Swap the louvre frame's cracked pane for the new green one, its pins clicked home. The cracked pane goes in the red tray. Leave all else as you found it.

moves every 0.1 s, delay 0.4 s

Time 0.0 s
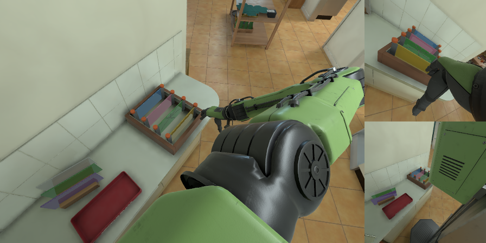C556 R535673365500600500426500568096t515488623i521606624m504606625r487607622e589568323

hold
Rm500498500
Ri498500500m500481499r500489501
Ri496500500m500456485r500458494
Ri495500500m502445462r502437467
Rm502459456r503450448
Ri498500500m502483469r502478458
Rr501496479
Rm500499494r500499493
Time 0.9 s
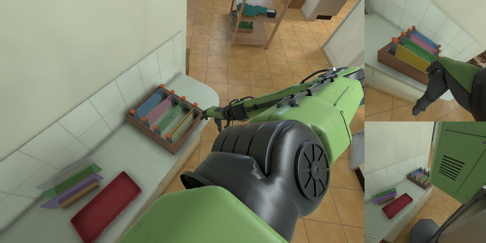C556 R535673365500600500426500568076t515488623i517605624m505552599r488550602e589568323

Rt500501500i500499500m500500496r500500495
R498498502500500499500t500509501i500491501
R496495504501501497500t500513501i500489501r500501498
R493490508503503495500t500515501i500485501
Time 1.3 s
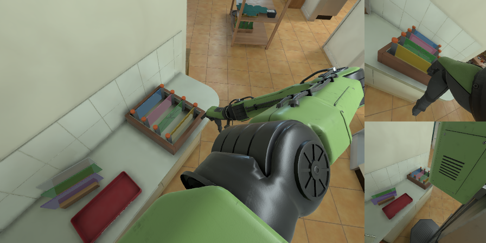C556 R534673365500600500426500568072t515488623i515605624m506544577r490539570e589568323

R490485512505506493500t500513500i500486500
R487481515506510494500t500513500i500487500
R486480516507513496500t500514500i500488500
R487480516507514498500t500505500i500496500
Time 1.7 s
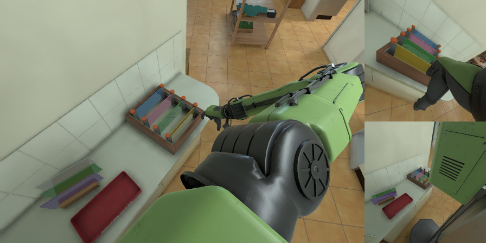C556 R533671367504600502428502569053t515501624i516593625m506544575r490540566e588565325

R490483513506513501500t501513499i501487499m500500497r500500498
R493488510504509502500t500502500i500496500m500500499r501500500
R496493506502506502500t499502500i499498500r500500501
R498497503501503501500t500506499i500494499r499500500
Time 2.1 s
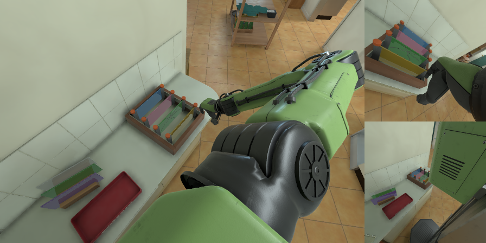C556 R528662375511599510442498582031t515515624i516578625m506544575r490540566e584561331

R499499501t500501500i500501500m500500501r499500500
Rt500499500i500502500
Ri499504501r501500500
hold
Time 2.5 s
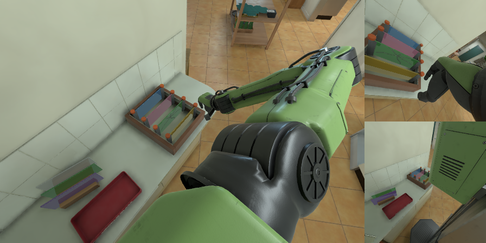C556 R526659377510599512449494586020t515522624i516570625m506544573r490540566e583561332

B495500500
B484500500
B473500500
B472500500
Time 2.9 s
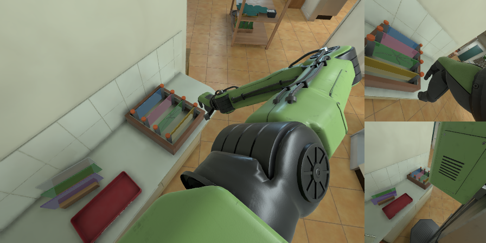C556 R526659377510599512449494586024t515520624i515574626m506544574r490540566e583561331

B483500500
B495500503
B501500508
B501500516
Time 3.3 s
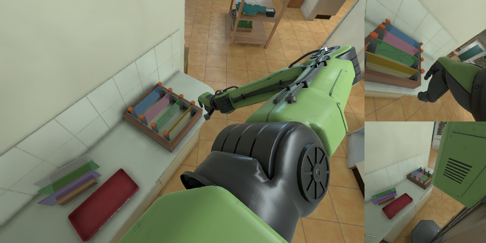C556 R526659377510599512449494586024t515520624i515574626m506544574r490540566e583561331

B500500524
B500500531
R503497496 B500500537
B500500543
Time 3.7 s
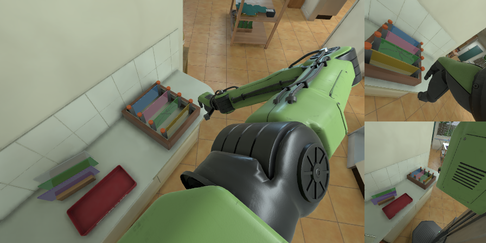C557 R526660377510599512449495586025t515520624i515574626m506544574r490540566e586561329

B500500549
B500500555
R499499499 B500500561
B500500566
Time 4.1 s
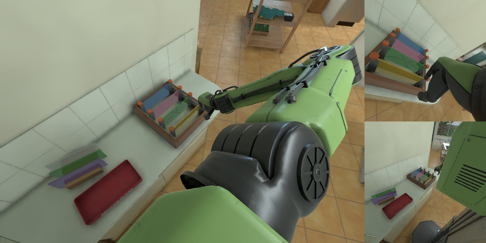C556 R526659378510599512449494586025t515520624i515574626m506544574r490540566e585561331

B500500571
B500500574
R499500501 B500500578
B500500580
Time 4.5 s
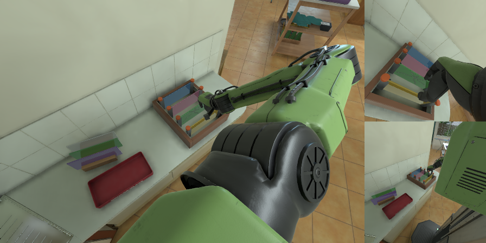C556 R526659377510599512449494586025t515520624i515574626m506544574r490540566e583561332

B500500583
B500500586
B500500587
R499500500 B500500588
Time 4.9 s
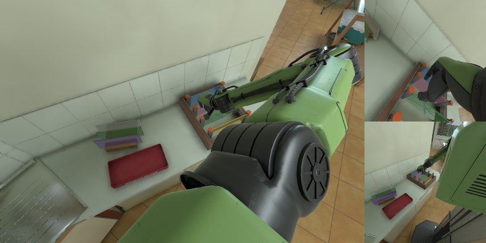C556 R526659377510599512449494586025t515520624i515574626m506544574r490540566e586560329

B500500588
B500500588
B500500586
B500500584
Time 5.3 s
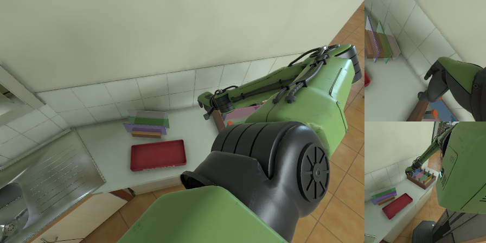C556 R526659377510599512449494586025t515520624i515574626m506544574r490540566e586560329

B500500582
B500500579
B500500576
B500500571
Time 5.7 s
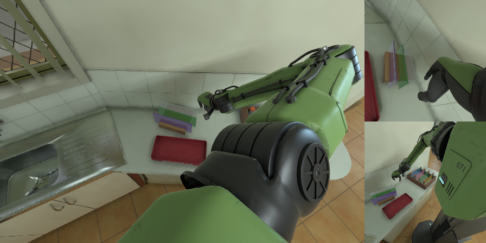C556 R526659377510599512449494586025t515520624i515574626m506544574r490540566e586561329

B500500567
B500500562
B500500557
B500500551
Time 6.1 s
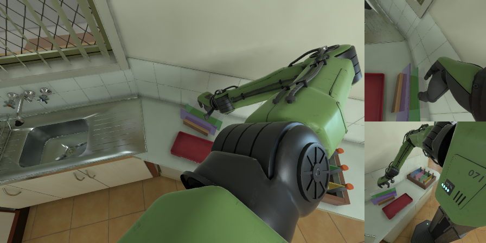C556 R526659377510599512449494586025t515520624i515574626m506544574r490540566e583561332

R501500500 B500500545
B500500538
B500500531
B500500525
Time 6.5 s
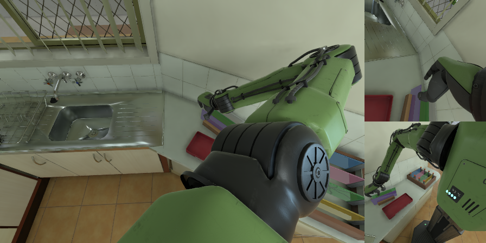C556 R526659377510599512449494586025t515520624i515574626m506544574r490540566e583561332

B500500518
R501500499 B500500511
hold
B495500500
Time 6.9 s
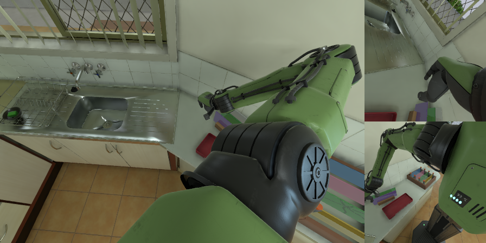C556 R526659377510599512449494586025t515520624i515574626m506544574r490540566e583560332

B486500499
B477500499
B469500500
B461500500
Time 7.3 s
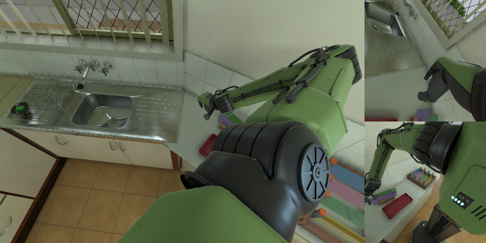C556 R526659377510599512449495586025t515520624i515574626m506544574r490540566e583561332

B454500500
B447500500
B442500500
B437500501
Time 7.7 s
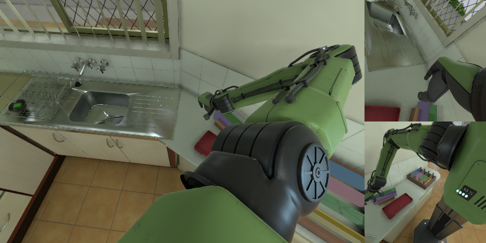C556 R526659377510599512449495586025t515520624i515574626m506544574r490540566e583560332

B433500501
B430500501
B428500500
B427500500
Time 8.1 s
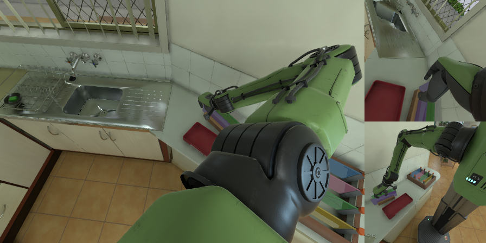C556 R526659377510599512449495586025t515520624i515574626m506544574r490540566e581561334

B427500500
B428500501
B431500501
B434500500
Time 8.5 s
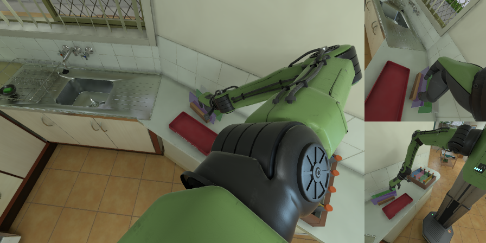C556 R526659377510599512449494586025t515520624i515574626m506544574r490540566e583561332

B439500500
B444500500
B451500501
B458500500
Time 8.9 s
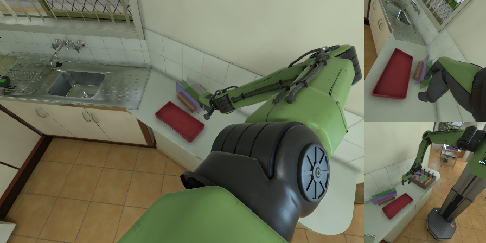C556 R526659377510599512449494586025t515520624i515574626m506544574r490540566e583561332

B465500500
B472500500
B481500500
B490500500
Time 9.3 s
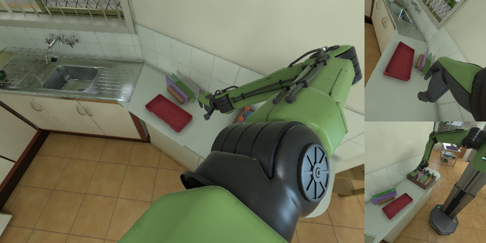C556 R526659378510599513449494586025t515520624i515574626m506544574r490540566e583561332

B497500498
B500500491
B501500480
B500500468
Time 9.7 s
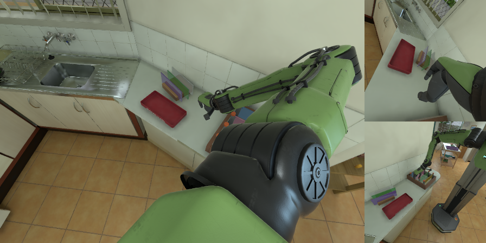C556 R526659378510599513449494586025t515520624i515574626m506544574r490540566e582561332

R503500499 B500500458
B500500450
B500500442
R500500500500501500500 B500500435
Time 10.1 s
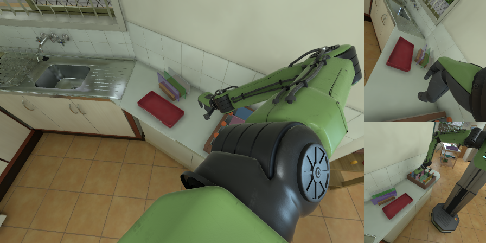C556 R526659377510599512449495586025t515520624i515574626m506544574r490540566e582560333

B500500429
B500500424
B500500420
B500500417
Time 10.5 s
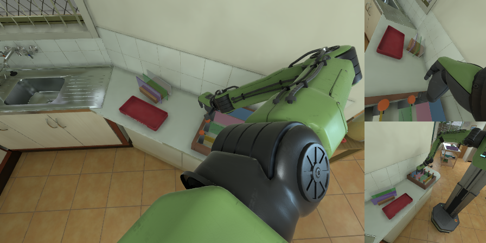C556 R526659377510599512449495586025t515520624i515574626m506544574r490540566e583561331

B500500417
B500500418
B500500420
B500500423
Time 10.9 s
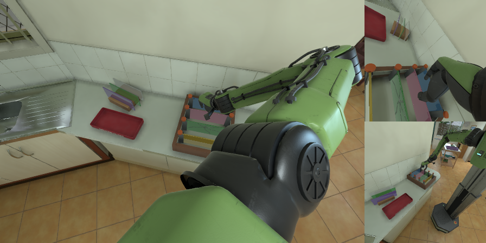C556 R526659377510599512450495586025t515520624i515574626m506544574r490540566e580561334

B500500429
B500500435
B500500442
B500500450
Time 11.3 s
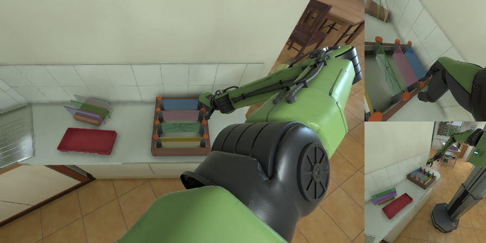C556 R526659377510599512450494586025t515520624i515574626m506544574r490540566e580561333

R499499500 B500500460
B500500470
B500500480
B500500491
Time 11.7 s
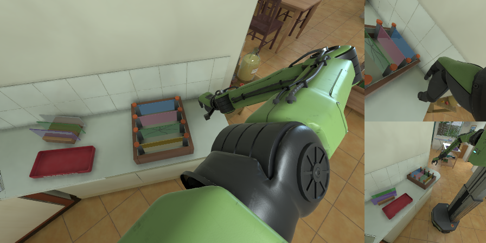C556 R526659377510599512450494586025t515520624i515574626m506544574r490540566e582561333

R498499499501499500500
hold
R499500500500500500500
R500500500
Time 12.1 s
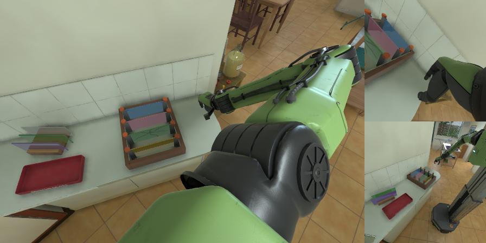C556 R526659378510599512450494586025t515520624i515574626m506544574r490540566e583561332

R500500500
hold
hold
R498499499501501501500
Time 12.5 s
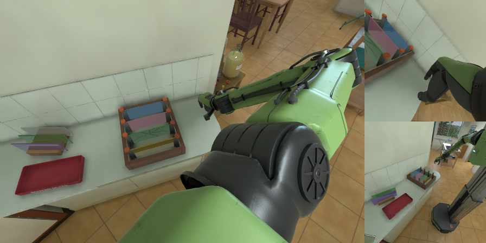C556 R526659378510599513449494586025t515520624i515574626m506544574r490540566e583561331

R495498499501503503500
R490497498502505505500
R485496498503507507500
R479495497504510508500
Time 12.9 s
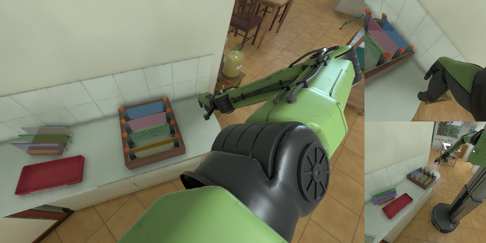C556 R526659377510599513450494586025t515520624i515574626m506544574r490540566e584562331

R474494496504512509500
R469494496503514508500
R465493496502515507500
R463492497499516505500
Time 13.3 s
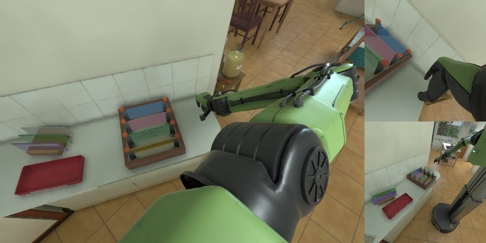C556 R520657377502599516460486591025t515520624i515574626m506544574r490540566e587573323

R462491498497515503500
R462491498494513501500
R464491498491511500500
R468492498490509499500
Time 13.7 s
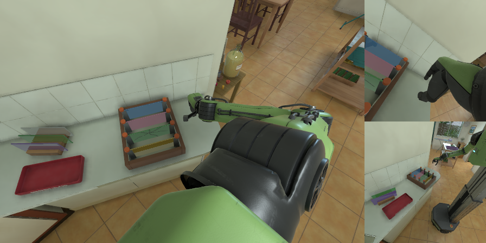C556 R504654375496598518485482597025t515520624i515574626m506544574r490540566e579599311

R473493498491506498500
R481495499493503498500
R488497499495502499500
R495499499
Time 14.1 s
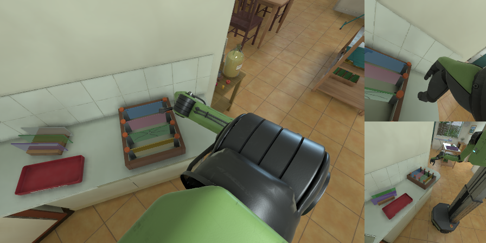C556 R489651373498600506500494600025t515520624i515574626m506544574r490540566e556618308

hold
R500500500
hold
hold
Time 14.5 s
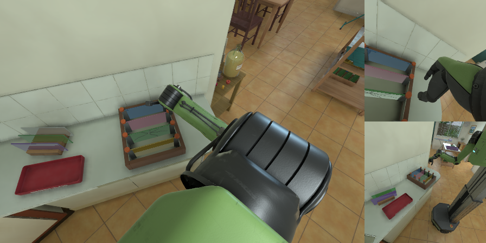C556 R485650373500600500502500600025t515520624i515574626m506544574r490540566e545621309

R500505500e500505500
R500512500e500512500
R500520500e500519500
R500526500e500522499
R500528500e500524498
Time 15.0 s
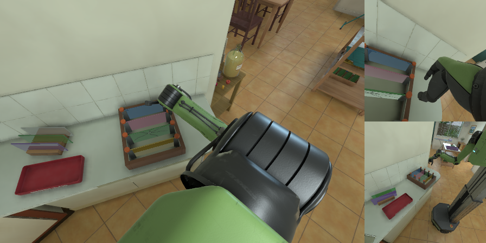C556 R485650373500600500502500600025t515520624i515574626m506544574r490540566e545622309

R499525499e500523499
R499524499e500523499
R499521499e499523500
R500515500e499521502
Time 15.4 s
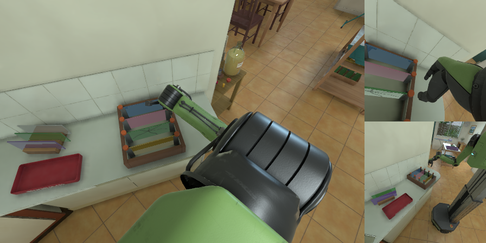C556 R485651373500600500502500600025t515520624i515574626m506544574r490540566e545623309

R500506500
R500501500
hold
hold
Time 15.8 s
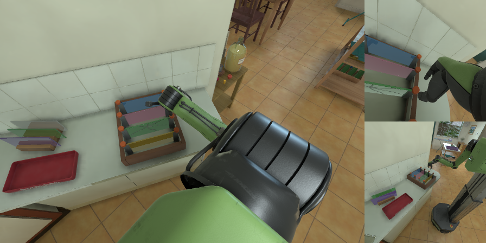C556 R485651373500600500502500600025t515520624i515574626m506544574r490540566e545622309

hold
R500509501500498500500
R500517501500496499500
R500521500499495499500
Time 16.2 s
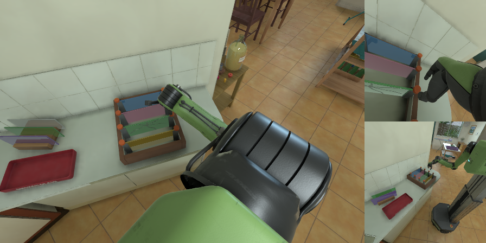C556 R485649373500600500502500600025t515520624i515574626m506544574r490540566e545621309

R500520500500496500500
R499517500500496501500
R500513500500497500500
R500508500
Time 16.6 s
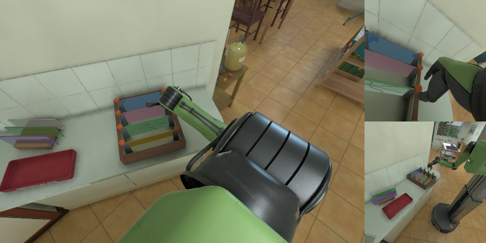C556 R485655373501600500498500600025t515520624i515574626m506544574r490540566e546622307

R500503500
hold
Rt500504501i500495500
Rt500505501i500494500
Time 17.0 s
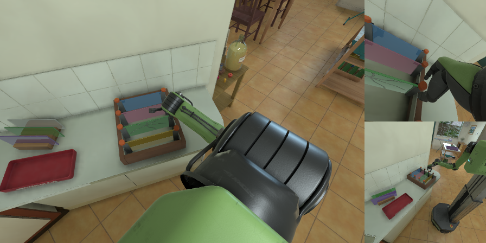C556 R485661373501600499494501600025t515520624i515574626m506544574r490540566e546623305

Rt500505500i500494500
Rt500506500i500494500
Rt500506500i500494500
Rt500505500i500493500
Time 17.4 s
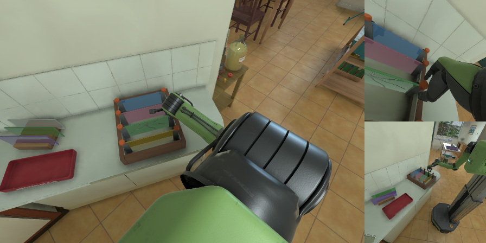C556 R485661373500600499493501600020t515522625i515571626m506544574r490540566e546623305

Rt500505499i500498499
Rt500507498i501491498
Rt501519494i503480493m500500497r500500498
Rt503529488i505469487r500500497
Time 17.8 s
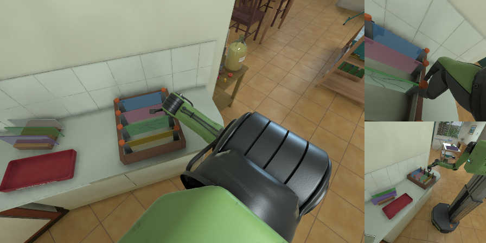C556 R485661373500600499494501600011t515528625i515565626m506544574r490540566e546623305

Rt504532487i506467485m500500497
Rm500500497r500500497
Rm500500497r500500497
Rt504531487m500500497
Rm500500497r500500497
hold
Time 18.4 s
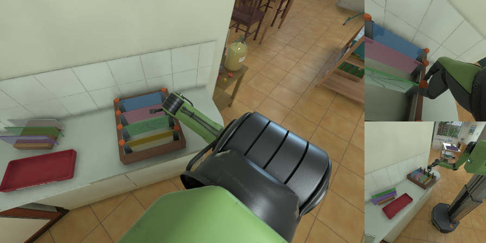C556 R485661373500600499494501600008t515531624i517564626m506544571r490540563e546623305

R499496500m500500497r500501497
R499492500500502500500
R499488500m500500497
R499484499501502501500m500501498r499501499
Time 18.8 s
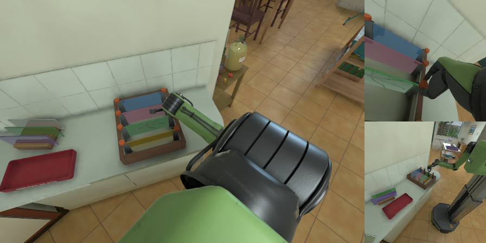C556 R485661373501600499494501600008t515531624i516564626m506544567r490540559e546623305

R499478499501503501500
R500479498500505500500
R500483500500504500500
R500488501500503500500
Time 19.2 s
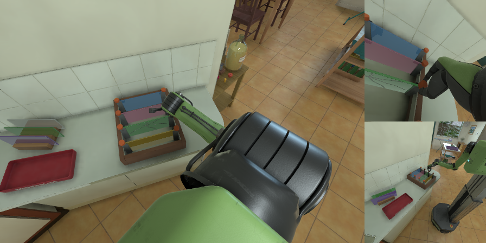C556 R485658373500600500496500600009t515530624i516563626m506544564r490542557e546622306

R500494500
R500497499499501500500
hold
R500500500
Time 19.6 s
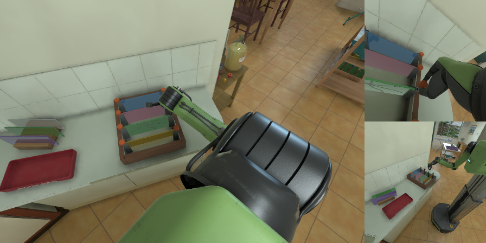C556 R485651373500600500501500600009t515530624i516563626m506545563r489542556e545621309

R500501501500500500500t504529488i505471487r500501499
R503501505502500501500t503525491i503475490
R507502509505500503500t503521493i504478492
R512504515508500505500t502519494i504481493
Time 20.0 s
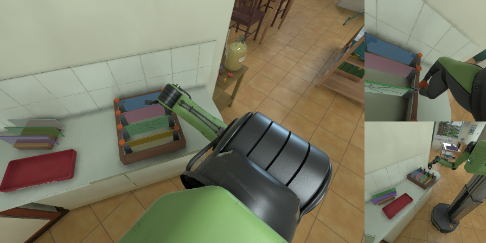C556 R485650373500600500503500600009t515530624i516563626m506545563r489542556e545621310

R515505521511500508500t501517494i503482494
R515507524511500511500t501516495i502483494
R513508524510499513500t501515496i502484495
R511510522508499515500i502485495
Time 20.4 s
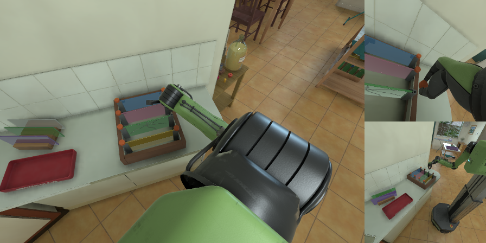C556 R487651377496600506503494600010t516530625i516563626m506545563r489543555e550619310

R510512521506499516500t500514496i502486496
R510517520504500517500
R511520521501501518500
R511523520499503518500
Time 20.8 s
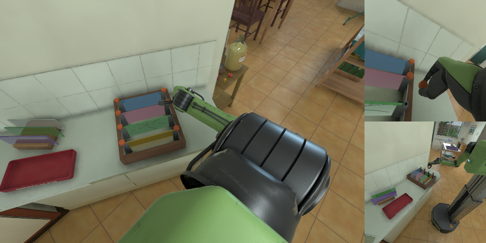C556 R491653386482596519504482598010t516529625i516563626m506545563r489543555e563612311

R511527518498505518500
R511529515497506518500i502486496
R511530512496506518500
R512530508496506517500t501513497
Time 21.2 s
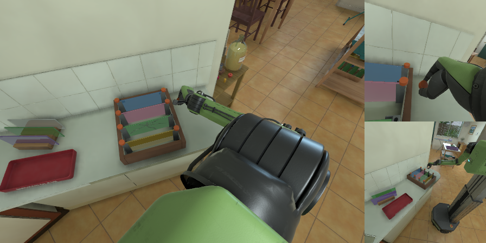C556 R495661395459588523510479597010t516529625i515564626m506545563r489543555e567609311

R512530505496506517500
R511529502496505515500
R509528500497505512500
R506524499498503508500
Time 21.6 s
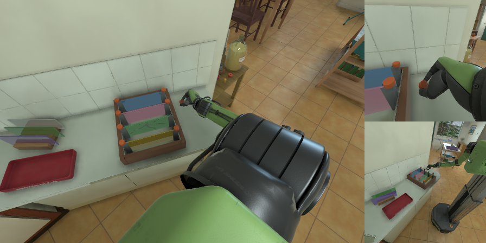C556 R499673400439576523523489597010t516529624i515564626m506545563r489543555e562613310

R503518499
R500512500500501501500
R499508500t500510497i501490497
R500505500t500503499i500497499
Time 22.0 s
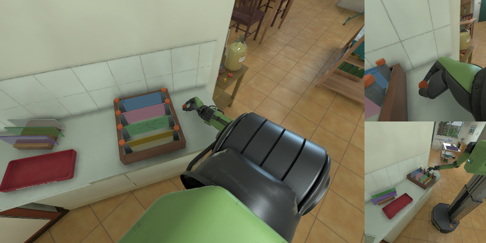C556 R503685401426563524531499595010t516529625i515564626m506545563r489543555e555617309

Rt500499500i500501500
Rt500498500i500502500
Rt500497500i500503500
Rt500496500i500504500
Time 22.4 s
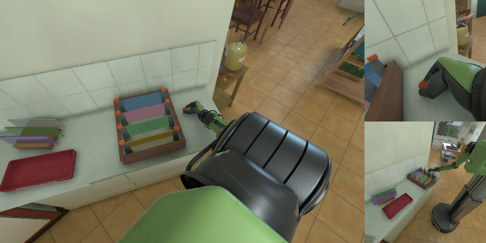C556 R504690401425561525532500595011t516528625i515564626m506545563r489543555e551619310

Rt500492500i500509500m500498503r500498504
Rt500494500m500500506r501497506
Ri500504500m500500506r501497507
Rm500500506r500499506
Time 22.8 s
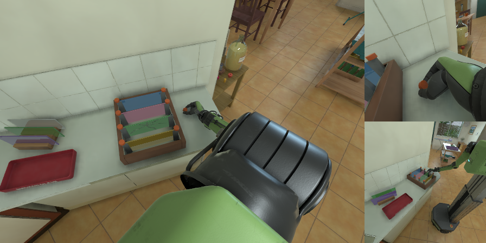C556 R504690401425562525532500595016t516525625i515567626m506545563r489543555e551619310

Rm500499505r500500504
Rm500499504r500500503
Rm500500502
Rm500500501r500500501
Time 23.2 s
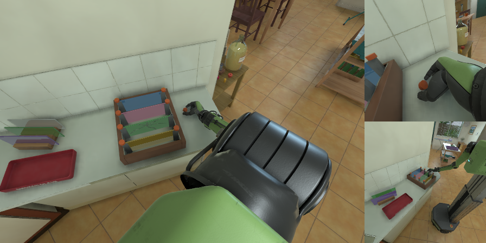C556 R504690401425562525532500595025t515519625i515574626m506544569r490540562e551619310

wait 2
R500495500
R500489500500499500500
R499479499501498499500
R497472498502496498500
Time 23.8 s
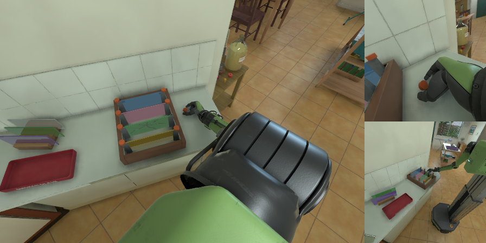C556 R504690401425562525532500595025t515519625i515574626m506543574r490540566e551619310

R492467495505492496500
R487466492508488495500
R484467491510486494500
R484470491510486493500
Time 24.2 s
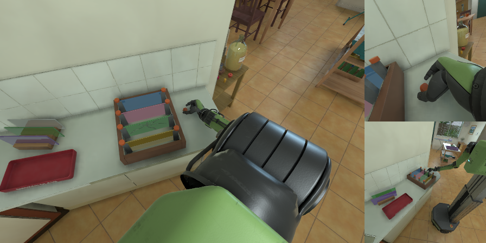C556 R503684401426562524530499595025t515519625i515574626m506543574r490540566e558616309

R484471491510487493500
R482472491510488493500
R478474490511489491500
R473477487511490490500
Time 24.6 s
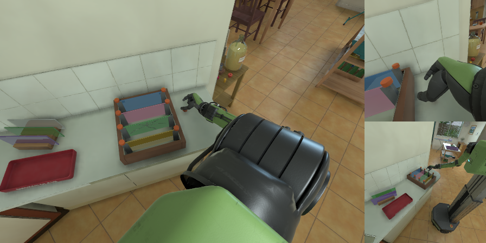C556 R497669397428567519511484598025t515519625i515574626m506543574r490540566e567611309

R468481483511492489500
R464485479510494488500
R461487477509495487500
R460488475507496487500
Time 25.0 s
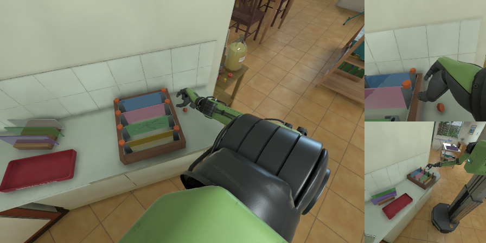C556 R490659393433572518494471595025t515519625i515574626m506543574r490540566e570608310

R461490475505497487500
R462493476502498487500
R464499481499498486500
R466504485497498484500
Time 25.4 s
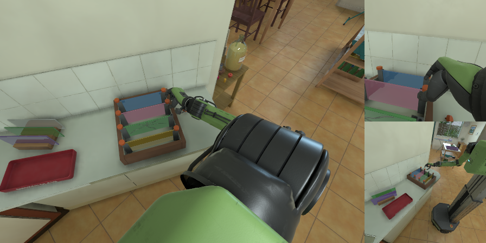C556 R475653385445580523480460589025t515519625i515574626m506543574r490540566e562616305

R465506485495496483500
R463505483494493484500
R463502480494491486500
R464499479494489487500
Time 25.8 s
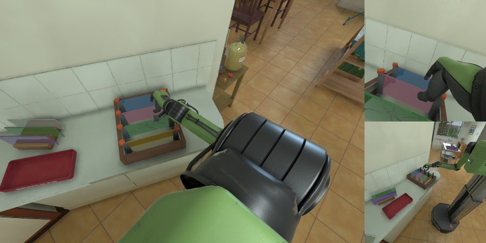C556 R460652377461589524470463588025t516519625i515574626m506543574r490540566e543626300

R465496478494487488500
R466495478495486490500
R467495478496485491500
R469495480496485492500
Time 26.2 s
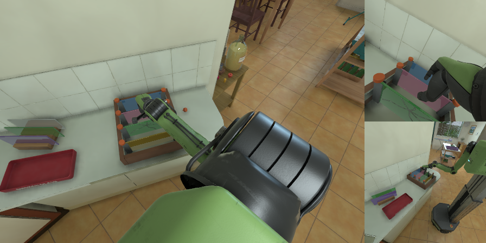C556 R446653369480597513454479586025t516519625i515574626m506543574r490540566e521629297

R474495483497487493500
R480496487498489495500
R487498491499493497500
R492499495499496498500
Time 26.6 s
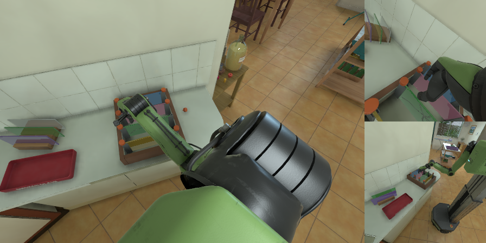C556 R433651360493600503435493575025t516519625i515574626m506543574r490540566e504627295

hold
hold
hold
R500508500
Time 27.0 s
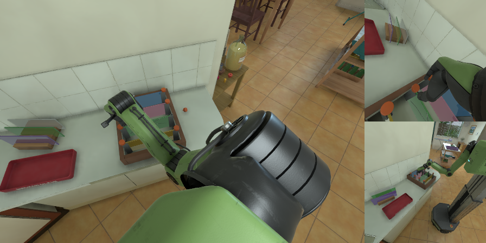C556 R426650355500600500425500566025t516519625i515574626m506543574r490540566e497625295

R499515499
R499519499
R499519499
R500517500
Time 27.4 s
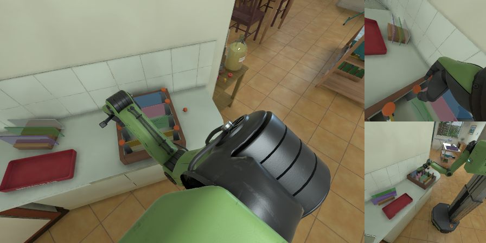C556 R425650355500600500424500565025t516519625i515574626m506543574r490540566e497625295

R500513500
R500507500
hold
hold
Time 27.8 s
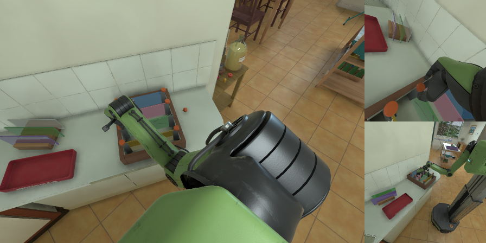C556 R425658354500600500424501565025t516519625i515574626m506543574r490540566e498626293

Rt500505500i500493500
Rt500506500
Rt499506500i500492500
Rt499505500i500492500
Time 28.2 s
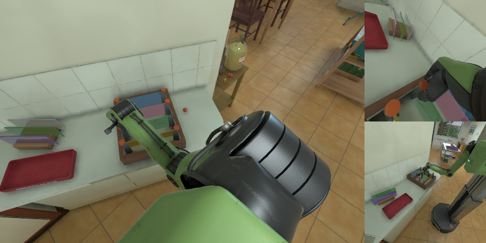C556 R425661354500600500424500565025t516519625i515574626m506543574r490540566e499626293

Rt499505500i500492500
Rt500505500i500497499
Rt500503500
Rt501512496i503483495m500500499r500500499
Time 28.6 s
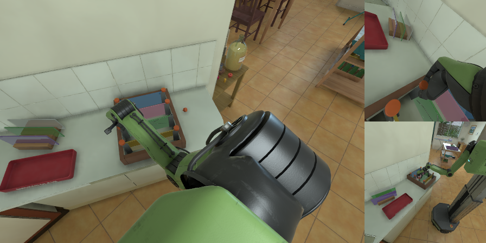C556 R425661354500600500424500565013t515526625i515565626m506543574r490540566e499626293

Rt502523492i505471490m500500497r500500497
Rt504532486i507463483
Rm500500497r500500497
Rm500500497r500500497
Rm500500497r500500497
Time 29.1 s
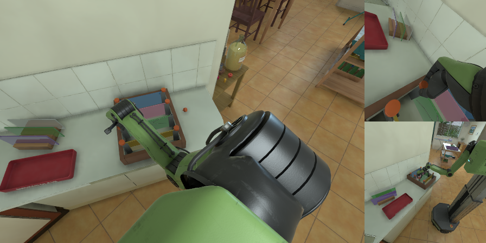C556 R425661354500600500424500565010t515529624i515564626m506543573r490540566e498626293

Rm500500497r500500497
hold
Rm500500497r500501497
R500496499
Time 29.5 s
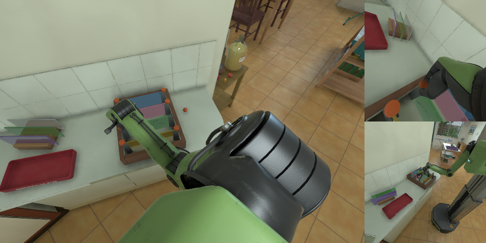C556 R425661354500600500424500565009t515530624i515563626m507543569r490540561e499626293

R500492499m500500497
R500488499m500501498r500501499
R500484499
R500477499
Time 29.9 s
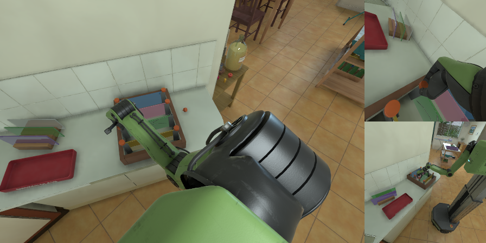C556 R425661354500600500424500565008t515530624i515563626m507544566r490541558e499626293

R501473499m500501499r500501499
R501481499
R499488501
R499494501
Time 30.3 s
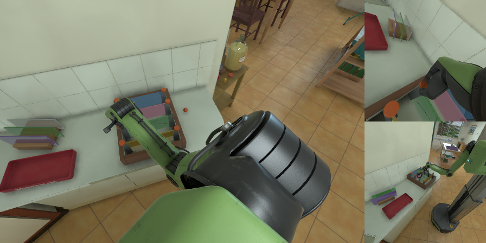C556 R425654354500600500424500565009t515529624i515562626m507545564r490542557e498626294

R500497500500499500500
R500499499
R500499499500500500500
Rt504529489i506468486
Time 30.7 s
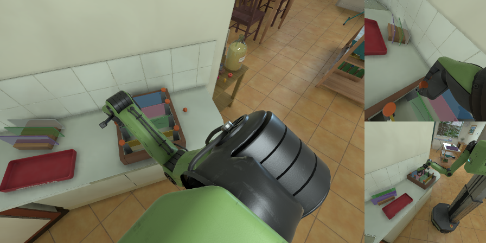C556 R425650354500600500424500565010t515529624i515562626m507545563r490543556e497625295

R502498503502500501500t503524491i505473488
R506496505504500502500t502521493i504476491
R515499510509500502500t502518494i504478492
R523504514513499503500t502517495i504480493
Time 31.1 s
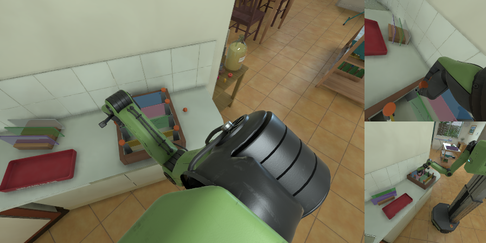C556 R425649354500600500424500565010t515529624i515562626m507545563r490543556e496625295

R529507517516499503500t502516496i503482494
R531508517517498503500t502515496i502483494
R531506514518497502500t502515496
R531504511518496502500t502515496i502485495
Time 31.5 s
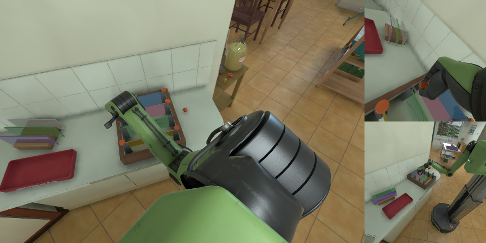C556 R430649359497599512424490564011t515528624i516562626m507545563r490543556e504627294

R530501508518495502500
R529500505517494502500t501514496
R526497501517493502500
R524495498516492502500
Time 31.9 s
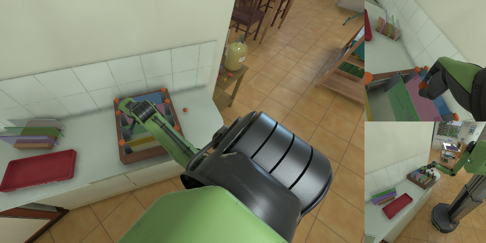C556 R443651366492593536422472556011t515527625i515562626m507545563r490543556e522630291

R522493494516491502500i502486496
R521492491516490502500
R518491487515489502500
R517490485514488502500
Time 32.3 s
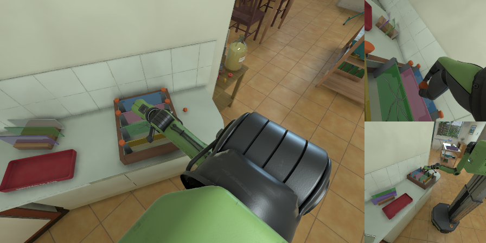C556 R454650367484581556418458539011t515527624i515562626m507545563r490543556e540629288

R517491486514488501500
R518494490513488500500
R519498496513488498500
R520500500513488496500
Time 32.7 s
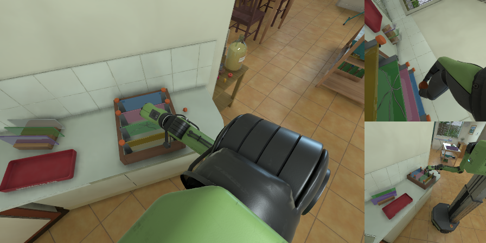C556 R461646363472567569415449515011t515527624i515562626m507545563r490543556e557624286

R520501502513488495500
R520501503512487495500
R521502503512487495500
R522502504512487495500
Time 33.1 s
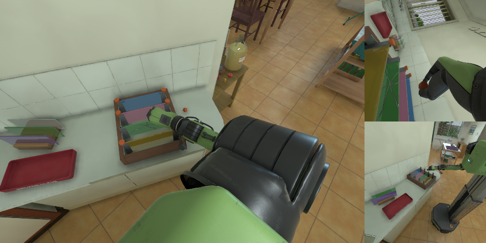C556 R469644360460554574413451490011t515527624i515562626m507545563r490543556e571616291

R527507505511486495500
R533512507510486494500
R540514508509486493500
R543513508509486493500
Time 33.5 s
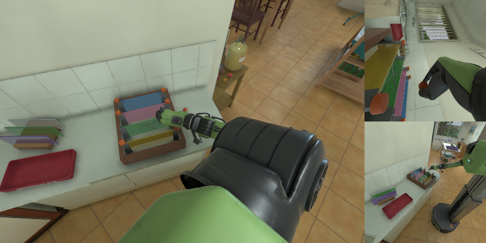C556 R477644362450544574415461465011t515527624i515562626m507545563r490543556e580605300

R547511508508486493500
R549511508507488492500
R549515508505493490500
R545521507503499489500
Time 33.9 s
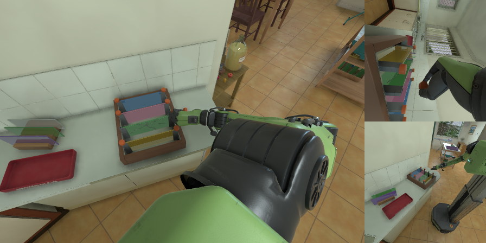C556 R493649364439539568421475443011t515528624i515562626m507545563r490543556e586592308

R531526503500507490500
R516529499497513491500
R504529498496516493500
R499526498496517494500
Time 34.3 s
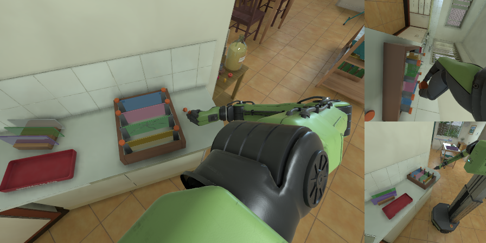C556 R513655368436543564426490433011t515528624i515562626m507545563r490543556e589583313

R496524499495518495500
R497524500495518496500
R497524500495517496500
R498523501495517496500
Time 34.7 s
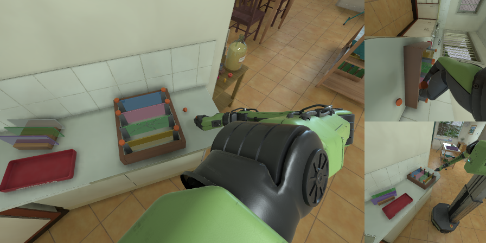C556 R518669368459553574412496453011t515528624i515562626m507545563r490543556e590589307

R498523501495516497500
R498523500496514497500
R498522498498510498500
R498519498500506499500
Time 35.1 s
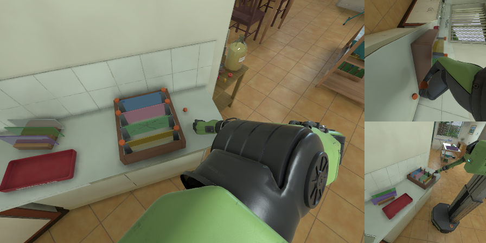C556 R518678368479559578403499474011t515528624i515562626m507545563r490543556e586598298

R499514499501504500500
R499509499t502510498i502489497
R500505499t500503499i500496499
Rt500499500i500501500
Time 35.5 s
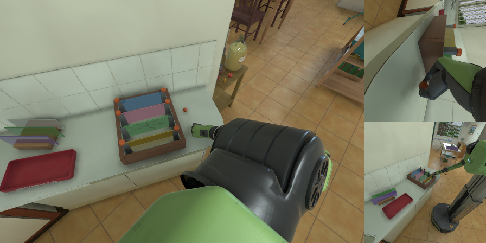C556 R518687368493562578401501490011t515528624i515562626m507545563r490543556e580607292

Rt501498500i500502500
Rt501497500i500503500
Rt501496500i500504500
Rt500491500i500512499m500498503r500498504
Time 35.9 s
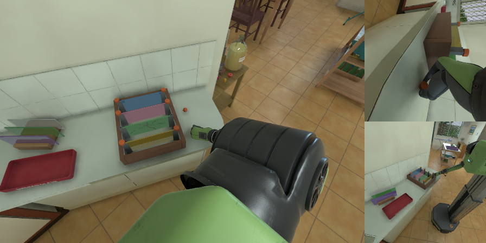C556 R517690368494561579400501492013t514526624i515563626m507545563r490543556e578610291

Rt500495500i500509499m500499503r500499505
Rt500498500m500499508r500499505
Rm500499507r500499506
Rm499500506r500499505
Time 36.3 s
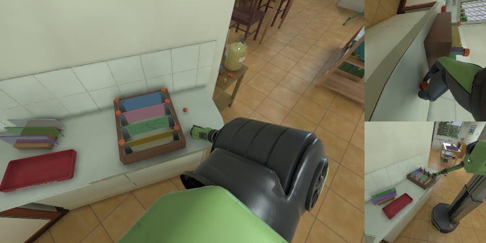C556 R518690368494562579400501492021t515521624i515569626m507545563r490542557e578610291

Rm499500504
Rr500500502
Ri500499500
Ri500499500
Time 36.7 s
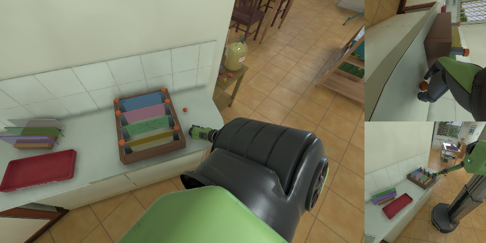C556 R518690368494562579400501492025t515519624i515575625m506543572r490540565e578610291

R499499500
R500494501499500500500
R500487501497499500500
R500477501495498499500
R500470501494498498500
R500469501494497496500
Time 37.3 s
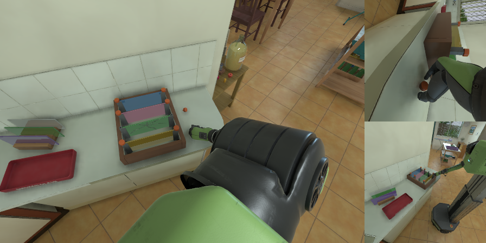C556 R517689368494562578400501492025t515519624i515574625m506543574r490540566e579609291

R500472500495496495500
R499480500497497496500
R499488500498498497500
R500494500
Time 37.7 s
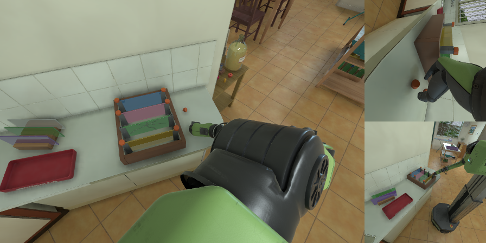C556 R518678368493568573401503488025t515519624i515574625m506543574r490540566e587597299

hold
hold
hold
Rt500499500i500501500m500500501
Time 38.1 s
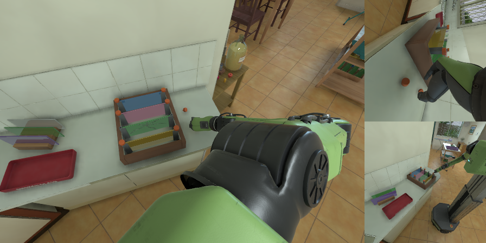C556 R518672368494571570401507485025t515519624i515574625m506543574r490540566e590589306

Rt500493502i501509502m500501510
Rt500482501i503518501m499514534
Rt500474499i505522500m498544548
Rt500476497i506518498m500557538
Ri505512498m502542516
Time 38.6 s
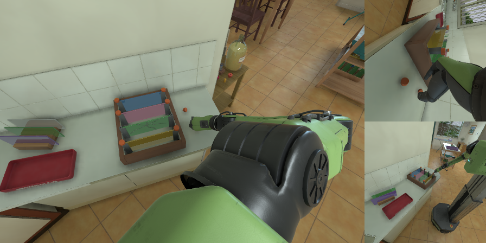C556 R518672368494571570401507485032t515515626i516581627m506543581r490540566e590589306

Ri504508498m502524501
Ri502504499m501511499
hold
R500497500499500499500
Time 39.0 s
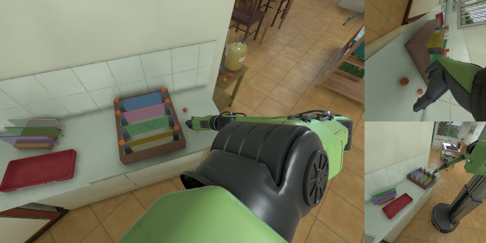C556 R518672368494571570401507485095t515489623i522602625m505596626r490540566e590589306

R500493500498500498500
R499486500497500495500t500508501i500492501m500491500
R499479501497499490500t500512501i500488501m500488500
R498475501500498486500t500515501i500487500m500488500
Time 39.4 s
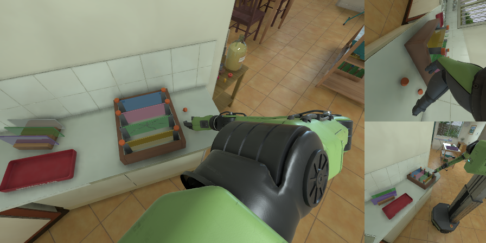C556 R518671368495572570401508485096t515488623i524606624m506606625r490540566e590588307

R497475500503498484500t500513500i500489500m500488500
R496476499505501486500t500513500i500488500m500488500
R494477499506506491500t500513500i500488500m500488500
R492480500505511498500t500513500i500489500m500488500
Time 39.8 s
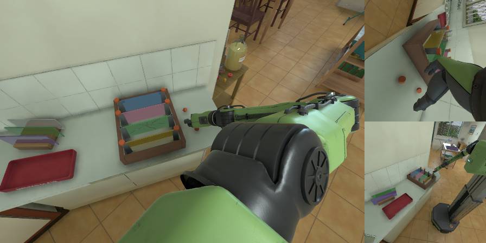C556 R518664368503573568403520483080t515499624i524593625m506595625r490540566e590576318

R490486501502514505500t500511500i500488500m500488500
R489492502500515509500t500509500i500488500m500488500
R487496501499515511500t500508500i500495500m500495500
R485497500498514512500t500502500i500496500m500495500
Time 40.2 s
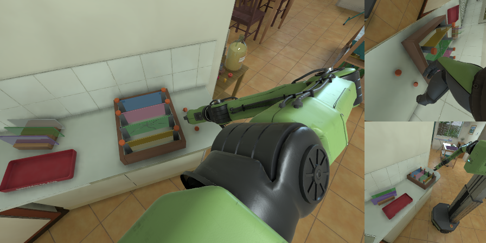C556 R516654368518567572406533492049t515515624i524579625m506580625r490540566e588570324

R484497500498513513500t500503500m500497500
R482498499497513513500t500502499i500497499m500497499
R481498499497513514500t500502500i500499500m500499500
R479498499496512514500t500503500i500498500m500498500
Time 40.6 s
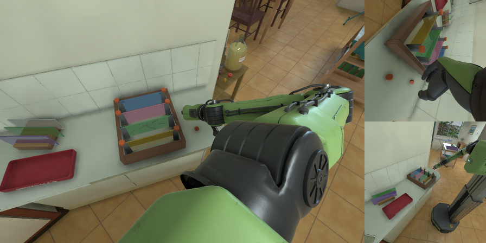C556 R510652368522572566403517515029t515525624i524568626m506569625r490540566e588581317

R478498498496512514500t501507498i499496499m500496499r500500498
R477498498496511514500t500499500i500501500m501500500r499500500
R475497498495511515500t500498500i500502500m500502500r500500501
R476498500495511514500t499496501r500500501
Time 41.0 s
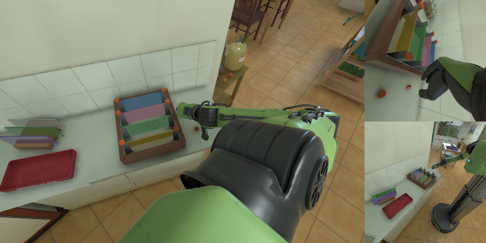C556 R503651368520579559405501531025t515527624i524566625m506567625r490540566e584594310

R480500503494513511500
R484502506493514510500
R485503507493514509500
R484504506492514509500
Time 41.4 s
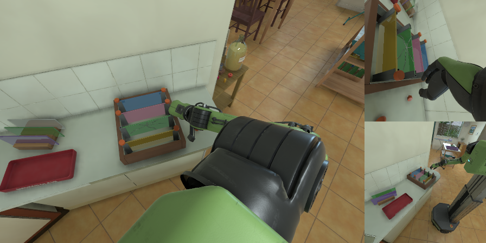C556 R493651367512586550413485546024t515527624i524567625m506567625r490540566e577606304

R481503504492514509500
R479503503491514509500
R476502502490513509500
R474502500490513509500
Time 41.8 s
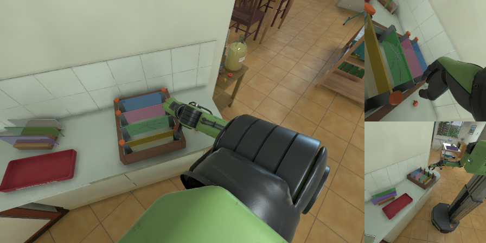C556 R486652368509592539427479565025t515527624i524567625m506567625r490540566e566616301

R472502498489512510500
R470502496489512510500
R467500495488511509500
R466500494488510508500
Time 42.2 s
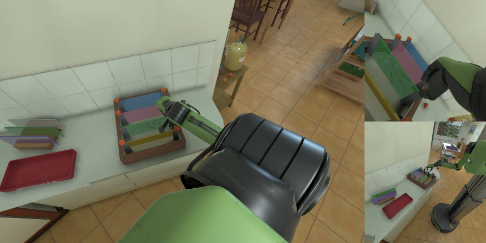C556 R476654369502597524444481581026t515527624i524567625m506567625r490540566e551623299

R468502493489508507500
R476504494491506505500
R486506496494504503500
R494506498497502501500
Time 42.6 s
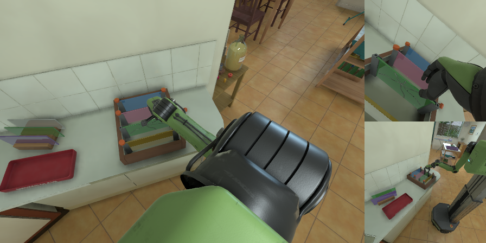C556 R462654366492599507460490591026t515527624i524567625m506567625r490540566e534628298

hold
hold
hold
R500508500500500500500
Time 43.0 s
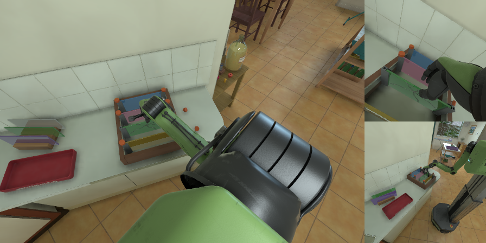C556 R455657364487599498467497594026t515527624i524567625m506567625r490540566e526629297

R500515500499500500500
R500518500
R500518500499500500500
R500517500499500499500
R500513500499500499500
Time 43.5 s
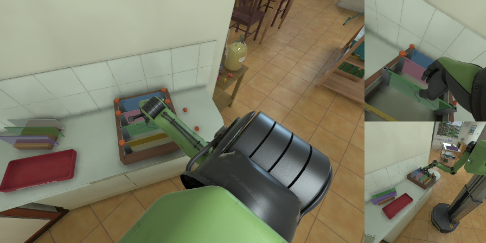C556 R455659364487599498467498594026t515527624i524567625m506567625r490540566e526629297

R500507500
hold
hold
Rt500504500i500497500m500497500
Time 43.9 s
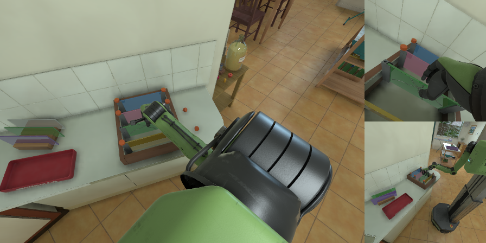C556 R455666364488599496466500594026t515527624i524567625m506567625r490540566e526629296

Rt500505500i500496500m500496500
Ri500496500m500496500
Rt500504500i500496500m500496500
Rt500503500i500496500m500496500
Rt500503500i500496500m500496500
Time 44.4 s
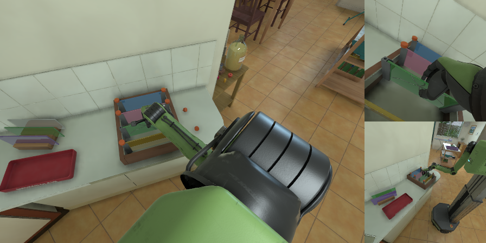C556 R455667364488599496466500594022t515528624i524565625m506566625r490540566e526629296

Rt500504500i500496500m500496500
Rt500504500i500496500m500496500
Rt500504500i500495500m500496500
Rt500504500i500495500m500495500
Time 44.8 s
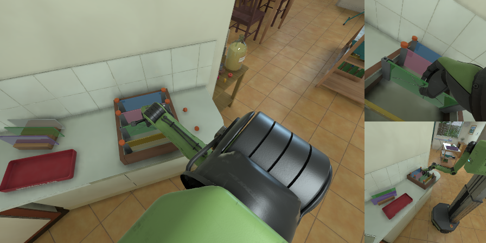C556 R455667364488599496466500594012t515533624i524560625m506561625r490540566e526629296

Rt500499500i500500499m500495500
Rt500505498i499497499m500498499
R500501499t502518493i498491497m499493496r500500497
Rt503529487i497486494m499489492
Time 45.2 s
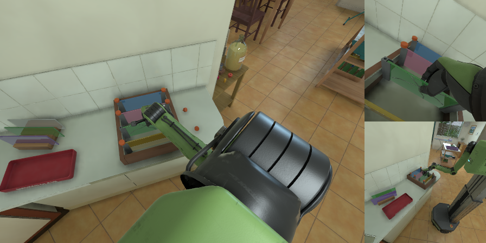C556 R455667364488599496466500594004t515537625i524556626m506555625r490540566e526629296

Rt504531485i497484493m499487492r500500497
Rm499486492r500500497
hold
R499500499500500500500m500487493r500500497
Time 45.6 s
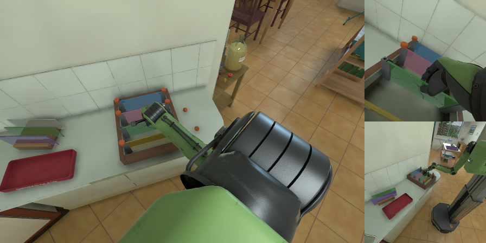C556 R455667364488599496466500594001t515539624i524555626m506554625r490540565e526629296

R499500499i493485493r500501497
R499499499
R499495499t502530485i494484492r500501497
R499489500501500500500
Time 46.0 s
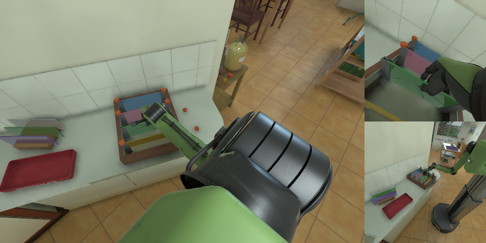C556 R455667364488599496466500594000t516539624i527554625m503553624r490540561e526629296

R500481500
R499475499502500501500i496484493r500501499
R499472499502500501500
R500470499502500501500
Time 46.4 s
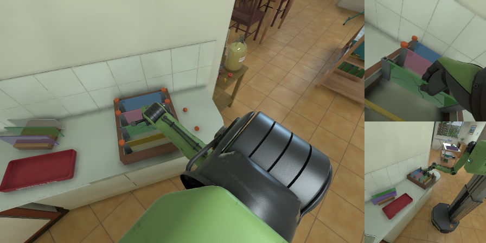C556 R455667363488599495466500594000t516539624i523554625m506554625r490541557e526629296

R500469500502500500500
R500469500502500500500
R499468499
R500468499501501499500t502529486r500501500
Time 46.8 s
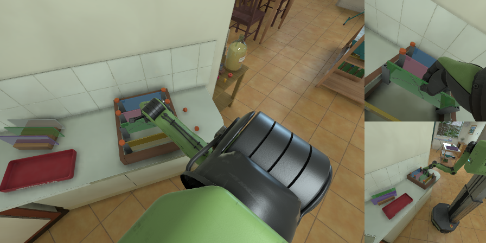C556 R455655364487599499467497594000t515539624i520554625m506554625r490542556e526629298

R500468500499501498500
R500469500498502497500
R499475500
R499483500499501499500
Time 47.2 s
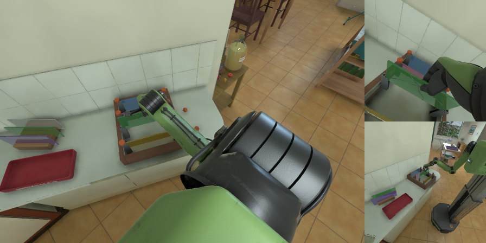C556 R455644364487599501467495594000t515540624i519554625m506554625r490543556e524628301

R500492499
Rt501529486i501483492
R500499499
Rt500529486i498484493
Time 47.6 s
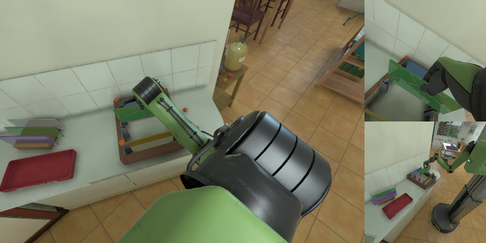C556 R455632364490599499469497595000t515540624i519555625m506554624r490543556e519625306

Rt500528487i495491497
Rt502524489i496495498m499487493
Rt504521491i499493497
Rt503519492i498493497m498488494
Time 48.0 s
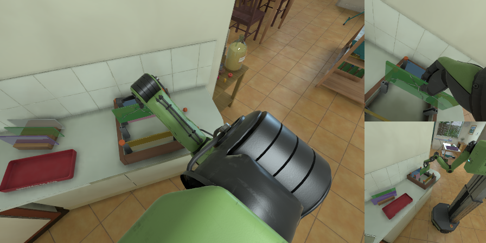C556 R455632364490599499469498595000t514539624i527551624m507555625r490543556e519625306

Rt503518493
Ri499494497m498489494
Rt503517494m500490495
Rt503517494
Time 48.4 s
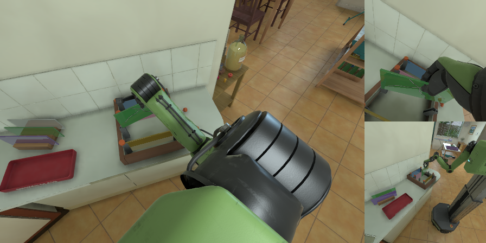C556 R455632364490599499469498595000t513539624i524553625m508556625r490543556e519625306

Ri498494498 B500500506
B500500515
B500500528
Rt503516494 B500500538
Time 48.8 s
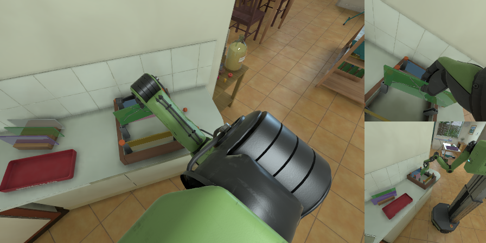C556 R455632364490599499469498595000t513539624i525553625m507555625r490543556e519625306

B500500549
R499498499 B500500557
R499498499 B500500565
B500500570
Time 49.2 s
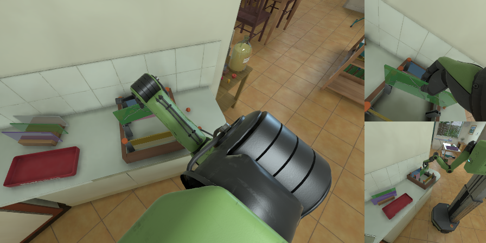C556 R455632364490599499469498595001t514539624i524554625m507555625r490543556e517625306

R499499499 B500500576
B500500580
B500500582
B500500581
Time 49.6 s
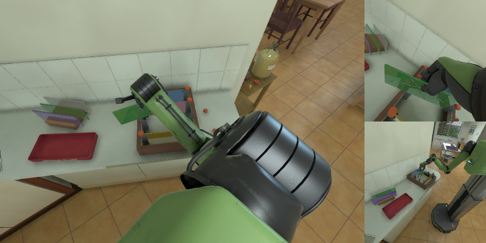C556 R455632364490599499469498595001t514539624i524554625m507555625r490543556e519625306

B500500580
B500500578
Rt504516494 B500500573
B500500567
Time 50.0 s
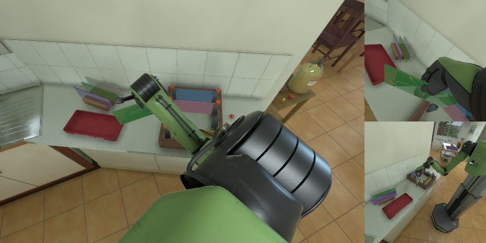C556 R455632364490599499469498595001t514539624i524554625m507555625r490543556e516625306

B500500559
B500500550
B500500540
B500500530
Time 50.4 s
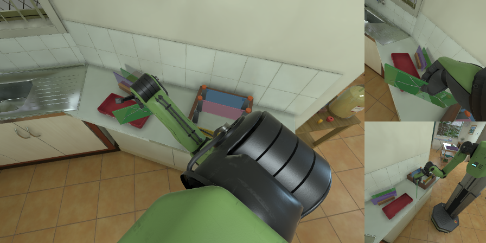C556 R455632364490599499469498595001t515539624i524554625m507555625r490543556e517625306

R501498500 B500500519
B501500508
B508500503
R501499499 B521500504
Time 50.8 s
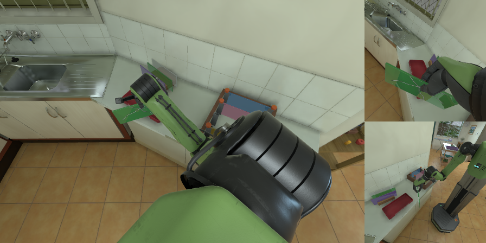C556 R455632364490599499469498595001t515539624i524554625m507555625r490543556e518625306

R499500501 B536500508
B548501512
B557501515
B561501514
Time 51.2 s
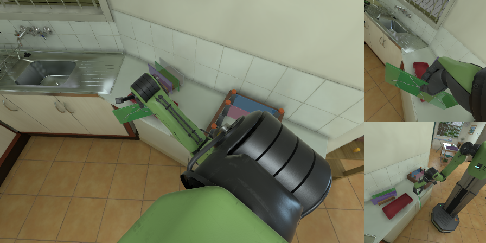C556 R454632364490599499469497595001t515539624i524554626m507554625r490543556e516625308

B561501513
B556501513
B547501511
B535500508
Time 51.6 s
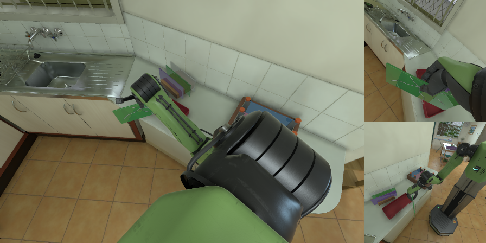C556 R455632364490600499469498595001t515539624i524554626m507554625r490543556e516625308

B521500505
hold
hold
hold
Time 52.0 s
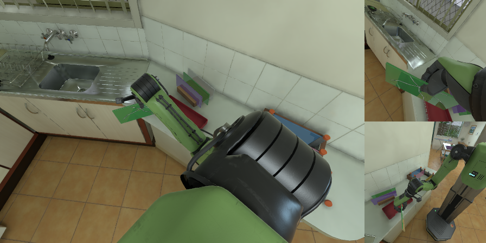C556 R455632364490600499469498595001t515539624i524554626m507554625r490543556e519625307

Rt504516494
hold
hold
hold
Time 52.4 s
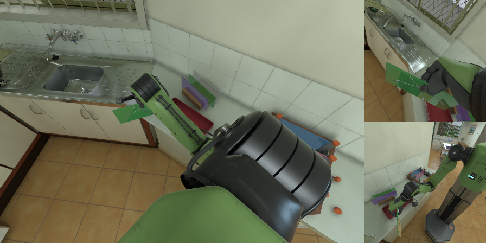C556 R455632364490599499469498595001t515539624i524554626m507554625r490543556e518625307

hold
R505500501500502500500
R510503505500505499500
R518507510499509499500
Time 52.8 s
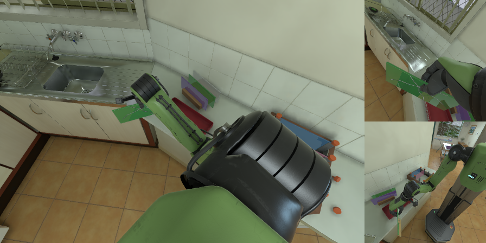C556 R455632364490600499469498595001t515539624i524555626m507554625r490543556e519625306

R525510513499512498500
R532512516499514498500
R535513517499516498500
R536514518500517498500
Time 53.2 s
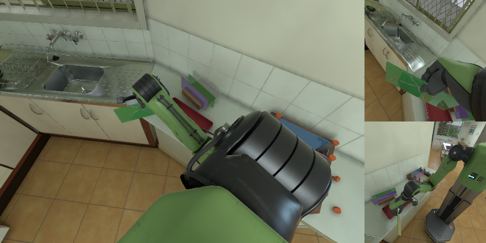C556 R458633365491600499474498596001t515539624i524555626m507554625r490543556e523625308

R536514519500518499500
R536513519501518499500
R536513518501517499500
R536513518501517499500
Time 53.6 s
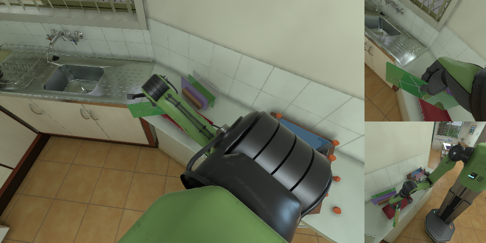C556 R471639372493600499495500600001t515539624i524555626m507554625r490543556e534622312

R536513518502517499500
R536513518502517500500
R536513517503517500500
R535513517503517501500
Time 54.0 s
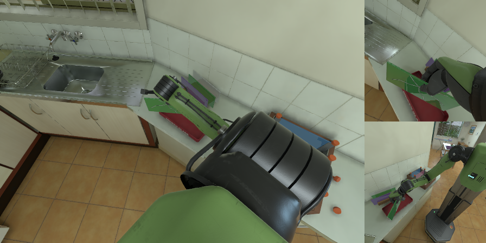C556 R486646380494600502520499598001t516539624i524555626m507554625r490543556e544618315

R534512516504516501500
R531511514504515501500
R526508512504512501500
R518506508503508501500
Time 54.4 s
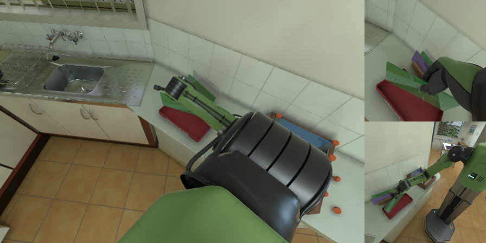C556 R501652388495600506544496590001t516539624i524555626m507554625r490543556e551614317

R511503505502505501500
R504500502
R501498500500501500500
R500498499
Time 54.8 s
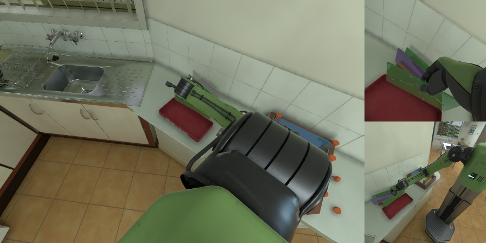C556 R513657394495599513561493579001t516539624i524555626m507554625r490543556e556611318

hold
hold
hold
hold
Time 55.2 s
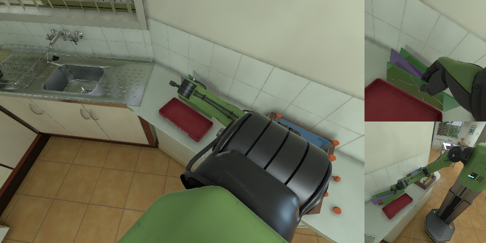C556 R515658395495599514564493577001t516539624i524555626m507554625r490543556e556611318

R499498498
hold
hold
hold
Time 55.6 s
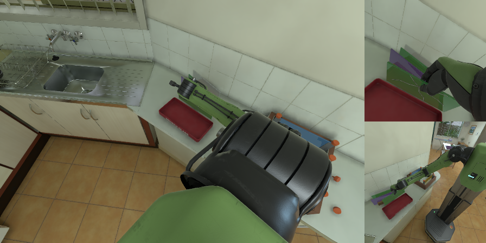C556 R515658395495599514564493577001t516539624i524555626m507554625r490543556e556611318

R497504500500499502500
R495511501500498503500
R495518501500498504500
R496520502500499504500
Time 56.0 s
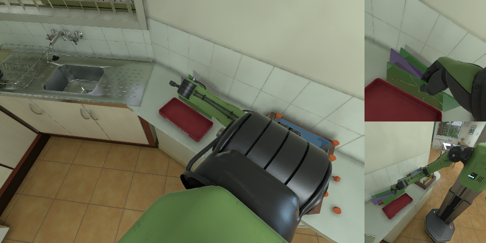C556 R515657395495599514564493577001t516539624i524555626m507554625r490543556e556611318

R498520501499499503500
R499517500499499502500
R500512499
R500509499499500501500t503513496i499495498m499494497
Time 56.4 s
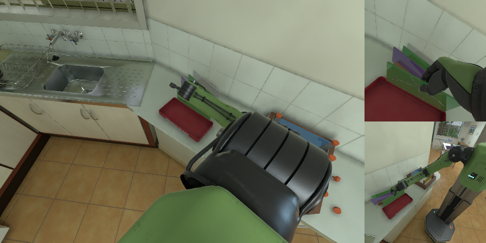C556 R513663396490599514562496578001t516539624i524555626m507554625r490543556e555613316

R499505499t501504499i500498499m499498499
Rt500499500i500501500m500501500
Rt500498500i500502500m500502500
Rt500497500i500503500m501503500
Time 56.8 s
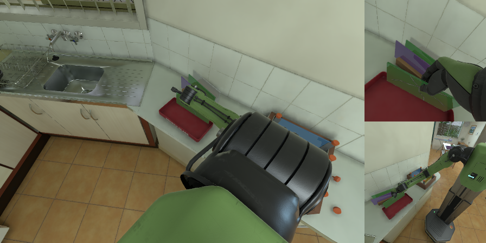C556 R513670396487598512561498579001t516539624i524555626m507554625r490543556e553615315

Rt500496500i500504500m500504500
Rt500496500i499505500m500505500r500498504
Rr500499505
Rr500499505
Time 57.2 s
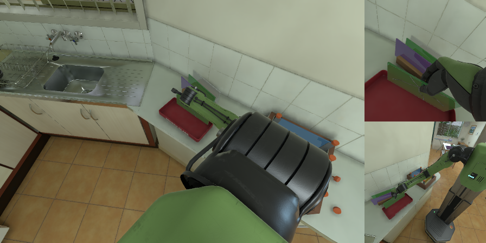C556 R512671396487598511562499579005t515536625i525557626m507556625r490543556e553615315

Rr500499505
Rt500497500i500503500m499504500r500499504
R499499499500498500500t500492500i500508500m499508500r500499504
R497499498501497500500t500497500i500503500m500503500r500499502
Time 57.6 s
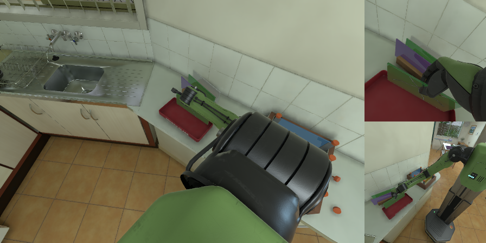C556 R512671396487598511562499579014t515532625i524562626m507561625r490542560e553615315

R496499497501496500500t500491500i500508500m500509500
R495499496500495500500
R494500495500494500500m500506500
R493501494500494500500t500499500m500501501
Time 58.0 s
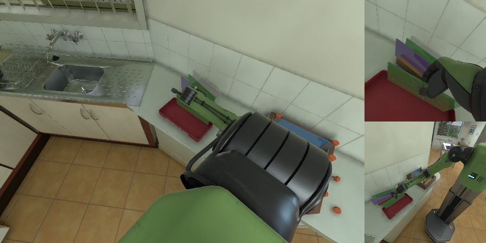C556 R512671396487598511560499580024t515527625i524567626m506566625r490541565e554615315

R493502494500494500500t500495499i500505499m500504500
R493503494500493500500t500497499i500503500m500503500
R493504494500493500500t500491499i500507500m500507500
R492504495500493500500t500493500m500505500
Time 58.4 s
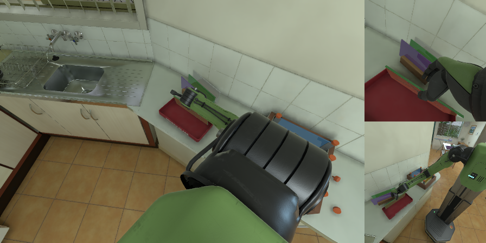C556 R510671394486598511553498585039t515520625i524573626m506573625r490540566e555615313

R492505495500493500500t499494500
R492506495500492500500t499496500i500503500m500503500
R493507495500492500500t500496500i500504500m500504500
R493507496501492500500t500497500
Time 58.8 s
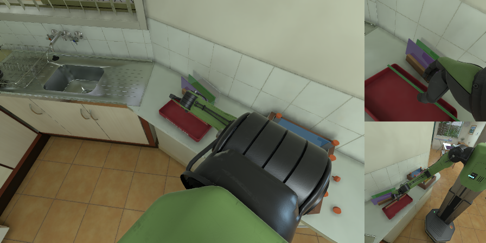C556 R507672392485598510546498589051t515513624i524579625m506579625r490540566e555616312

R493508497501491500500t500499500
R493509497501491500500t500498500i500505500m500505500
R493510497501492500500t500500501
R493509497501492500500t500499500i500505500m500505500
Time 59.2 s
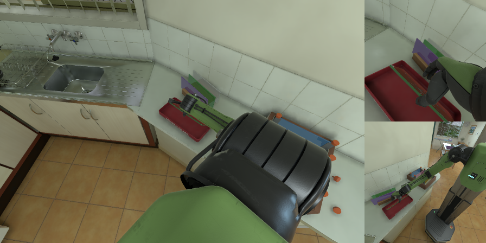C556 R504675390484598508534498594064t515505624i524584625m506584625r490540566e555617310

R494509498501491499500
R494509498502491499500
R494510499502492500500
R495510499502492500500
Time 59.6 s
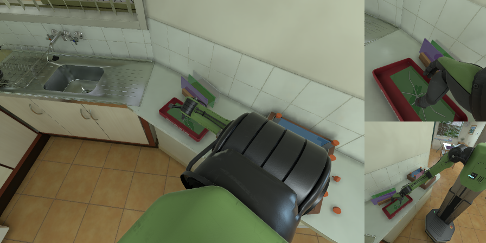C556 R501678389483598508524496597070t515504624i524588625m506588625r490540566e555618308

R494508498502493500500
R494505497501494500500
R494500496
R495494495
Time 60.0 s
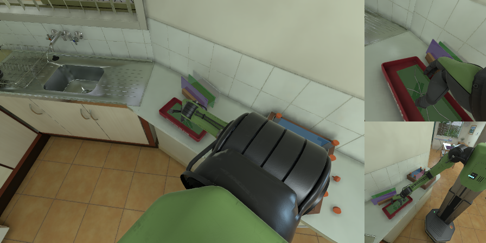C556 R499682388483598508511494599072t515503624i524590625m506590625r490540566e553619306

R496487495500501500500
R498483497500502500500
R500482498500503500500
R501485499500503500500
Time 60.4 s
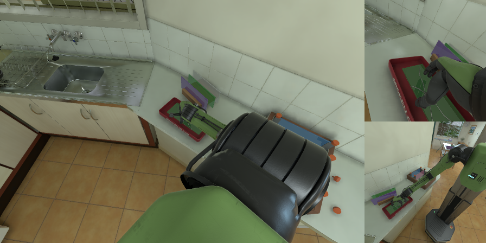C556 R496683386483598508504493600072t515503624i524590625m506590625r490540566e553620305

R500491499500502500500
R500497500
hold
hold
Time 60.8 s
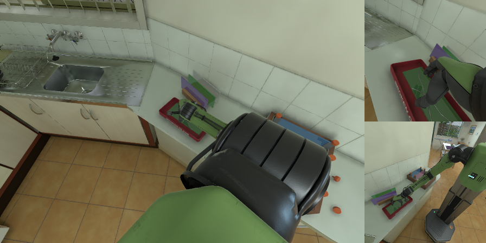C556 R496677386483598509507492599072t515503624i524590625m506590625r490540566e556619306

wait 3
R500500500
hold
hold
R500493500
R501484501501501499500t500506500i500496500m500496500
R505474507503503498500t500514500i500488500m500488500
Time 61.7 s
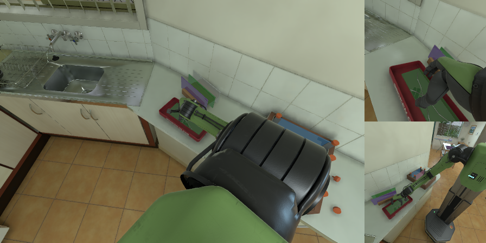C556 R496676386483598509508492599072t515503624i524590625m506590625r490540566e556619306

R509469514503505497500i500488500m500488500
R516472525503509496500t500512500i500488500m500488500
R521479533502514496500t500510500i500488500m500488500
R524487536500517496500t500509500i500488500m500488500
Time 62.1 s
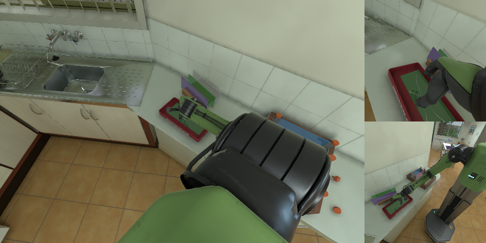C556 R498668388486598512511489599055t515512624i524582626m506582626r490540566e558617308

R523492534499518498500t500509500i500494500m500494500
R522495532499518499500t500502500i500495500m500495500
R522497531498518500500t500503500
R522498530499518502500t500501500
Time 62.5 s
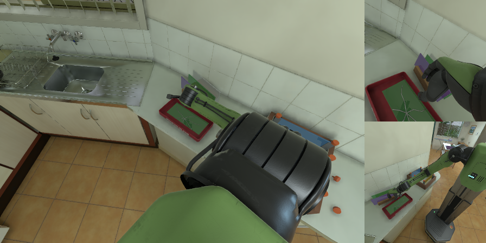C556 R505661399493598516527487595031t515523624i524569626m506569626r490540566e556612317

R522499530499518503500t501507499i499496499m500496499r500500499
R522498529499518503500t500501500i500499500m500499500r500500501
R521498527499517504500t500501500
R519498523500515504500i500502500r500500501
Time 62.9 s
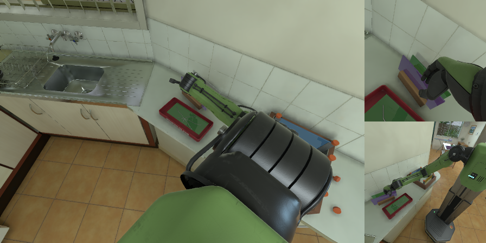C556 R514660413496599515551490585022t515527624i524564626m506565626r490540566e549610325

R517499518501512504500i500501500m500501500
R512499512501508503500
R508499507501505502500
hold
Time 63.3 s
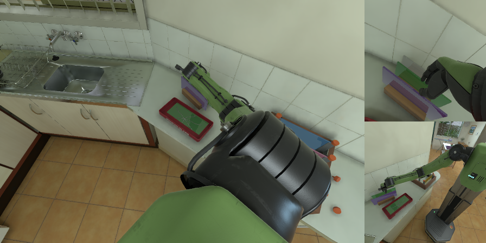C556 R523659425493599514573495568019t515530624i523564625m506563626r490540567e541605333

hold
hold
hold
hold
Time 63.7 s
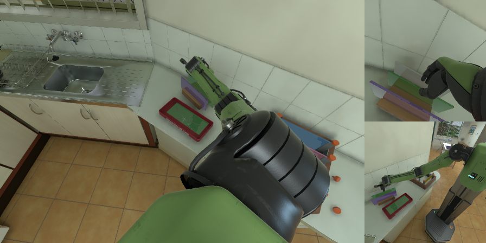C556 R526659428492598516577496564020t515530624i524564625m506564625r490540567e538603335

hold
R501499500
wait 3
R500505499
R500511499499500501500
R500514499499500502500
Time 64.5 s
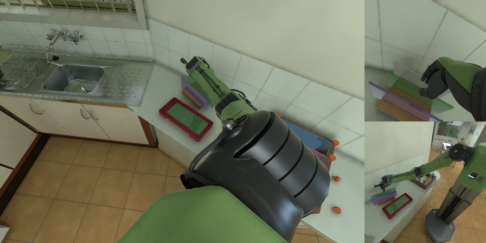C556 R526659428492598516577496564019t515530624i524564625m506564625r490540567e539603335

R500514500499500502500
R500515500499500502500
R500514500499500502500
R500511499499500501500
R500508499499500501500
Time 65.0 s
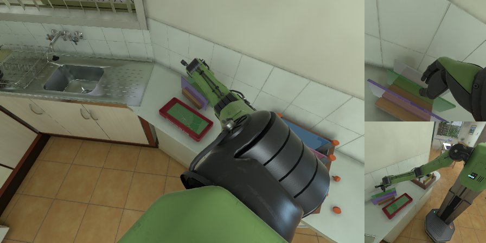C556 R526664428490598515577498564019t515530624i524564625m506564625r490540567e537603335

hold
hold
R500500500
R500500500t500504500i500495500m500495500
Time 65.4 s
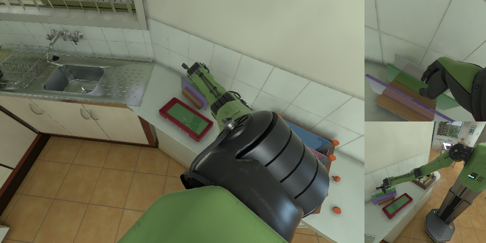C556 R526669428488598513577501564019t515530624i524564625m506564625r490540567e534603336

hold
Rt500504500i500494500m500495500
Rt500504500i500494500m500494500
Ri500494500m500495500
Rt499504500i500494500m500494500
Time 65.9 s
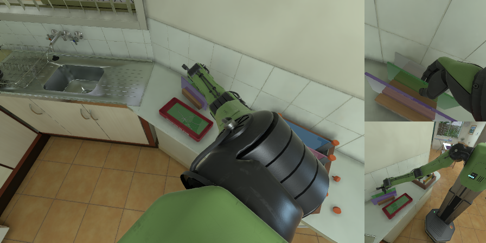C556 R526670428488598513577501564015t515531624i524562626m506562626r490540567e534603336

Rt499504500i500495499m500495499
Rt500504499i499497499m500498499r500500499
Rt501511496i498495497m499496497r500500497
Rt502517493i498493497m499494496
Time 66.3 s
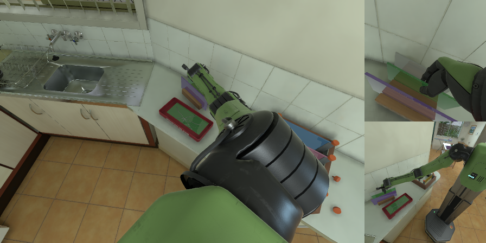C556 R526670428488598513577501564005t516535624i524555626m506555626r490540567e534603336

Ri498492496m499493496r500500497
Rt502516494i498491496m499492496r500500497
Rr500500497
Ri498491497r500500497
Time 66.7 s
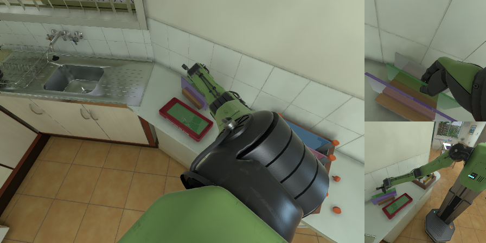C556 R526670428488598513577501564002t515537624i523554625m506553625r490540565e534603336

Rr500500497
R500497500
R500493500501500499500r500501497
R499486500
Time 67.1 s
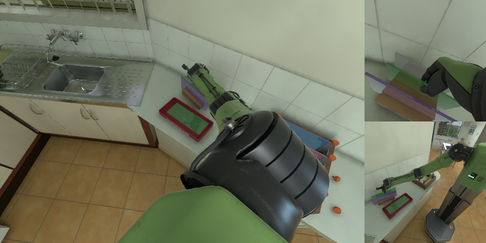C556 R526670428488598513577501564001t515537624i523553625m505553625r490540561e534603336

R499479499501500498500
R499473499502500497500r500501499
R500472499502500497500
R499471500502500497500
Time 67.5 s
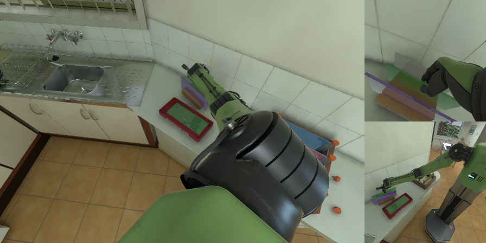C556 R526668427489598514577500564001t515537624i523553626m505553625r490541557e535603335

R499470500502500497500t502516494r500501499
R499468500502500497500
R498468499501501497500
R498467500500502498500
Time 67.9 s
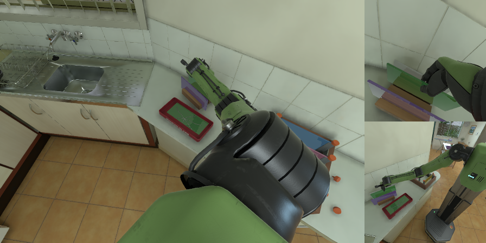C556 R526658427493598516577495564001t515537624i523553626m505553625r490542556e540603335

R499466500498503498500
R499470500497504498500
R499478500497503499500
R500487500
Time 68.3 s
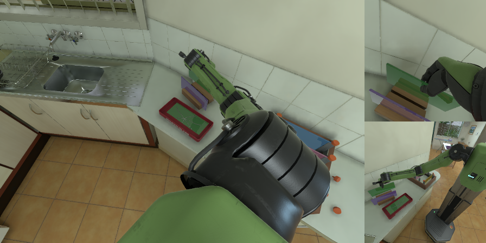C556 R526645427497598518577491563001t515538624i523553626m505553625r490543555e542600336

R500494499
R500497499
hold
hold
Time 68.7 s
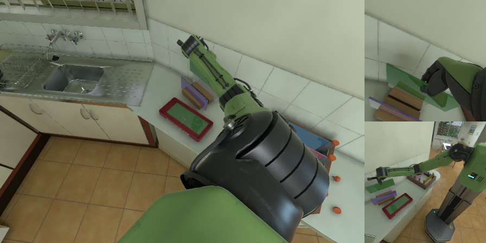C556 R526635428500599515580491560001t515538624i523553626m505553625r490543555e541597339

R493498496499498500500
R486497491498495499500
R475497485497490499500
R468496480497487498500
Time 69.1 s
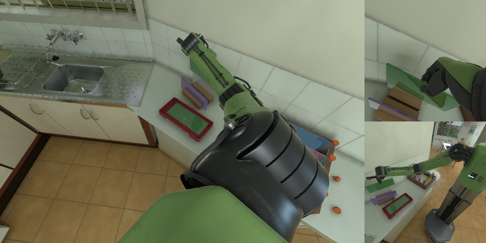C556 R526634428500599515580491560001t515538624i523553626m505553625r490543555e541597339

R461496476497484499500
R458495474497482499500
R456496474498482500500
R456495474499481501500
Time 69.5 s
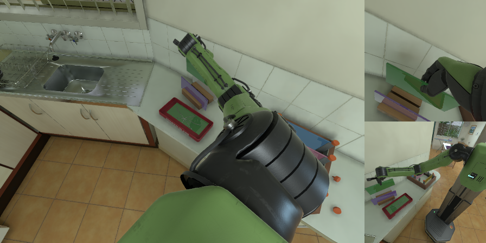C556 R519634423500599512573492567001t515538624i523553626m505553625r490543555e540600337

R456496474499481501500
R457496474499482502500
R459496475500484503500
R464496478501486503500
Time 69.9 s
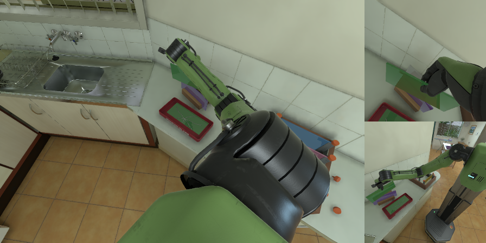C556 R502632413499600509554493584001t515538624i523553626m505553625r490543555e537606333

R473497484501489503500
R483498490500493502500
R492499495
R496499498t501516495i498490496m500493497
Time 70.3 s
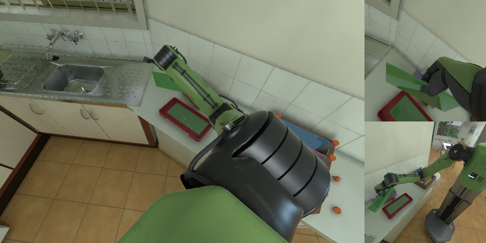C556 R483631401493599508529494596001t515538624i523553626m505553625r490543555e532611328

hold
hold
hold
B493500498
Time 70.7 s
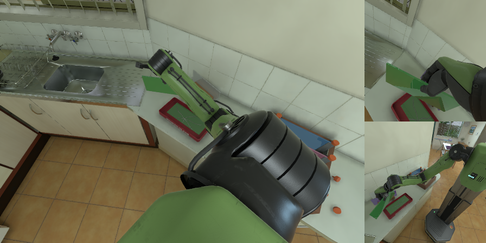C556 R479631399492599508523495597001t515538624i523553626m505553625r490543555e530613327

B480500494
B465500489
B453501484
R505495495t502516494m500491495 B444501481
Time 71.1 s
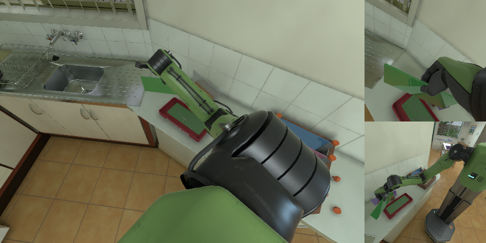C556 R478631398491599507523495597001t514538624i523553625m506554626r490543555e531613326

B439501481
B437501482
B440501482
B445501483
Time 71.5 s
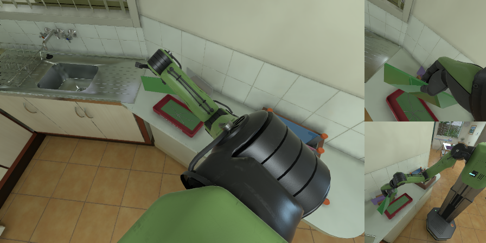C556 R478631399491599507523495597001t514538624i523553625m506554626r490543555e530613327

B454501486
B466501490
B480501495
B493500498
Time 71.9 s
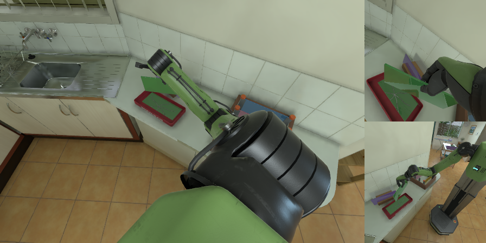C556 R478630399491599507523495597001t514538624i523553625m506554626r490543555e530613327

B500500493
B502500483
B500500469
B500500457
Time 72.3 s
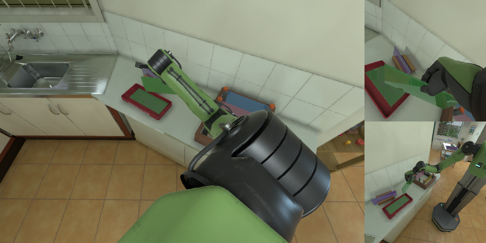C556 R478630399491599508523495597001t514538624i523553625m506554626r490543555e529613328

R504497498 B500500447
B500500439
R499500500500500500500 B499500432
B500500427
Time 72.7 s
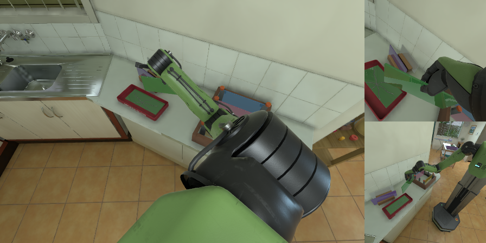C556 R479631398491599507523495597001t515538624i523553625m506554626r490543555e530613327

R501498499 B500500423
B500500420
R501498499 B500500418
B500500419
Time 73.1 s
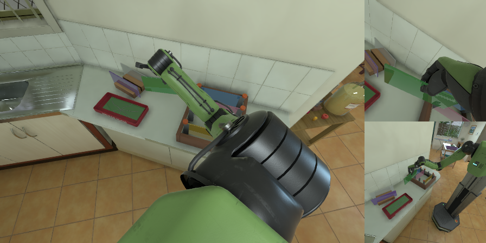C556 R479631398492599507523495597001t515538624i523553625m506554626r490543555e534613326

B500500421
Rt503516494 B500500426
B500500433
R499498499 B500500440
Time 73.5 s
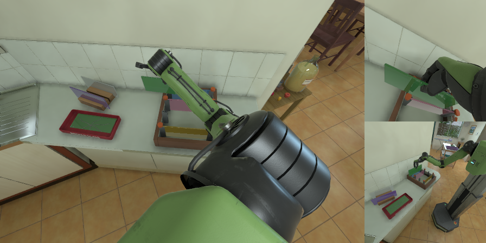C556 R479631399492599508524495597001t515538624i523553625m506554626r490543555e534613326

B500500449
B500500458
R499499500 B500500469
B500500480
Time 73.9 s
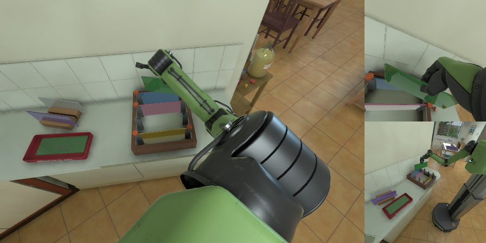C556 R479631398492599508524495597001t515538624i523553626m506553626r490543555e532613326

R498498499
hold
hold
hold
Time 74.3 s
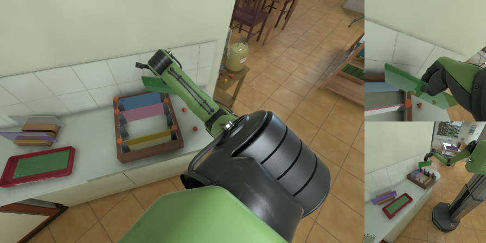C556 R478631399491599508523495597001t515538624i523553626m506553626r490543555e531613327

hold
hold
R496499495500498500500
R491499489500495500500
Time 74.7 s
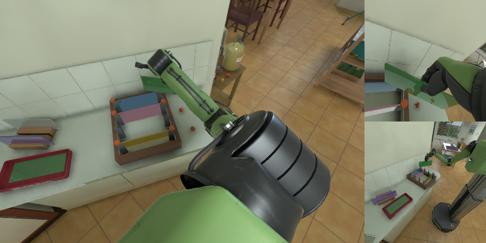C556 R478631398491599507523495597001t515538624i523553626m506553626r490543555e530613327

R484500481500490500500
R479501474500487500500
R473501468500484500500
R470501465500483501500
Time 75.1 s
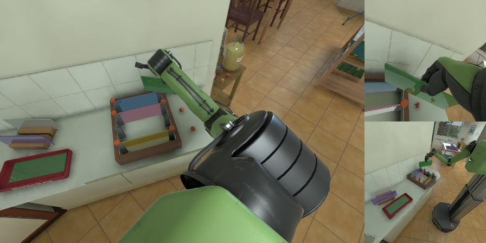C556 R477631397491599507520495598001t515538624i523553626m506553626r490543555e530613326

R468502463500482502500
R468503461500482503500
R468503461500483503500
R470505464500485504500
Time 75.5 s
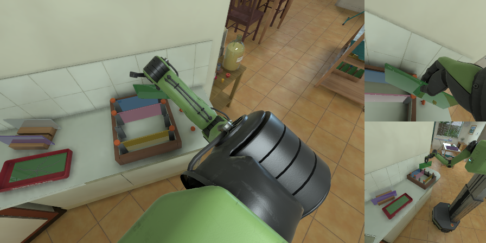C556 R468632386490599506502495600001t515538624i523553626m506553626r490543555e526619319

R476509471500488504500
R484513481499492503500
R492515490499496501500
R498514496
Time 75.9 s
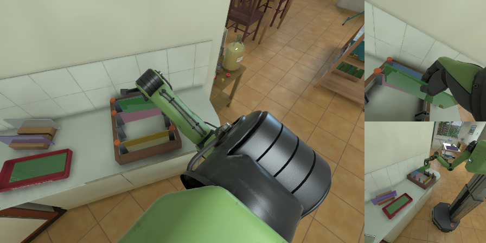C556 R455633371485599503477494597001t515538624i523553626m506553626r490543555e521625308

R500508499
hold
hold
hold
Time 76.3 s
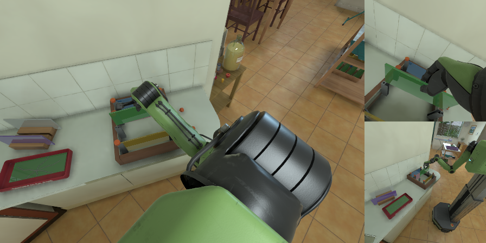C556 R450639364482598501468494594001t515538624i523553626m506553626r490543555e520627301

R500498499499501501500
R500498499498502501500
R500498499498503501500i498491497
R500499499498503501500
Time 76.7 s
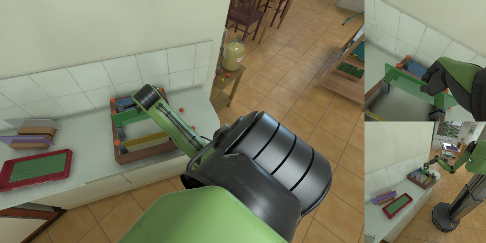C556 R450641364482598500468494594001t515538624i523553626m506553626r490543555e520627301

hold
hold
hold
R501499499502500502500
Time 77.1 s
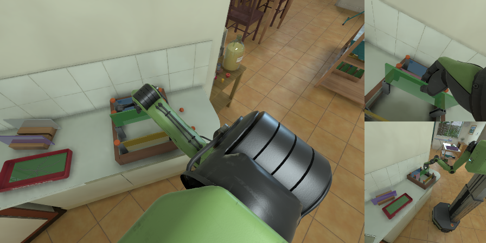C556 R450640364481598499471496596001t515538624i523553626m506553626r490543555e520627301

R501500498503499503500
R502502497503499503500
R502503497502499503500
R501503498
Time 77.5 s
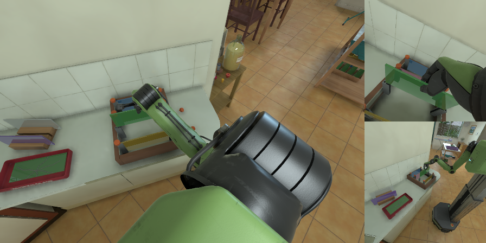C556 R450641363480598499472495596001t515538624i523553626m506553625r490543555e521628301

R501502500501500501500
R502501500
R502501500
R500502500499500498500
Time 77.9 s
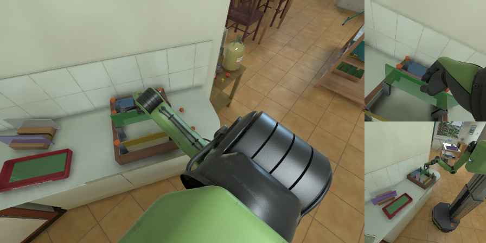C556 R450642363476597502471491595001t515538624i523553626m506553625r490543555e524628299

R498504501498500497500
R497505502498500498500
R497507501498500498500
R499506500
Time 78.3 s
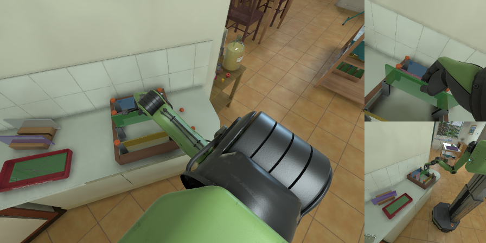C556 R451643363476597502471490595001t515538624i523553626m506553625r490543555e524628299

hold
hold
R502504499501500501500t503520491i498489495m499491495r500500501
R503506497502500503500t504529485i497485492m499486492
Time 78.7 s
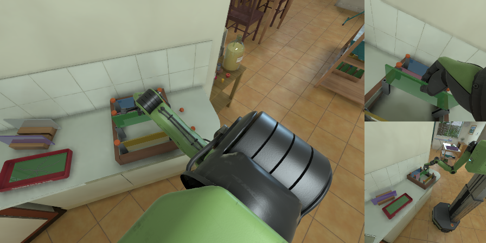C556 R450645364479598499471494595001t516538624i523553626m506553625r490543555e522628299

R504507496502500504500t504530485i496484492
R504507497502500503500t504531485i495483492m500485492
R504506498
hold
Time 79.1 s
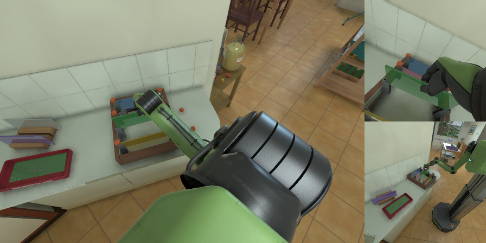C556 R450646363477597501471492595000t516538624i524553626m504553625r490543556e524629298

hold
Rt501530485
hold
R501505500500500502500
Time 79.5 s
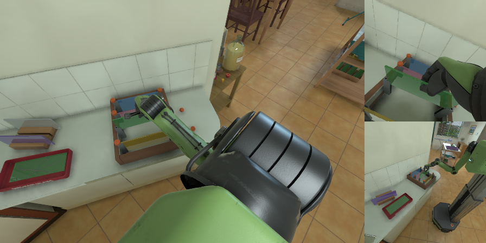C556 R450648363474597503470490595000t518538624i524553626m509553625r490543556e526629296

R502511501501501503500
R503518501501501503500
R502523501501501503500
R501527501499500502500
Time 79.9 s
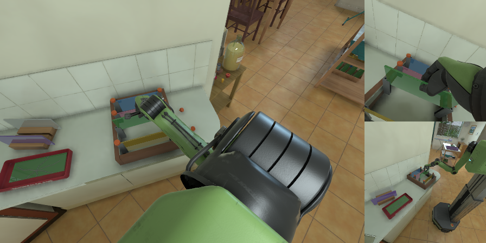C556 R450648363474596503471489595000t518538624i524553626m509553625r490543556e527629296

R501529501
R501528500498500500500
R501526500498500499500
R501521500
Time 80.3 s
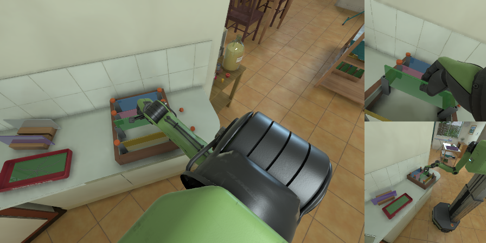C556 R450655364469595504472487595000t518539624i524553626m509553625r490543556e529630294

R501516499t500529485i496483492r500500499
R501512499499500500500
R501510499
R501507499
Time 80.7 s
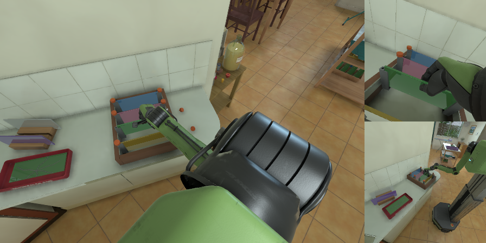C556 R451666364470595502472489595000t518539624i524553626m509553625r490543556e530630293

hold
hold
R501503499t499522491i496488495m496487493
R500500499500500500500t499508497i499496498m498496498
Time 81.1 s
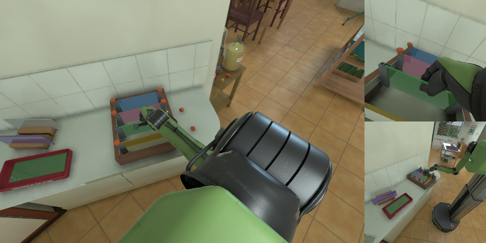C556 R451667364470595502472489595000t518539623i525553626m509553625r490543555e529630292

Rt500499500i500501500m500501500
R500500499t500498500i500502500m501502500
Rt500497500i500503500m501503500
R500499500t500496500i500504500m501504500
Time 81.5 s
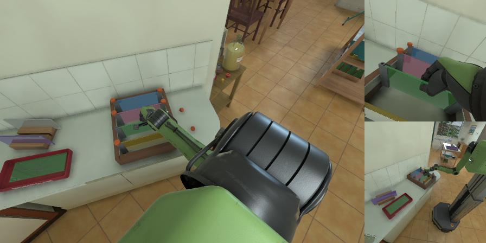C556 R451667364470595502471489595001t518538624i525554626m508554626r490543555e529630292

R500493500t499489500i499512499m501513499r500498505
R500485500t498492501i499510500m498511500r500499506
R500477500501501500500m497507500r500500507
R499473500t498499500m497501500r500499506
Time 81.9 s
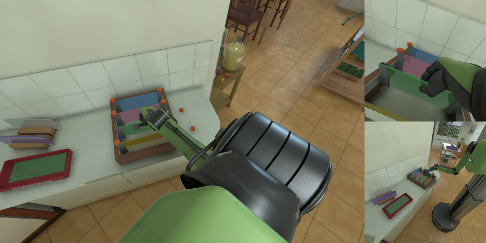C556 R451667364470595502472489595007t518535624i525557626m510557626r490543555e529630292

R499476500
R500483500t499500500i499500500
R500491500r500500501
R500497500500500500500
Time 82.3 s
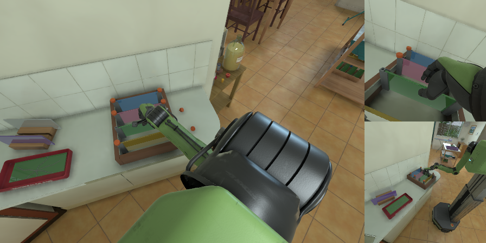C556 R451659364470595503472488595025t516527624i524567626m507568625r490541563e530630293

hold
hold
R500501499
hold
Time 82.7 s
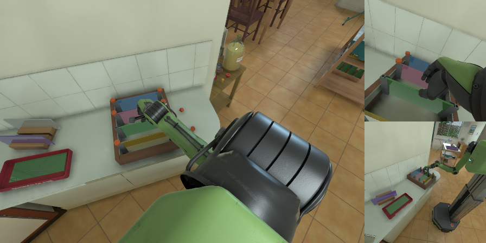C556 R451654364470595504473488595025t515527624i523567626m507567625r490541566e529629294

Rt500496501i500505501m499496498
Rt499484502i498518502m498484486
Rt500472501i495529501m499477468
Rt500468498i494529498m500482457
Rt500476496i494520495m501494467
Rt500487497
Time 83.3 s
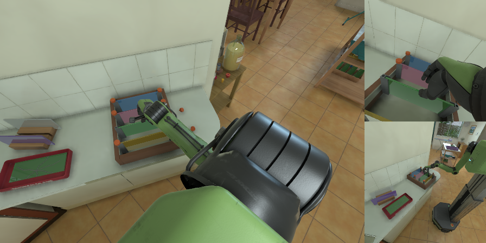C556 R451654364470595504473488595031t515522626i523574627m506561621r490541566e529630294

Rm501500494
hold
hold
Rm500500499
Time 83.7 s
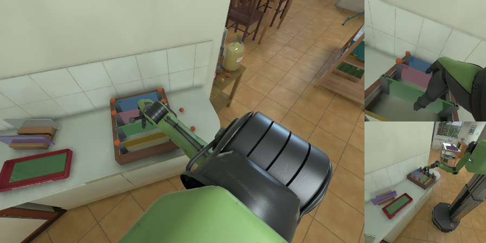C556 R451654364470595504473488595066t515491624i516601625m506544578r490541566e529630294

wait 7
R505498503502501501500t500510501i499495500
R511496507503502503500t500516501i499489500
R521494513506503505500t500515501i500491500
R530493519508504507500t500512500i500495499
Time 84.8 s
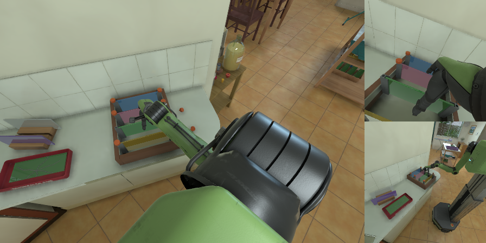C556 R451654364470595504473488595070t515488623i515601625m506543574r490541566e529630294

R536494523510502509500t500513500i500493499
R539494524510500510500t500513500i500490500
R538494522508497511500t500511500i500490500
R535494519506495510500t500502500i500490500
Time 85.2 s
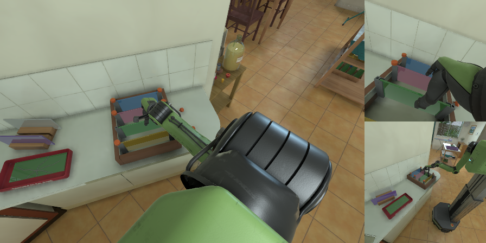C556 R457653368465593511477480595048t515503624i515590626m506543574r490541566e541627297

R532497517503494510500t500501500i500495500
R530499518500494510500t500497500i500499500
R531505521496496511500t501507499i501492499m500500499
R534511524493499511500t500502500i500498500m499500500
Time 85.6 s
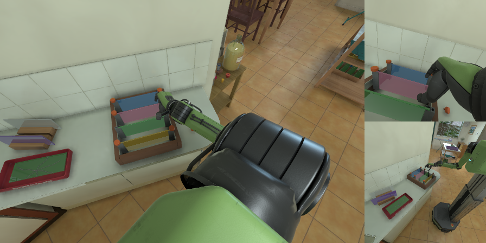C556 R472650378452585522480465592029t515518624i515580626m506543574r490541566e564615305

R535516525491503512500t501507499i501492499m500500499
R533519522490506512500t500499500i500502500m500500501
R527523517490509510500
R522526512490511509500
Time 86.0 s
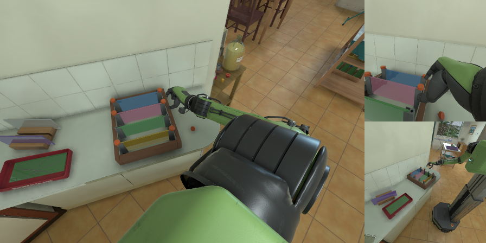C556 R485650386438577516479464591024t515519624i515572625m506543574r490541566e576601312

R516530507490513508500
R512532504490513507500
R510533504490514506500
R510533505491514504500
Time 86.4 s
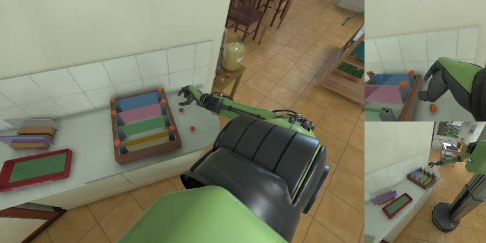C556 R498659394428568512493475597023t515520624i516573625m506543574r490541566e575602312

R509529505492512503500
R507524505493510502500
R505517503495508501500
R503510502497505501500
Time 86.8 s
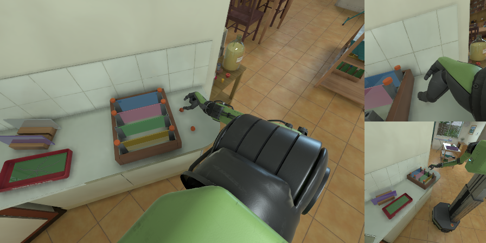C556 R503672396424562517513490599024t515520624i515573625m506543574r490541566e568610309

R502504501
hold
hold
R497504501
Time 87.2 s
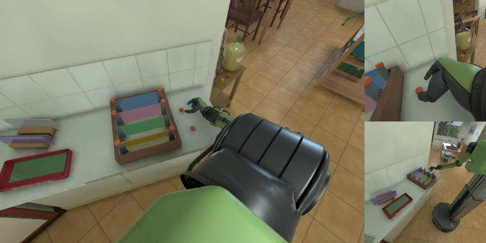C556 R506681397424562521527499596024t515520624i515573625m506543574r490541566e563614308

R493508502502500500500
R488511503
R486512504503500499500
R487512504
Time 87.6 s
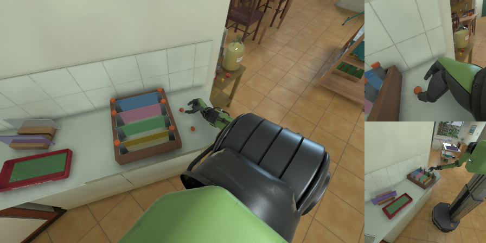C556 R506683398424561522528500596024t515520624i515573625m506543574r490541566e562615308

R490510503t500504500i500497500
R492508502t500505500i500496500
R494506502501500500500i500496500
Rt500503500i500496500
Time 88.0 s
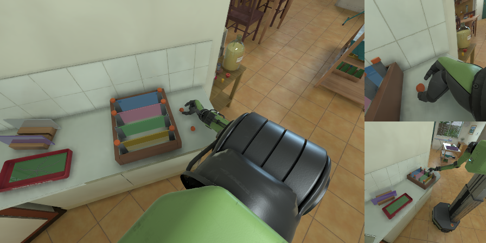C556 R501688400425561524527496596024t515520624i515573625m506543574r490541566e553618309

Rt499503500i499496500
Ri499496500
R500500500t500503500i500495500
Rt500503500i500495500
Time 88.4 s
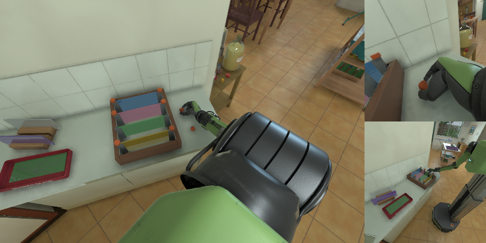C556 R499690400425561525528495596016t515525624i516569625m506543574r490541566e548620310

Rt500504500i500495500
Rt500501500i500497499
R500499500t501506499i501493498m500500498r500500499
R500496500t501511497i502489496m500500497r500500497
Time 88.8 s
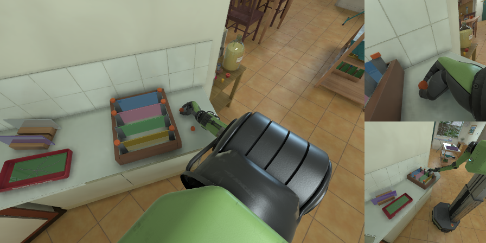C556 R498690400425561525528495596012t515527624i515565626m506543574r490541566e548620310

R500491500499500500500t501512497m500500497
R500485500t501513497i502488497m500500497r500500497
R500482499m500500497r500500497
R500483499500499500500m500500497
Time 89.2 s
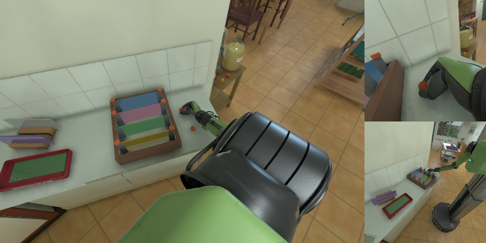C556 R498689400425561524528496596011t515528624i515563625m506544573r490541564e549620310

R500488500m500500497r500500497
R500493500
Rm500500497r500501497
hold
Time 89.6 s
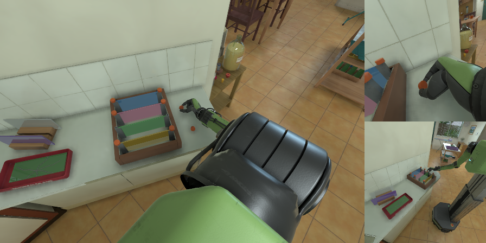C556 R498682400424561523527496596010t515528624i516563626m506544569r490541560e555618309

Rm500500497r500501498
hold
R498497499501499498500
R497494498501498496500m500501498r500501499
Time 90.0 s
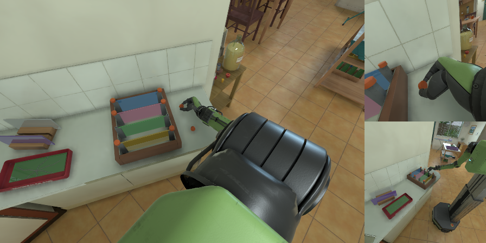C556 R499681400425561523527496596010t515528624i516563626m507544566r490541557e557617309

R495489497503496493500
R492484495504495490500
R488479495504494486500
R485477495505494484500
R484476492504494482500
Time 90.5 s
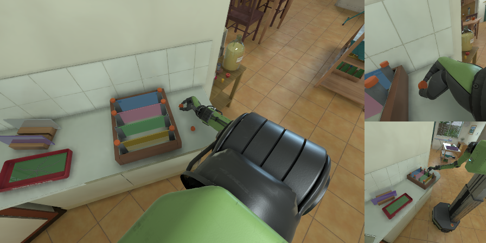C556 R498679400427565522524493597011t515528624i516563626m507545563r490543556e558616309

R485477490504495482500
R486477487503495482500
R486478485502495482500
R487479482501496482500
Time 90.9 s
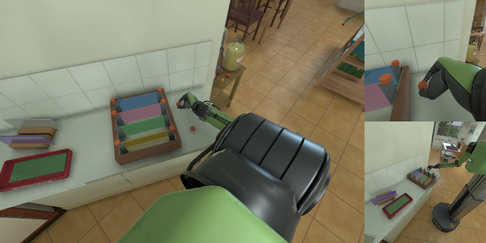C556 R493671398439576522514484598011t515528624i516563626m507545562r490543556e562614309

R488481480500496482500
R489483479498497482500
R489485477496497482500
R488488474493497483500
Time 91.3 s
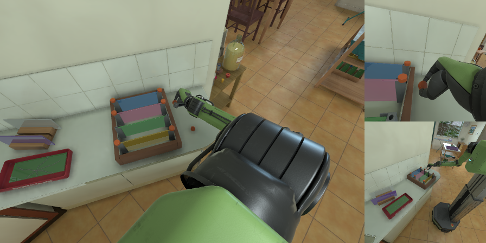C556 R488662392460589522502477597011t515528624i516563626m507545562r490543556e562614309

R487490474491497485500
R487492477491497488500
R488495482492497491500
R492498489494498494500
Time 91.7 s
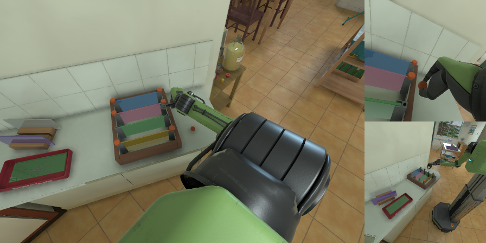C556 R485655383483597517492481598011t515528624i516563626m507545562r490543556e555618308

R495500494496499496500
hold
hold
hold
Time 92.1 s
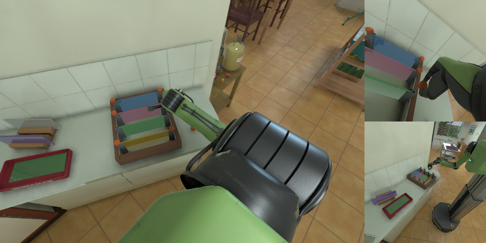C556 R481652374499600505486495599011t515528624i516563626m507545562r490543556e545622307

hold
hold
hold
hold
hold
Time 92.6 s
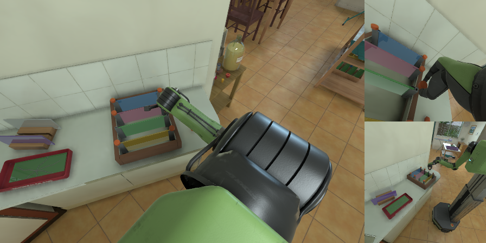C556 R480652373501600503485497599011t515528624i516563626m507545562r490543556e543623307

R499507501499499500500t502512496
R499513501499498499500
R500512501
R500508500
R500506500500499500500
R500505499
R500503499500499500500
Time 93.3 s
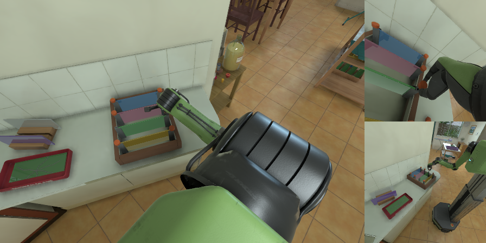C556 R480656374502600502484498599010t516529624i516563626m507545562r490543556e542623306

hold
R500501500
hold
Rt502515496i502485495m500500501
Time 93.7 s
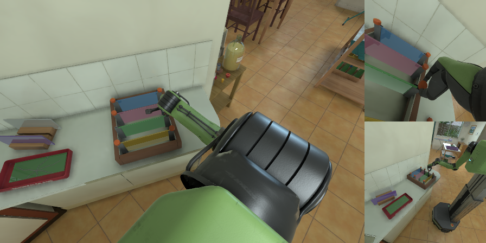C556 R480658373502600502482499598010t516529624i516563626m507545562r490543556e543624305

R500502500t503525492i504475490r500500501
R500504500t504531488i506470486
Ri506470486
Rt503531488i506469486
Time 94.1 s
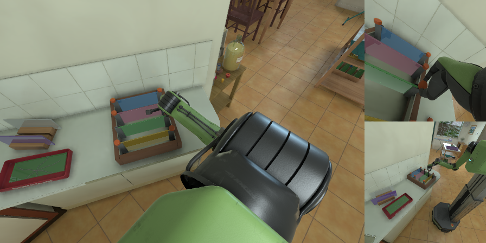C556 R480658374502600502482498598010t516529624i516563626m507545562r490543556e543624305

Rr500500499
hold
hold
R501506501
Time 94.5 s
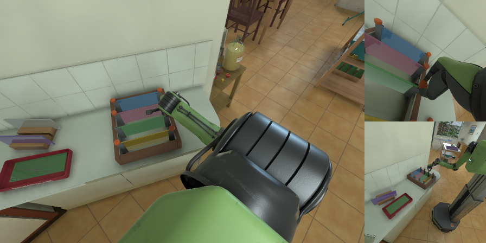C556 R479658374502600502482498598009t516529624i515562625m507545563r490543556e542624306

R502509500499499499500
R503511500
R503511501499500499500
R503510500
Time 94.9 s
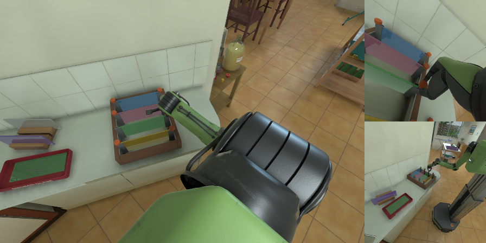C556 R479658374502600502482498598009t515529624i515562625m507545563r490543556e543624306

hold
hold
R503511501
R503513500498501499500
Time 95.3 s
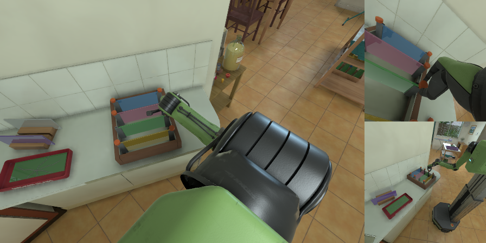C556 R480660374502600502481499598009t515530624i515563625m507545563r490543556e542624306

R504514500
R504516500
hold
hold
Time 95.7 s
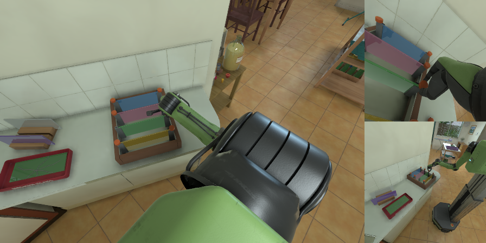C556 R480660374502600502481498598009t514530624i515563625m507545563r490543556e542624306

hold
hold
R503507500
R502504500499500499500
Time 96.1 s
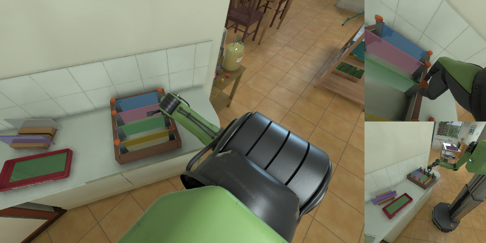C556 R480661374502600501481499598009t514530624i515563625m507545563r490543556e542624305

R501500500500500500500
R500497500
hold
hold
R500500500
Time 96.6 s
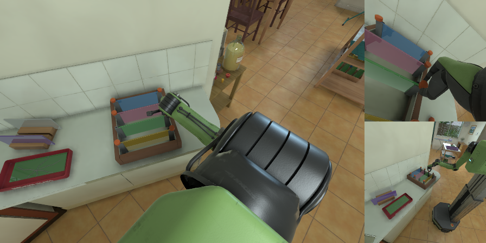C556 R480661373502600501481499598009t515530624i515563625m507545563r490543556e543624305

R501503500
R501505500500499500500
R501506500
R501507500499500499500
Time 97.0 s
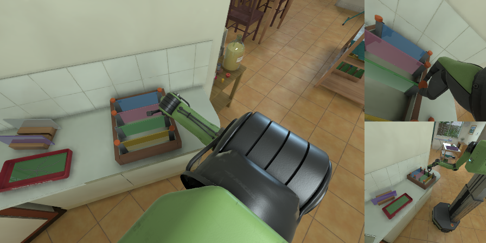C556 R480661373502600501481499598009t515529624i515562625m507545563r490543556e543624305

hold
hold
R501501499500500500500t502524491i504476490
R501497498500501501500t501508498i501491498
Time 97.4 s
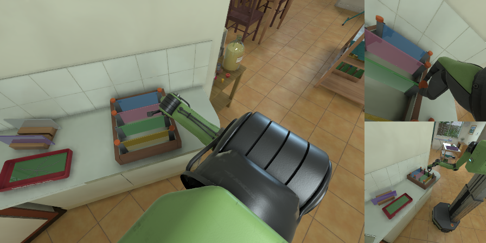C556 R479661374502600502481499598009t515530624i515563625m507545563r490543556e542624305

R501497498t500499500i500501500
Rt500498500i500502500
Rt500497500i500502500
R500498499t500496500i500502500
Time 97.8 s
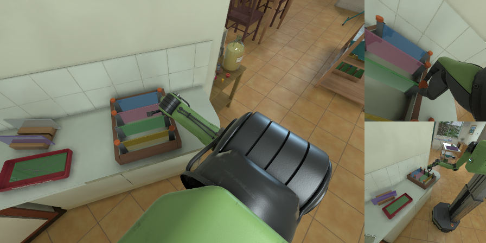C556 R480660373501600502482499598010t515529624i515564626m507545563r490543556e543624304

R500494501500502500500t500491500i500508499m500500502r500498504
R499487501499505501500i500509499m500499507r500497506
R499478501499507501500i500506499m500498508r500498508
R499473500499508501500i500501500m500499507
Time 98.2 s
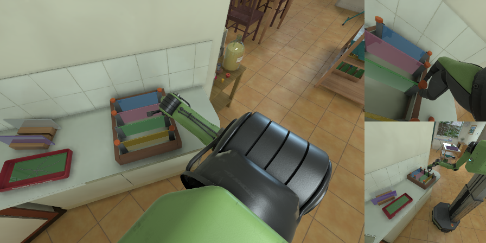C556 R480660373501600502482499598015t514526624i515568626m507545563r490543556e543624305

R499476500499507501500m500500504r500500504
R499483500499505500500m500501503
R500491500500502500500
Rr500500501
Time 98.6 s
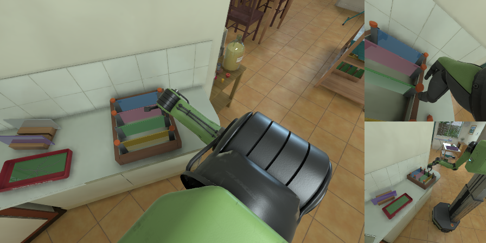C556 R479650373500600500492500600025t514519624i515575625m507543572r490540564e542623308

hold
R500500500
hold
R501500500501498499500
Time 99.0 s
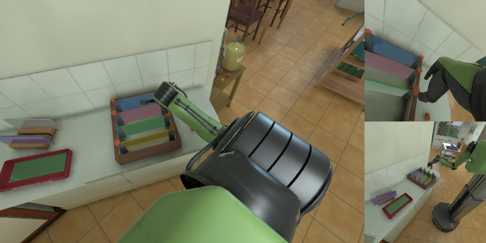C556 R479647373500600500495500600026t514519624i515575625m507544574r490540566e540622309

R502500499502496498500
R505500498503493497500
R507501497505490496500
R510502497506487494500t500501500
R511501496507485493500
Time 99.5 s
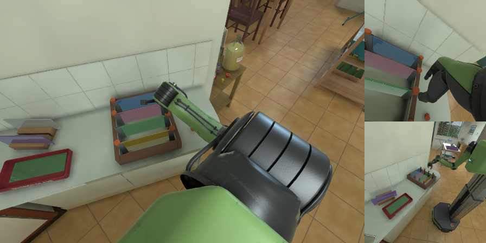C556 R480647373501600501492499600026t514519624i515575625m507544574r490540566e541622309

R511501496507484492500
R511501496507484492500
R510501496507484492500
R510501495506484492500
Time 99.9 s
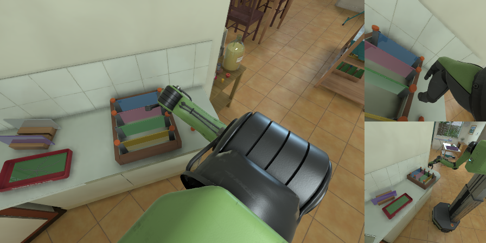C556 R483648372507599509477493597025t514519624i515575625m507544574r490540566e549621307

R510501495506485491500
R509501495506485491500
R509500495506485491500
R508500494506485491500
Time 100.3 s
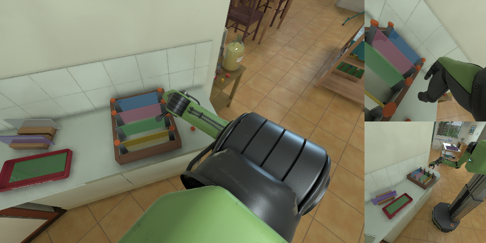C556 R489648371516596523451487586025t514519624i515575625m507544574r490540566e559617306

R507500493506484491500
R507501493506484491500
R507501492505484492500
R506500492505485492500
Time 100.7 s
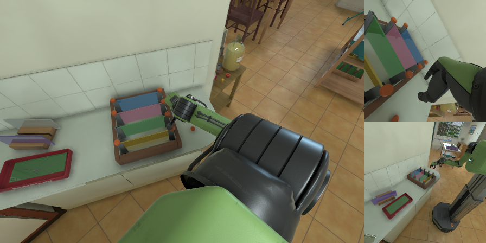C556 R493648370521592534434488574025t514519624i515575625m507544574r490540566e567613305

R507500493505485491500
R508501494505485490500
R510502495505485489500
R511503496505485489500
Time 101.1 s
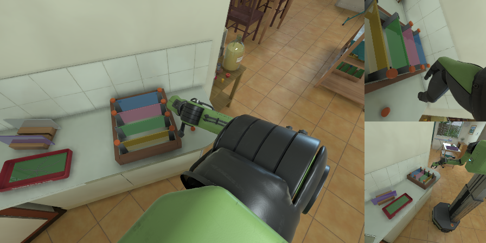C556 R496648367523585547417492556025t514519624i515575625m507544574r490540566e574607305

R511504497505486489500
R510506497505485489500
R510508496504485490500
R509511495504484491500
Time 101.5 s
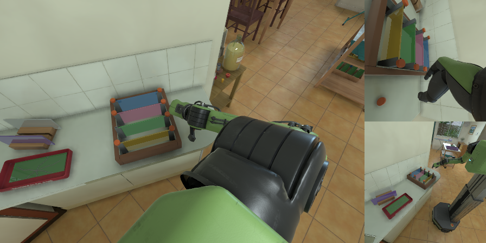C556 R499648365523578558407501536025t514519624i515575625m507544574r490540566e581600307

R509515495503483492500
R510519494503483493500
R512527493502484496500
R514534492500486500500
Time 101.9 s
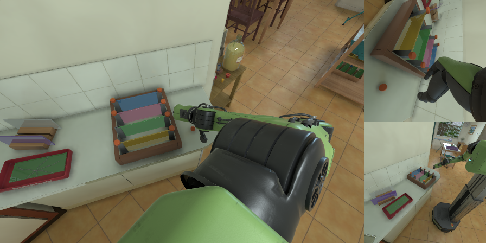C556 R503650365521570568402514515025t514519624i515575625m507544574r490540566e585594308

R514539492499491506500
R513540493498496510500
R511538495499500511500
R508532497499501510500
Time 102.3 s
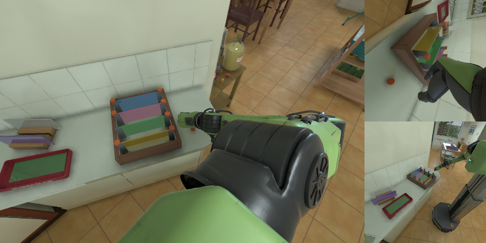C556 R507660362509566575403522492025t514520624i515575625m507544574r490540566e589592305

R505523497500502508500
R503515498500501505500
R501507499500501502500
hold
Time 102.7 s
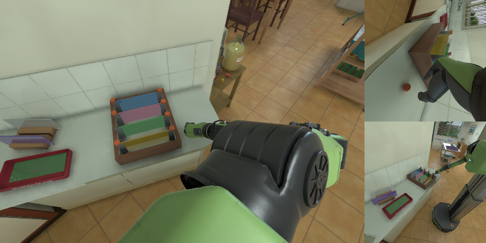C556 R512677360495567574401507487025t514520624i515575625m507544574r490540566e587600294

R500500500
hold
R500500501
R498502503501501499500
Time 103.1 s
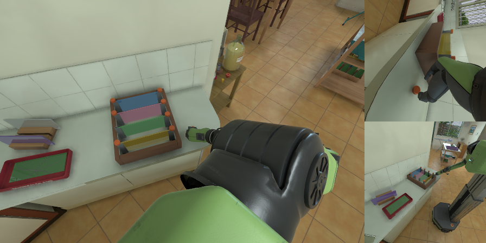C556 R513682359493567574401502489025t514520624i515575625m507544574r490540566e585603291

R497505506502503497500
R496510510502505494500
R495513514503506493500
R495513514502505494500
R497512513502504496500t500503500i500496500
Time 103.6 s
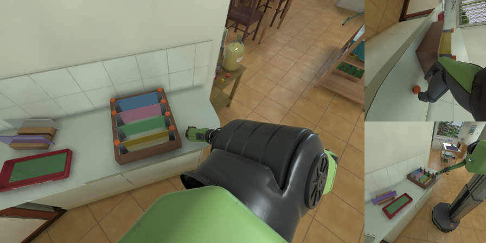C556 R513683361496566575401504490025t514520624i515574625m507544574r490540566e583605290

R499510510t500504500i500495500
R500508508501501500500i500495500
Rt500503500i500495500
R500501502t500503500i500495500
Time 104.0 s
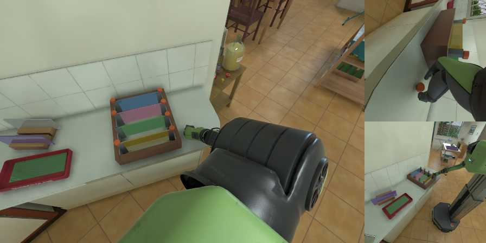C556 R512688366507563577401513498024t515520624i515574625m507544574r490540566e576612289

R500500500500500500500t500503500i500495500
Rt500503500i500495500
Rt500503500i500495500
Rt500504500i500497500
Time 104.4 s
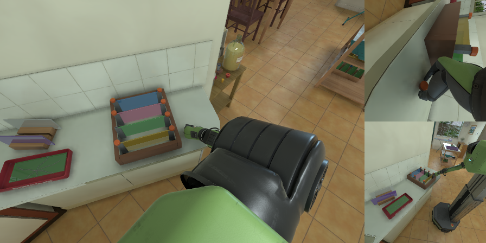C556 R512690369508562578401513499016t515525624i515566625m507544574r490540566e574614289

Ri501496499
R500499500t501507498i501491497m500500497r500501498
R500496500t501511497i502488496r500500497
R500491500m500500497r500500497
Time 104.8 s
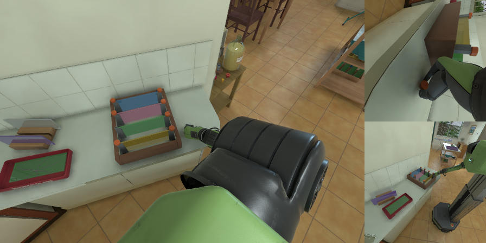C556 R512690369508563578401513499013t515526624i515564626m507544574r490540566e574614289

R500486500499499500500t501513497i502488497m500500497r500500497
R500482500m500500497r500500497
R500483500m500500497r500500497
R500487500499500500500
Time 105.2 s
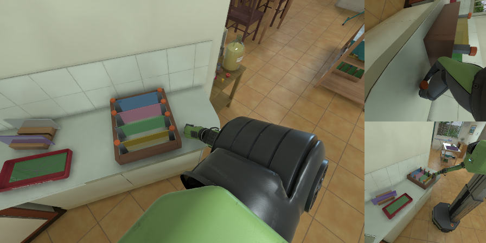C556 R512687369507563577401513499011t515527624i515562625m507544571r490540563e575613290

R500493500m500500497r500501497
hold
hold
Rm500500497r500501498
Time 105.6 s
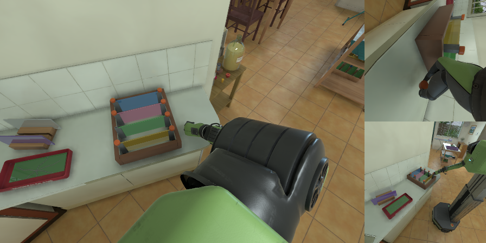C556 R512681368507564576401513498011t515527624i516562626m507544568r490540560e579608293

R500499500500500499500
R500494500501499498500
R500487500502497496500
R499477500503495492500
R499469500504494489500
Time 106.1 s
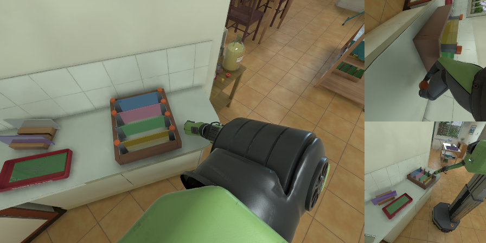C556 R512681369507564576401513498011t515527624i516562626m507544564r490542556e580608293

R498463500505493487500
R496459501505494486500
R487460500504501492500
R478465499501508500500
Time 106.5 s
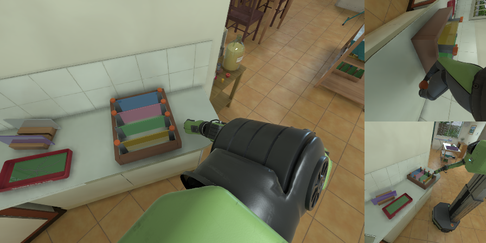C556 R511674369508561579403522493011t515527624i516562626m507544563r490542556e584602298

R473475497499512507500
R473484496497513511500
R473491496496512513500
R472493497495511514500
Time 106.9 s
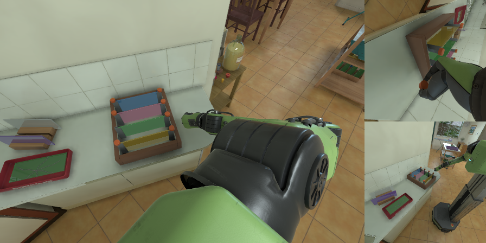C556 R508657369514555582407536492011t515527624i516562626m507544563r490542556e585596305

R471494497495510515500
R470494496494510515500
R468494495494509515500
R467494495494508515500
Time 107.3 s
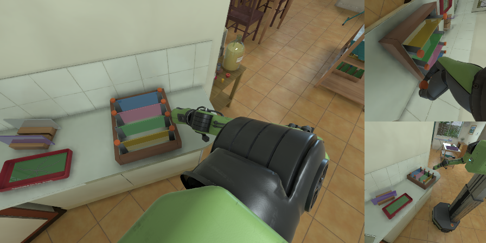C556 R497651367519561577402521508011t515527624i516562626m507544563r490542556e576608300

R466494494493508515500
R465494494492508515500
R465495495491508513500
R466497496490509511500t502513497m500501499r500501500
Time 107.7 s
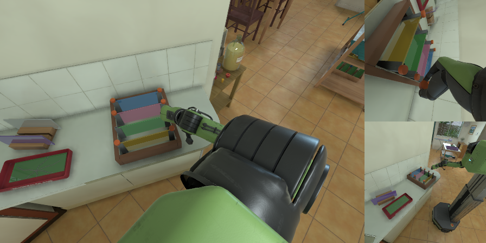C556 R483649365514573567403498522011t515527624i516562626m507544563r490542556e564619295

R465499496488509511500
R463501497487509510500
R462504500486508508500
R460507502485508506500
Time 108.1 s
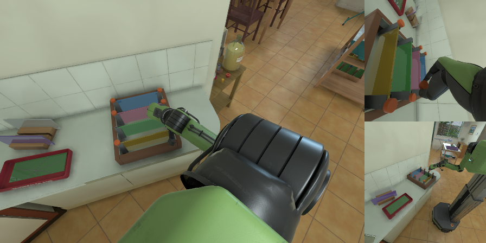C556 R469647362508581558407485534011t515527624i516562626m507544563r490542556e547627290

R457508501484507505500
R453506499484506505500
R450502495484505505500
R449500491484504504500
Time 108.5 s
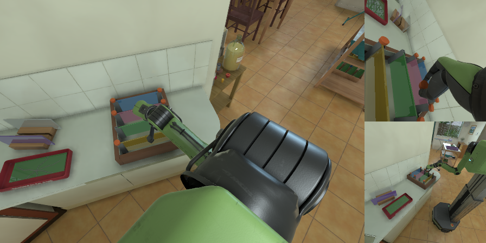C556 R454649361503592540415481549012t515527624i516562626m507545562r490543556e527631290

R454500489485503503500
R461501489488502502500
R475504492492501501500
R488507495495500500500
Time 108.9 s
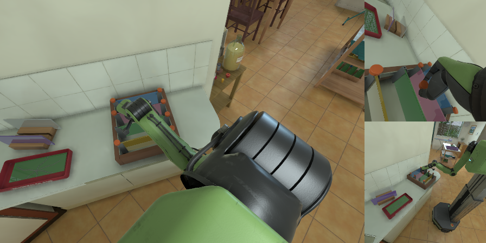C556 R434651359499599517421489560012t515527624i516562626m507545562r490543556e505628293

R496505497
R499502499
R500500500500500500500
hold
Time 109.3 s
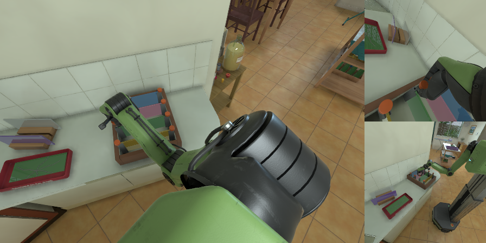C556 R420653355498600502423497563012t515527624i516562626m507545562r490543556e494624295

R500501500
R500505500501499500500
R500509499
R500509499
R500507500
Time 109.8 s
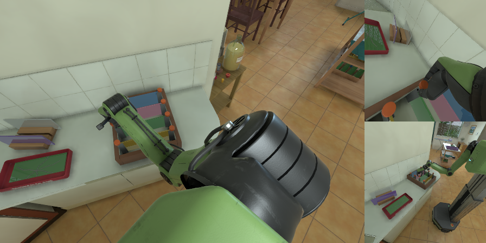C556 R419654355498600500423498563012t515527624i516562626m507545562r490543556e494624295

R500506500
R500505500
hold
hold
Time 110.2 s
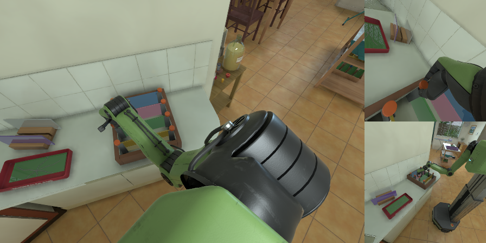C556 R419657355498600501422498563012t515527624i516562626m507545562r490543556e494625294

hold
R500501500t502520494i503480492m500500501
R500503500t503531488i505470486
Rt504532487i506470485
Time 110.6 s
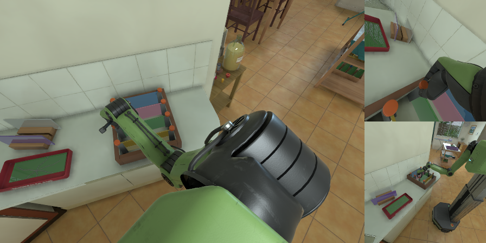C556 R419658355498600501422498563012t515527624i516562626m507545562r490543556e495625294

Rt504533487i506469485
hold
Rm499500499
hold
R500503500500500499500
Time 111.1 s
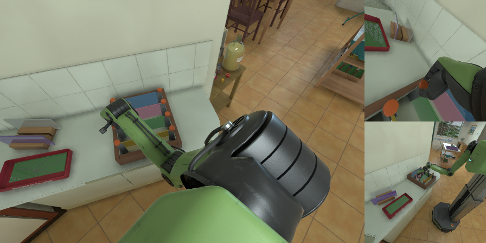C556 R419659355498600501422498563010t515528624i516561625m507545563r490543556e495625294

R500505499
R501506499499500499500
R501508499
R501510499
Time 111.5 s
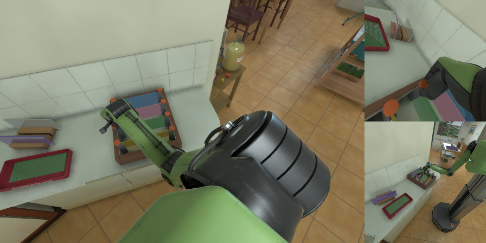C556 R419659355498600501422498562010t515528624i516561625m506545562r490543556e495625294

R502511498499500499500
hold
R501508498
Ri505473487
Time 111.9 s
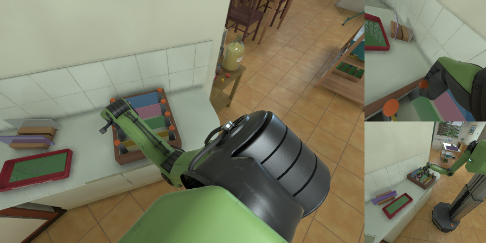C556 R419661355498600501422498563010t515528624i515562625m506545562r490543556e494625294

hold
hold
R499502500t502517495i502486495
R500500500500500500500t500501500i499500500
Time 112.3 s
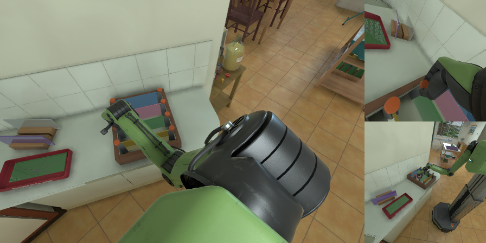C556 R419662355499600500422499563008t515529624i516559624m506545562r490543556e494625294

Rt500499500i499501500
R499499500t500498500i500502500
R499494500t500497500i500503500
R499488500t500495500i500507500m500500502r500499502
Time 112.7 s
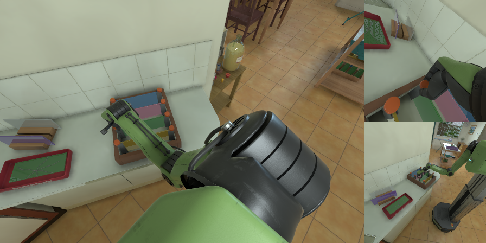C556 R420661354499600500422499563010t515528624i516560625m506545562r490543556e495625294

R499486500500499499500i500508500m500497504r500499505
R499488499t501498500m500499505r500499505
R499493499t500501500i499502500m500500506r500499506
R500497500m500500506r500499505
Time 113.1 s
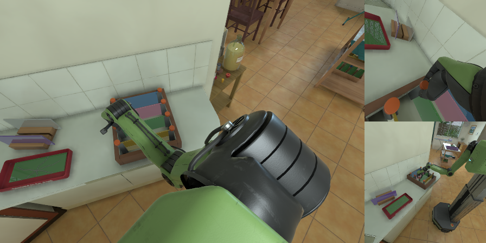C556 R420659354499600500422499563016t515524624i516565625m506545563r490543556e495625294

Rt500501500m500500503r500499504
Rm500500502
Rt500504500i500496500m500500503
Rt500512500i501489500
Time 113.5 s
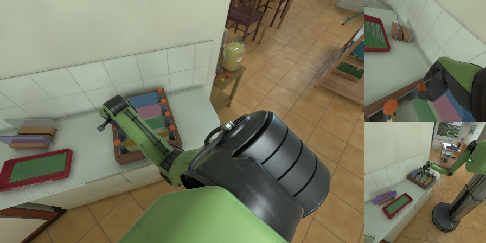C556 R419656354500600500421500562019t515523624i515571625m506543571r490541564e494624294

Ri501488500
Rt500506500i500493500
Rt501508498i501492498r500500499
Rt500501500i500497500r500500501
Rt500505498i501494498r500499500
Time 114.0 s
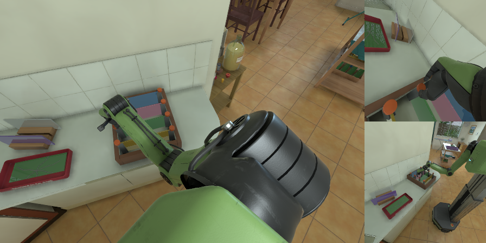C556 R419656354500600500421500562005t515532624i516562625m506543574r490541566e494624295

Rt500504499i501494498m500500498r500500499
Rt500507498i501492497m500500497r500500497
Rt501506499i501493498m500500497r500500497
Rt501505498i501492497m500500497r500500497
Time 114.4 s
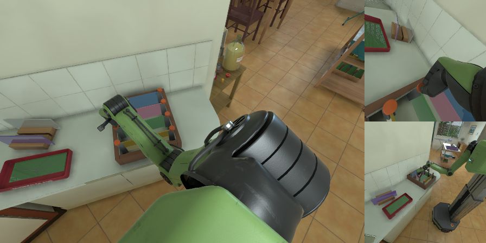C556 R419656354500600500421500562000t515537624i516556625m506543574r490540566e494624295

Rt501501499i501496498m500500497r500500497
Rt500496501i500501500m500500497r500500497
Rr500501498
Rt500501500i500497499
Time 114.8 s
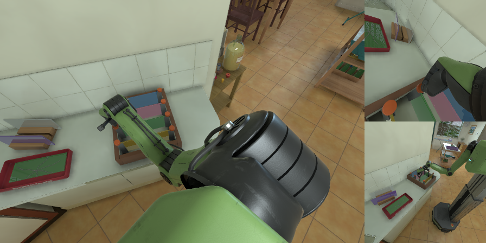C556 R419656354500600500421500562000t515542622i517553624m506543571r490540563e494624295

Rt501511496i502488496
Rt501514495i502485494m500501498r500501499
Rt501512495i503485494r500501498
Rt500502499i501494498m500500497r500501497
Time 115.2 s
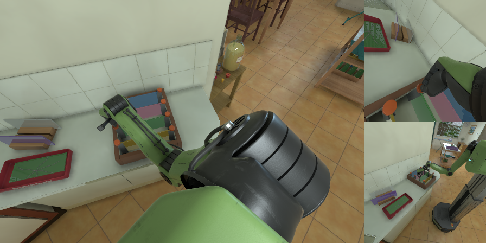C556 R419656354500600500421500562000t516539623i517555624m506543568r490541560e494624295

R501503499t499492502i499505501m500499508r500498508
R501506499t500496501i499501500m500499507r500498507
R501508499499500499500m500500504r500499504
R502511498t501507498i501493498m500501498r500501498
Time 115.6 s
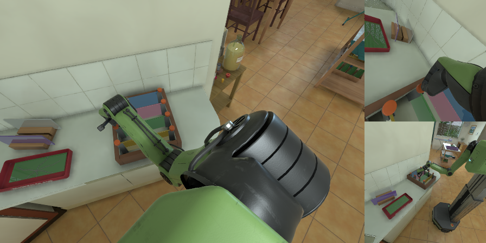C556 R419656354500600500421500562000t516543622i517553624m506544566r490542558e494624295

R502513498498500498500t502514495i503485494m500500497r500500497
R503516498t502519493i504481492m500500497r500500497
R505518497t501514494m500500497r500500497
R506519496498500497500t501512495i503484493m500500497
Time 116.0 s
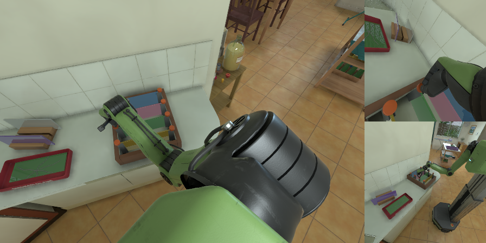C556 R419656355500600500422499562000t515539623i516555624m506543571r490540564e493624295

R507519496t501509496i503484493m500500497r500501497
Rt501507497i503486494m500500497
Rt501506498i503486495m500500497r500501498
Ri502487495m500501498
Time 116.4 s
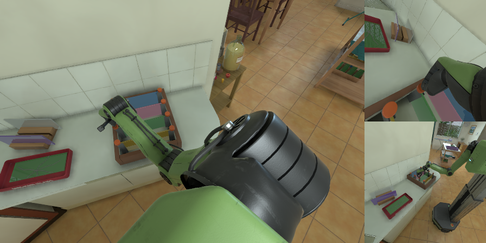C556 R418657355499600501422499562000t516545621i516555624m506544568r490541560e493624295

R507519496497500496500i501486495m500501498r500501499
R506519496r500501499
R507522496497500496500t501505498i503487495
Rt501504499i502488496
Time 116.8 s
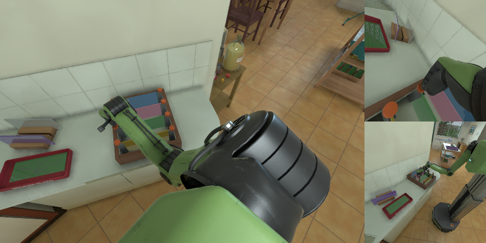C556 R418657355499600501422499562000t517546621i518555625m507544564r490542557e493624295

Rt501503499
Rt500503499
Ri502489496
R507521496t501502499
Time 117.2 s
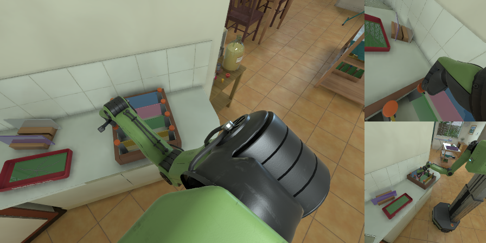C556 R418658355499600501422499562000t516546621i517556625m507545563r490543556e493624296

R505516497497500497500
R503510498498500498500i501490497
R502502499499500499500t499495501i500496498m500500502r500499502
R501493499500500500500t499483503i499509501m500499507r500498506
R502482500t499476503i499517501m500500507r500497507
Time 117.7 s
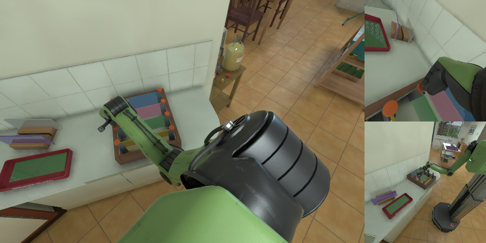C556 R418658355499600500422499562000t516546621i517556625m507545562r490543556e493624296

R502473500t500480502i499517501m500499509r500499506
R501476500r500500505
R500484500
R499493500
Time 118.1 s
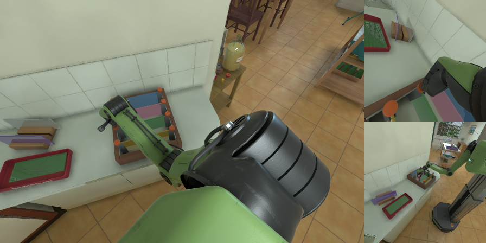C556 R419655354499600500422500562008t515531624i516564625m507544568r490540561e493624294

hold
hold
hold
R500506499
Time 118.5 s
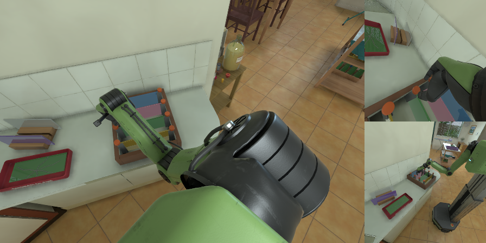C556 R420647354499600500422500562024t515520624i515574625m507543574r490540566e492623296

R500512499
R500519499
R500523500
R500521500
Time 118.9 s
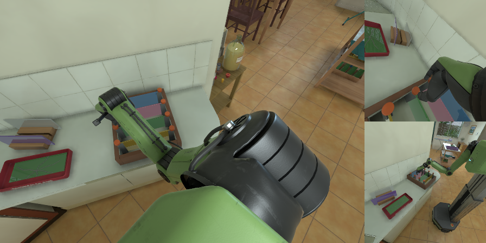C556 R419648354499600500422500562024t515520624i515574625m507543574r490540566e492623296

R500516500
R500513500
R501511500
hold
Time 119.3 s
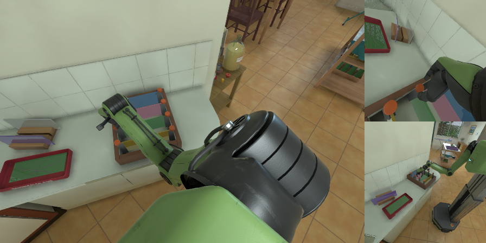C556 R419656354500600500422500562024t515520624i515574625m507543574r490540566e494624294

R500502500
hold
Rt500506500i500495500
hold
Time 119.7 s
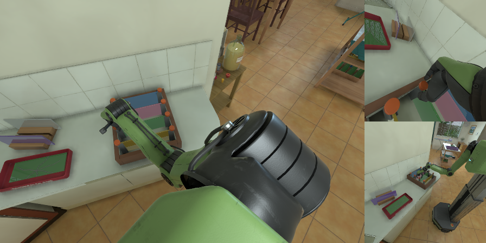C556 R420661354500600500422500562024t515520624i515574625m507543574r490540566e495625294

Rt500506500i500495500
Rt500505500i500495500
Rt500504500i500495500
Rt500504500i500495500
Rt500502500i500495500
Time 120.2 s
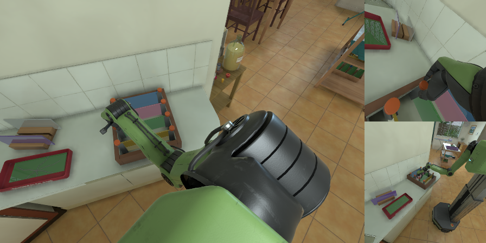C556 R419661354500600500422500562016t515525624i515569625m507543574r490540566e494625294

Rt500506498i501493498
Rt502518494i503482494m500500497r500500497
Rt503529488i505472487
Rt503531487i505471486m500500497r500500497
Rt503531487i505470486m500500497r500500497
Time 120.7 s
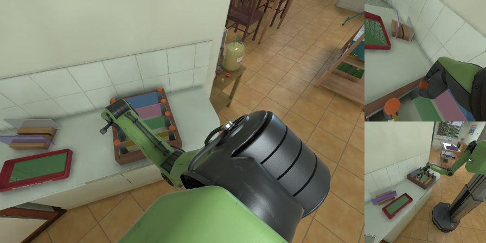C556 R419661354500600500422500562011t515528625i515565626m507543574r490540566e494625294

Rm500500497r500500497
Rm500500497r500500497
Rm500500497r500500497
R500499500
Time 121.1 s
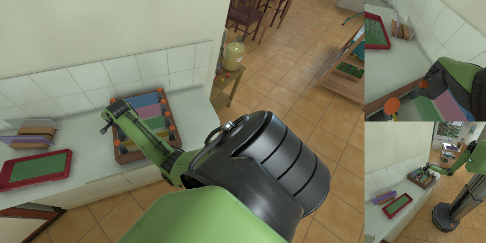C556 R419661354500600500422500562008t515530624i516563625m507543570r490541562e494625294

R500497500t504531487m500500497r500501497
hold
R500497500
R500497500500500500500m500501498r500501499
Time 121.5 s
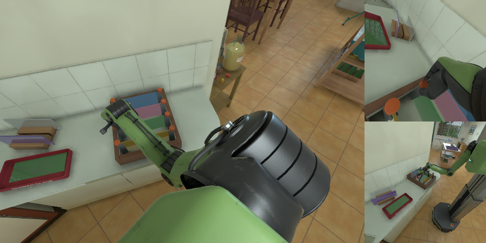C556 R419661354500600500422500562008t515530624i515563625m507544566r490541559e494625294

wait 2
R501500499
R501502499500500500500
R501504499
R501506499499500499500
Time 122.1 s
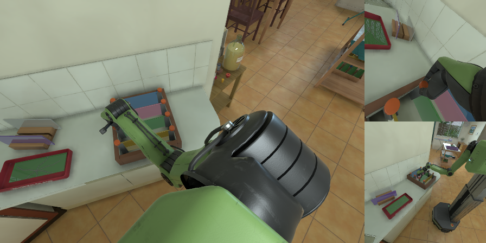C556 R420661354500600500422500562009t515530624i515563625m507545563r490542556e494625294

R502507499
hold
hold
R501502499t502516495i502484495
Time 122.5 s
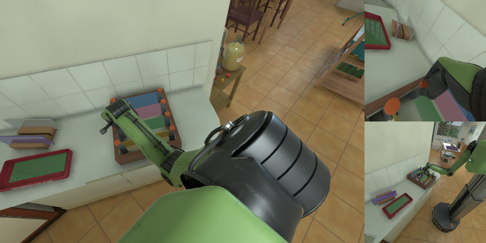C556 R419661354500600500422500562009t515530624i515563625m507545563r490542556e494625294

R501499499500500500500t501500500i500499500
R501499499t500498500i500501500
R501499499t500497500i500502500
Rt500497500i500503500
R501498500t500492500i500507500m500499503r500499502
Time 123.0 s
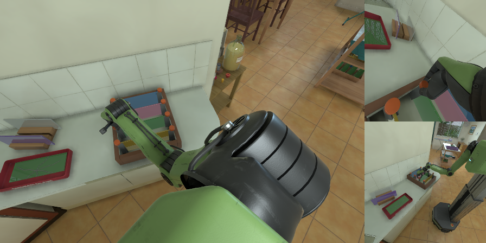C556 R419661354500600500422500562010t515530624i515564625m507545563r490542556e494625294

R500492501t500492500i500509499m500499506r500499505
R499485501i500505500m500498507r500499505
R499477501m499500506r500499506
R499473500m499500505r500499505
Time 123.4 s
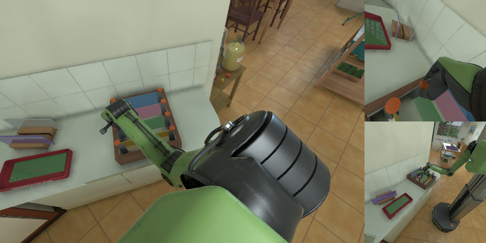C556 R420660354500600500422500562017t515525624i515569625m507544563r490542556e495625294

R500476500r500499504
R500483500m500500502
R500492500r500500501
Rm500501501
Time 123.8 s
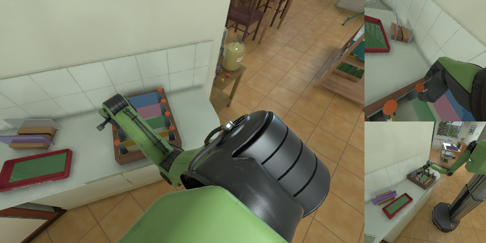C556 R419652354500600500422500562024t515519624i515574625m506543572r490540564e493624295

hold
hold
R504495496
R509489492500499499500
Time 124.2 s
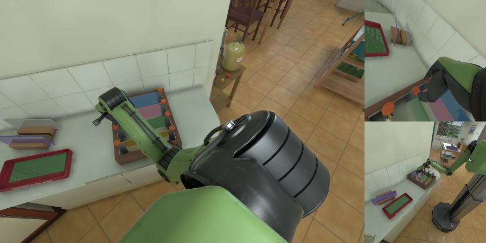C556 R419647354500600500422500562025t515519624i515575625m506543574r490540566e492623296

R516482487
R521477483
R523475482
R522477483
R517482487500500500500
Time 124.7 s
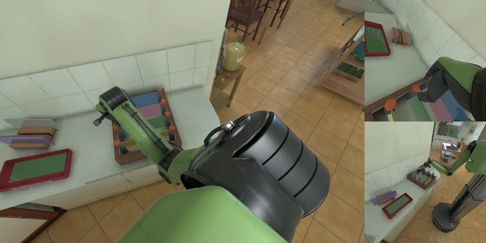C556 R423643351500600500421501561025t515519624i515575625m506544574r490540566e494624294

R511488491
R505494496
hold
hold
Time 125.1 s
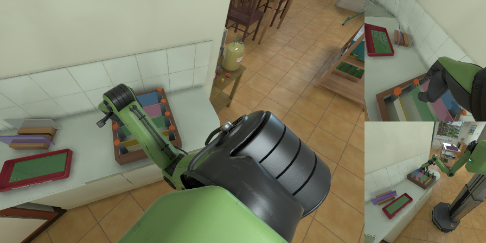C556 R432634345500600500421500562025t515519624i515575625m506544574r490540566e497626291

hold
hold
hold
hold
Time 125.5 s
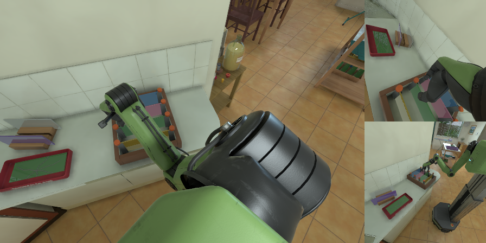C556 R433632343500600500421500562025t515519624i515575625m506544574r490540566e497626291

hold
hold
hold
hold
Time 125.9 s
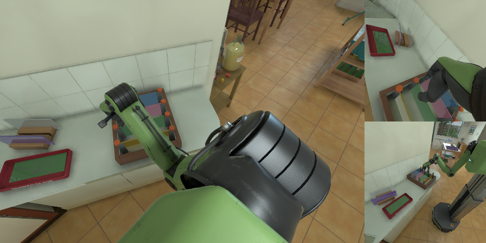C556 R433632344500600500421500562025t515519624i515575625m506544574r490540566e497626291

hold
hold
hold
hold
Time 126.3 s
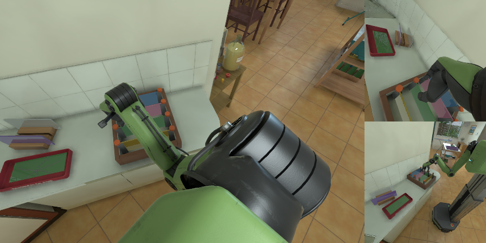C556 R433632344500600500421500562025t515519624i515575625m506544574r490540566e497626291

done
